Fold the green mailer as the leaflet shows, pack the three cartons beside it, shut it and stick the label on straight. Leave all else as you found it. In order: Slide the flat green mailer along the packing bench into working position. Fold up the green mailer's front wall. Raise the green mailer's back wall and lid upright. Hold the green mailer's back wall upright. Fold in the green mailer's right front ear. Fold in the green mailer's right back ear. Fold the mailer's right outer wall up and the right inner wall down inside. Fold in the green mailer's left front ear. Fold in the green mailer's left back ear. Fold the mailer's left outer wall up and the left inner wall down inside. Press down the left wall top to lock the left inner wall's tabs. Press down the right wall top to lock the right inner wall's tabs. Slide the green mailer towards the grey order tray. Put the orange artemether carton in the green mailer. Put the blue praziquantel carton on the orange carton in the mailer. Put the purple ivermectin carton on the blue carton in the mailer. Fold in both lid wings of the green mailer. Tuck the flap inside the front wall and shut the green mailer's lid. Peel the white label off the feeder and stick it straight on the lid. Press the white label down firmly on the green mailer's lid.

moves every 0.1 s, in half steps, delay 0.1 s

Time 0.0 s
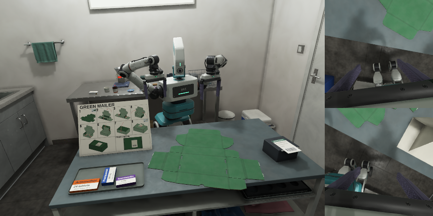C523 R482620574500600500409500460128e424576616 L579627582500600500409500459128e613574648

hold
R500496500 L500496500
R500488500e500488500 L500488500e500488500
R500476500e500476500 L500476500e500474500
R500466500e500464500 L500466500e500464500
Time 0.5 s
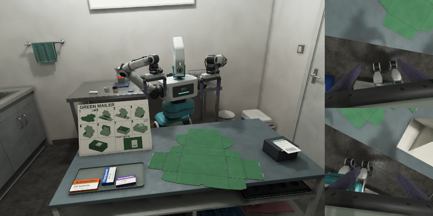C523 R482618574500600500409500460128e424575616 L579625582500600500409500460128e613573648

R500458500e500460500 L500456500e500460500
R500448500e504456501 L500448500e497458500
R500452500e504458501 L500454500e497460500
R500460500e501460501 L500460500e500462500
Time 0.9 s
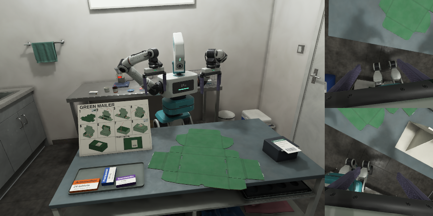C523 R482608574500600500409500460128e424566616 L579615582500600500409500459128e613564648

R500466500e497462500 L500464500e501462499
R500464500e499462499 L500464500e500460500
R500460500e500460500 L500460500e500460500
R500458500e500458500 L500458500e500460500
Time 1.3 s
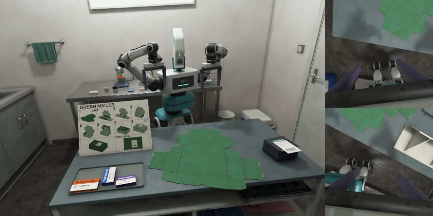C523 R482599574500600500409500460128e424558616 L579606582500600500409500459128e613556648

R500458500e500458500 L500460500e500458500
R500460500e500460500 L500460500e500458500
R500462500e500460500 L500460500e500460500
R500462500e500462500 L500462500e500460500
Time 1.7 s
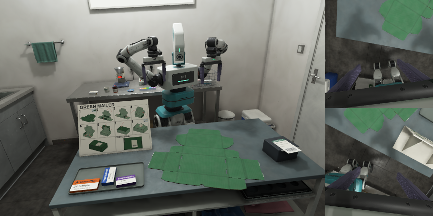C523 R482590574500600500409500460128e425548616 L579597582500600500409500459128e613546648

R500462500e500462500 L500462500e500462500
R500462500e500462500 L500464500e500462500
R500462500e500462500 L500462500e500462500
R500462500e500462500 L500462500e500462500
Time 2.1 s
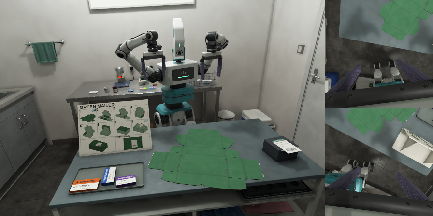C523 R482581574500600500409500460128e424540616 L579589582500600500409500459128e613538648

R500470500e496464499 L500470500e503462500
R500480500e494472497 L500482500e506470500
L500492500
hold
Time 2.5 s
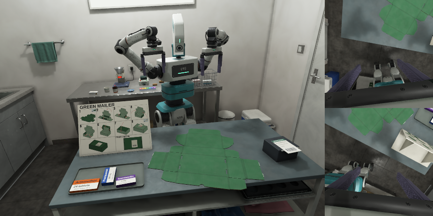C523 R482576574500600500409500460128e424532616 L579583583500600500409500459128e613530648

hold
hold
hold
B500500501
B500500507
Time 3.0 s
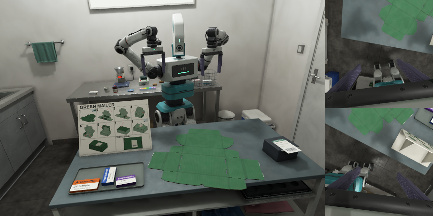C523 R482576574500600500409500460128e424532616 L579583582500600500409500459128e613530648

B500500518
B500500531
R503500500 B500500544
L504500501 B500500554
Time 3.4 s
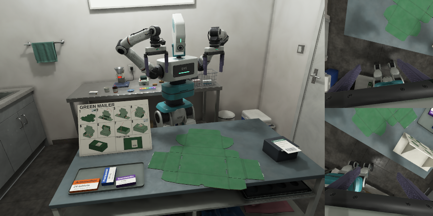C523 R489576572500600500412500453128e427532611 L585583587500600500412500453128e615530652

R503500500 B500500562
B500500569
B500500573
B500500574
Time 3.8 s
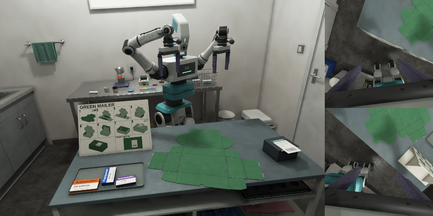C523 R511576567500600500423500437128e441532594 L602583601500600500423500437128e618530670

B500500572
B500500569
B500500563
B500500555
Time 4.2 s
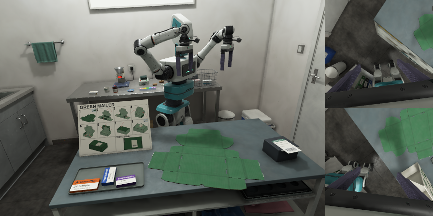C523 R535576567500600500438500421128e462532578 L617583620500600500438500421128e617530692

B500500545
B500500534
L499500499 B500500521
R499500499
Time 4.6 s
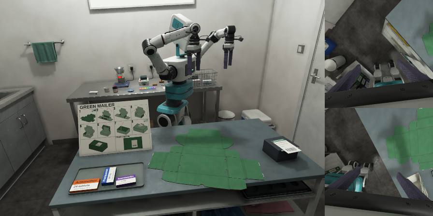C523 R549576570500600500449500414128e477532571 L623583633500600500449500414128e614530705

R496500499 L497500497 B507500501
B520500500
B534500500
R510502496 B545500501
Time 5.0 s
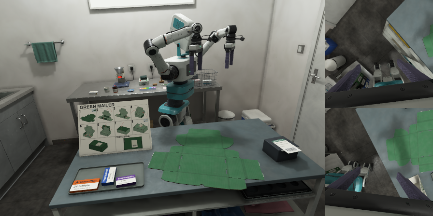C523 R553576568501600500449500414128e481532568 L627582631500600500449500414128e616530705

B553500501
B558500501
B560500501
B558500502
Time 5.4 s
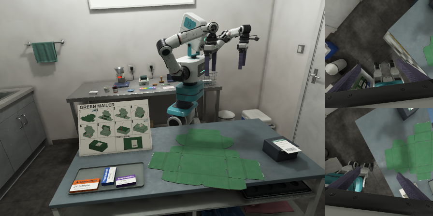C523 R575576555500600500450500414128e501532557 L649583619500600500450500414128e636530693

B552500501
B544500501
B533500501
B520500501
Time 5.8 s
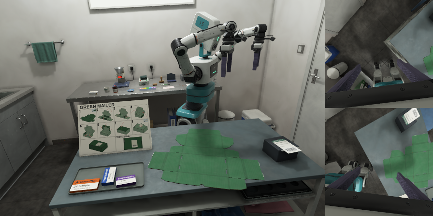C523 R595576544500600500450500413128e522532545 L669583608500600500450500413128e656530682

B507500499
B500500494
B499500487
B500500478
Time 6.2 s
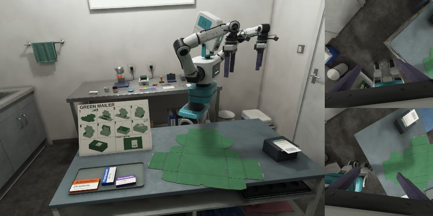C523 R596576542500600500449500414128e526532542 L670583605500600500449500414128e661530679

B500500469
R499500499 L500500497 B500500460
B501500452
R497500500 B501500445
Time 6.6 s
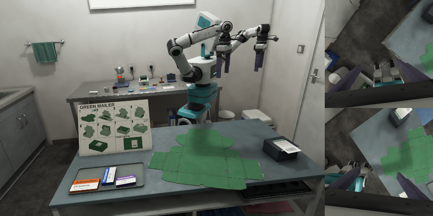C523 R585576540500600500440500420128e516532547 L665583595500600500440500420128e663530670

B500500440
B500500434
B500500429
L499500499 B500500426
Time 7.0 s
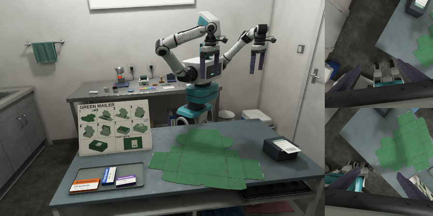C523 R563576539500600500426500433128e498532558 L653583577500600500426500433128e665530652

B500500423
R499500501 B500500421
B500500420
B500500420
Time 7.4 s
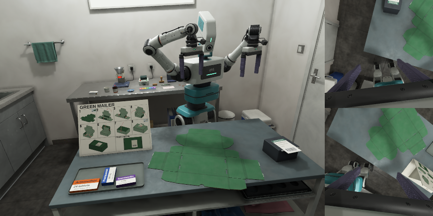C523 R537576544500600500412500452128e478532578 L633583559500600500412500452128e663530630

B500500422
B500500424
B500500428
B500500432
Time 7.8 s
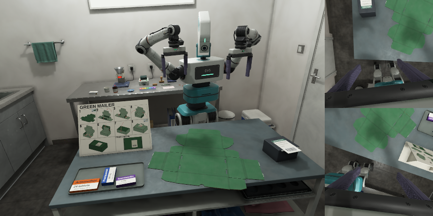C523 R513576555500600500403500475128e464532602 L610583547500600500403500475128e655530608

B500500437
B500500443
B500500450
R501500499 B500500457
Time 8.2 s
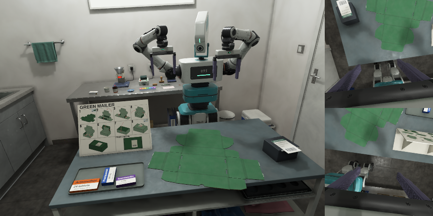C523 R496576567500600500400500493128e456532624 L590583541500600500400500493128e646530592

L503500500 B500500465
B500500473
B500500482
R501500499 B500500491
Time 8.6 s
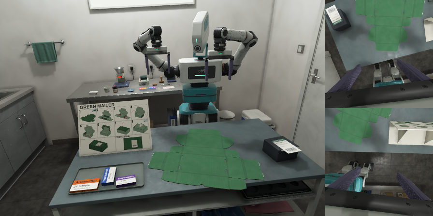C523 R488576575500600500400500504128e454532637 L579583539500600500400500503128e639530584

L503500500
hold
hold
hold
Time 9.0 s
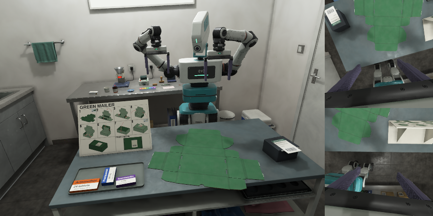C523 R488576575500600500400500504128e454532638 L579583539500600500400500504128e638530583

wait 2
R497500500499502499500
R490500502499504499500
R485500505497506497500
R479498505496510496500e488512522
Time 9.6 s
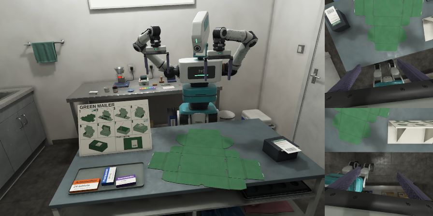C523 R487576576501600499400501506128e454533639 L579583539500600500400500504128e638530583

R475500506494512494500e486516526
R470502508493512493500e481524529
R468504508491514492500e478530532
R465506508491516489500e477534533
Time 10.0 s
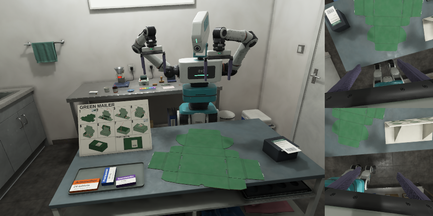C523 R482576577505600494401506514128e450537644 L579583539500600500400500504128e638530583

R465510508491516489500e475540532
R466514506493516487500e474544528
R468518505493516485500e472550526
R472522504493516485500e472556523
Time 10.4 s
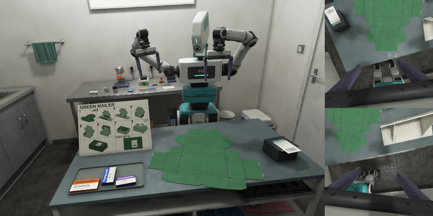C523 R474578579513598487405516525128e444546651 L579583539500600500400500504128e638530583

R477526501493514485500e472562515
R483528495492510482500e473564508
R490530490492508482500
R500532486494506483500
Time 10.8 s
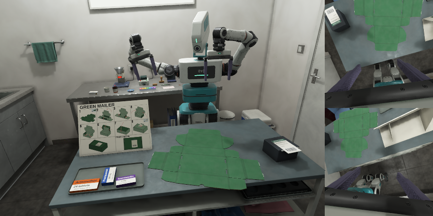C523 R469584578525594478411531533128e438560655 L579583539500600500400500504128e638530583

R511532480495502485500e480564478
R519528474495500485500e481564465
R528526468497498486500e483560457
R537522464497494489500e487548449
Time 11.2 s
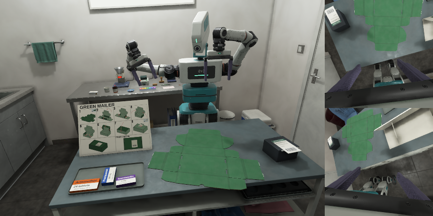C523 R471590574537589474417544534128e433575651 L579583539500600500400500504128e638530583

R546520461497490492500e491542439
R554516455497488492500e495538429
R562512452498488493500e501526421 Le501500499
R571510449501486496500e508510416 Le503502500
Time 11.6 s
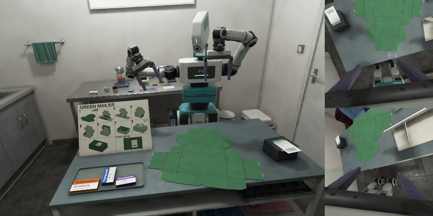C523 R481595565545585475419551527128e431585637 L579583539500600500400500504128e638530583

R579508446501484499500e516500405
R581508447504484501500e520488409 Le501498499
R575510453504484504500e526478417
R570508459503486508500e529468426
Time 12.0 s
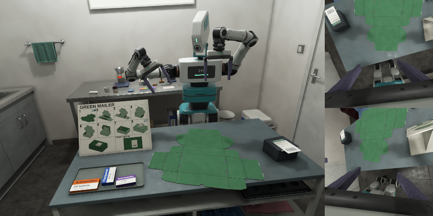C523 R497597554549585482416552519128e435585617 L579583539500600500400500504128e639530582

R567508464502488513500e531462436
R561506467500490514500e534460441
R552508472500494517500e536458448
R543508475499496518500e536456457
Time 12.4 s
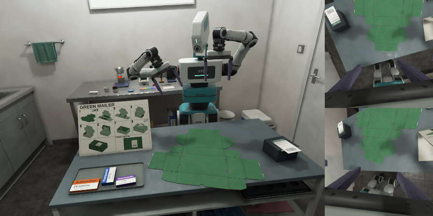C523 R512599546542590489410543511128e442577602 L579583539500600500400500504128e638530582

R538506478498496517500e534458464
R531506479498496517500e532458472
R522506482498498517500e529462478
R517504485498500514500e525466485
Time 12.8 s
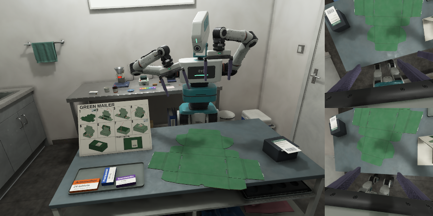C523 R521600540529595490405530508128e450567593 L579583539500600500400500504128e638530582

R512502487496500513500e521472490
R507500490496500510500e517476494
R506500494497500506500e511484497
R503500497499500504500
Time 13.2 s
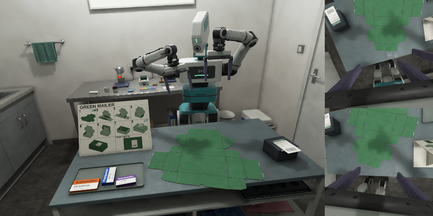C523 R523601538519597488402520507128e455561590 L579583539500600500400500504128e638530582

hold
hold
R508520483498500496489 L510512493500488500494
R517542461496500493467 L522526485500474500500
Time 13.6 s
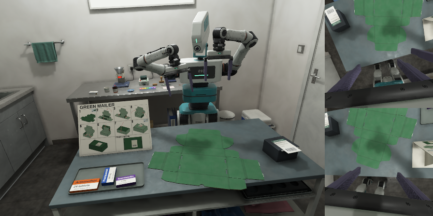C523 R524601537517598487402518507128e456560590 L579583539500600500400500504128e638530582

R527566440494502492500 L536540474501462499500
R535580426491502489460 L546550466501452499500e524506498
R536586421490502488476 L549554466500446500500e525506499
R536588418490504488472 L547552468500446500500e525510497
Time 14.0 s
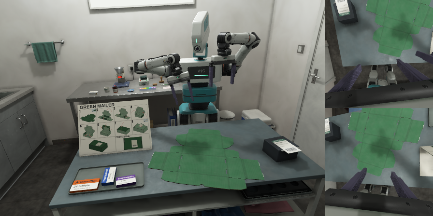C523 R529614525523596483403525507077e458566584 L586591534501600501403501477122e643532582

R536588418490504488500 L549552466501446499500e522514494
R536588418490502488477 L550554465501446499500
R536588418490502488500e532548470 L549554466500446500500e531526485
R536586418490504488480e537548469 L547552468500446500500e533536479
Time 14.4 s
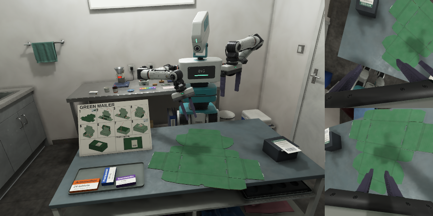C523 R537634507532592477406534507029e464577577 L597603527501600502421502439122e648535580

R536582421490504488500e540554472 L547550468500448497500e529536481
R534578427490502488492e542554474 L543548469500452497500e525536482
R523558444491502492500 L532536478500464500500e520526488
R513536466494502494500 L521522487500478500500
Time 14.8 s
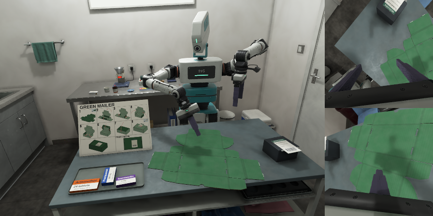C523 R545652491539587470410543507000e473588570 L607614520501600503451503413122e655543576

R507514484 L510508493499490499500
R503504494
L500500500500500500500
hold
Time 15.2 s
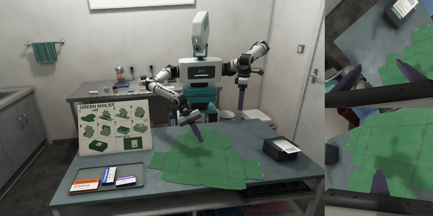C523 R547657486541585468411545506000e477592569 L610617518501600503461503408122e656544575

R500502500
R506514494
R514530488
R519540485 L500500500
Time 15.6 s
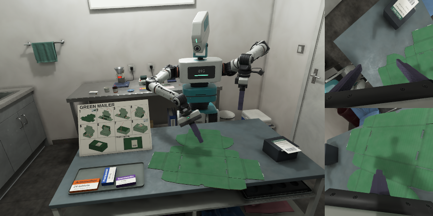C523 R547658485541585468411545506000e477593569 L610617518500600503461503408122e656544575

R518542484 L500500500500500500497
R512538490
R506528500
R506516520500498500500 L498508496500496500497
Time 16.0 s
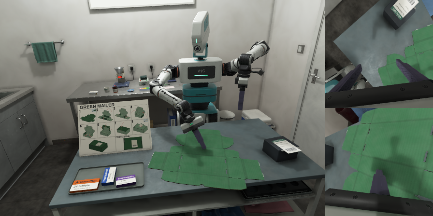C523 R551667483541585468411545506000e483598567 L610617518500600503461503408122e656544575

R512514545500496500500 L500518489500492500500e503516489
R520514574501492501500 L500530483500486500500e501528482
R528514598504486501500e455488518 L498538479500482500500e495528482
R530514608504486501500 L498540476500480500500
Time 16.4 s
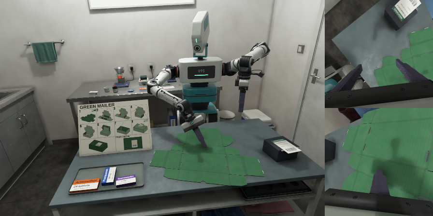C523 R554667490543584467411546503000e477597569 L610621516500600503466503406119e656548573

R530514608504486501500 L499538475500480500500
R530516608506486503500 L499540477500480500500
R530514608507486501500e482494510 L499540477500480500500
R530514608506484500500 L498540476500480500500
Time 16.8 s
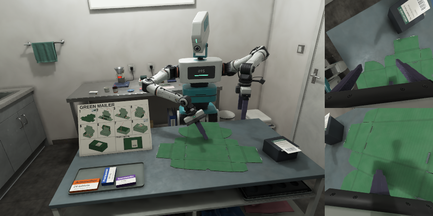C523 R560667512545584471411546494000e469595573 L610630511500600503481503402119e653553569

R531514610504484501500 L498540476500480500500e492534482
R531514610506486503500 L498540476499480499500e492536482
R530514608506486503500 L501540476499482499500e487528485
R528514607504486501500 L499538477500482500500
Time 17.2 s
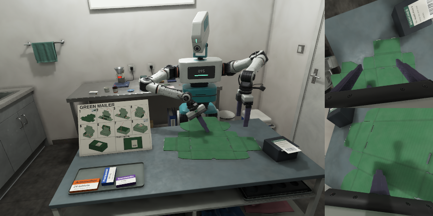C523 R567667533548584476412546485000e466594575 L609639506500600503497503400119e651559565

R525514598504486501500 L498534479500482500500
R519514576504490501500 L498526484500486500500
R513508551504494501500 L498520490500492500500
R506486520507496498500e503482497 L484522493
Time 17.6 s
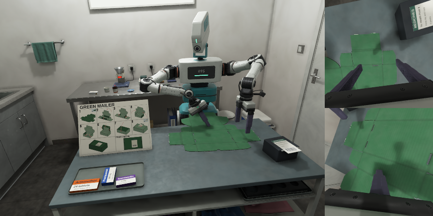C523 R572668551550584480414545478000e466595575 L609646502500600504510504401119e647564562

R505466489511498497500e500474497 L469528495
R513464452518498490500e504484496 L457534495
R525478430526498481500e518510490 L453540494
R532488417531496477500 L452542493
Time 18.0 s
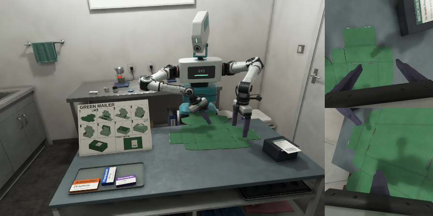C523 R574662549553584488416550480000e467592574 L603652501500600504511504401119e642568560

R531494421531496477500 L453540494
R521508446519498483500 L462532497
R511524471510500490500 L474522498
R503520489 L487512499
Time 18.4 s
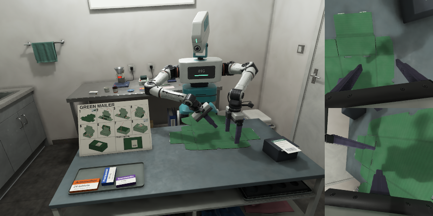C523 R580661533566575506425566490000e474601571 L593661499500600504511504401119e633574558

hold
L500500500
hold
hold
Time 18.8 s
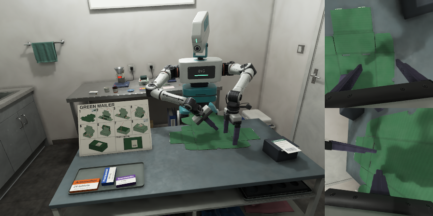C523 R581664532567574507427567492000e476603571 L592662499500600504511504401119e632576557

hold
R494514492500510500500 L481520491500510500500
R487526485500520500500 L464540482500520500500
R488528489 L470538488500516500500
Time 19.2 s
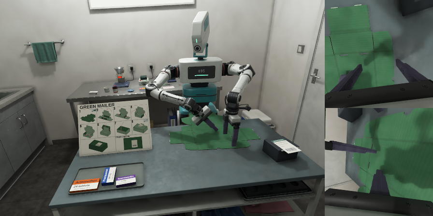C523 R580666531567574504426567495000e475604571 L589665498500600504506504400119e629578557

R496524496500506500500 L489522495
R499526499 L501510499
R499530499 L501506499
R499530499 L500504506
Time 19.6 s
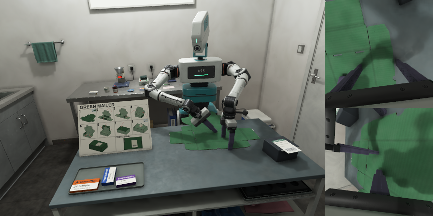C523 R579668530568573500427568498000e473605573 L586669497500600504501504400119e624584557

R499530499502500504500 L499502516
L500502520
L500502520
R499528499 L500500520
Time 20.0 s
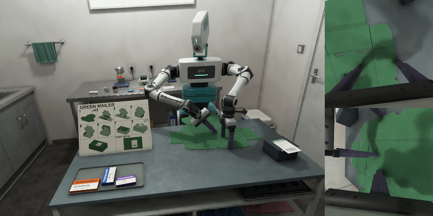C523 R579668530569573501427569499000e473606573 L586669499500600502501502400121e627581557

L499494518
L498488517
L498484517
L498482520
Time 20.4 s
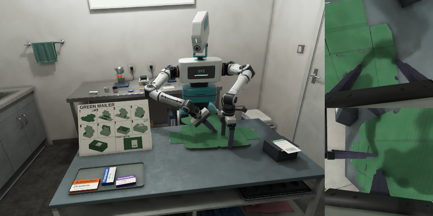C523 R579668530569573501427569499000e473606573 L587666500500600501501501400121e629578557

L498478523
L498472528
L498470534
L498470545508500500500
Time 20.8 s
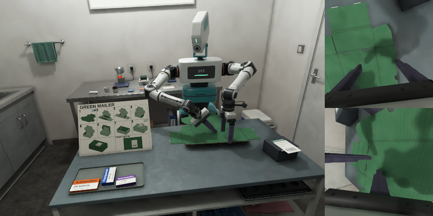C523 R579668530569573501427569499000e473606573 L587660502500600500502500400120e632573558

L498472554e520460511
L499478565
L499488574511502500500
L499506579
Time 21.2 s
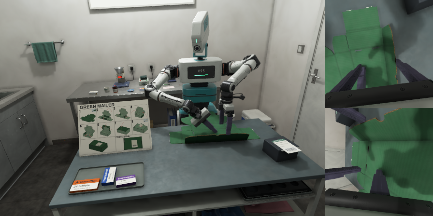C523 R579668530569573501427569498000e473606573 L586652512500600500502500400120e637564561

L499522579514502500500
L499538571520502500500
L500548558524502501500
L500556541524502501503
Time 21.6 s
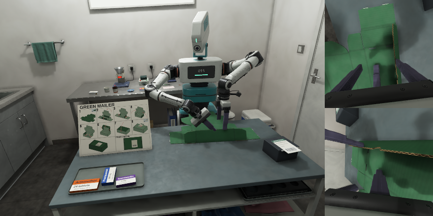C523 R579668530568573500427568498000e473606573 L586653528500600506502506400118e643559563

L501558523520500500503
L502550516517500500500
L503550517520502500500
L505546515
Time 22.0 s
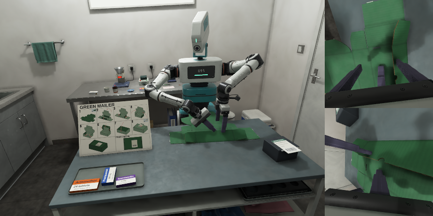C523 R579668530569573500427569498000e473606573 L586658531499599511502511401120e643563562

hold
hold
L505538513
hold
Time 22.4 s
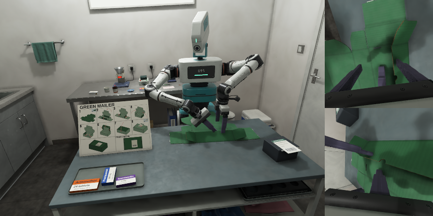C523 R579668530569573500427569498000e473606573 L586660532500599512502512401120e643564561

hold
hold
hold
hold
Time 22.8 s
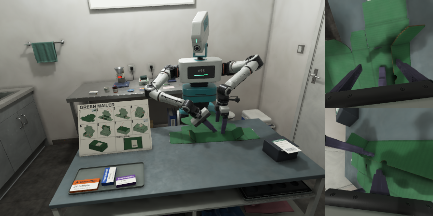C523 R579668530569573500427569498000e473606573 L586661532500599514502514401120e643565561

L504502498506500500500
R498524496 L504478490499500499500e499478507
L504464473493500499500
R498522496 L502460458490500499500
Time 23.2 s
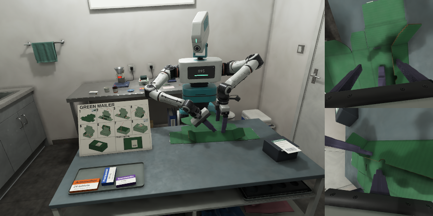C523 R579668530568573501427568499000e473606573 L586658531500599511501511401121e643563562

R498520496 L502468446492500500500
R498518496 L501480443494500500500
R500516497 L502490452497500500500
R500512497 L499492463
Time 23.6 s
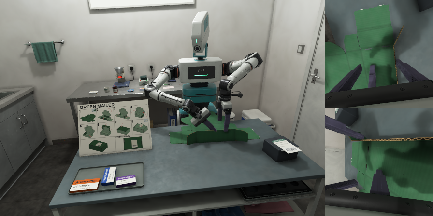C523 R579668530568573501427568499000e473605573 L586651520500600505501505400121e641561562

R498508496 L499478477
R494500497 L498466490500498500460
R477474501e482476505 L492474506506488506460
R459448508500500500514e461466515 L483490517513476510460
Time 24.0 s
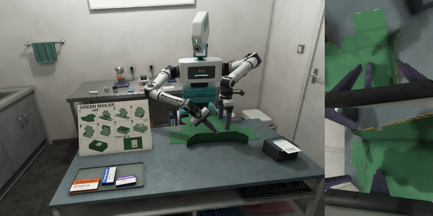C523 R578667530567574501426567499000e473605573 L586646516499600506503506400121e639560562

R439446533504502496500e434474537 L478500520516468512460
R426462560507506493530e415484560 L474504519516462512460
R423476575508506488500 L469510512514458511460
R424486582508506488540 L463518504510456510460
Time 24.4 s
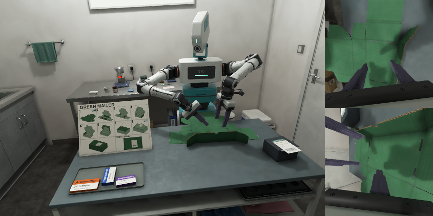C523 R564656539570571500429570503001e459599581 L581646520487598516528519406081e641562561

R424492585511506488534 L462524497507456507460
R423492587511506488529 L462528491507456504500e480508495
R423492587511506488500 L459528488506454503500e477508495
R424492585511506488516 L459528488506454503460e480512495
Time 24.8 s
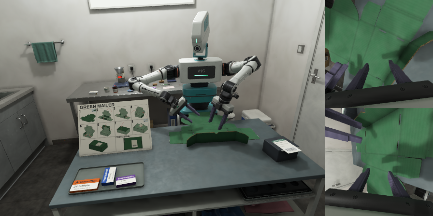C523 R547654558576565501436575512063e441598603 L572651519478596516557526422059e638565560

R426492587511506488500 L462530488504456504460
R428496584508506488522 L462532488504456504460
R440522575507506490500 L469540489504464504500
R458548559508504491510 L477546492503474503500
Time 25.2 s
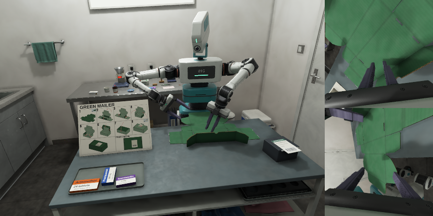C523 R531653576581558500443580521101e432593630 L563658517471595511579531446017e634568559

R482558533 L489540495501486501500
R502556510 L497530497
R507536501 L500516500
L500506500
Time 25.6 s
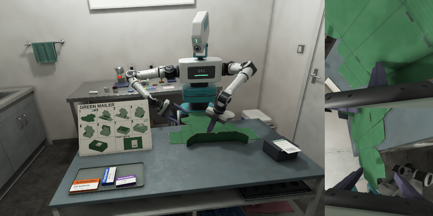C523 R528664582583555501446581524110e432592635 L561665516469595510583532454000e632573558

hold
hold
R523500499 L500514500500498500500
R551500499500498500500 L497526500
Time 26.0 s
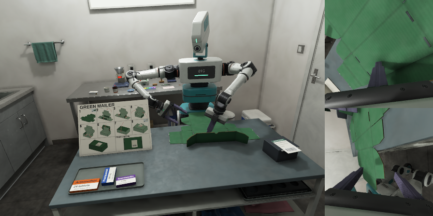C523 R528665582583556501446580524110e432593635 L561666516469595509583532454000e632573558

R578500500 L499528499
R596498500e514530433 L499524499
R599486498506504500500e519524425 L500524500
R587468489511508500478e522516427
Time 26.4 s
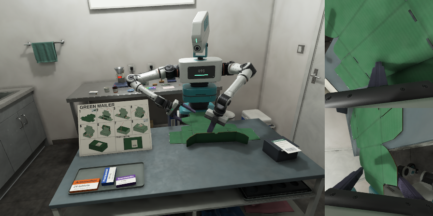C523 R547665583583556502445580524110e434598624 L561669515469595508583532454000e631575557

R550442476523516499500e513494454
R512420462535526501461
R490416446547532500500
R486422437555536500460
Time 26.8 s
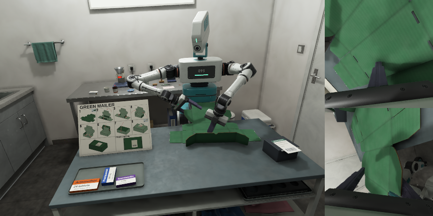C523 R555651577583556502450572547089e436597613 L561669515469595509583532454000e631575557

R483432423558540500473
R481442413561542500468
R475456407561542500500
R475470402558540500500e519480457
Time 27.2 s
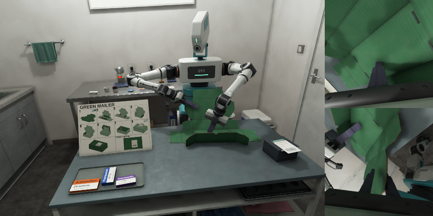C523 R551637560583556502470542586028e438593609 L561669515469595508583532454000e631575557

R478496399552538500500
R485522403544536500500
R493560429530526501500
R496588460514516500500
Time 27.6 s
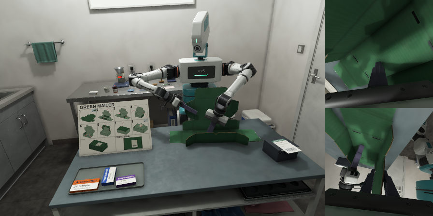C523 R547637540583556501495506600029e443591598 L561669515469595508583532454000e631575557

R494598486
R492594500494500500500
R492572506490498502500e500522506
R493546507493498502485
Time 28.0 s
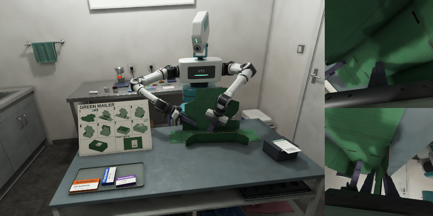C523 R546657539583555499498504600029e446599596 L561669515469595508583532454000e631575557

R496520507
R497508506499500501471
R499502501
hold
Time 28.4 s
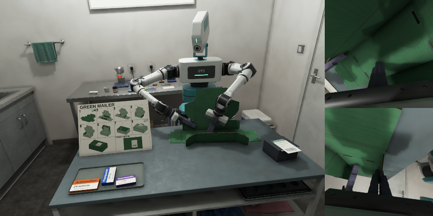C523 R546661541583556498498507600003e445600597 L561669515469595508583531454000e631575557

hold
L499516507
L499484507
R500500497 L502450507503498500500
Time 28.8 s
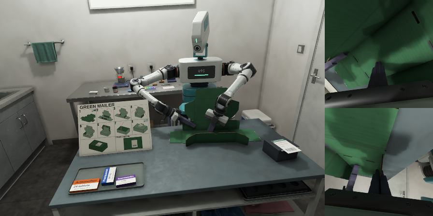C523 R546661541583556497499507600003e445600598 L561668515469595508583531455000e631575557

R503500506 L521444504503490500500
R503500514 L551456504506482500500
R503500520 L584460505511470500500
R503500523 L603452505514462500500e593468527
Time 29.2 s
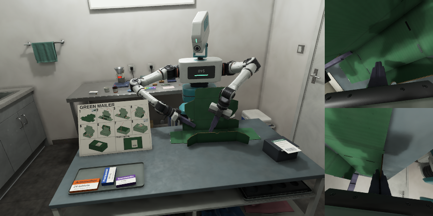C523 R546661542583555497498508600002e444600598 L569658516468594509588533465000e638568559

R505502524 L612448507514460500500e604480536
R505502524 L610448503511460500500e597484540
R505500524 L603454476503466500500
R502502524 L591466445493476502500
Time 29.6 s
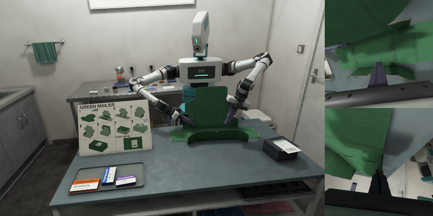C523 R547661547583555497498508600002e443600601 L593646516465594506594535496000e659562567

R501504523 L566500428486486503500
R503504520 L542532427483496503500
R503504514 L520546453487500502500
R502506510 L504542484
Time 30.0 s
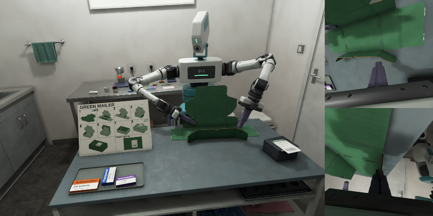C523 R547661551583555497498508600002e441599603 L606648502463593494593537500000e667565570

L499524499
hold
L500502500
hold
R500508503 L501504499
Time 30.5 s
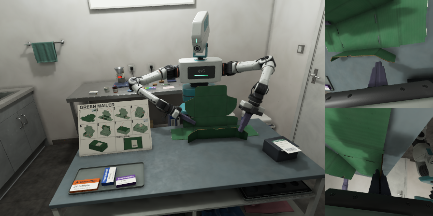C523 R548661551583555497498508600002e441599604 L606652501463593493593537500000e667568569

R500512503 L504528493500502500500
R500516503 L510552490500504500500
L523544499
L537520513e534518516
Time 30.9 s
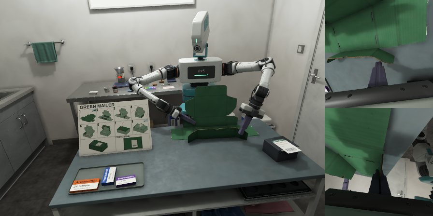C523 R548661552583555497498509600002e441599604 L607658500463593493593537498000e666572567

L542506532
L538502544
L525500555
L510502562e549502541
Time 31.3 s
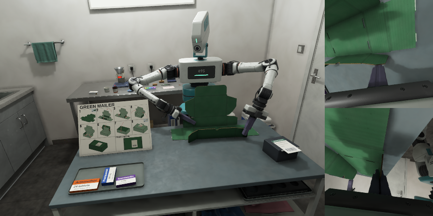C523 R548661552583555497498509600002e441600604 L615661507463593493593537498000e675573573

L492508567500500500500e542504537
L473514563e526510522
L453518552500500500500e509510505
L440522537
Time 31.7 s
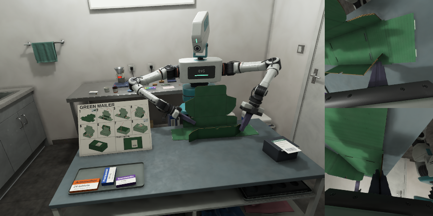C523 R548661552583555498497509600002e441600604 L614662521463592492593537498000e684573580

L431522523500502500500
L432516499
L437510482
L448502467499500501500
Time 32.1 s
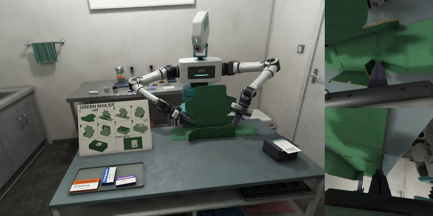C523 R547661552584555497498508600002e441600604 L600666526463592491593537497000e679574576

L462498464
L477500467
L488500478
L496500493501500501500
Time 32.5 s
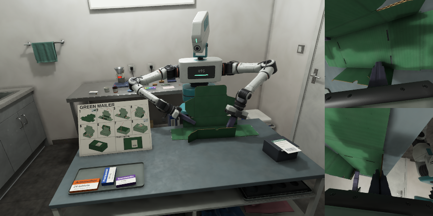C523 R548661552583555497498508600002e441600604 L592666519463592491593537497000e671575569

L498500523516500507500
L497498550533500515500
L506490569536500523500
L520484577530498526500
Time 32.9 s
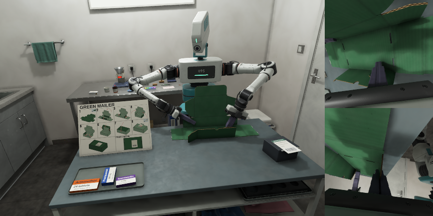C523 R548661552583555497498508600002e441599604 L591665524457590502590543502000e672578569

L551480565520496528500
L579482545509496528500
L597490526499498521500
L601496516492500514500
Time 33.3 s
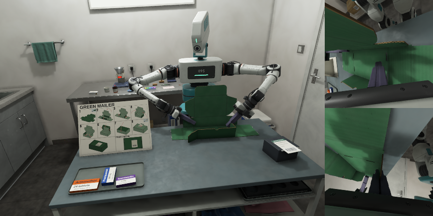C523 R548661552583555497498508600002e441599604 L601661538440579513580559512000e688585583

L601500513486500509500
L598500516485500507500
R499516501 L576502542486500506500
L546502568489500506500
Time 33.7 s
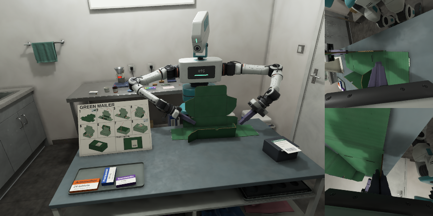C523 R548661552583555497498508600002e441599604 L624660541433574506574567506000e700588602

L500502578490500504500
L459502569493500504500
L433500538
L429500505
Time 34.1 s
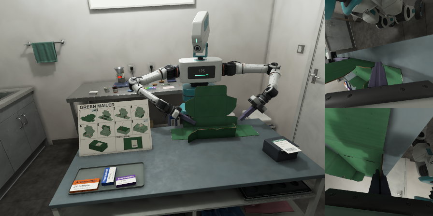C523 R548661552583555497498508600002e441600604 L625661557430571499571570501000e706589620

L458500477503500500500
L495502462506500500500e490494455
L506502450510500501500e486490445
L499500443513500501500
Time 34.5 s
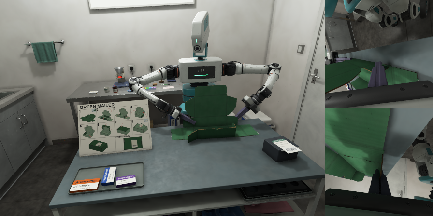C523 R548661552583555497498508600002e441599604 L616661554430571501571570502000e704589612

L483500442517500500500
L469500446517500500500
L454502456517498500500
L443502467520498500500
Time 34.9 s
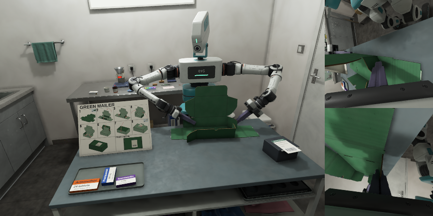C523 R548661551583555496499508600002e441599604 L613660543429570510571570510000e697588596

L437502485520500500500
L434500500520500500500
L440502520520498500500
L448502531520498500500
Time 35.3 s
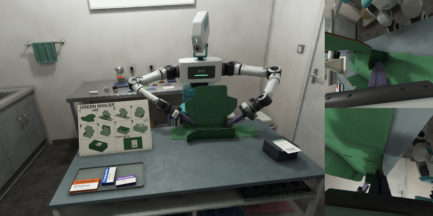C523 R548661551583555496499508600002e441600604 L600661539429568520571568521000e688589583

L463502539516500501500
L474500539510500501500
L488500524
L496494507
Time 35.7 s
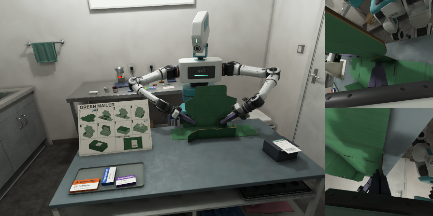C523 R548661552583555497498508600002e441600604 L591661547429565528571565529000e685590580

L501468493e501480499
L511438480
L535432467490500499500
L561440459480500500500
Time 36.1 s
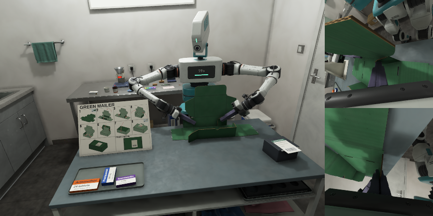C523 R548661552584555498497508600002e441599604 L592653546429565528570565529000e686586581

L584462461477502501500
L600484465477502501500
L605494468479500499500
L605498471479500499500
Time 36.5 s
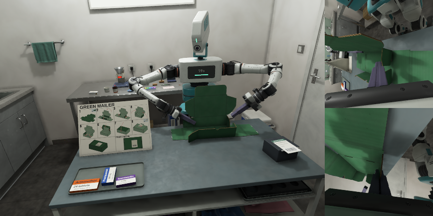C523 R548661552583555497497508600002e441599604 L609644538429569517571569517000e694583590

L606504476479500499500
L606512482477500501500
L606520488476500499500
L602526495476500499500
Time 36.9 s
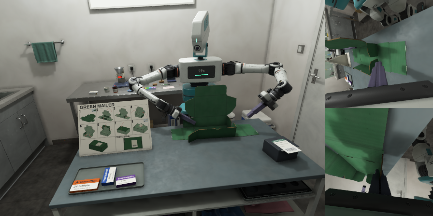C523 R548661552583555497498508600002e441599604 L633645533429570504570571506000e700585601

L582524498482500499500
L557518499487500499500
L528508496493500499500
hold
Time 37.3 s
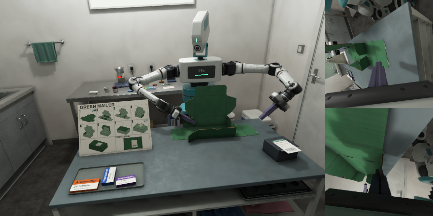C523 R548661552583555497498508600002e441599604 L651649533429570494571571495000e703587610

hold
L499502499
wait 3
L500502497
hold
hold
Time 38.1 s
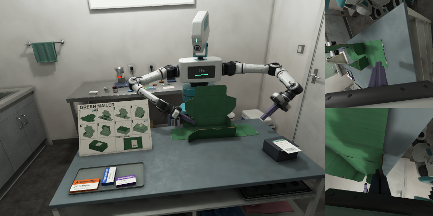C523 R548661552583555497498508600002e441599604 L652650532429571493571570495000e703587610

L499502499
hold
L488502489501500499500
Re503506497 L472502474506500494500e488490464
L451504453511500491500e472484434
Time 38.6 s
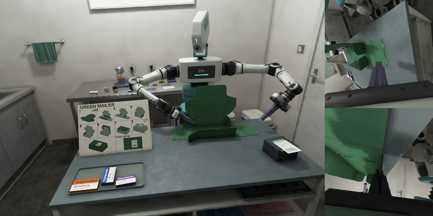C523 R548661552583555497498508600002e441599604 L650650531430571494571570495000e703587609

L433506434515498490500
L420508424518498487500
L415508421519498485500
L412510427518498484500
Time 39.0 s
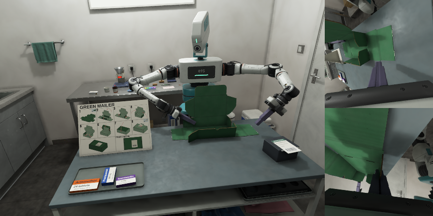C523 R548661552583555497498508600002e441600604 L635651517436577503577563504000e693585590

L407512439514498483500
L401514456508500480500
L393514476504502479500e417480445
L401514497500502480500
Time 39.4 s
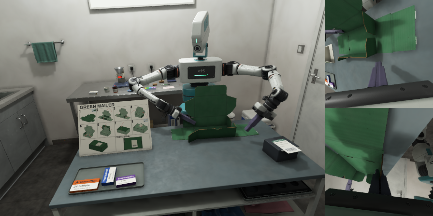C523 R548661552583555497498508600002e441600604 L614654505448585511585551510000e673583570

L418512519500502483500
L444508530500500489500
L472504529
L493502521
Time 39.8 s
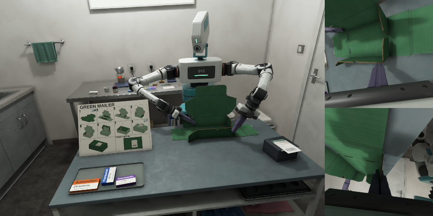C523 R548661552583555497498508600002e441600604 L598656509458590511591541509000e663578565

L500500511
L508498494
L525492474500500503500
L553484473500500508500
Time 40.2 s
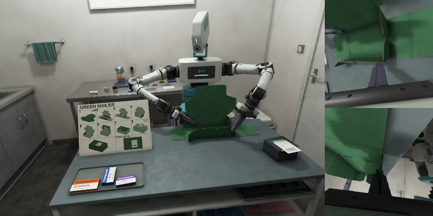C523 R548661552584555497497508600002e441600604 L599655510457590511590542509000e665577566

L586474488500498517500
L609472507499498521500
L614472520496498521500
L606482537492500520500e584508572
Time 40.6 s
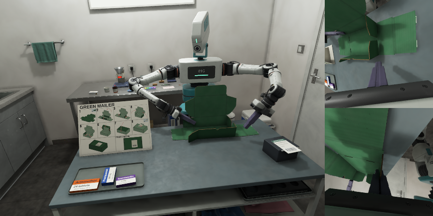C523 R548661552583555497497508600002e441600604 L619650509446584510584553510000e675580572

L596498556485502519500e590510594
L591508570481502517500e588516608
L588510576479502516500
L578508566481502515500
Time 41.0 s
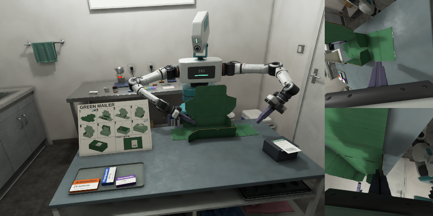C523 R548661552583555497498508600002e441600604 L641649522435576500576565501000e694583592

L559506551486502512500
L536504532493502507500
L516504512
hold
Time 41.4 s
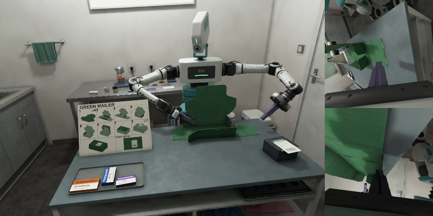C523 R548661552583555497498508600002e441600604 L652650532429570493571571494000e703587610

hold
hold
R496508502504500496500 L497528494500496500500
R496502502504500490500 L491556492500494500500
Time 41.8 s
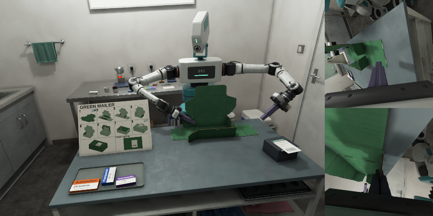C523 R548661552584555497498508600002e441600604 L652650532429570493571570494000e703587610

R494498503502500486500 L476558496
R493498502502500483500 L460546498
L449540498503500500500
L446534498506500500500
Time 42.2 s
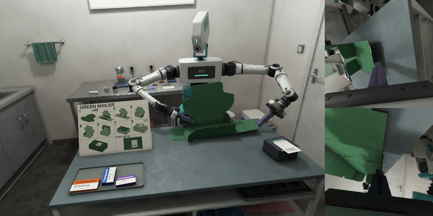C523 R547659552588547498498508600002e440603606 L646662531429570492571571496000e702589607

L460508498506500500500
L476476499503500500500
R500508500503500500500e501496496 L480460498503500506500
R501510501503500506500 L479462499504500510530
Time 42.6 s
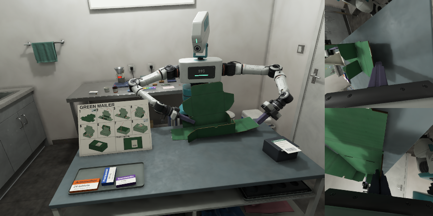C523 R547660552588547498498508600002e440603607 L638662531429570494570571498000e701589604

R504508501503500511500 L476470499506500511500
R504508501502500513500 L469476501509500511540
R503508500502500510500 L446490498513500507540
R503510500503500506500 L425504498517500502540e478496451
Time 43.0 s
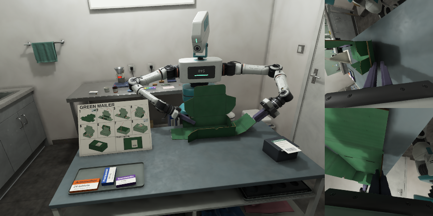C523 R547661552584554497498508600002e441600605 L632656531424565498565576503023e700589602

R501510499509498503500 L432494496513500501536e482490461
R501510496516498501500 L449474496
L450462494502500504500
L443462493499500507500
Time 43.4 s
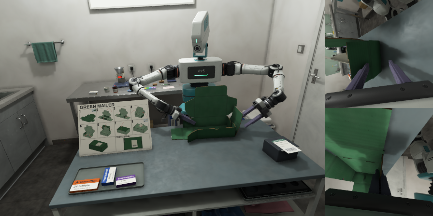C523 R547661551584555502497501600002e442600602 L618652530423564503564577508070e697587595

L435478490490500502500
L432498488484500490492
L442514492489500473500
L456524497496500458481e455448446
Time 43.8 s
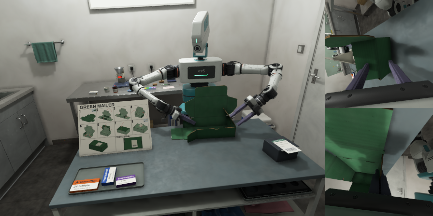C523 R547661551584554501498501600002e442600602 L604649528426567499567574503069e694585591

L474534498500500442500e436426436
L496542499503500436500e419422434
L504528498502500458500
L506512497500500483500
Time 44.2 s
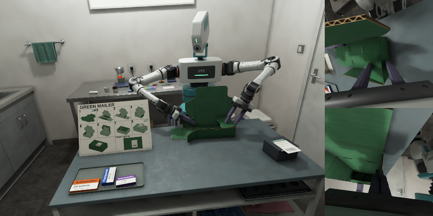C523 R547661551583556501498501600002e442599602 L599655528458591499591542502050e681571579

hold
hold
L504522498502500472492
L507536498504500446485e412470447
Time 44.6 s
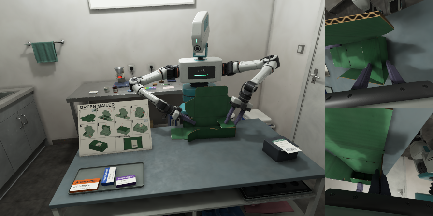C523 R547661551583556501498501600002e442599602 L600656528463593498593537503051e679568577

L507536498503500445500e404480447
L511534500502498455500
L511528500499498475500
R500510500503500500500 L513520498500500492464
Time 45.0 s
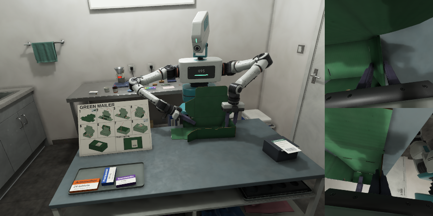C523 R547661551583556501498501600002e442599602 L601662528498600500600502503036e660563567

L518510501
L525508499501500499500e518512504
L518508498e511518500
L510508498e500516494
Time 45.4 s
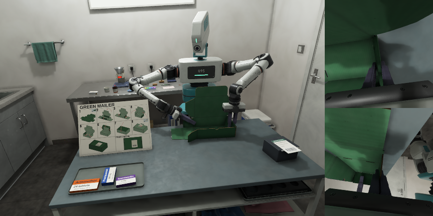C523 R548661551583556501498501600002e442599601 L603663528498600499600502502014e661564567

L501506499e496508496
L501502499
L501500499
L501498499
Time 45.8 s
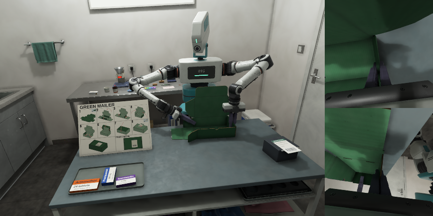C523 R548661551583556501498501600002e442600602 L604663528500600499600500502008e661565567

L501496499
L501498499
L501504499
L501510499
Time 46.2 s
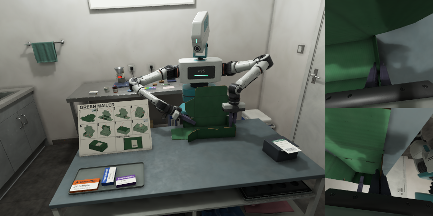C523 R548661551583555501498501600002e442600602 L604663528501600499600499502008e661565567

L501510499
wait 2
R499508501503500500523 L501512499
R499504501 L501514499
R499502501
R499500501
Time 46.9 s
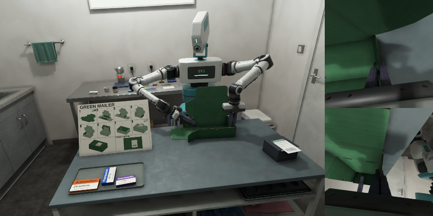C523 R548661551583556501498501600002e442600602 L604663528500600499600500502008e661566567

R490494502
R479484496
R462474497500498500500
R443462496500498503500 L503514500
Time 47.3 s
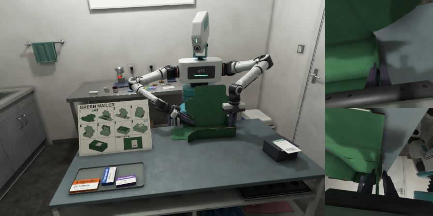C523 R544659552583556502498500600025e441599603 L604663528500600499600500503008e661566567

R425450495499500518500 L510512504
R415444494498498534500e485444524 L516510510
R420446479487484543500 L524510515503502500500
R435454461476466543485 L524508518
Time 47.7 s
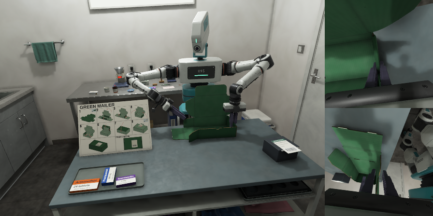C523 R527647550572569502495502600025e437591610 L605663529500600499600500503008e663565567

R467476436463448533500 L524508518501502499500
R499496419452432524475 L523508516501502499500
R519504416448424520500 L523508516503504500500
R532504417450424518500e559488421 L524508518
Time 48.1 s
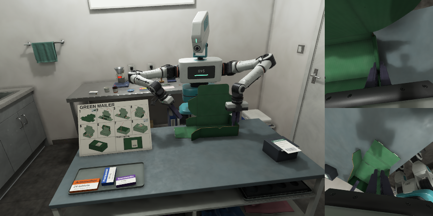C523 R522643536553585504452526584000e443585598 L610663532500600499600500501008e667565570

R558500428454432517500 L523508519
R585496440459440514500 L522508518503502500500e523512511
R601494452464448512500 L524510518e527518512
R605496459466452509500 L524510518503502500500e524518512
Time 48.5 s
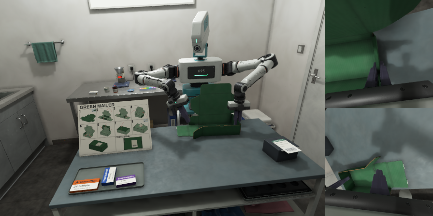C523 R536643521542591499416539538000e457583581 L614663535500600499600500499008e672565573

R598512464469458509500 L523510519501504499500e523514514
R584532467473464508500 L523510519
R550548479485478505500 L519512515
R518550492 L513514510
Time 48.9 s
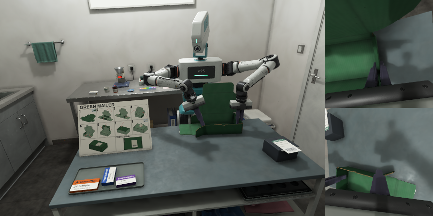C523 R556647514537592492407538502000e474583570 L619663538500600499600500498008e677567576

R501532499
L507514507
R500502500
hold
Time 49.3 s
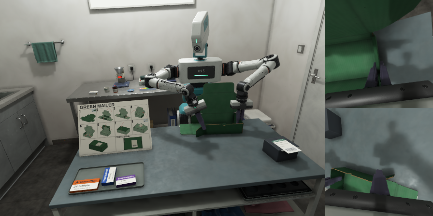C523 R556652514538592492407538501000e475586569 L619663539500600499600500498008e678568577

hold
hold
R501500499
R503500497
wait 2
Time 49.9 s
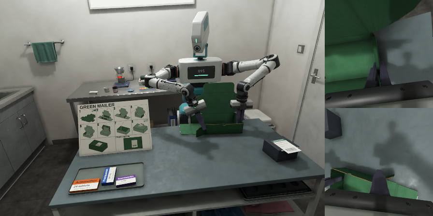C523 R556652514538592492407538502000e476586569 L619663539499600499600501498008e678568577

hold
R500530492500498500500 L506516506
R497554486500496500500e511520494
R482546496e494518503 L506518506
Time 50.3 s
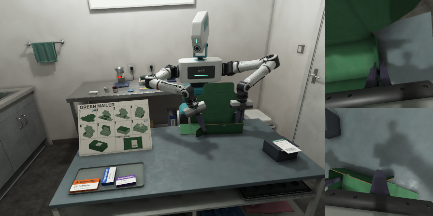C523 R556657513538592492407538501000e476588569 L619663539500600499600500498008e678568577

R466518512e469508515
R461506532e450496527
R464504546e447494530
R477500556e457496528
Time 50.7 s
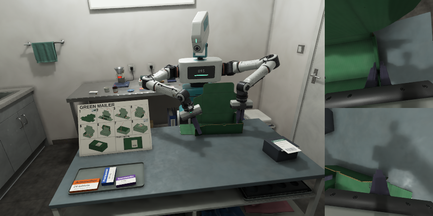C523 R549661517538592492408538500000e471590572 L619663539500600499600500498008e678568577

R492500564e461496526
R510508565504500501500
R528518563
R549518550506498500500
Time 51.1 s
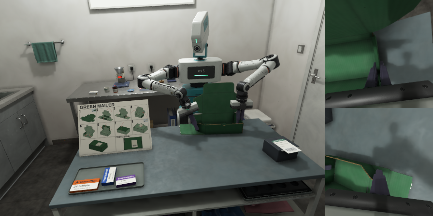C523 R549662531537592493407538501000e462589577 L619663539500600499600500498008e678568577

R562520537 L506518506503500500500
R568518515504500501500
R568514498506500500500
R560508480e556504470
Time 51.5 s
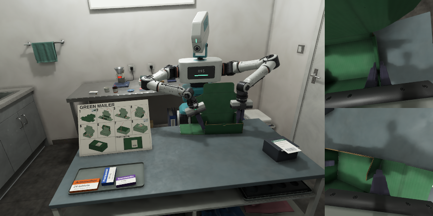C523 R562666537537593496407537501000e469591573 L619663539500600499600500497008e678568577

R552502469e552498475
R537500464
R525500465
R514498477
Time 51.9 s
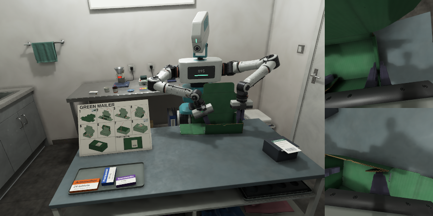C523 R572666531537593497407537502000e480591567 L619663539500600499600500498008e678568577

R506500494501500499500
R503500520507500493500
R504498548515502484500
R496490571522502477500
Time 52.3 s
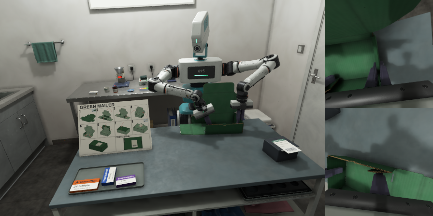C523 R573666533541591501409541503000e481593567 L620663539500600499600500498008e678568577

R481482578526502472500
R452482565519502471500e408524559
R423484546509504473500
R406488529498504479500
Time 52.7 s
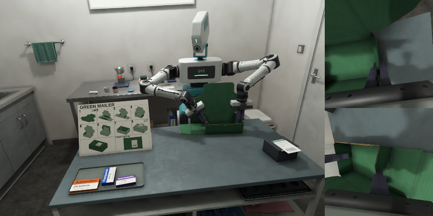C523 R566662548559580512419558512000e465598576 L620663539500600499600500498008e678568577

R400496518491500486500
R398500514488500492500
R403502518486500495500
R426502546486500495500
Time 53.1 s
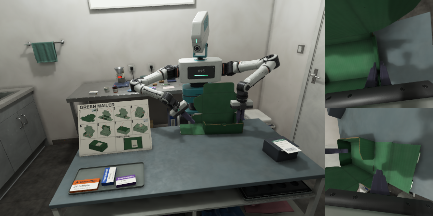C523 R543661552567574505426567509000e445600596 L620663539500600499600500498008e678568577

R456502572487500493500
R502502576490500493500
R544500567493500496500e492490523
R569500538
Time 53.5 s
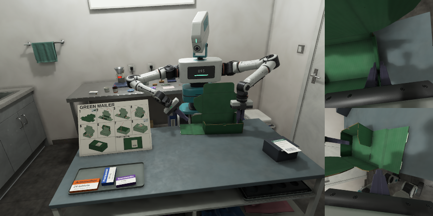C523 R538661567571571498429571502000e435598617 L620663539500600499600500498008e678568577

R571500504
R539502476506498500500
R503502459508500500500
R495500451513500498500
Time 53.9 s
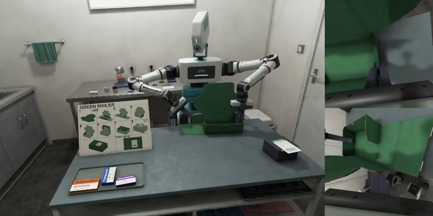C523 R549661567571571499429571503000e439599609 L620663539500600499600500498008e678568577

R503500445517500500500
R517500442521500501500
R531500444524500501500
R544500454524502498500
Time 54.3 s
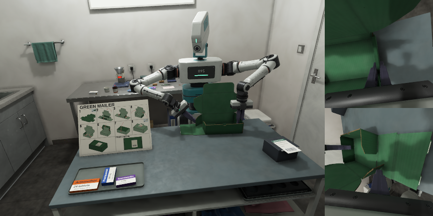C523 R551661556571570510430570513000e444602599 L620663539500600499600500499008e678568577

R556500468523502499500
R563502483523500499500
R566502500523500499500e550504454
R560502518521502501500e540504466
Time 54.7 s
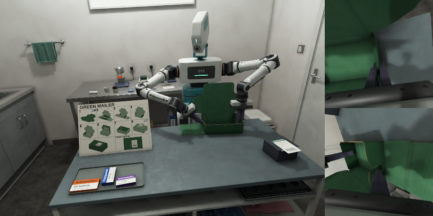C523 R563661550572566523430567525000e457605585 L620663539500600499600500498008e678568577

R552500530518502501500e528506480
R541500539514500500500
R528500538510500498500
R513502524
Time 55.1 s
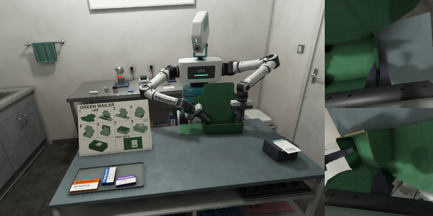C523 R573661557571563531430563534000e464606579 L620663539500600499600500498008e678567577

R504496507
R498468493
R488438480497500500500
R464432468482500502500
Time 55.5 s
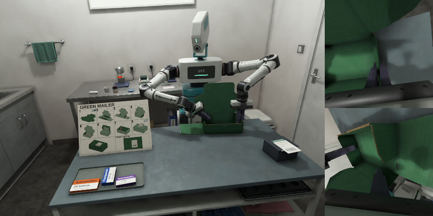C523 R574656558572562531431563535000e464606579 L620663539500600499600500497008e679568577

R440440462468498502500
R416462461467500499500e440466548
R402484467473500499500
R395494471477500501500
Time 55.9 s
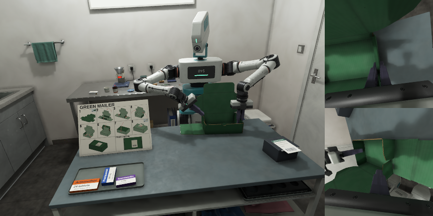C523 R558645551572568516430569521000e454597585 L620663539500600499600500497008e678568577

R393498473480500500500
R395504477480500500500
R395512483479498502500
R395522491476498502500e462490574
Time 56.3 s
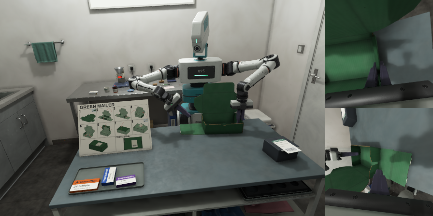C523 R535645545572570505430571509000e442596600 L620663539500600499600500497008e678568577

R399526495476500502500
R418524499482500502500
R443518499487500502500
R472510498493500502500
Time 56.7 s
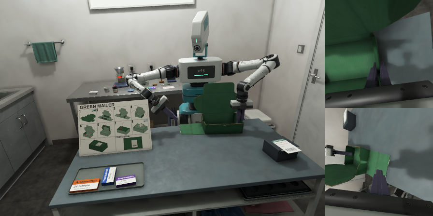C523 R515649545571570493430571497000e435595616 L620663539500600499600500497008e678567577

hold
hold
R501500499
R503506497500500500500 L503516506
R510528487 L504510504503500506500
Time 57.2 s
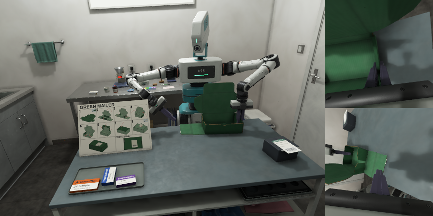C523 R512650545571570492429571496000e435594618 L620663539500600499600500497008e678567577

R519552480 L504502504503500511500
R532556486 L507500504502500516500
R541546495500500500500 L506498503503500517500
R550540500506500500500
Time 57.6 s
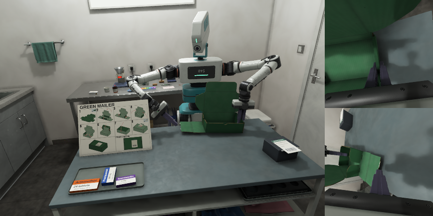C523 R516659542571570492430571495000e436598614 L621663539493600499600507497008e683569581

R554534499511500500500e519514460 L500500500502500504500
R540508499510500501500
R523476499506500500500 L499500501500500500500
R518462501506500494500 L499500501500500494500
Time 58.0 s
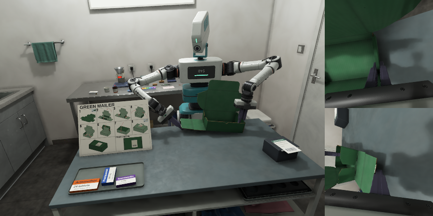C523 R527665542571571497429571500000e440601606 L621663539488599500599512498008e685571582

R521462501508500488530 L494500500498502490500
R524468501514500488500 L494500500500502489500
R531476502518500490540 L496502502501502487500
R554490502528500494540 L497506500501502490500
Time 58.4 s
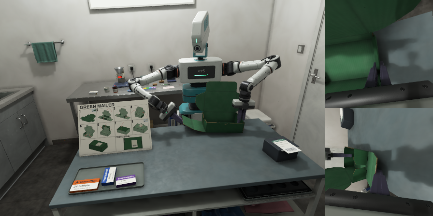C523 R531657542575566502434575505000e441601604 L620663539495600500600505498008e682569580

R575502502534500496540 L497510500500502494500
R569492503524500498540e536502448 L499512501
R552474500511502500529
R548462496503502497500 L499510501503500500500
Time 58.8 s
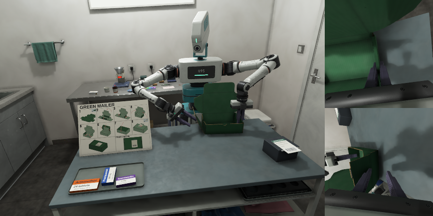C523 R544655543577562515436575520062e448602593 L620663539500600499600500497008e679568577

R556464493497502494500
R565480479490500499500
R567498470483498509492
R559514479488496524500
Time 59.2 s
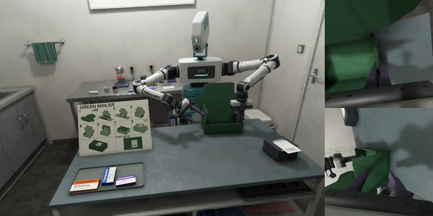C523 R556648541578561513437576519070e453601587 L620663539500600499600500498008e679568577

R545526493497492541480e568450435
R525536499500490558500e587434429
R506544503502490568492e603434432
R502548504502488568500e615442443 L500510503
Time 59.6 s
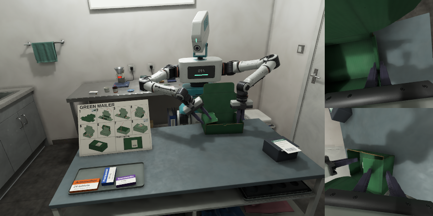C523 R565652538556582513417555511050e468591574 L620663539501600499600499498008e679567577

R499552504502488565493
R494560506503490558500
R497558506502494544500
R494532503501498523500
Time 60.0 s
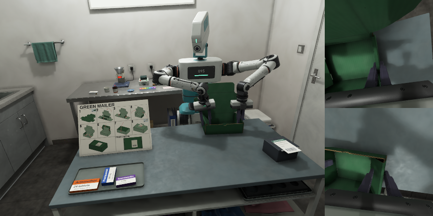C523 R565659539511598517401510504037e493581564 L620663539501600499600499498008e679568577

R490520502502498507463
R483512500
R489508500500500497500
R497508500
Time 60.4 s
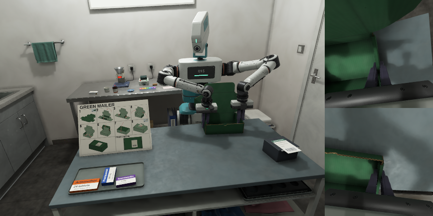C523 R562663539501599517400500502009e497581563 L621663539501600499600499498008e679568578

R500506500
R501504501
R501500501
R500498500
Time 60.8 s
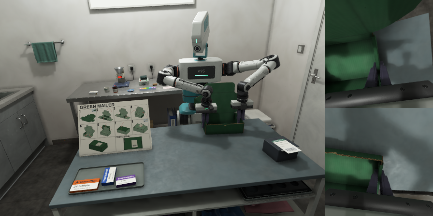C523 R562663539500599517400500502008e497581563 L621663539501600499600499498008e679568577

R501496499
hold
hold
R501502499
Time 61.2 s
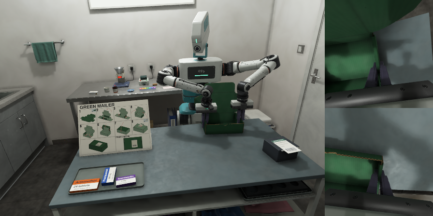C523 R562663539500599517400499502008e497581563 L620663539500600499600500498008e679568578

R501508499
hold
hold
R501508499499500499507 L497510503501502501507
R501510499 L497512503
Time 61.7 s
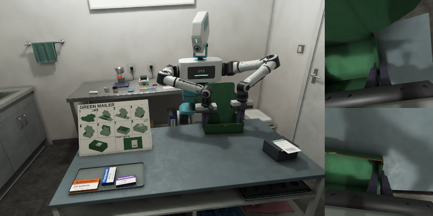C523 R562663539500599517400500502008e497581563 L620663539501600499600499498008e679568577

R501516499 L497516503
R501520499 L497520503
R501524499 L497524503
R503526500501500499507 L497526503503502500507
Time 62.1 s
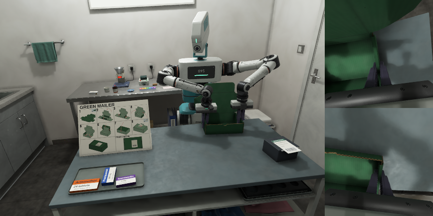C523 R562663539500599516400500502009e497581563 L620663539501600499600499498009e679568577

hold
hold
L497518503501502501500
hold
hold
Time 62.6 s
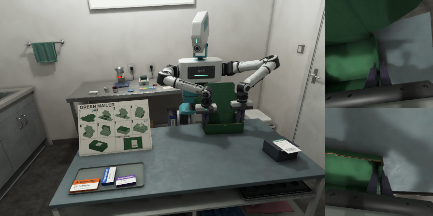C523 R562664539500599516400500502009e497582563 L620664539501600499600499498009e679569577

R503516500501500499511 L497516503503502500510
L497516503503502500505
hold
hold
L501510499501500501500
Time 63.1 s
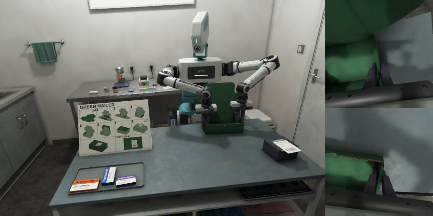C523 R562666539500599517400500502020e497582563 L620666540501600500600499497014e678569577

hold
R497496503501506501525 L500498500
R493486504509530508500e508484500 L500498494500498500500
R489472506515556519533e520478500 L503496491
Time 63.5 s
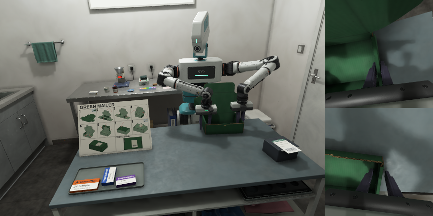C523 R562666540500598518400499507045e497583563 L620666539500600500600500498014e678570577

R489462512518572528500 L503496494
R492462517518580534534
R498460523515580539500
R504462528514578541500e545482499
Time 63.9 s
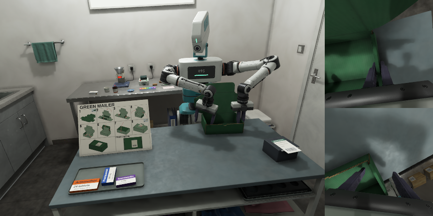C523 R559657542493594533422474557100e503579562 L620665538500600500600500498014e678569576

R512472525505570538500e540480502
R513484518495560534500e531480502
R514500511494550530500
R513512504494542524500
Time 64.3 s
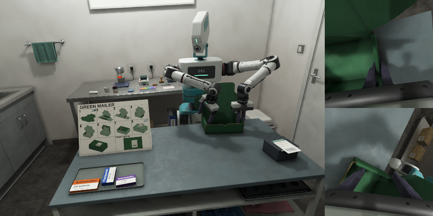C523 R562652547485591540468457585100e511575563 L620665538500600500600500498014e678569576

R509524503495524514500
R503530503
R502532504500500500500
R502540504
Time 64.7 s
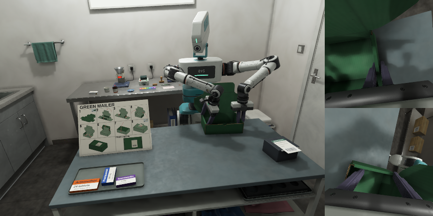C523 R564655548483590541486457589101e515576563 L620665538500600500600500498014e678569576

R502544504 L501502499
R502548504
hold
R503540500
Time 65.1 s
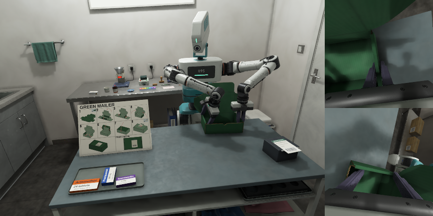C523 R564656549483587546486452586102e518579562 L620665538500600500600500498014e678569576

R506514494
R510486490e486466503
R508482491
R503488494
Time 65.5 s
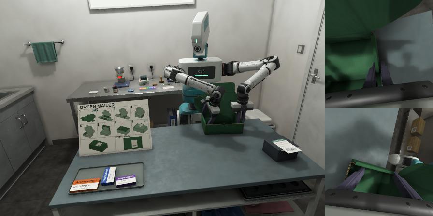C523 R565654548483589543485455588100e518578563 L621666538500600500600500498014e678570577

hold
hold
R499500499
hold
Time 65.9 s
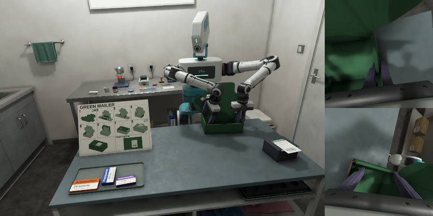C523 R565653548483590540485458589100e517575563 L620665538500600500600500498014e678569577

R494500500500502500500
R486500503500506500500
R485508505
R490524504
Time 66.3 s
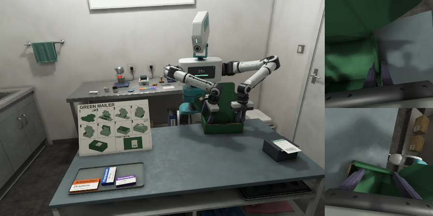C523 R564653548485590540487458590100e515575563 L620665538500600500600500498014e678569577

R497536506
R499546507
R500554508
R499558507
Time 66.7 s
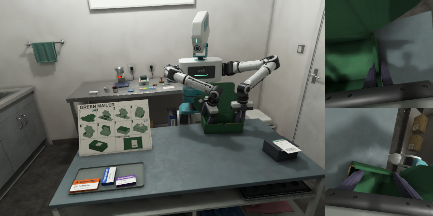C523 R563656549485589543487455588102e514577562 L620665538500600500600500498014e678569576

R497558506490500502500
hold
R501534499
R504496493e486464503
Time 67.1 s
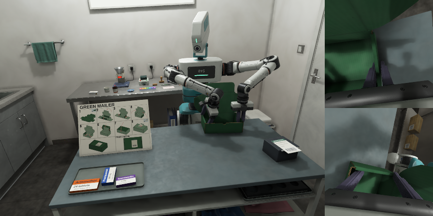C523 R563657549485586548488450586102e517580562 L620665538500600500600500498014e678569576

R507478490
R504480493
hold
hold
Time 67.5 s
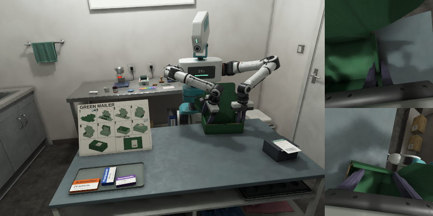C523 R564653548484590542488456589100e516576563 L621665538500600500600500498014e678569577

R501500499
R499500499500492494494 L500500500500500500508
R490498496502474486500
R483498492505458477488 L500500500500500500516
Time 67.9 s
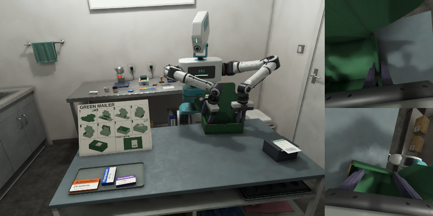C523 R564653548485590540482458589100e515575563 L621665538500600500600500498014e678569577

R479498491508452474500
R481502488506446470468 L501496501504488498515
R485512478496432463500e462506500 L507486507515460493500e477486486
R491518472489420459460e458506501 L510474512526434484529
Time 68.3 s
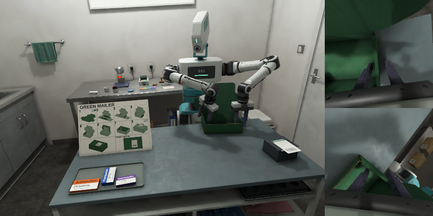C523 R560653545489592538440463571057e508577562 L621664539501600503600499506045e678569576

R501518473486414459468e462506502 L510466515532420478500
R509516476482416464479e463506504 L506464520532416472534
R515514481481422471500e469506504 L501462525530416465500e448496470
R514512488484440479500e479506502 L495464526523422461500e458506474
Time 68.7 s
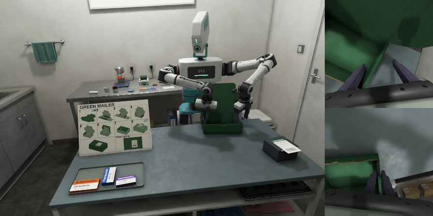C523 R560657539498597522403493521015e499578563 L623657542509595530576474559100e669565571

R508506497493470490500e490500502 L489476523508434463500
L486490517495444468500
R501500501500500500500 L486502509491452472500
L489514503494464478500e483508489
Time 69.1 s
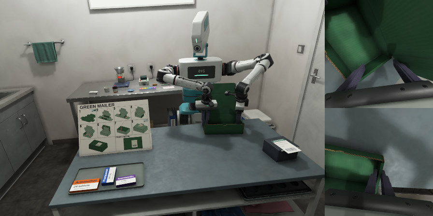C523 R562658539500599517400500501014e497578563 L620652547516590540531457585100e661564567

L493526502497482489500e496524490
L497534503e501526493
L499532504
L502538504
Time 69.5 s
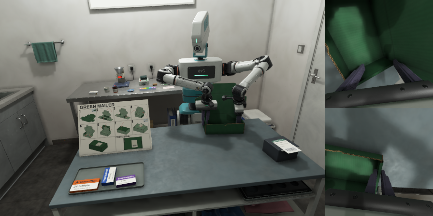C523 R562658539500599517400500501014e497578563 L619656547518589541516456588101e659567565

L500540503496500502500
L501542501
hold
L500528497
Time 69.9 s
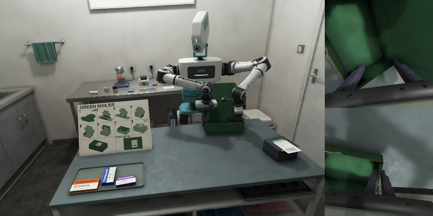C523 R562658539501599517400500501014e497578563 L619657548520587545516452586102e657569564

L494498492
L491478489
L494478494
hold
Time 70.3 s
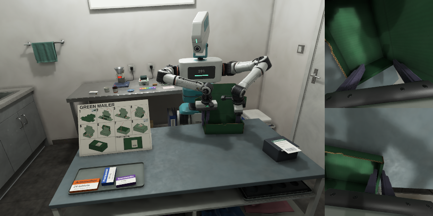C523 R562658539500599517400500501014e497579563 L618654547519589542516455588100e657567565

hold
L500500497
hold
hold
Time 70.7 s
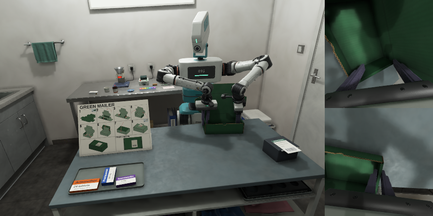C523 R562658539500599517400500501014e497578563 L618653547518590540517457589100e659566566

R499500501 L500498500
hold
hold
hold
R503502500500500500486 L500456500
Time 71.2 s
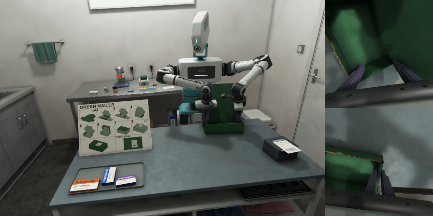C523 R562658539500599517400500501014e497578563 L618653547518590540517457589100e659565566

L500412500500504500500
R501500501 L500394500499520507500
L501400499499542516487
L501428496498568523500
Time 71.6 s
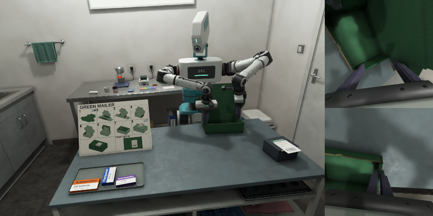C523 R562658539500599517400500501009e497578563 L617638547518591538523458588100e660559569

R499500499 L500456494498588528478
R489500495500498500500 L500468494498596531500e530494520
R476500488 L500468494496596530492
R459500483500498500500 L497466494496598524500
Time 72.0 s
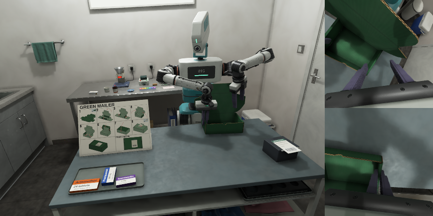C523 R561658538500599517400500501008e496578563 L618625546518595524577471557078e666555574

R449500479500496500500 L498468493495600517491
R446500476500496500500 L498468493493600513500
R444500474500496500500 L498466493492600512492e524500518
R444500474500496500500 L498466493493600507500e522498518
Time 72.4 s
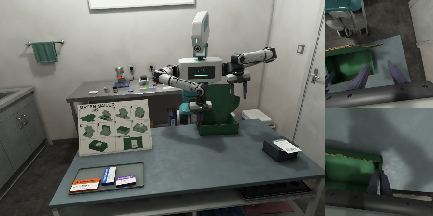C523 R551658534500599517400500498008e490579565 L617618544515599507598486487061e672556577

R444500474500496500500 L498466493493600502491e519500515
R446500476500496500500 L498466490491600495500e513498512
R446500476500496500500 L498466487488600489492e510498510
R444500474500496500500 L498466487488600486500e512498511
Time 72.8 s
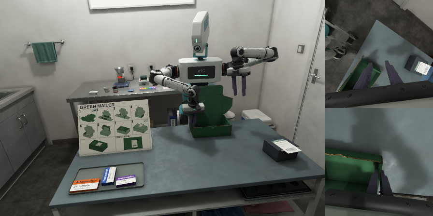C523 R538658528500599517400500495008e483580566 L617610542512599490562484423044e676555581

R443500476500496500500 L498466487490600485491
R444500477500496500500 L497464489488600483500
R446500476500496500500 L496464490488600480492
R447500474500496500500 L497464489488596472500
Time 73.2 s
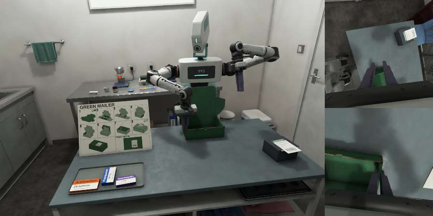C523 R526658523499598517400500492008e479580568 L616602540508596472490473404027e679556584

R444500474500496500500e489496506 L498464487485594464491e504492510
R444500474500496500500 L498464487483592459500e505490513
R443500476 L497464489482590458490e507494513
R447500477499496501500 L497464489482588461500
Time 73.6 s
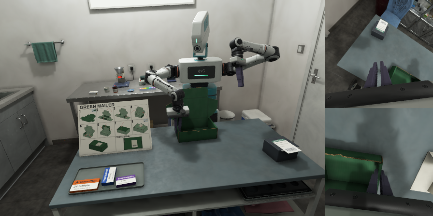C523 R514658517499598517401501488008e476581569 L616594537506590456423476441010e681555586

R451500479 L496466490482582464500
R464500482500498500500 L497476494487560471500
R477500489500498500518 L498486496492538482500
R490500496 L497492497497520492500
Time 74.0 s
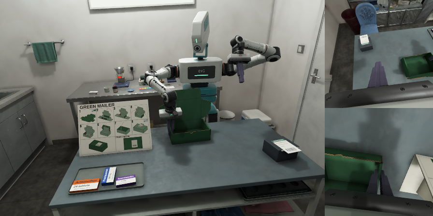C523 R503658513498598517401500486008e475582570 L615587535499583444400496496000e684556589

L500498500
hold
hold
hold
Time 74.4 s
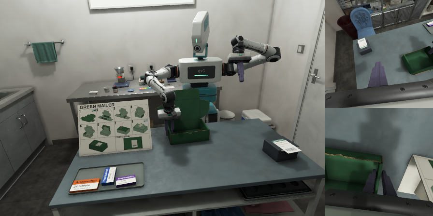C523 R502658512498599517401500486026e475582570 L615586535497582443400500505000e685557589

R500496500
R500476500
R501448499
R501418499497500500500 L500500500
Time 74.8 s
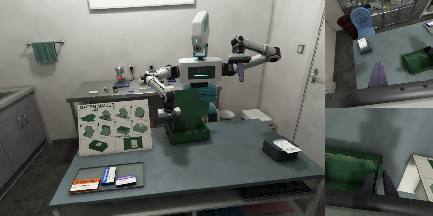C523 R502656512498598517401500486026e475581570 L615586535497582443400500505000e685557589

R499396499494502500500e495446511
R498386496486504500500e484440520
R501386496476504502490e468438536
R506388506466506501500
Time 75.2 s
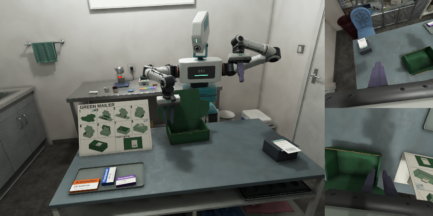C523 R502634511498599511401499487026e473570573 L615586535497582443400500505000e685557589

R512394520460510498500
R519406541459510497500
R528418560462508497492
R534424571462508497500
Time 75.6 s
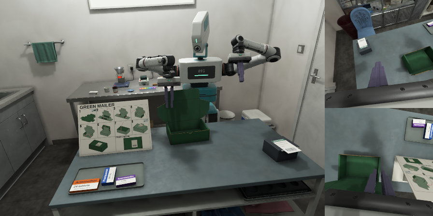C523 R504611516498598482400497494016e460560586 L615586535497582443400500505000e685557589

R536426573463508495493e462474563
R533428570465508497500e473472557
R531432566469506498500
R522450549477504498500
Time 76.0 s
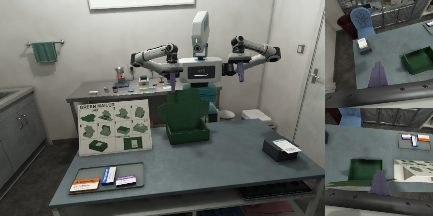C523 R512594531498588453400499501000e451554600 L615586535497582443400500505000e685557589

R513470529486504498500
R507488513
R504496504500500500500
R501500501
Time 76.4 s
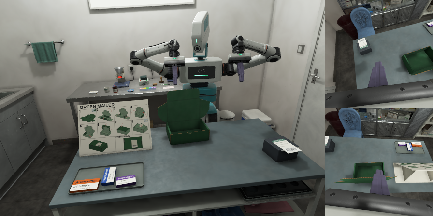C523 R515586539498582442400501505000e449551605 L615586535497582443400500505000e685557589

hold
hold
B500500503
B500500508
B500500514
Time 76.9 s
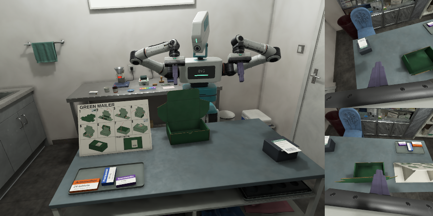C523 R515586539498582442400501504000e450551605 L615586535498582443400500504000e685557590

B500500519
B500500524
R501500499 B500500530
L503500500 B500500535
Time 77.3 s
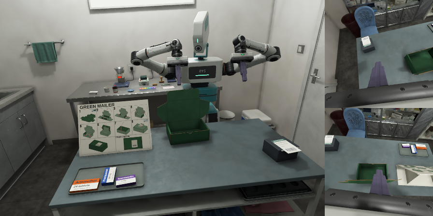C523 R522586536501582443400501498000e452551598 L621586538501582443400500499000e688557596

B500500540
B500500545
B500500550
B500500554
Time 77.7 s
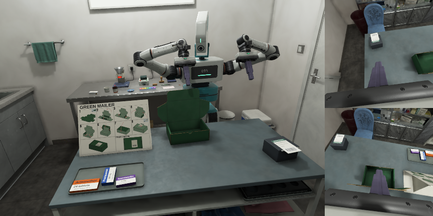C523 R536586531508582443401500486000e460551584 L635586545508582443401500486000e694557611

B500500558
B500500562
R503500500 B500500566
L501500501 B500500569
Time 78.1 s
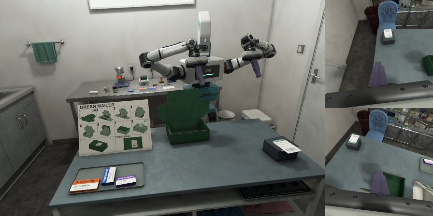C523 R558586527518582446405500469000e473551565 L653586558518582445405500469000e699557634

L501500501500498500500 B500500572
B500500575
B500500577
B500500579
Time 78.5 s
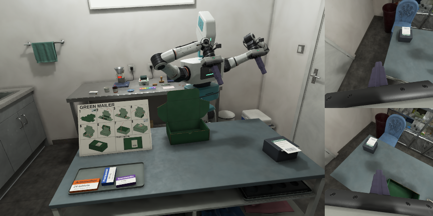C523 R585586527530582451414500449000e494551546 L671586579530582451414500448000e699557663

B500500581
B500500583
B500500583
B500500584
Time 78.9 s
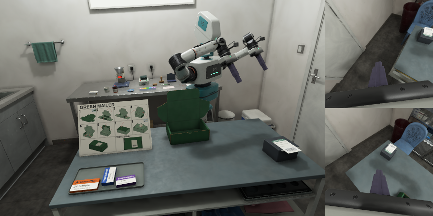C523 R615586535541582460430500429000e522551530 L685586606541582460430500428000e692557695

B500500584
B500500584
B500500583
B500500582
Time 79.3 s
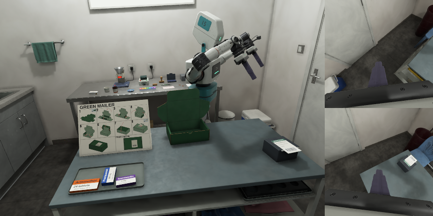C523 R643586551550582472450500413000e555551522 L692586637550582472451500413000e676557725

B500500581
B500500580
B500500578
B500500575
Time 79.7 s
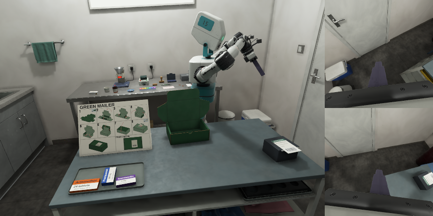C523 R666586572555582485474500403000e587551522 L691586668555582485474500403000e653557749

B500500572
B500500569
B500500566
B500500563
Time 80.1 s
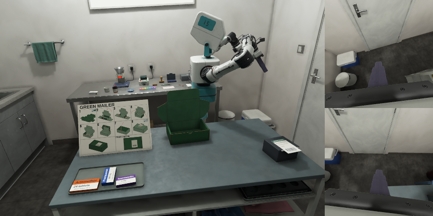C523 R680586596557582498496500400000e615551529 L684586695557582498497500400000e629557765

B500500559
B500500555
R499500499 B500500550
B500500545
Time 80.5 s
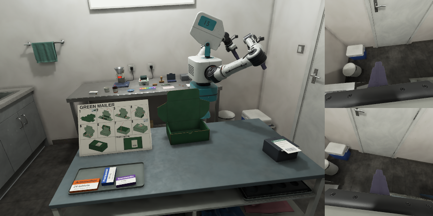C523 R688586617557582509515500401000e636551540 L673586716557582509515500401000e606557774

L500500497 B500500541
R501500499 B500500536
B500500530
B500500525
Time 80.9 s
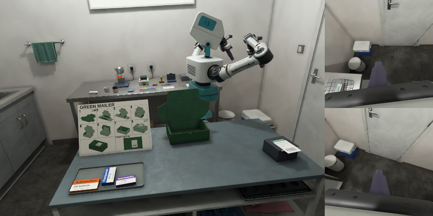C523 R691586632555582516527500404000e650551549 L664586728555582516528500404000e590557778

B500500520
R499500499 B500500515
L501500499 B500500509
hold
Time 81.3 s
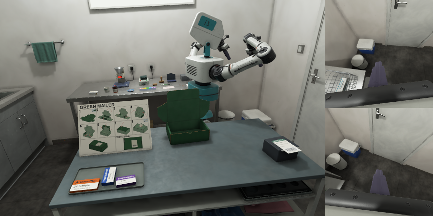C523 R692586640554582520533500406000e656551554 L659586734554582519534500406000e582557779

hold
R501500499 L500500500500502500500
hold
hold
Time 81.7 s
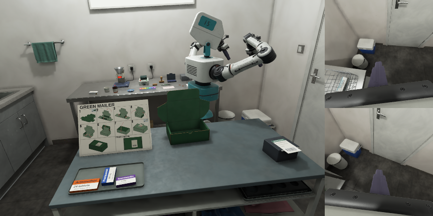C523 R692586640554582520534500406000e657551555 L658586734554582519534500406000e581557779

hold
R501500499
R507498496
R518494490501498501500
R532492481501496501500e504524484
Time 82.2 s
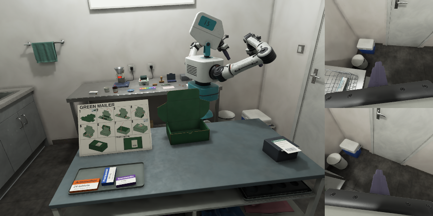C523 R693586640554582520534500406000e656552554 L658586734554582519534500406000e581557779

R546490469503496500500e504536479
R558490456503496500500e501542473
R569492436e495546468
R579500415500498500500e489552462
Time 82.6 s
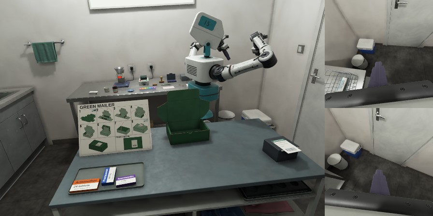C523 R703584633553582523537502407000e657559550 L658586734554582519534500406000e581557779

R585508388497500500500e485562458
R584520359496502502500e476562455
R577534333492504503500e465556453
R563546306487506502500e455554452
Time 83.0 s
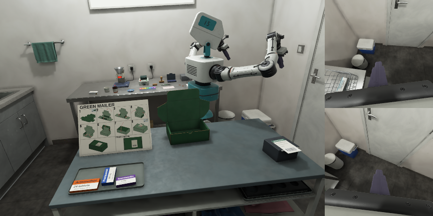C523 R721586609551583523537502407000e653572541 L658586734554582519534500406000e581557779

R543556284483506503500e446550452
R517562265479508508500e439542453
R486564254476508510500
R453560251473508513500
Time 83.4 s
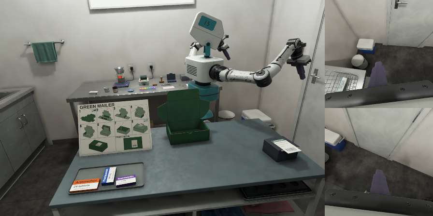C523 R731598562548587511534493406000e642582530 L658586734554582519534500406000e581557779

R422552257474508516500
R397538272474506519500e426500474 Le500500500
R379524291472504520500e429488479
R370508315474504522500e435478485
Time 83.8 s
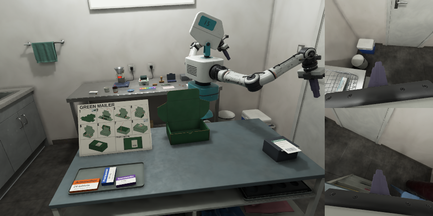C523 R715610509537593492531480407000e625585523 L658586734554582519534500406000e581557779

R369494342478504520500e438474490
R374484369479502519500
R386476397483500517500
R403476422486500514500
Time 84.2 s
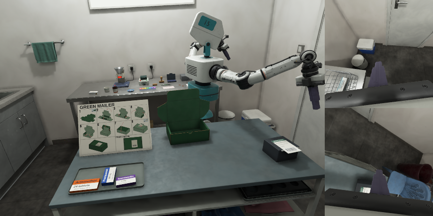C523 R686609473522595476533470411000e612580520 L658586734554582519534500406000e581557779

R426480444489502512500
R448484464492502509500
R471490481
R490496493
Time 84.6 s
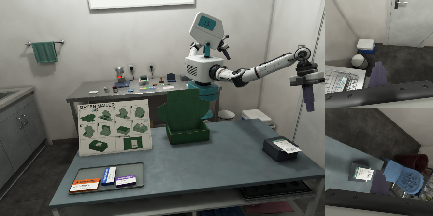C523 R669605460514594469536466413000e606577520 L658586734554582519534500406000e581557779

hold
hold
hold
hold
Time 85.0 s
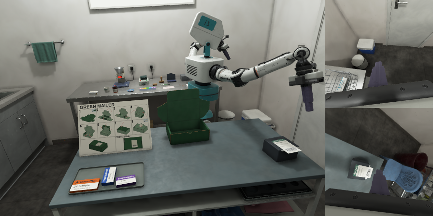C523 R668604459514594468536466413000e605576520 L658586734554582519534500406000e581557779

Re493482502
Re485462505
R499500499500500500500e480452509
R500500500e483450512
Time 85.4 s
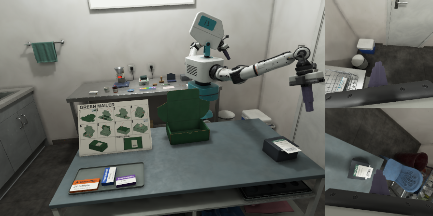C523 R668604459513594468536466413000e604572521 L658586734554582519534500406000e581557779

Re486450514
Re493448516
Re496450518
Re499450521
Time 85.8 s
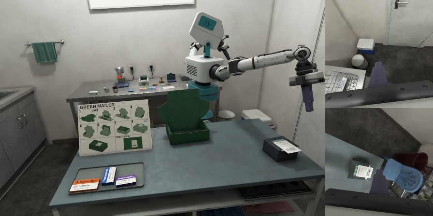C523 R668604459513594468536466413000e601561524 L658586734554582519534500406000e581557779

Re503450523
Re509452522
Re513456524
Re518458525
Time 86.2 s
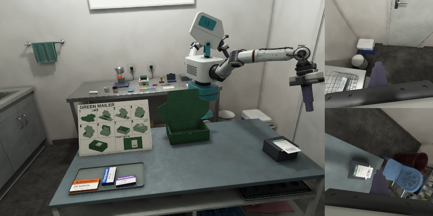C523 R668604459513594468536466413000e602550529 L658586734554582519534500406000e581557779

Re522460526
Re523466525
hold
hold
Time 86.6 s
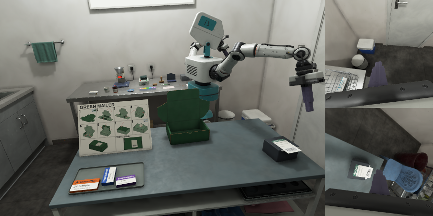C523 R668604459513594468536466413000e607541534 L658586734554582519534500406000e581557779

hold
B499500499
B492500497
B481500494
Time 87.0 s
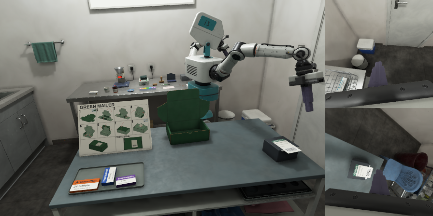C523 R667604458513594468536466413000e607541535 L658586734554582519533500406000e581557779

B468500490
B457501486
B449501484
B443501482
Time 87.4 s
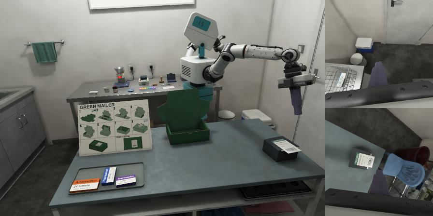C523 R646604450512594468533466412000e591541529 L647586726555582517530500405000e573557774

B439501480
R497500500 B437501479
B437501480
B440501481
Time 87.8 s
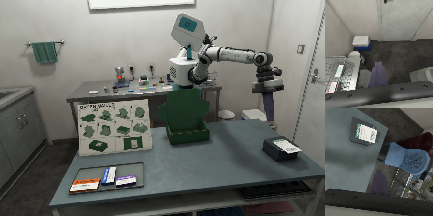C523 R607604437510594467527466410000e558541520 L625586712556582514524500403000e555557765

B446501482
R503500500 B454501485
B464501488
R504500501 B474500491
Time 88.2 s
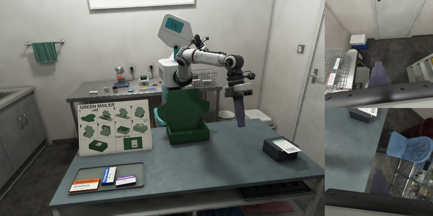C523 R574604429509594467522466409000e528541513 L606586702557582511519500402000e538557758

B486500495
hold
B500500500
B499500500
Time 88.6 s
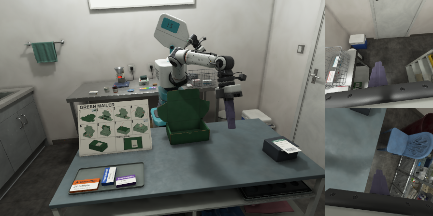C523 R567604427508594467521466408000e519541511 L602586700557582510518500402000e533557756

B497500499
B496500499
B495500499
B494500498
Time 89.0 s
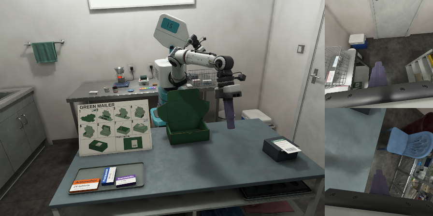C523 R565604426508594467521466408000e518541511 L601586700557582510518500402000e532557756

B494500498
B493500498
B492500497
B492500497
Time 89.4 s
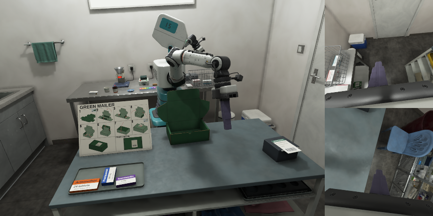C523 R561604426508594467520466408000e514541511 L599586699557582510517500401000e531557756

B492500497
B491500497
B490500497
B490500497
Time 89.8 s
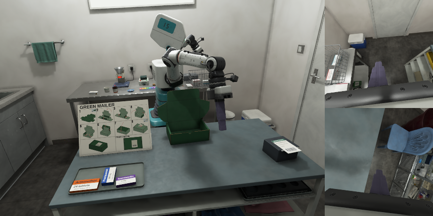C523 R555604424507594467520466408000e510541510 L596586697557582509516500401000e528557755

B490500497
B490500497
B490500497
B489500496
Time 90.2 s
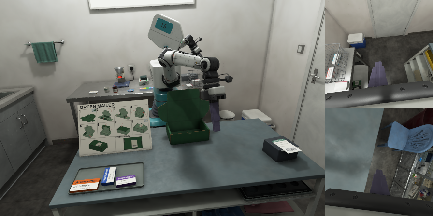C523 R549604423507594467519466408000e504541509 L592586695557582509515500401000e525557754

B489500496
B490500497
B490500497
B490500497
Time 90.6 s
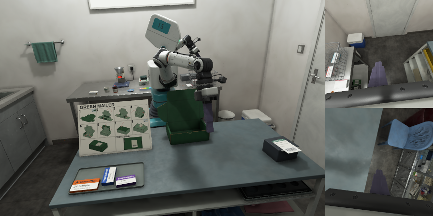C523 R542604422507594466518466408000e498541508 L588586693557582508514500401000e521557752

B490500497
B491500497
B492500497
B492500497
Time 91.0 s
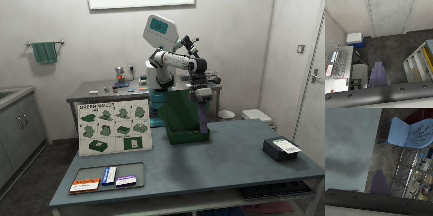C523 R536604420507594466517466408000e493541507 L584586692557582508513500401000e518557751

B492500497
B493500498
B494500498
B495500499
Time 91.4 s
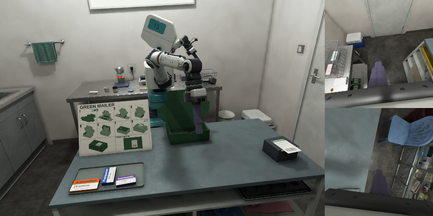C523 R531604420506594466516466407000e488541507 L581586691557582507513500401000e516557751

B496500499
B497500499
B498500499
B498500499
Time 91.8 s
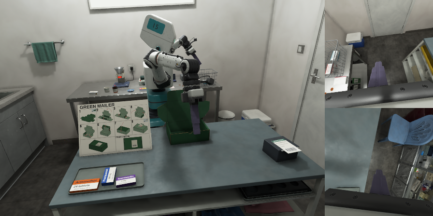C523 R529604419506594466516466407000e486541506 L580586690557582507512500401000e515557750

hold
hold
hold
hold
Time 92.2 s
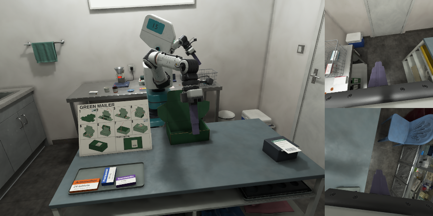C523 R528604419506594466516466407000e485541506 L580586690557582507512500401000e514557750

hold
hold
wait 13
B500500492
B500500478
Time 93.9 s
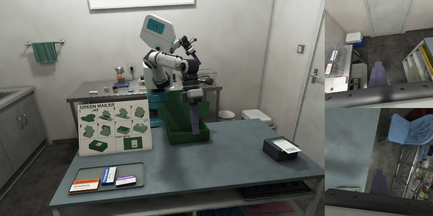C523 R528604419506594466515466407000e485541506 L580586690557582507512500401000e514557750

R499500499 B500500468
L500500497 B500500470
B500500484
R501500501 L500500503 B495500496
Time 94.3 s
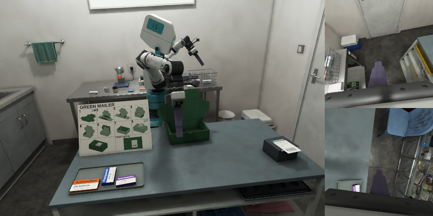C523 R510604415503594466508466406000e476541506 L585586680557582502503500400000e524557747

B484500500
B472500499
B461500498
B451500497
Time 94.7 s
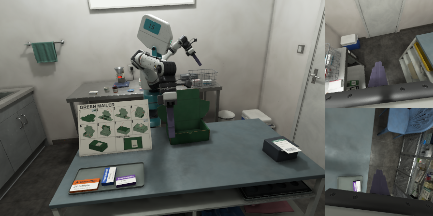C523 R501604415503594466507466406000e468541506 L577586680557582502503500400000e519557746

B444500496
B439500495
B437500495
B437501496
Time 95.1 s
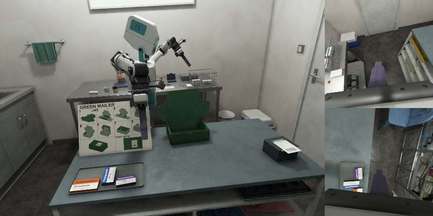C523 R472604414502594466506466406000e443541505 L552586678557582501502500400000e496557745

B439501496
B443500496
B450500496
B458500497
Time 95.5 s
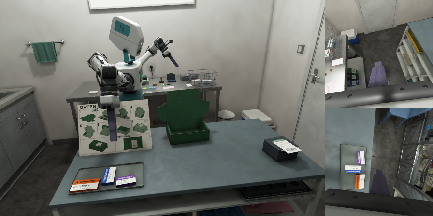C523 R443604413502594466505466406000e414541505 L525586676558582500501500400000e470557743

B469500498
B480500499
B492500499
hold
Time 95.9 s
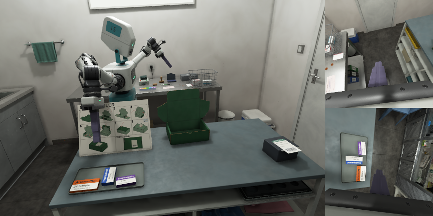C523 R429604413502594466504466406000e398541504 L513586675558582500500500400000e456557743

hold
hold
hold
hold
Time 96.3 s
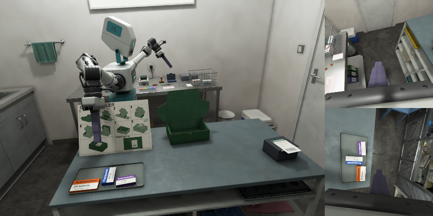C523 R430604413502594466504466406000e398541504 L514586675557582500500500400000e457557743

hold
R485518505506500500512
R466540509513498501535
R447564513518498501500
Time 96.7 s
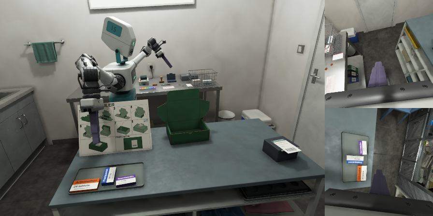C523 R427607413502595469504469405000e397542504 L514586675557582500500500400000e456557743

R435580516523498502540
R430586519526498502537e485548475
R428586520526496502540e491552472
R431588517524496504523e497556475
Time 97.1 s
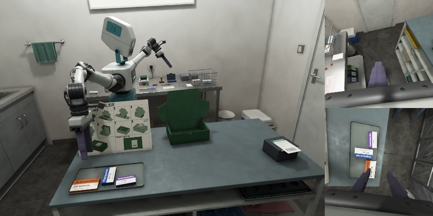C523 R413624417502599486507486401068e393551499 L514586675557582500500500400000e456557743

R442592514521498504500
R461596509514500502500
R480594506507500501500
R492572503
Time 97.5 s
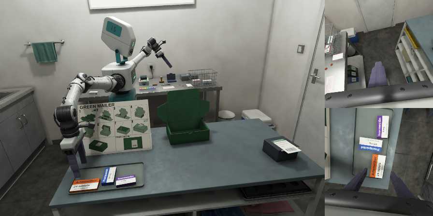C523 R402645420501600500508500400081e392564494 L514586675557582500500500400000e456557743

R497544500
R499520499
R500506500
R500500500
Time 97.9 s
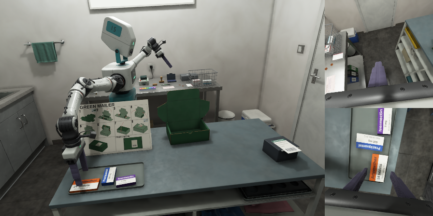C523 R402654420500600500508500400081e392570492 L514586675557582500500500400000e456557743

hold
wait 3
R501498499
hold
hold
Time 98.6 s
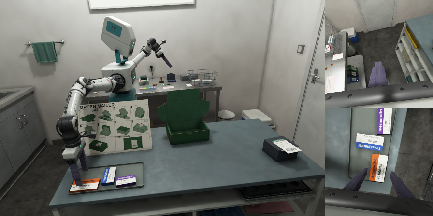C523 R402654420500600500508500400081e392569492 L514586675557582500500500400000e456557743

hold
R502530504
R502558507e504514496
R502562504
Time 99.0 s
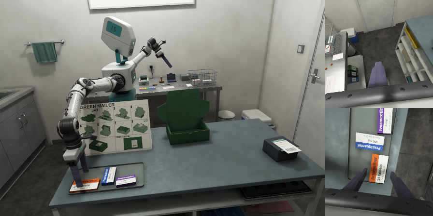C523 R402658420500600500508500400081e392570492 L514586675557582500500500400000e456557743

R499546501
R500524500
R500508500
hold
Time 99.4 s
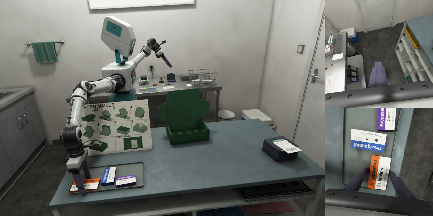C523 R402666421500600500508500400081e393574491 L514586675557582500500500400000e456557743

R500500500500500500481
hold
hold
hold
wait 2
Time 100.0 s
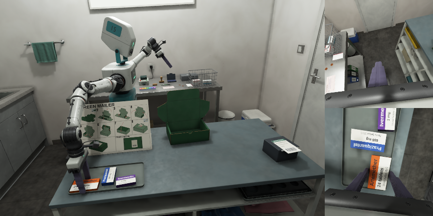C523 R402666421500600500508500400064e393574491 L514586675557582500500500400000e456557743

R500498500
R500488500
R499474501
R499452501
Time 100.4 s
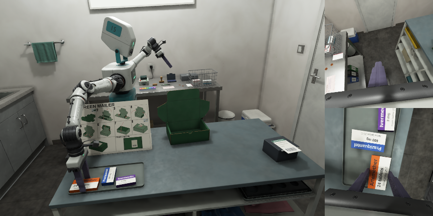C523 R402665421500600500508500400064e393574491 L514586675557582500500500400000e456557743

R500438500
R500458500
R500486500
hold
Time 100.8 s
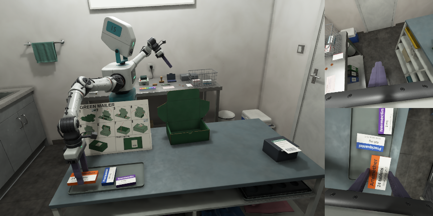C523 R402655421500600500508500400064e391569493 L514586675557582500500500400000e456557743

hold
R504476504
R514452511
R545452534
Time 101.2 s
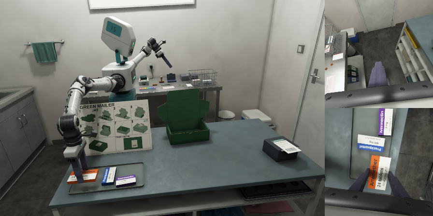C523 R403651421500600500508500400064e391568493 L514586675557582500500500400000e456557743

R579466559e494434527
R598480571500498500500e503436525
R602488575e510450521
R601492577e513462515
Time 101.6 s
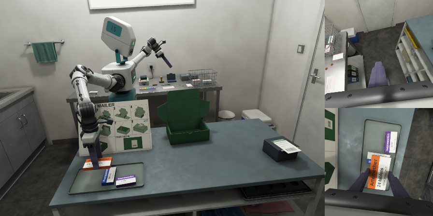C523 R420645434500600499509499400064e390555498 L514586675557582500500500400000e456557743

R599494575e517470511
R601494574501498499500e526476505
R601496574e531480502
R601498574e534486499
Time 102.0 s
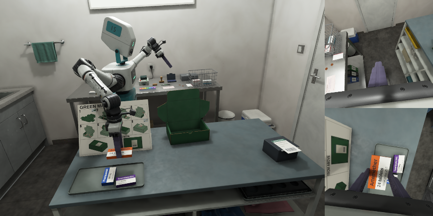C523 R442643451499600499510499401064e394547501 L514586675557582500500500400000e456557743

R599498575501498499500e540492496
R601498574e545496493
R601498574e549500492
R601500574e554506490
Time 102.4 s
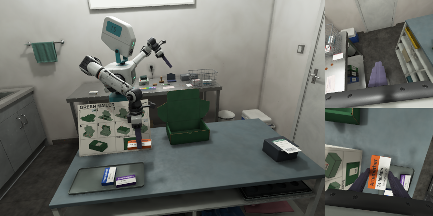C523 R465643467499600499511499401064e404544501 L514586675557582500500500400000e456557743

R601500574501498499500e559508490
R601498574e566508494
R601496574501498499500e574508498
R601496574e579504507
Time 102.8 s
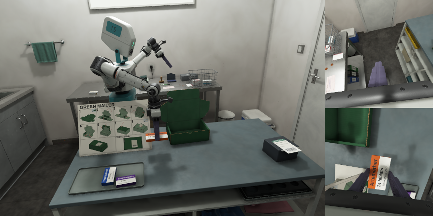C523 R487643484499600499512499401064e418545499 L514586675557582500500500400000e456557743

R602494572e585498518
R602494572e591496529
R601494574500498497500e593496539
R598498574e586510535
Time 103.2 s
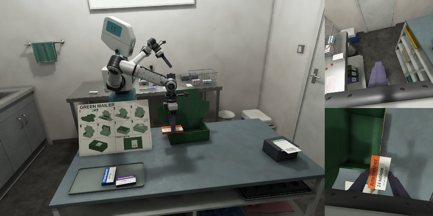C523 R509642500499600499513500401064e438545503 L514586675557582500500500400000e456557743

R589500569503498497500e574524526
R559508551e548524513
R528514532e523514505
R509508514e507506501
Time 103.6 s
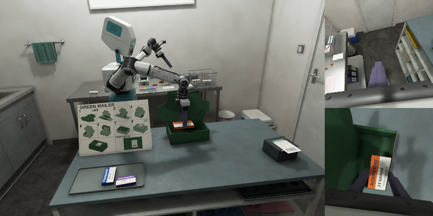C523 R524643514499600500514500401064e454549510 L514586675557582500500500400000e456557743

hold
hold
hold
R499522507
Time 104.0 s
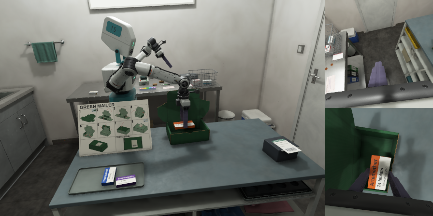C523 R525644515500600500514500401064e455550510 L514586675557582500500500400000e456557743

R498544517
R496558521
R496564518
R496566513500502500500
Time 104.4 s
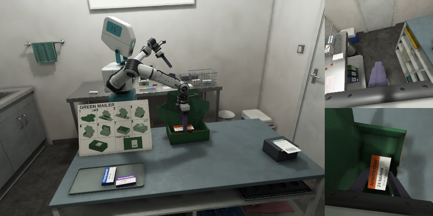C523 R524654518500600500514500401064e457552510 L514586675557582500500500400000e456557743

R499562507
R500548503
R500530500500500500517
R500512500
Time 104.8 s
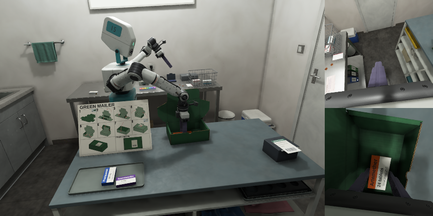C523 R524666520500600500513500401064e462557511 L514586675557582500500500400000e456557743

hold
hold
hold
hold
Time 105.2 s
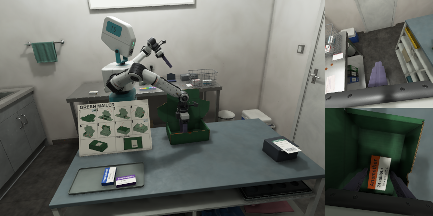C523 R524667520500600500513500401081e462558511 L514586675557582500500500400000e456557743

hold
R500500500
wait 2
R500474500
R501444499
R501412490e470460499
R497396480500502500500
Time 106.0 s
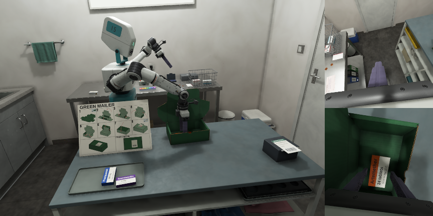C523 R524661520500600500513500401081e460555510 L514586675557582500500500400000e456557743

R473410455500512500500
R445440431499526501500
R423470418499536501500
R410490420500542500500e408500460
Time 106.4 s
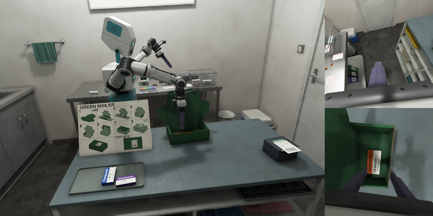C523 R518642510500600500503500400081e448548506 L514586675557582500500500400000e456557743

R405500423500544500500e406504466
R403504422500546503500e412506474
R403504422500546503500e418500485
R405504420499544501490e425490498
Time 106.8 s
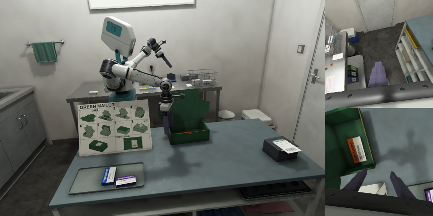C523 R498641493501600501470501405081e427549498 L514586675557582500500500400000e456557743

R402502420497544503500e432484507
R402502420499546504500e444480513
R403502419499546501500
R405500417499546501500
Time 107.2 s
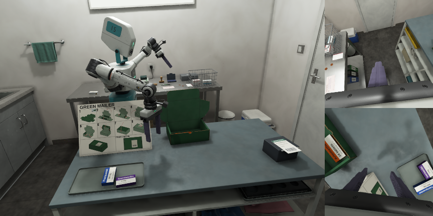C523 R477642476501600501440501420081e411547498 L514586675557582500500500400000e456557743

R403500419499544501500
R405502420499544501500
R405502420499544501500e478498506
R403500422499544501500e483502503
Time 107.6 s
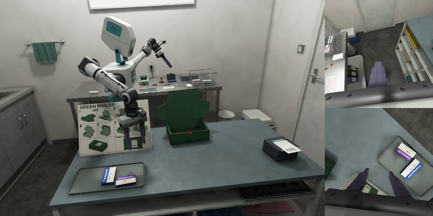C523 R456642458501600501416501445071e401546501 L514586675557582500500500400000e456557743

R405502423499544501500e486510498
R409508424499542501500
R421528433499538501500
R436548448500530503500
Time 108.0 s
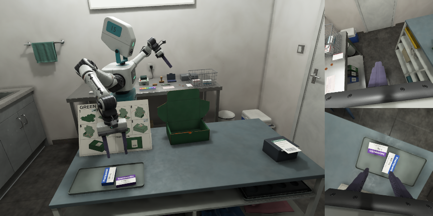C523 R435643441501600500403501476071e397548500 L514586675557582500500500400000e456557743

R464550471500516503500
R490542490
R500524500
hold
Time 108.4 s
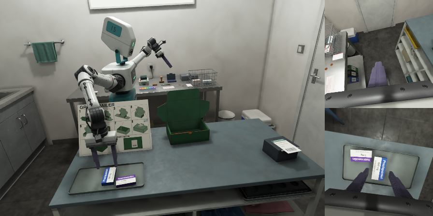C523 R426653434500600501401500490071e397555496 L514586675557582500500500400000e456557743

hold
hold
R499516501500502500500
R499536504
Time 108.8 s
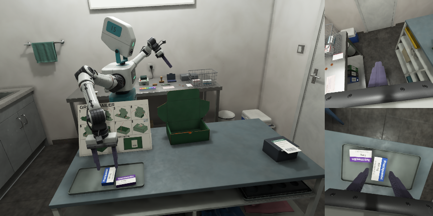C523 R426654434500600500401500490071e398555496 L514586675557582500500500400000e456557743

R499548504
R499552501
R500542500
R500530500
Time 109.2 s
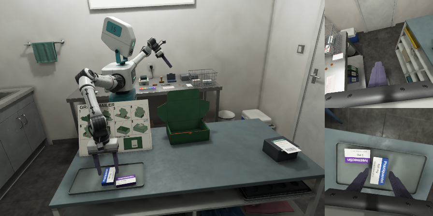C523 R426663435500600501400500491071e398560494 L514586675557582500500500400000e456557743

R500516500
hold
hold
R500498500500500500482
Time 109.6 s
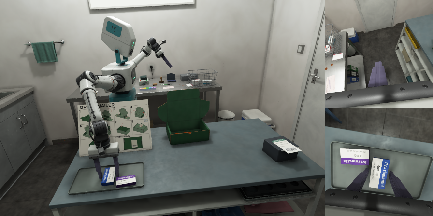C523 R426667435500600500400500491071e399562493 L514586675557582500500500400000e456557743

hold
R500500500
hold
R500498500
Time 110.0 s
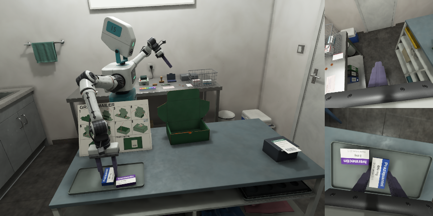C523 R426667435500600500400500491054e399562493 L514586675557582500500500400000e456557743

R500490500
R500474500499500499497
R500452500e497470511
R500438500500500500496
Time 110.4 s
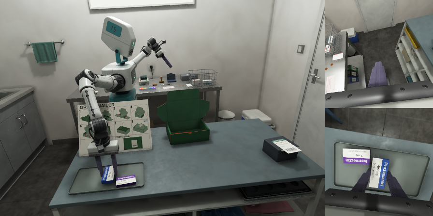C523 R426663435500600500400500491054e398560494 L514586675557582500500500400000e456557743

R500458500501500501508
R500486500
R500500500500500500500
hold
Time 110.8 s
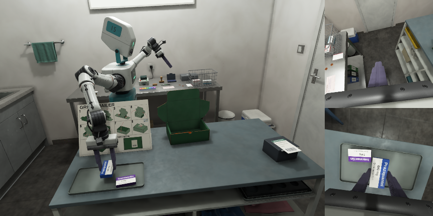C523 R426656435500600500400500491053e398555496 L514586675557582500500500400000e456557743

hold
hold
hold
R503476503500498500500
R513452510500494500500
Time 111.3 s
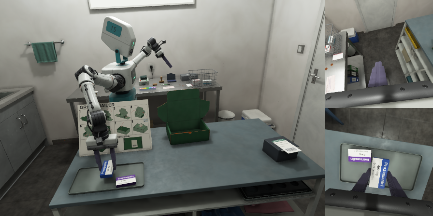C523 R426656435500600500400500491054e398555496 L514586675557582500500500400000e456557743

R546448536500480500500
R579462562500464500500
R594476573500456500500
R598484577501454499500e517480508
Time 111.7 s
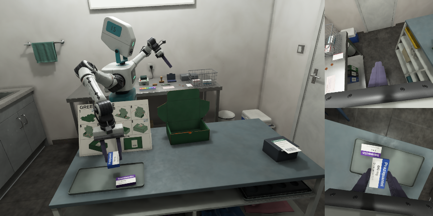C523 R436646442500600499403500475054e397549499 L514586675557582500500500400000e456557743

R598488577501454499500e524486504
R598492577501454499500e528494496
R598496577503454500500
R598498577501454499500
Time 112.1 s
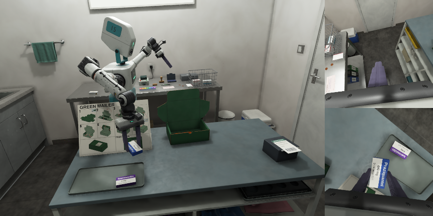C523 R457643459500600499418499443054e403545500 L514586675557582500500500400000e456557743

R598500577501454499500
R600498578501456499500e552520486
R600500578501456499500e560524486
R600500578501454499500e566524488
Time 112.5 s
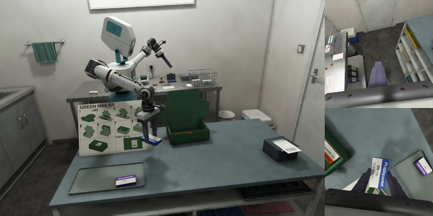C523 R479643476499600500442499418054e413549497 L514586675557582500500500400000e456557743

R599496575501454499500e575518497
R599496575500454497500e584506511
R601496577500454497500e590496525
R601494577500454497500e596490536
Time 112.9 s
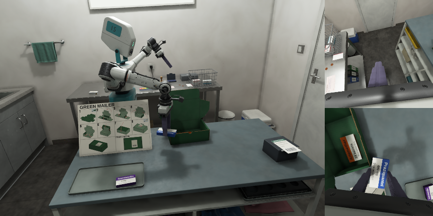C523 R501643493499600499475499403054e430552497 L514586675557582500500500400000e456557743

R598496577503456497500e592492543
R588500573503460497500
R559508557501474499500
R529514536500488497500
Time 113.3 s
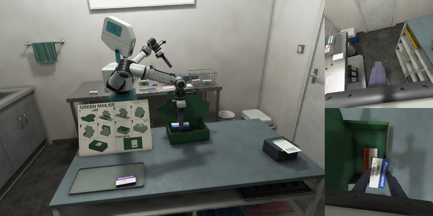C523 R521643510499600500508500400054e451551506 L514586675557582500500500400000e456557743

R509510517
R502502504
hold
hold
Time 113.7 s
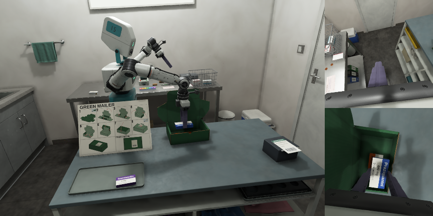C523 R525645515500600500513500401054e455551509 L514586675557582500500500400000e456557743

R499516507
R498534517
R498548520
R499554518
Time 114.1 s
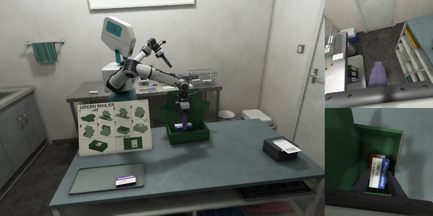C523 R524650517500600500513500401054e456552509 L514586675557582500500500400000e456557743

R499556513
R499552507
R500538503
R500524500500500500517
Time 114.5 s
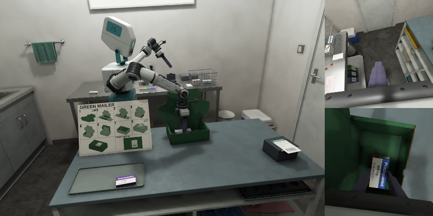C523 R524662520500600500513500401054e460556510 L514586675557582500500500400000e456557743

R500510500
hold
hold
hold
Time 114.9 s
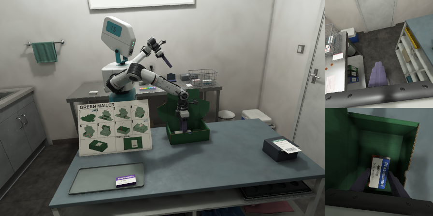C523 R524664520500600500513500401070e461557510 L514586675557582500500500400000e456557743

R500500500
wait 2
R500474500500500500495
R500442497
R501412484e470466496
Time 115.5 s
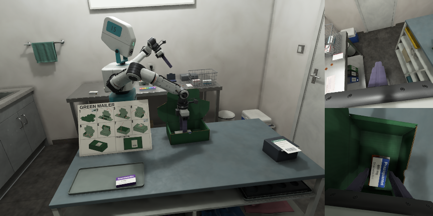C523 R524660520500600500513500401071e460557510 L514586675557582500500500400000e456557743

R495400468500508500500e462464494
R470422438500538500500e444474480
R443458415501568501500e431486468
R426484404501586501500e426494465
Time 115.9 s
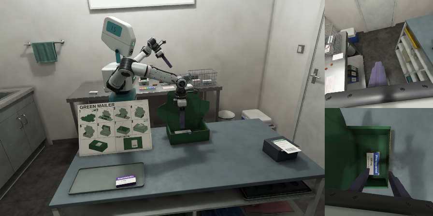C523 R520642510501600500493500400066e451550507 L514586675557582500500500400000e456557743

R420498404499592501500
R418502406499594501500
R420502404499594501500e434498482
R418504403499594501500e445492491
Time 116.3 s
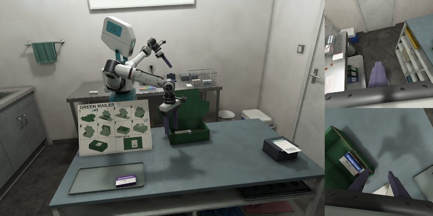C523 R502641489501600500431501428066e433550499 L514586675557582500500500400000e456557743

R418504403499594501500e450490497
R418502403499594501500e460490501
R418502403500594503500e470490502
R418502403499594501500e479494502
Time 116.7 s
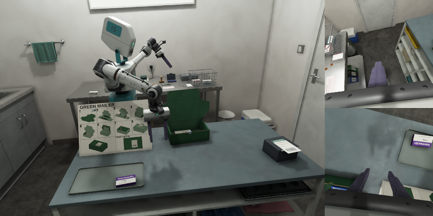C523 R485642467501600500400501492066e422548498 L514586675557582500500500400000e456557743

R418502403499592501500e484500499
R420500404499592501500e491508495
R420500404499592501500e488522486
R418502406499592501500e488536480
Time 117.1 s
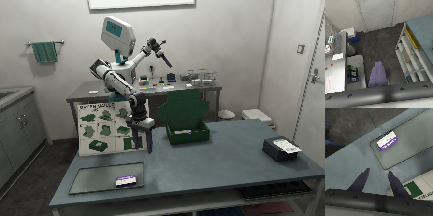C523 R467642446501600500420500560066e417549497 L514586675557582500500500400000e456557743

R421508409499590501500e488550475
R432528421499580501500
R446550438499562501500
R469554463499534501500
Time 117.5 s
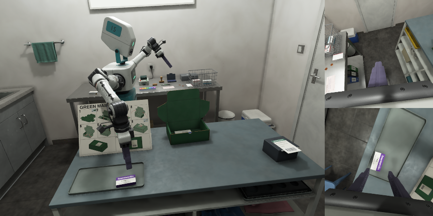C523 R451646428501600501472500596066e415559492 L514586675558582500500500400000e456557743

R493544487499510501500
R501524499
hold
hold
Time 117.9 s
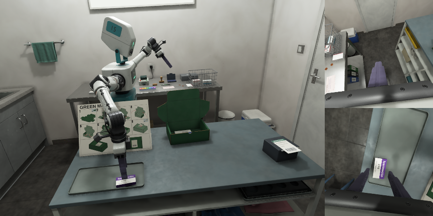C523 R448654424500600500481500598066e416567490 L514586675557582500500500400000e456557743

R514512505
R527526509
R527542509
R519548507
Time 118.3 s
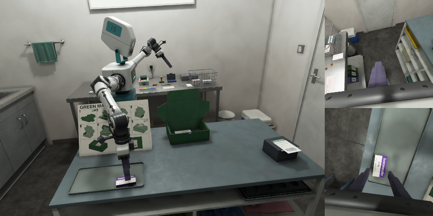C523 R452657426500600500481500598066e417568489 L514586675557582500500500400000e456557743

R510544504
R504534501
R501518499
hold
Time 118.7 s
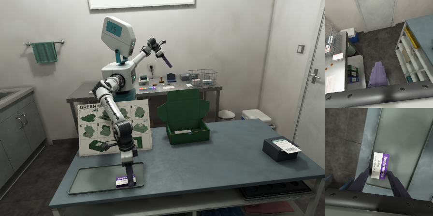C523 R454666427500600500481500598066e418574488 L514586675557582500500500400000e456557743

hold
R500500500500500500482
hold
R500500500
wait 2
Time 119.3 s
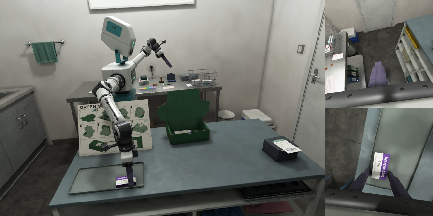C523 R454666426500600500481500598064e419575488 L514586675557582500500500400000e456557743

hold
R500498500
R500488500
R500474500
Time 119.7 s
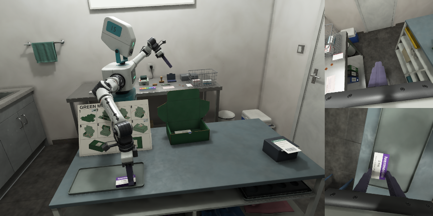C523 R454666426500600500481500598049e418575488 L514586675557582500500500400000e456557743

R500452500
R500438503
R500458503
R500486500
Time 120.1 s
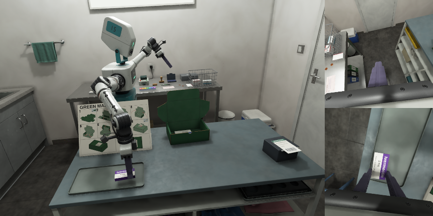C523 R454655426500600500481500598049e418569489 L514586675557582500500500400000e456557743

hold
hold
R502476504500496500500e503480506
R507452513500488500500
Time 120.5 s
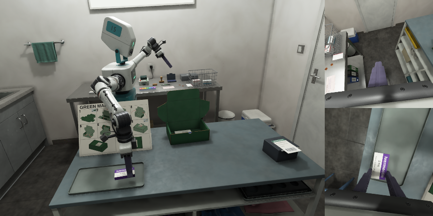C523 R454655426500600500481500598049e418568489 L514586675557582500500500400000e456557743

R532450542500456500500
R558464575500422500500
R570476592500406500500
R573484594500402500500e495468514
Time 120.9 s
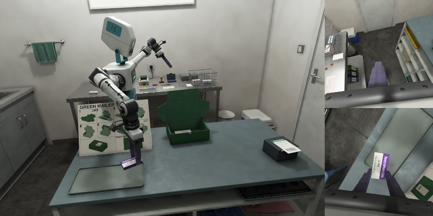C523 R463645438500600499442500582049e416558492 L514586675557582500500500400000e456557743

R573490594503402500500e504480510
R574494596503402500500
R574496596501400499500
R572498596501400499500e520510497
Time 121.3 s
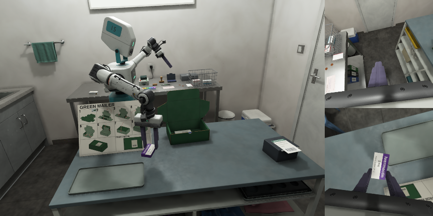C523 R479643459500600499402500519049e416553495 L514586675557582500500500400000e456557743

R572498596501402501500e531512496
R574500596501402501500e540516496
R574498596501402499500e547510500
R573496594501400499500e555500509
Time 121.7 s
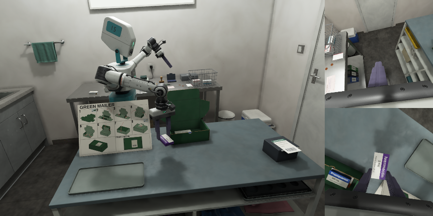C523 R495643480499600499416499445049e423556494 L514586675557582500500500400000e456557743

R576494594501400499500e566492518
R574494596501402499500e571488527
R572496593503406500500e570488531
R564498586504416498500e566490532
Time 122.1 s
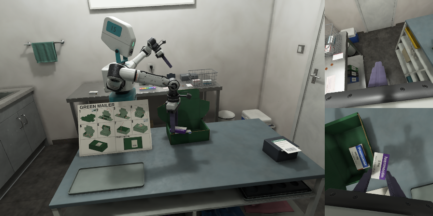C523 R511642502499600499477499403049e437554498 L514586675557582500500500400000e456557743

R543508565503444497500e544496523
R521514539500474497500
R506510517501492499500
hold
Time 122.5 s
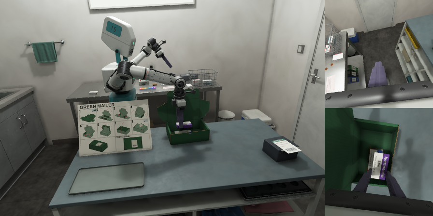C523 R519644514499600499513499401049e448553504 L514586675557582500500500400000e456557743

R500500500
hold
R499504501
R499520510
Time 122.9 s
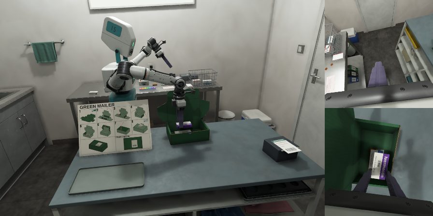C523 R519644514500600500513500401049e448553503 L514586675557582500500500400000e456557743

R499538521
R498550523
R498554517
R499546510
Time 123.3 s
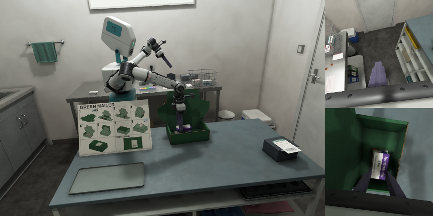C523 R518653518499600500513500401049e451555504 L514586675557582500500500400000e456557743

R500530503500500500517
R500514500
hold
hold
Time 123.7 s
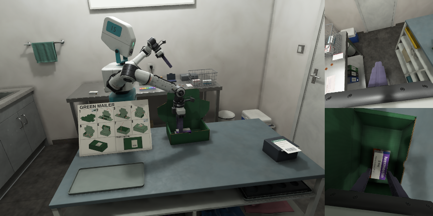C523 R518658519499600500513500401066e453557505 L514586675557582500500500400000e456557743

hold
hold
R501472499
R501442493
R502414483500500497500
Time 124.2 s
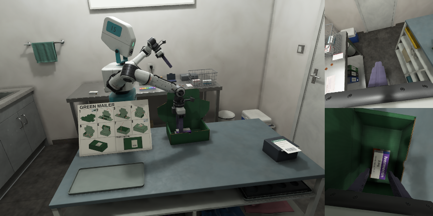C523 R518656519500600500513500401066e452556504 L514586675557582500500500400000e456557743

R504394473500502497486
R502382480500504494500
R497380494500506492473
R482384513500506489500
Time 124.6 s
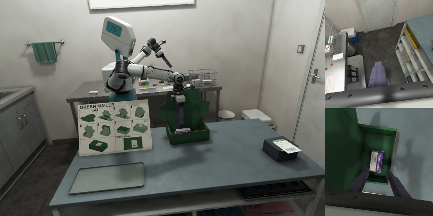C523 R519634514503600500512500401066e444551503 L514586675557582500500500400000e456557743

R465392528501506487461e436468497
R450400538500506489500e431472497
R440406545501506490487
R438408548501506490500
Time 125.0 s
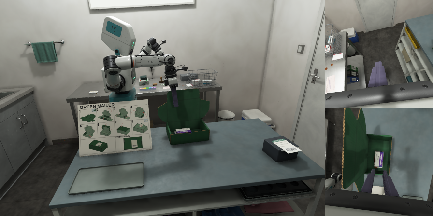C523 R512609520513599500507499400027e430544502 L514586675557582500500500400000e456557743

R437410545501506490485
R439412547501506490500
R444420544501506490500
R458440532501504493500
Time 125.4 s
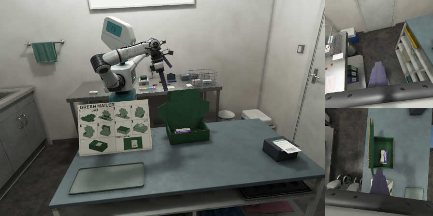C523 R498589530522598500502499400000e416542502 L514586675557582500500500400000e456557743

R474462519
R489482509501502499500
hold
R500502500501500501500
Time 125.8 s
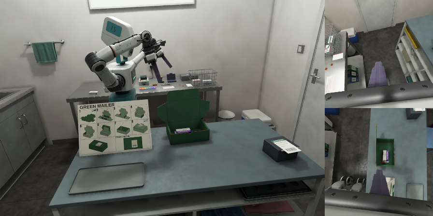C523 R492580535526596499499500400000e411540503 L514586675557582500500500400000e456557743

R500502500
B501500500
B504500501
R501500501 B509500503
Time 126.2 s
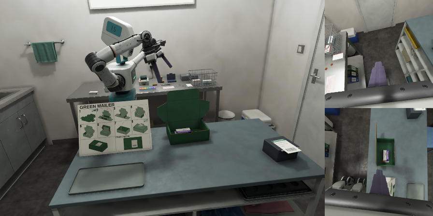C523 R492580535526597500499500400000e411540503 L514586675557582500500500400000e457557743

B516500505
B523500507
B530500509
B536500510
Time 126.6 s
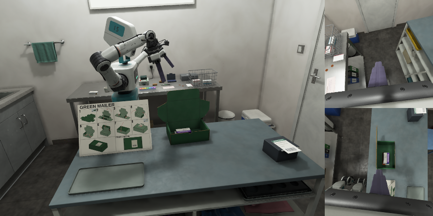C523 R500580536526597500501500400000e420540503 L520586677558582501501500400000e461557744

B541501512
B547501514
B552501515
B556501516
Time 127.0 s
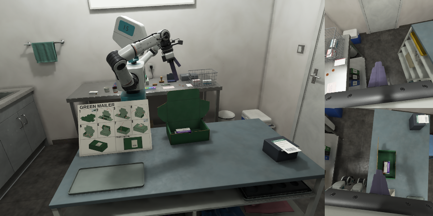C523 R521580540526597501505500400000e442540505 L536586681558582503505500400000e475557746

B559501518
B563501519
B566501520
B568501520
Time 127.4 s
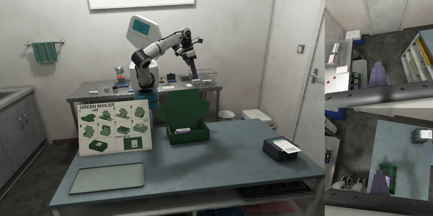C523 R551580548526597503510500400000e475540508 L559586689557582506510500401000e495557751

B570501521
L499500501 B571501521
B571502521
B570502521
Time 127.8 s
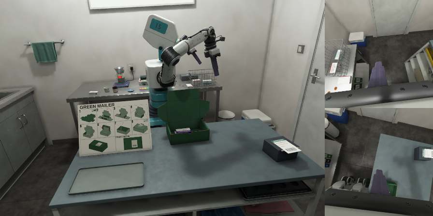C523 R587580558525597504516500401000e513540514 L585586700557582510517500401000e517557757

B569501521
B568501520
B566501519
B563501519
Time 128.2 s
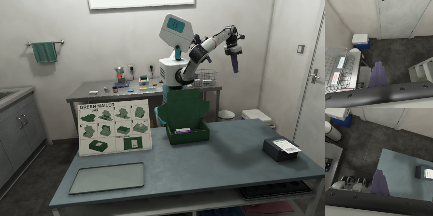C523 R622580571525597506523500403000e551540522 L611586713556582513523500403000e539557766

L500500500 B559501518
B555501516
B551501515
B546501514
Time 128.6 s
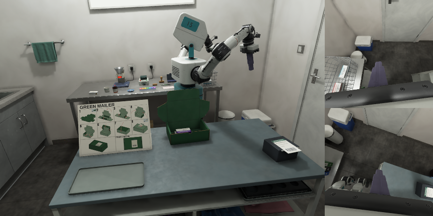C523 R652580585525597507528500404000e583540531 L633586725555582516528500404000e558557774

B541500512
B535500510
B529500509
B522500507
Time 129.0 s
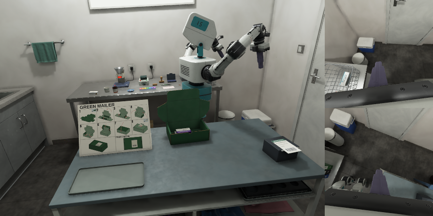C523 R672580595524597508532500405000e605540539 L648586735554582518532500405000e571557780

B516500505
B509500503
B503500500
B500500496
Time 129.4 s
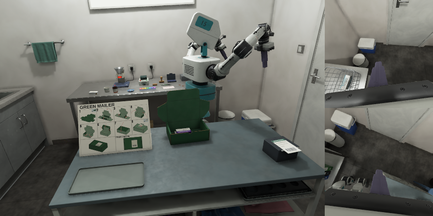C523 R680580599524597509533500406000e614540542 L653586739554582519534500406000e576557783

B500500491
B501500485
B502500479
R500500497 L501500499 B503500474
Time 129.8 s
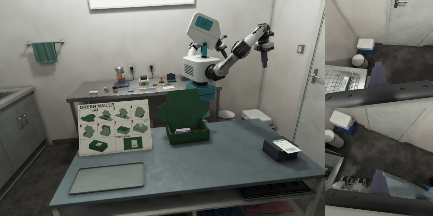C523 R678580596525597508531500405000e611540541 L655586736555582518531500405000e579557783

B503500468
B503500463
B503500458
B503500453
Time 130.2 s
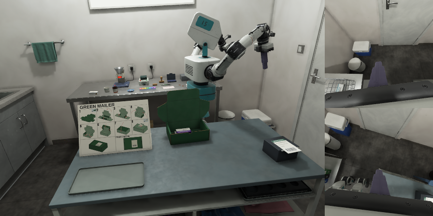C523 R673580586525597506521500402000e601540537 L664586727556582512522500402000e593557781

B504500449
L501500499 B504500444
R500500500 L501500499 B504500440
B505500436
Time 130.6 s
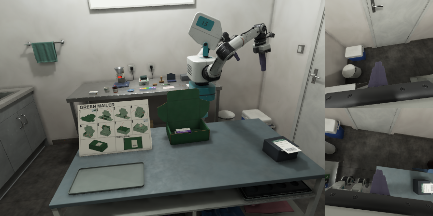C523 R663580570526597502506500400000e584540533 L676586711557582504506500400000e614557775

B505499433
B505499429
R499500499 B505500426
B506500424
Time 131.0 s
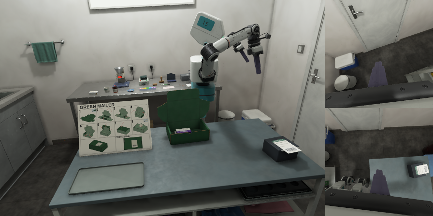C523 R646580552526597497485500401000e561540532 L688586687557582492486500401000e641557763

L500500500 B506500422
B506499419
B506499418
B506499417
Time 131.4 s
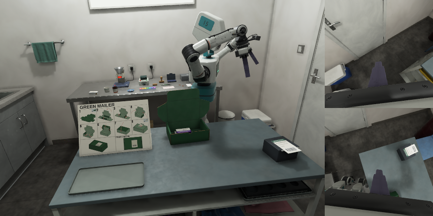C523 R621580536524597490462500408000e534540537 L695586657553582478462500407000e667557742

B506500416
B506500416
B506500416
B506499417
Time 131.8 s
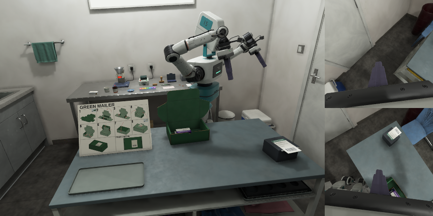C523 R592580526521597485439500421000e508540549 L694586624546582465440500420000e689557713

B506499418
B506500419
B506500420
B505499422
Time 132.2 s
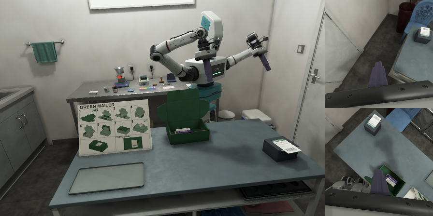C523 R561580524516597480421501439000e486540568 L685586592535582455421500438000e703557680

B505499424
B505500427
B505500431
B505500434
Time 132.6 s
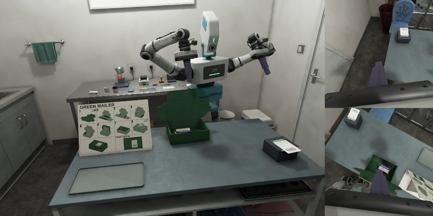C523 R533580529511597477409501459000e470540589 L669586567524582448409500458000e707557647

B505500437
B504500441
B504500446
L501500501 B504500451
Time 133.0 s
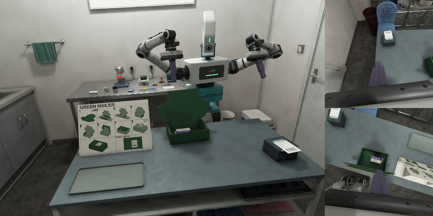C523 R511580538506597475403500477000e462540609 L653586548513582444403500477000e706557620

R501500499 L501500501 B503499455
B503499460
B503500465
B502500470
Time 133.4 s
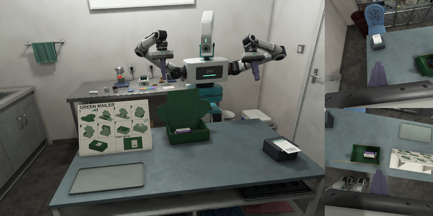C523 R497580547503597474400500491000e458540624 L638586537505582443400500491000e701557601

R503500500 L503500500 B501500476
B501500481
B501500487
R501500499 B501500493
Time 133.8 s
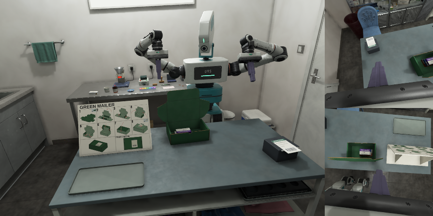C523 R490580553501597474400500499000e457540633 L630586532501582443400500499000e697557591

hold
L501500501
L501500501
hold
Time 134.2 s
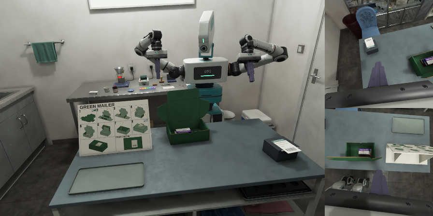C523 R489580554500597474400500500000e457540634 L629586532500582443400500500000e697557589

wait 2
R499500501
R494500503499502499500
R489500503497504497500
R485502505498506496500e493510513
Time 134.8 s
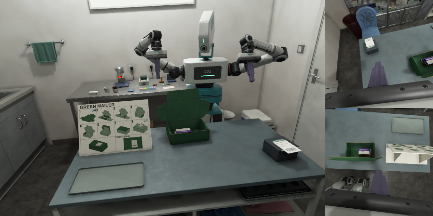C523 R488580554500596474400501501000e456541635 L629586532500582443400500500000e697557589

R480504506497508494500e493512516
R478504506496510493500e488520519
R475504509496510493500e485526519
R473508511497510492500e485528519
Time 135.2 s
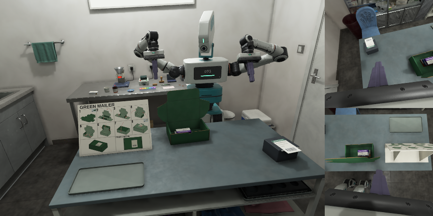C523 R484580555503596471400505507000e454544638 L629586532500582443400500500000e697557589

R475512509496512490500e484532520
R476514508496512490500e482538522
R476516508495510487500e482542516
R480518506497510486500e481546515
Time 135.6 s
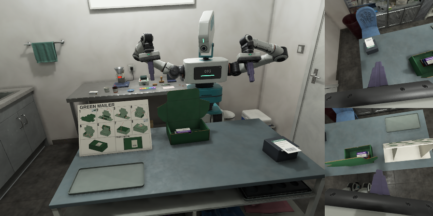C523 R478583557508594467402513515000e450552643 L629586532500582443400500500000e697557589

R483522503497510486500e482548510
R489526500497508486500e482550505
R497526497497506486500e482554499
R504526493497504486500e484550490
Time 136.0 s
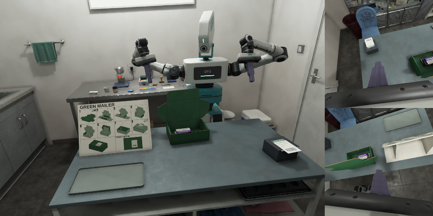C523 R475587558516592464405525521000e446563645 L629586532500582443400500500000e697557589

R511526488497500486500e485552483
R518524484498498487500e485552475
R526522481498498490500e486550468
R535520478498496490500e489544459
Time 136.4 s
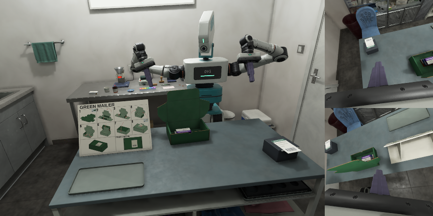C523 R477593555526588461409536521000e442575642 L629586532500582443400500500000e697557589

R539516476498492493500e492536456
R543510475498490496500e495524453
R546506475499490499500e499518449
R549502475496490502500e500512448
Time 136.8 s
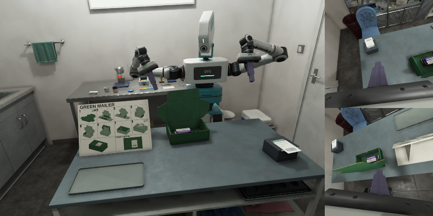C523 R486596550533586462410541516000e441583632 L629586532500582443400500500000e697557589

R550498476496490504500e503504448 Le499498501
R549494478496490507500e507496449
R550490479496490510500e510486446
R548490482496492513500e510478452
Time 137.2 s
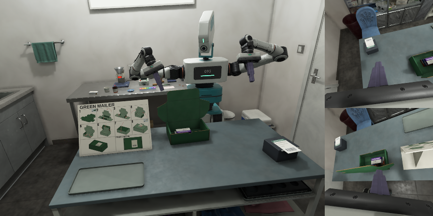C523 R496596545533586462408539508000e441584621 L629586532500582443400500500000e697557589

R539488485495492514500e510474460
R534486488495494514500e511466469
R529486489493496516500e513466469
R525484491493496516500e514464474
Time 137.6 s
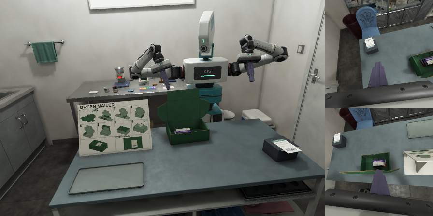C523 R505594542526588461404529502000e444578611 L629586532500582443400500500000e697557589

R521486492493496516500e514464480
R517484494493498516500e514460486
R511486494493500516500e515462487
R508486494492502514500e513466493
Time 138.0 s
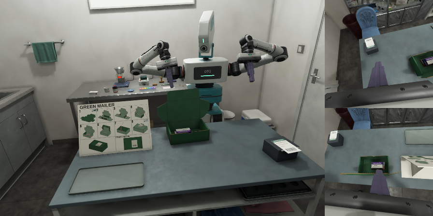C523 R510591540515589457401516498000e447569606 L629586532500582443400500500000e697557589

R507488496493502513500e511468497
R504488496495502511500e511472497
R500490497496502510500e510476498
R500492497497502509500e506482500
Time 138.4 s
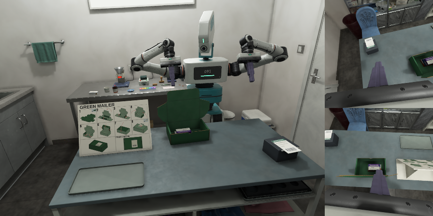C523 R512588539505588452400505499000e450562605 L629586532500582443400500500000e697557589

R500492500497500506500e506486500
R500494500497500503500e503490503
R499498499499500501500
hold
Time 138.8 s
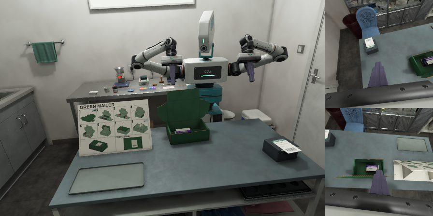C523 R511586538501587450400501500000e451559605 L629586532500582443400500500000e697557589

R500500500
hold
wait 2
R487504496503512497500 L478504506504484507500
R472510492510524493510 L448508514510468512510
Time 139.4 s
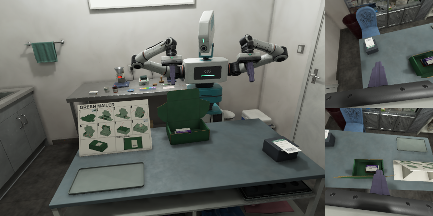C523 R511586538500587450400501501000e451559605 L629586532500582443400499498000e697557589

R453516486515534487500 L416512519516450518500
R442520483518544484517 L395516527519436524517e390438448
R437522482519548483500 L385516531520430525500e380440458
R440520484519548483520 L385516531519430526507e382456465
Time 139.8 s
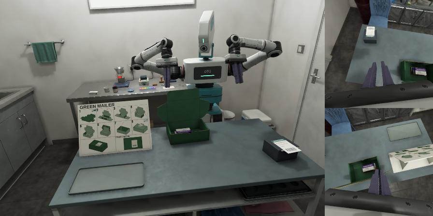C523 R501590535497592462405509530014e451560604 L609589537509589456410488458017e679547579

R444524486521550484500 L385516531520430528500e388472470
R452530487521550487508 L383518533520430528507
R466540492520550488500 L382520531520428528500
R480550498518550490508 L389530530520426528509
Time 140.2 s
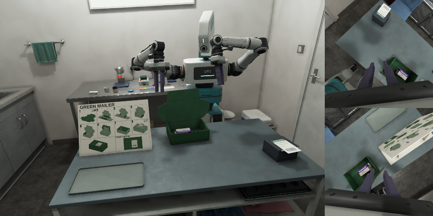C523 R489596532497598479425512565032e451562602 L583593544510596476449484416031e653539572

R492556500517550494500 L421558522520424522500
R499558501517546497500e507502484 L458582512522426515500
R503544503513534498500e505500489 L485574505516444510500
R501526501507520498500e503502494 L496550502510466504500
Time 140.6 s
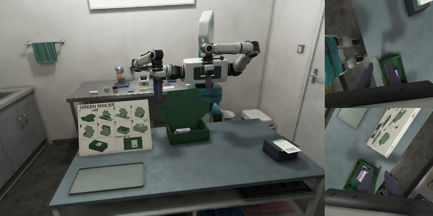C523 R487608532496600493453504588040e452563598 L568606548505600495504495400040e639543567

R500512503504510498500 L500522503504484501500
hold
hold
L500500500
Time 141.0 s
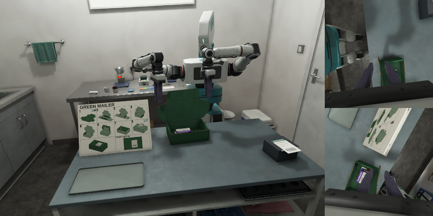C523 R487610533497600496460502591040e453563597 L568611548504600498515498401040e638546566

hold
R500514500 L500512500
R501536501501502499500 L503536497501502501500
R501554501503502500490 L503554494504502501490e507520487
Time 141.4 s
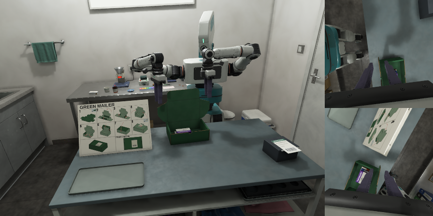C523 R487613533497600496459502591040e452564597 L568613548504600498514498401040e639547565

R500560500 L501560496
R499550499500500500472 L500550500500500500472
R500532500 L500532503
R500516500500500500488 L500516500499500501460
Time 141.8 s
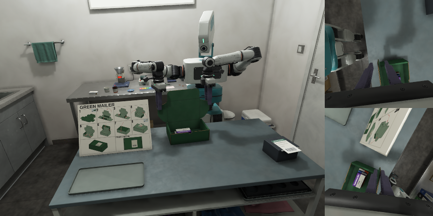C523 R487624533497600498460501592012e451568598 L568624548504600500513499401034e639551563

hold
hold
hold
R501504496500490500500 L500500494500512500500
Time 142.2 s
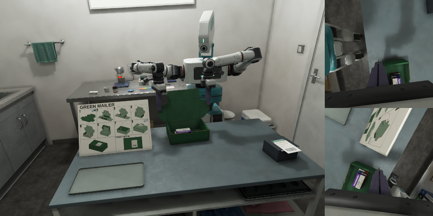C523 R487625533496600497460501592002e451569598 L569625548503600499513499401002e640552562

R505504489500474500500 L501500484500532500500
R512504481500454500500 L498500470501556499500
R521504475500432500500e514492480 L492500459500580497500
R528504474500420500500 L483500457499596499500
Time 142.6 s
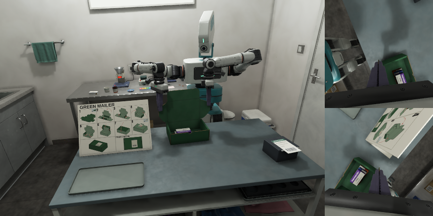C523 R489625530497600497438501579002e452569596 L568625543503600499482500402002e640555561

R533504477500416500500 L475500460499600499500
R536504482500416500500 L468500464499600499500e467518494
R538504486499418501500 L462500470499598499500e462514497
R535504492499426501500 L461500477497588500500
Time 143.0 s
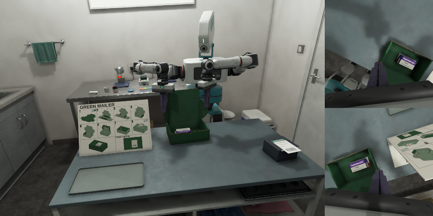C523 R496625525499600496404500528002e455567590 L563625535502600497419500441002e634560559

R530504498500438500500 L464500485497574500500
R534506502504456501500 L486502492501554501500
R545510507510478501500 L518506498509530503500
R560514510517494502500e540486458 L550510500514514502500
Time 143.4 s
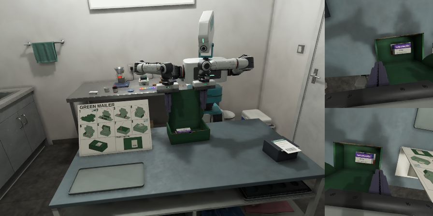C523 R503625525500600497401500488002e458567587 L558626532500600499401500486002e628564558

R568518512523500502500e551486449 L564514503520508502500
R571520515524504501500e555490448 L571516504523506502500
R571520515524504501500e558498448 L571516504523506502500
R574520515526504502500 L572516505523506502500
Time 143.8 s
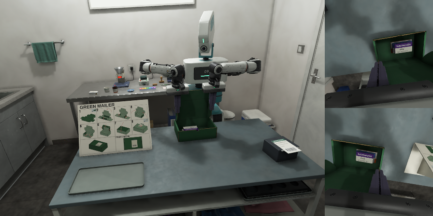C523 R518628528499599514401500489002e468564576 L572629533498599515400500491002e639568556

R577524518526504502500 L575518508524506501500
R578526519528506502500 L578520508527506501500
R578526519530506501500 L578522508528506502500
R577530518534504502500 L577526507534506502500e524522501
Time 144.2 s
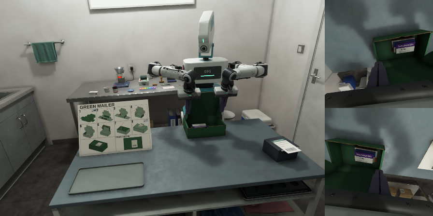C523 R534632531498594534400500493002e483567565 L589633535498594535400499495002e650575555

R577538515541504500500 L575534505541506500500e501516499
R558534511535504501500 L557528504535506501516e489514497
R527518506 L524514501e489506497
L503500500e494496500
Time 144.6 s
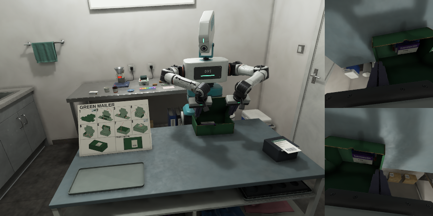C523 R548639534498582557400500496002e503576556 L603639536498582558400499499002e652579555

R499502501499500499500
R500502500 L499500499500500500500
hold
L500500500
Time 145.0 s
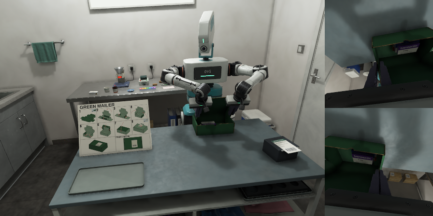C523 R548639534499582557400501497002e504577555 L603639536499582558400499499018e651579555

hold
L508486486489500500500
L522464460473500499500
L537440458462504505524
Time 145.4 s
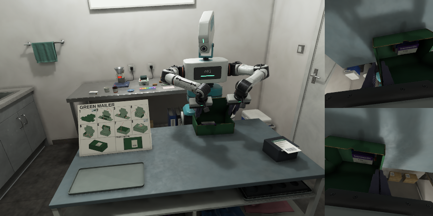C523 R548639534499582557400501497002e504577555 L604637533499585552400499499018e652578555

L552422478459510517500
L549406497458516529540
L529392511456522538540
L496394521451526539540e601472571
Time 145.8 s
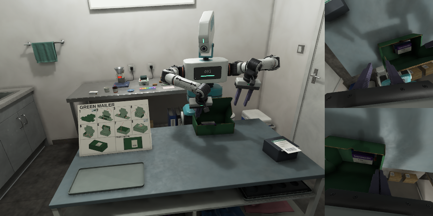C523 R548639534498582558400500497002e504577555 L614618529487596523402484510058e672567564

L467412532444526538526e587484571
L443430540442522538521
L428442544442520538500
L416448547440520537517
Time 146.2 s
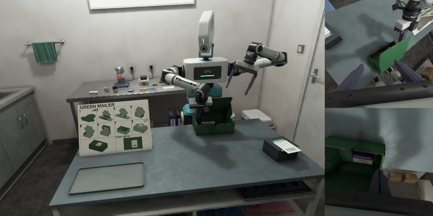C523 R548639534499582557400501497002e504577555 L605600537460590486414468539108e692563580

L412450549441520535500
L402468539454516528500e509502508
L389502521476510516500e464480463
L400532501493504507500
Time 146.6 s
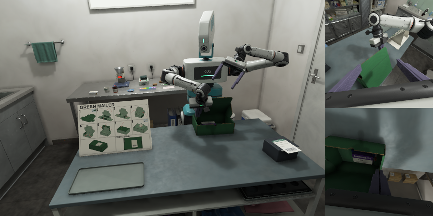C523 R548639534498582557400500496002e504577555 L585591546438568460427470561125e699566587

L437552485
L475556474497500500500
L496546463492500500500
L500540462489500500500
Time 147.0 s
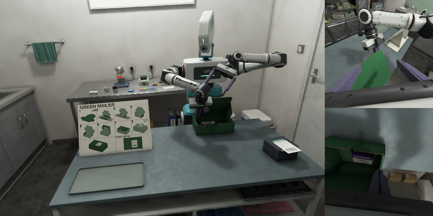C523 R548639534498582557400500496002e504577555 L573601542437566459428471563125e690565577

L501538467487500499500
L501534476489500500500
L502530483492500500500
L503522489494498500500
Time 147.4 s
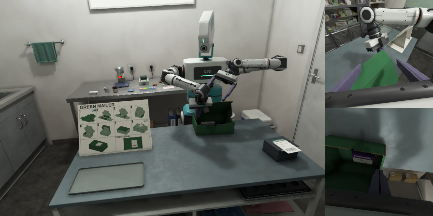C523 R548639534499581558400501497002e504577555 L573608536436561453429477566124e691571576

L503514494499498499500
hold
L503506497
hold
R499500499497498500514
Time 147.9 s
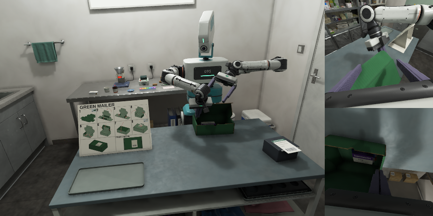C523 R548639534499581558400501497002e504577555 L573610535436560451429479567124e691572575

hold
hold
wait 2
R501498499
R495486487490500502500
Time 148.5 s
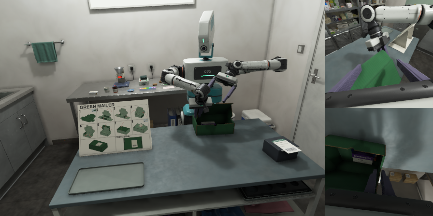C523 R548639534499582558400501497016e504577555 L573610535437560451429479567125e691572575

R485466464475500501500
R461460466467500497518
R431472497474502492500e402460539
R425488539484504485521
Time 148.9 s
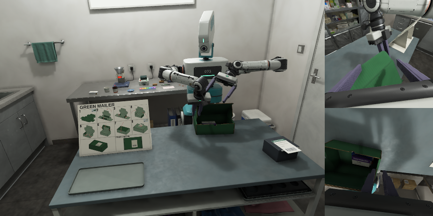C523 R544634529499590545400501496034e498571558 L574610535437560451429479567125e691572576

R441500574488506478500
R478510590487506476520 L500508494
R523516591484506479500 L500516486501502501500
R559520583483506483516e449506548 L501532473501504501500e500514497
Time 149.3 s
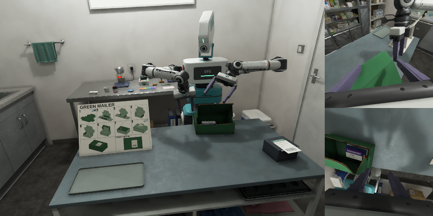C523 R532633543514593533401515499074e469570573 L573610534437560451428479566125e691573575

R578522574481504485500e475500526 L500552462
R585524570481504485517e490502510 L502560460
R587524569483506486500e501498499 L501556467
R589530560481506488508e517494483 L501528484
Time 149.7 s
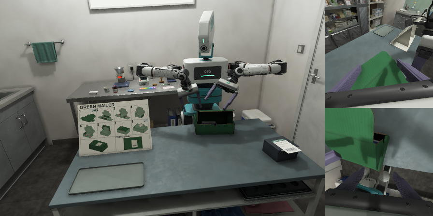C523 R547638560526595517404527500107e462571581 L573620527436560453430478568124e691578574

R593540542483504489500e541494459 L500484506
R594552520484504493500 L501444525
R592564502486504498500 L501422542
R575564488486506498500 L501422542
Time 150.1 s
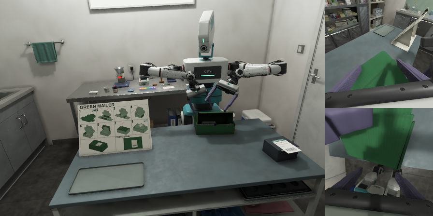C523 R566646569533594503406533499115e470569572 L573618528436560452430478568125e691577574

R548556479483506498500 L499432527
R524540481486504498500 L497450506499500499500
R510518490 L498472487
L500490483497500500500
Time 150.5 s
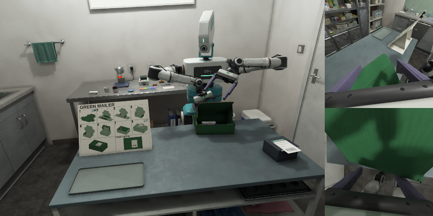C523 R578658566534594491406534499115e483572563 L574603534436560452429479567125e691569576

hold
hold
L500500500
hold
R506502497500504500500 L498514490494504500500
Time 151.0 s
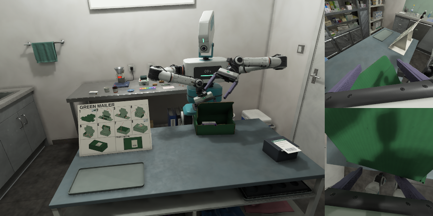C523 R578658565534593491406534499115e484573563 L573602532436560451429480568125e690569576

R515502495500508500500 L497540475486508500500
R518500495500508500500 L495550479484508502500
R511500497 L499540504492506500500
R503500500500502500500 L499532510499500499500
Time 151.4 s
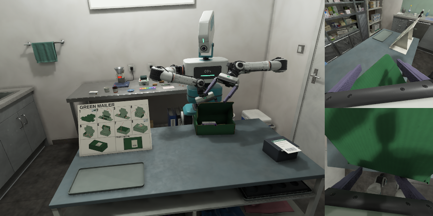C523 R581658565534593489406534503115e487573561 L573609528434556450432485572125e691574575

L494540494504496496500e486506486
L493556485518496495500
L497558483533500501500
L500558492541504506500
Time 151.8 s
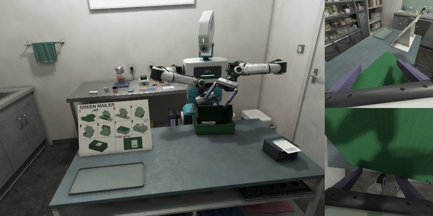C523 R581658565534594489406534504115e487573561 L572617526436558450431486571125e689576573

L501558501546506510500
L503556508548504510500
L502552513547502506500
L501550523545500499500
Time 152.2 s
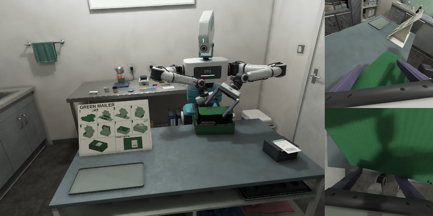C523 R581658565534594489406534504115e487573561 L572628525430566473436460566125e689581572

L498548534544498492500
L495540528538496481500
L493528513532496470500
L493520502527496463500
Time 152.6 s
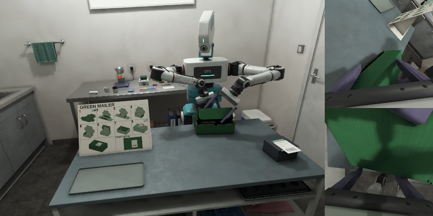C523 R581658565534594489406534504115e487573561 L572638530435576494433447551125e683584568

L494520497524498460500
L494518494519500460500e404460464
Re504492501 L494518492512500462500
L496520493505500463500
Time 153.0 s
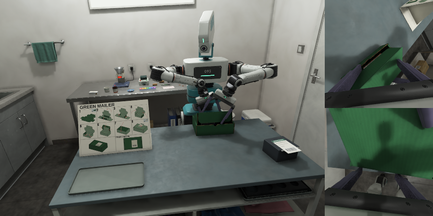C523 R581658565534594489406534504115e487573561 L571642530458590509419459542125e665577559

L497520492501500465500
L498522487499506466500
L500526480496514469500
L498528479495516473500
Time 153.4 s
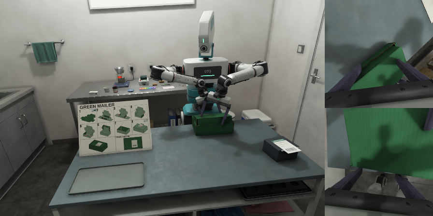C523 R581658565534594489406534504115e488572561 L570646528482598512413479544125e648573555

L498530484497514477500
L498526490498508484500
L500516494
hold
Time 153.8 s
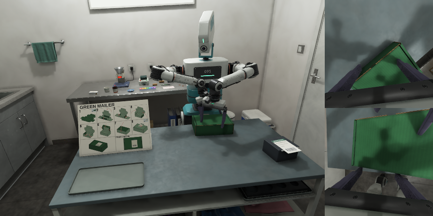C523 R581658564534593489406534504115e487572561 L570651525500599512415493553125e634575555

L501504499497500500500
hold
hold
R499478507 L501480499
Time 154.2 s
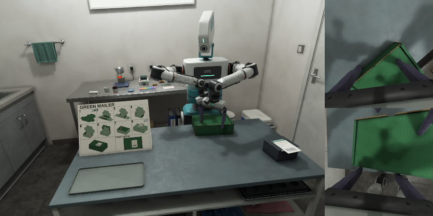C523 R581658565534593489406534504115e487572561 L570652524499599511416494553125e634575555

R499450513499500501500 L504454498499498499490
R493422507 L517426502493494499500
R484404496496500504480 L536414506487490502472
R464402480490500507500 L557416507482486505500
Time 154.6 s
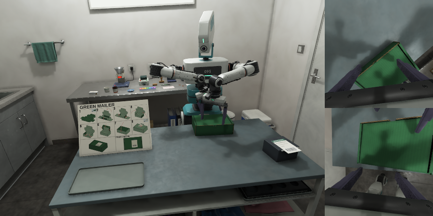C523 R580648566533594488406534504115e486566564 L572643524500600509415495552125e637569556

R445412462485502510462e457450548 L570424508476482505473e598436533
R432420452482502513500e455456551 L575428508475480506500e597438543
R427424449481502515473 L577430509475478506481
R425426448479502516500 L578430508476478505500
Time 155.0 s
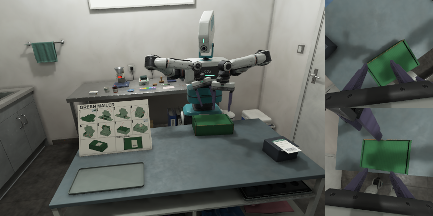C523 R569628559526594478404527501077e477555574 L586625526496599490409500540079e657556563

R427426447479502516482 L578430508476480505482
R427424447479504516500 L578428508475480503500
R427424447479504516482 L579428509475478503481
R427424447479502516500e476488540 L579428509475478506500
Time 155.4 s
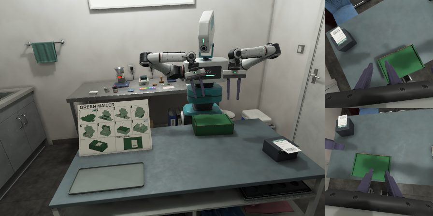C523 R553611548516592463401517499040e468552584 L603609528495595470403502525042e677548576

R427424447479502516486e478488537 L578430508475478506485e563490571
R428426451481504515500e481492532 L577432509476480505500
R434430454482504513493 L571436510477482503495
R451448464485502510500 L552452506483486500500
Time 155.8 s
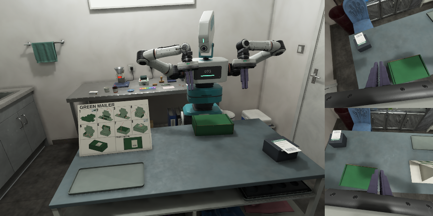C523 R537594536505586449400506499007e463550592 L621594530496587451400501508005e692547591

R470468477490502507500 L534470502490490502500
R484486488 L517486500
R496498496497500503500 L506496500499498499500
R500500500499500501500
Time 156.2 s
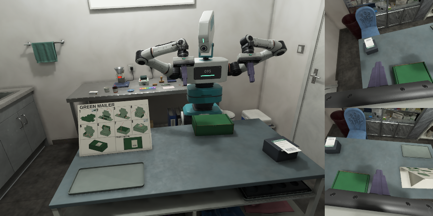C523 R529586531500582443400500500000e461550594 L629586531499582443400499501000e697548598

hold
hold
B500500493
B501500480
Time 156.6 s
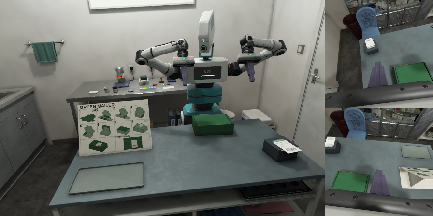C523 R529586531500582443400500500000e461550594 L629586531500582442400500500000e697548598

R497502500 L497500500 B501500466
L496500499 B502500454
B502500443
R499500501 L499500499 B503500435
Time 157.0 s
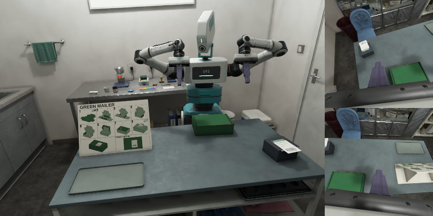C523 R518586536494582443400500510000e457550605 L618586526495582443400500510000e692548586

B503500430
L497500500 B503500428
B502500428
B502499432
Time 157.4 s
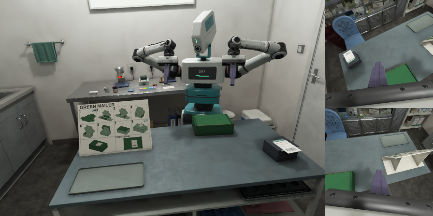C523 R497586550482582445405500531000e451550631 L592586519483582445405500530000e677548562

B502499438
B502500446
L503500500 B502500457
B502500469
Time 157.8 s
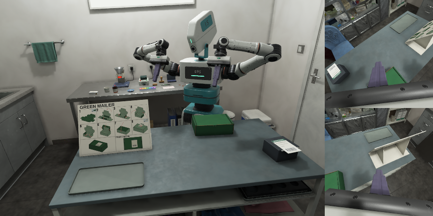C523 R480586566472582450412500548000e451550655 L567586518473582450412500548000e659548544

R501500499 B501500483
L501500499
hold
R501498499 L503500500
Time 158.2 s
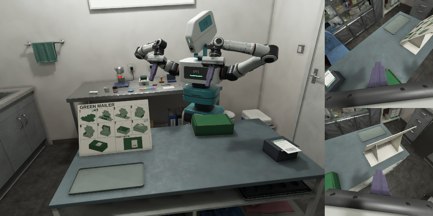C523 R475586572469582452416500554000e452550662 L560586519469582451416500554000e653548538

hold
hold
hold
hold
L500504500503498500500
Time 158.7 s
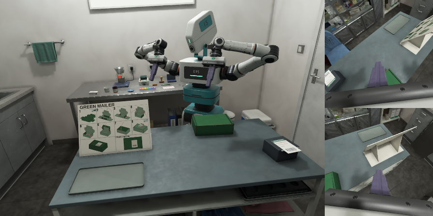C523 R476586572469582452416500554000e452550662 L560586519469582451415500553000e653548539

L503512500511494503500
L507526501524486506500
L510540501537478508500
L510550504551470510500
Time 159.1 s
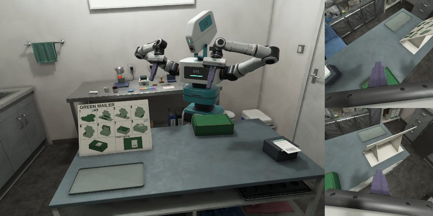C523 R476586572469582452416500554000e452550662 L561590519470587460412491546000e654550538

L512556508563462513500
L512558511572452514500e518540490
L512554511581444514500e520542491
L510546507589436513500e522550491
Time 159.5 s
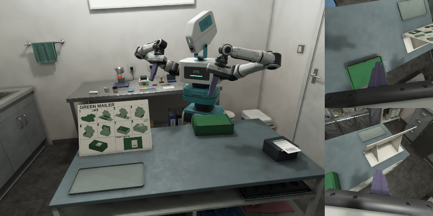C523 R476586572469582452416500554000e452550662 L564602521468595497405468504000e656557535

L508538497597428515500e530558495
L511530480601422513500e531560499
L515522459605418512500e534560505
L524520434606414510500e534554510
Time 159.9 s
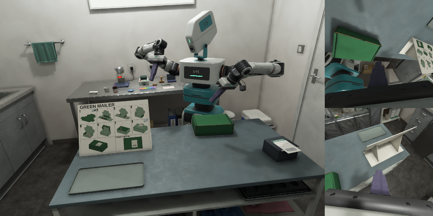C523 R476586572469582452416500554000e452550662 L566610518447575540427484433000e662569534

L539520407605410509500
L561526384604410510500
L587534368598410513500
L615542359591410512500
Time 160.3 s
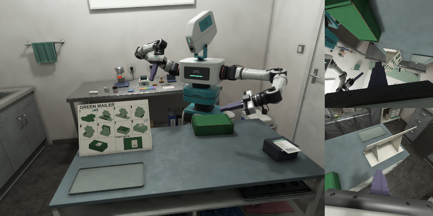C523 R476586572469582452416500554000e452550662 L577616496413535536484549414000e669581537

L644550361584412514500
L667552371574416515500
L681550388563420515500
L689544409551426516500
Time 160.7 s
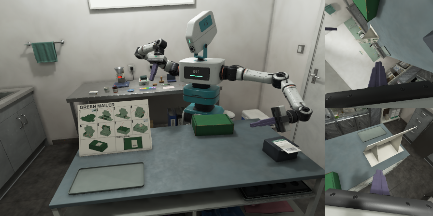C523 R476586572469582452416500554000e452550662 L611627466402515488519591462000e678589544

L688534430541434515500
L674522450531442513500
L651512467523450511500
L625506479516460510500
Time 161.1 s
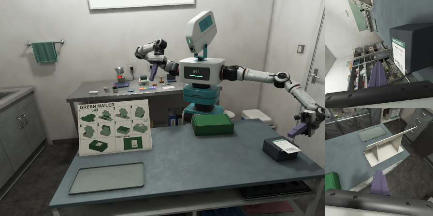C523 R476586572469582452416500554000e452550662 L651634453416515448517599500000e684591551

L594502488510472507500
L559500493507482504500
L525500497
hold
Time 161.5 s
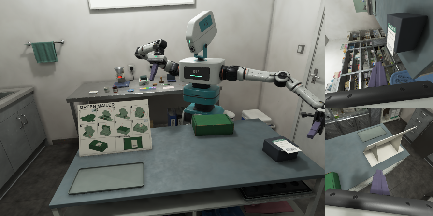C523 R476586572469582452416500554000e452550662 L670634451427516434511599511000e686591554

hold
hold
hold
L500498500500500500530
hold
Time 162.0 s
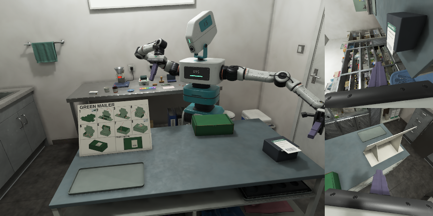C523 R476586572469582452416500554000e452550662 L670634451427516434512599510000e686591554

hold
hold
hold
hold
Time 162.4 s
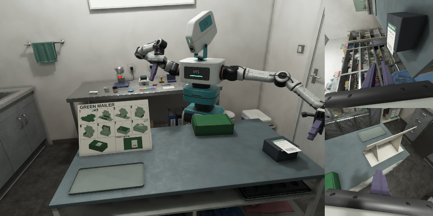C523 R476586572469582452416500554000e452550662 L670634451427516434512599510029e686591554

hold
hold
L496514496500500500484
L490536490
L484554488
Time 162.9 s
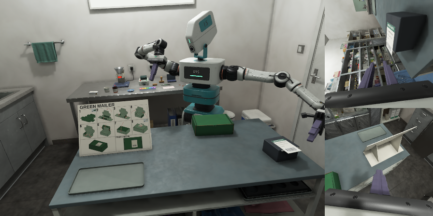C523 R476586572469582452416500554000e452550662 L669636450427515434512599510030e686591554

L481564485500498500510
L473560479
L460544470500500500516
L454528470
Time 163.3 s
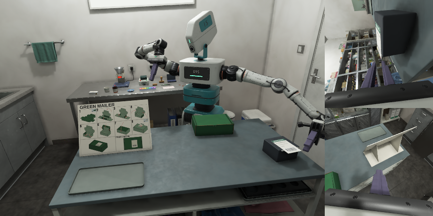C523 R476586572469582452416500554000e452550662 L664649446427515433511599510031e678599546

L458514477
L473504488
L490500496
L499500499
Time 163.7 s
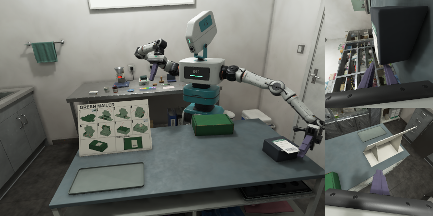C523 R476586572469582452416500554000e452550662 L656652442427515434511599510030e675602543

hold
L500500500500500500470
hold
hold
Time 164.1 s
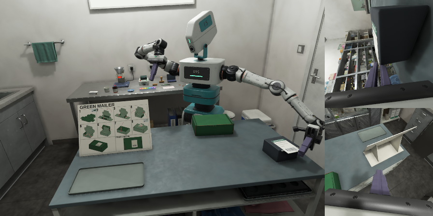C523 R476586572469582452416500554000e452550662 L656651442427515433511599510001e675602543

hold
L500496500
L500486500
L500472503
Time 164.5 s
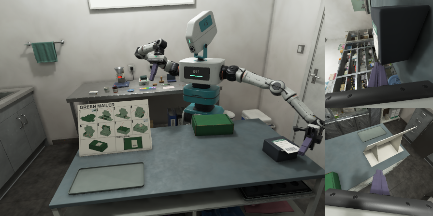C523 R476586572469582452416500554000e452550662 L656651442427515434511599510000e675602543

L499456507
L499444513
L498436520
L496432521
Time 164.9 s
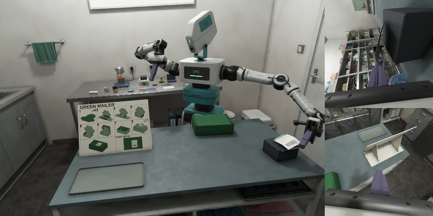C523 R476586572469582452416500554000e452550662 L656641444427515433511599510000e682594549

L498430517
L497446511
L499476504
L500496500500500500500
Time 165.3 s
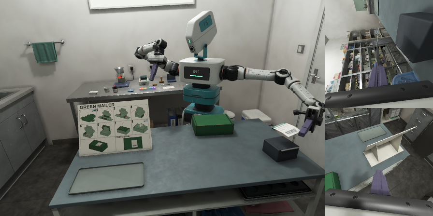C523 R476586572469582452416500554000e452550662 L655628447427516433512599510000e690588560

hold
L500500500
L486500506500502500500
L462500516499506501500
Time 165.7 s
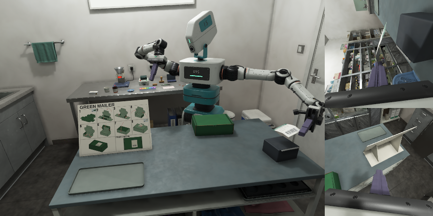C523 R476586572469582452416500554000e452550662 L655628447427516433512599511000e690588560

L434498531499508501500e512500522
L409496546500512503500e518500531
L394494554500514503500e515500525
L388494554499516501500e509498517
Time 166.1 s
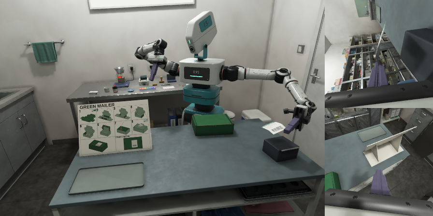C523 R476586572469582452416500554000e452551662 L638627455422514439511599509000e692588565

L388496554499516501500e506500508
L390498555499516501500e500502503
L390496555499516501500e497502494
L388496554500516503500e493502487
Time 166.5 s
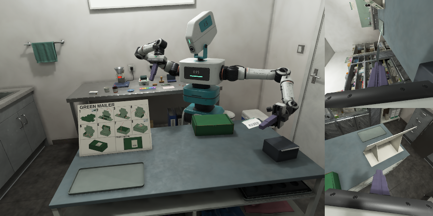C523 R476586572469582452416500554000e452550662 L614626467416513448511599507000e693588567

L388496554500516503500e491504483
L390496555499516501500
L390496555497516503500
L390496555500514503500
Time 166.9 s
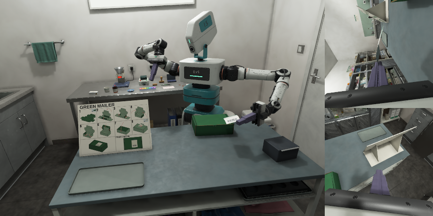C523 R476586572469582452416500554000e452550662 L589625479410511458510599505000e692589564

L388496554500514503500
L390496555497516503500
L392496555499516501500
L397496551500514503500e456500442
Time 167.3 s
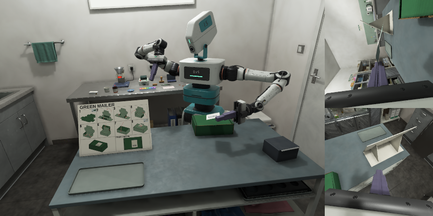C523 R476586572469582452416500554000e452550662 L564624491406508468508600503000e686590554

L415498543499512501500e456500450
L441498530499508501500e471500467
L468500516e481504482
L487498507e493502493
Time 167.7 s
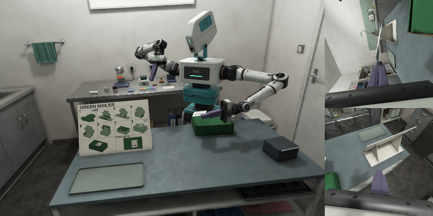C523 R476586572469582452416500554000e452550662 L547624499403507476507600502000e677590543

L499500501
hold
hold
hold
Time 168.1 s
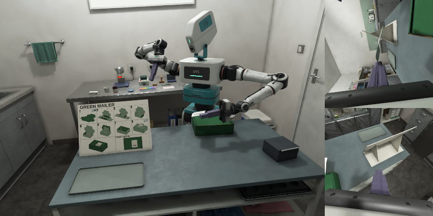C523 R476586572469582452416500554000e452550662 L547624500403507476507600502000e676590543

B500500501
B500500510
B500500526
R501500499 L503500500 B500500543
R503500497 L504500498 B500500555
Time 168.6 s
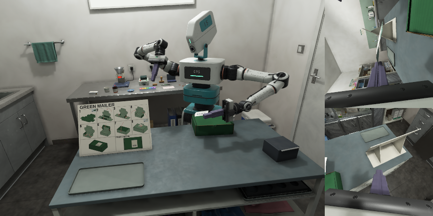C523 R479586566472582450413500549000e451550657 L554624498405507470507600502000e680590546

B500500561
R501500499 B500500560
B500500554
B500500541
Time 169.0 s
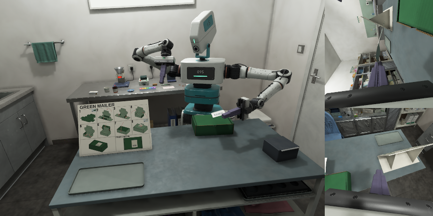C523 R495586549481582446405500532000e450550634 L581624496412507454506600503000e695590566

R499500501 B500500524
L497500500
R496500502
L497500500
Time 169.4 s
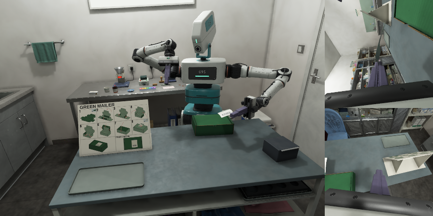C523 R501586545485582445404500526000e451550623 L590624497415507448506600504000e701590576

hold
hold
hold
hold
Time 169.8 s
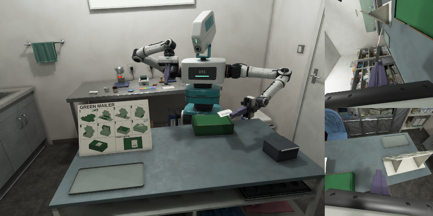C523 R500586545485582445404500527000e451550624 L589624497415507448506600504000e701590576

R521516501507500496500 L495504511
R548534502515498493500 L488508524
R576554501522498488500 L477514530
R598566502528498485500 L467518535
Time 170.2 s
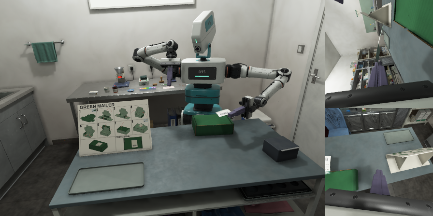C523 R507591545488586451403501526000e453549620 L588625500415507448506600504000e701591576

R605572503532498484500e549492422 L467518543500502500500
R605572503534498482500e550500424 L477514550
R605572506532498481500e552512422 L493512557
R605570506531496482500e553522424 L501510559
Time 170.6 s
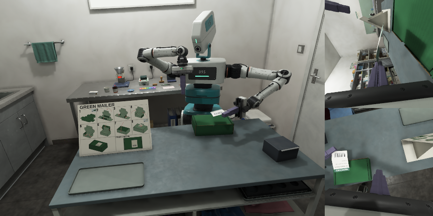C523 R530607546500597474404507526000e464548603 L582628510414507449506600504000e700593576

R603568505531496482500e556532426 L506512558500502500500
R603568505531498482500e559540429 L507516554
R601566505531498482500e558548434 L505530541
R593560503526498484500e557552441 L502540527
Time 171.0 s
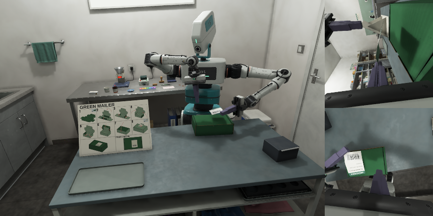C523 R553622547513599498404513527000e477554586 L583632522414507449506600504000e703593581

R569544503520498488500e543540461 L500536511
R542526502513498493500e526526478 L500524503
R520512502506500494500e511510491 L499512501
R506504500e499504499
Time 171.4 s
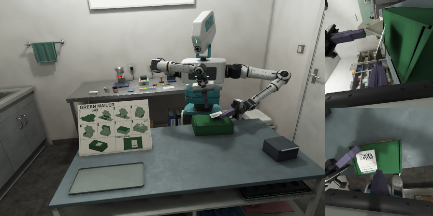C523 R567631548520597513405516527000e487563576 L583638525414507449506600504000e702595580

hold
hold
R524518506 L499510499
R547538514 L499522499500498500500
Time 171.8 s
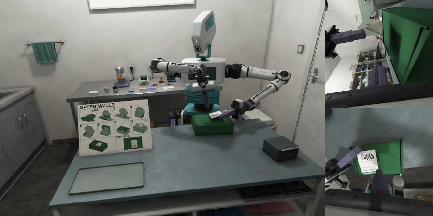C523 R568631548521597512406517528000e487563576 L583639525414507449506600504000e702595579

R554552518 L499528499
R549554519 L500526500
R527552512 L500522500
R509546503e508514494 L500514500
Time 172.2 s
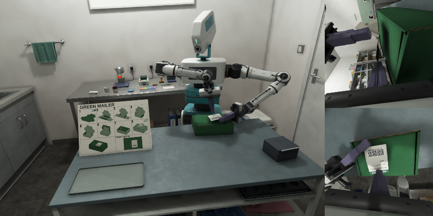C523 R579643552521597512405517528000e495567572 L583645525414507449506600504000e701597577

R500536500e500512497
R500526500e500512497 L500502500500500500510
R499518499 L500498500500500500509
R499510499 L500496500
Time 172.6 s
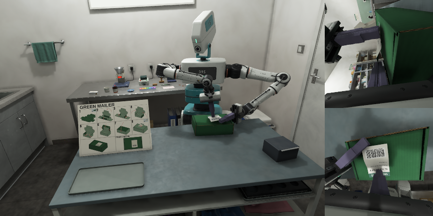C523 R579650552521597512405517528000e496571571 L583646525414507449506600504000e700598576

L500494497
L500494494
L500498486
L498498473
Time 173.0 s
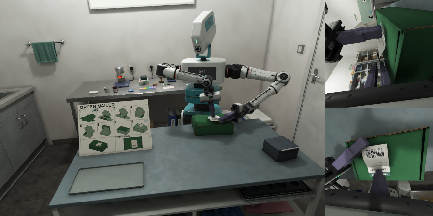C523 R579650552521597512406517528000e496571571 L583645524414507449506600504010e700598576

L500498459
R499508504 L504494449
R499492504 L510492463
R499478499 L519486477
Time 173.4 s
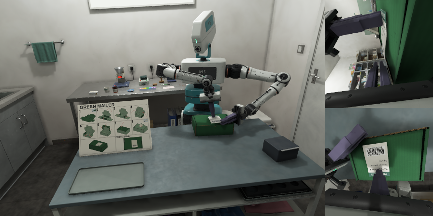C523 R579650551521597512405517528000e496571571 L583644516414507449506600504008e699598574

R499476463 L520484488
R501488432 L514486494
R502516449
R500534483
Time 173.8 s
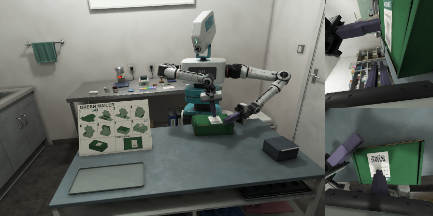C523 R579646542521597512405517528000e499571570 L587641513415507449506600504008e701596577

R499528499
R500508500
R499494499
R500480492e503484503
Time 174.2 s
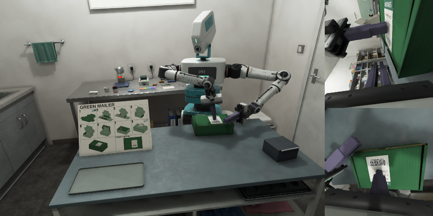C523 R579650542521597512405517528000e500574570 L587641514414507449506600504008e701596577

R500478462e518490498
R500490439
R500514456
R501532484 L500500500
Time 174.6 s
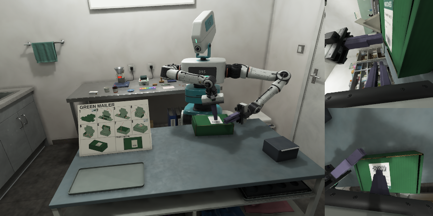C523 R579647533521597512405517528000e504574569 L587641513414507449506600504008e701596577

R500526497
hold
hold
hold
hold
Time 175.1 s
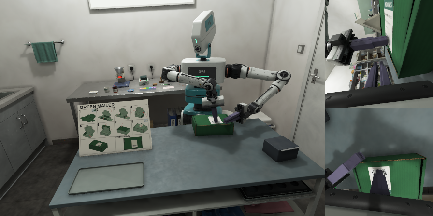C523 R579650532521597512405517528000e505576568 L587641514414507449506600504008e701596577

R499488501 L504488498500500500508
R494464503500500500519 L508472497500500500525
R479436513 L513456495
R461424526500500500540e457450519 L517446497500500500533
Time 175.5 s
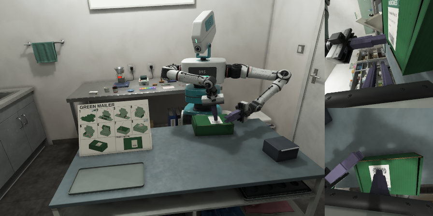C523 R578645533521597512405517528000e504575569 L588637513414507449506600504027e702594579

R444426535500500500540 L517440497
R436434541500500500540 L517440494500500500521
R436440541501500501531 L517442494
R440446537501498501519 L515446495
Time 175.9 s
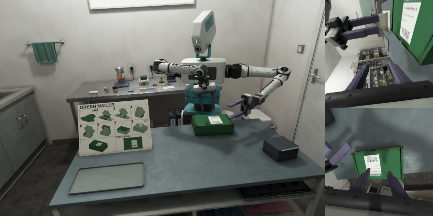C523 R565629541521597511406517528070e491565574 L592624512414507449506600504070e706591586

R455460529 L511460497
R471476519503500500500 L508476497
R486490509 L504488498
hold
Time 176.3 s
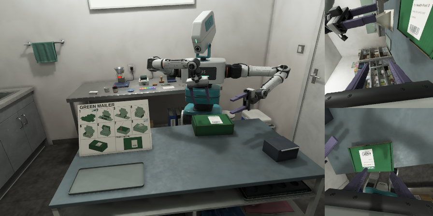C523 R557622546521597512405517528079e481561580 L594616511414507449506600504070e707589591

hold
hold
hold
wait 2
L499502501
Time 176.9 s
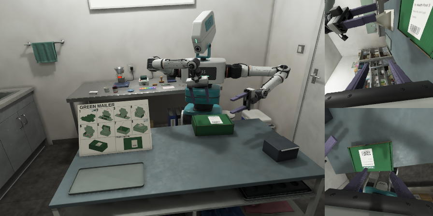C523 R557621546521597512405517528079e481561580 L594616512414507449506600504070e707589592

hold
hold
hold
hold
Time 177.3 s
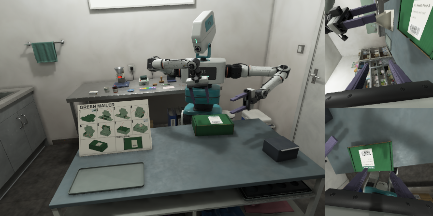C523 R557622546521597512405517528079e481561580 L594616512414507449506600504070e707589592

hold
hold
hold
hold
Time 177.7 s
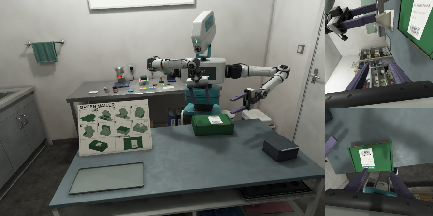C523 R557622546521597512405517528079e481561580 L594616512414507449506600504070e707589592

hold
hold
hold
hold
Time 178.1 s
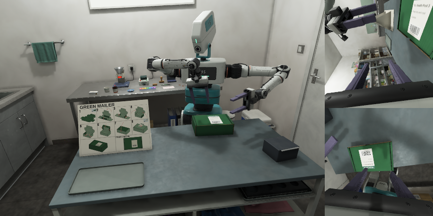C523 R557622546521597512405517528079e481561580 L594616512414507449506600504070e707589592

done
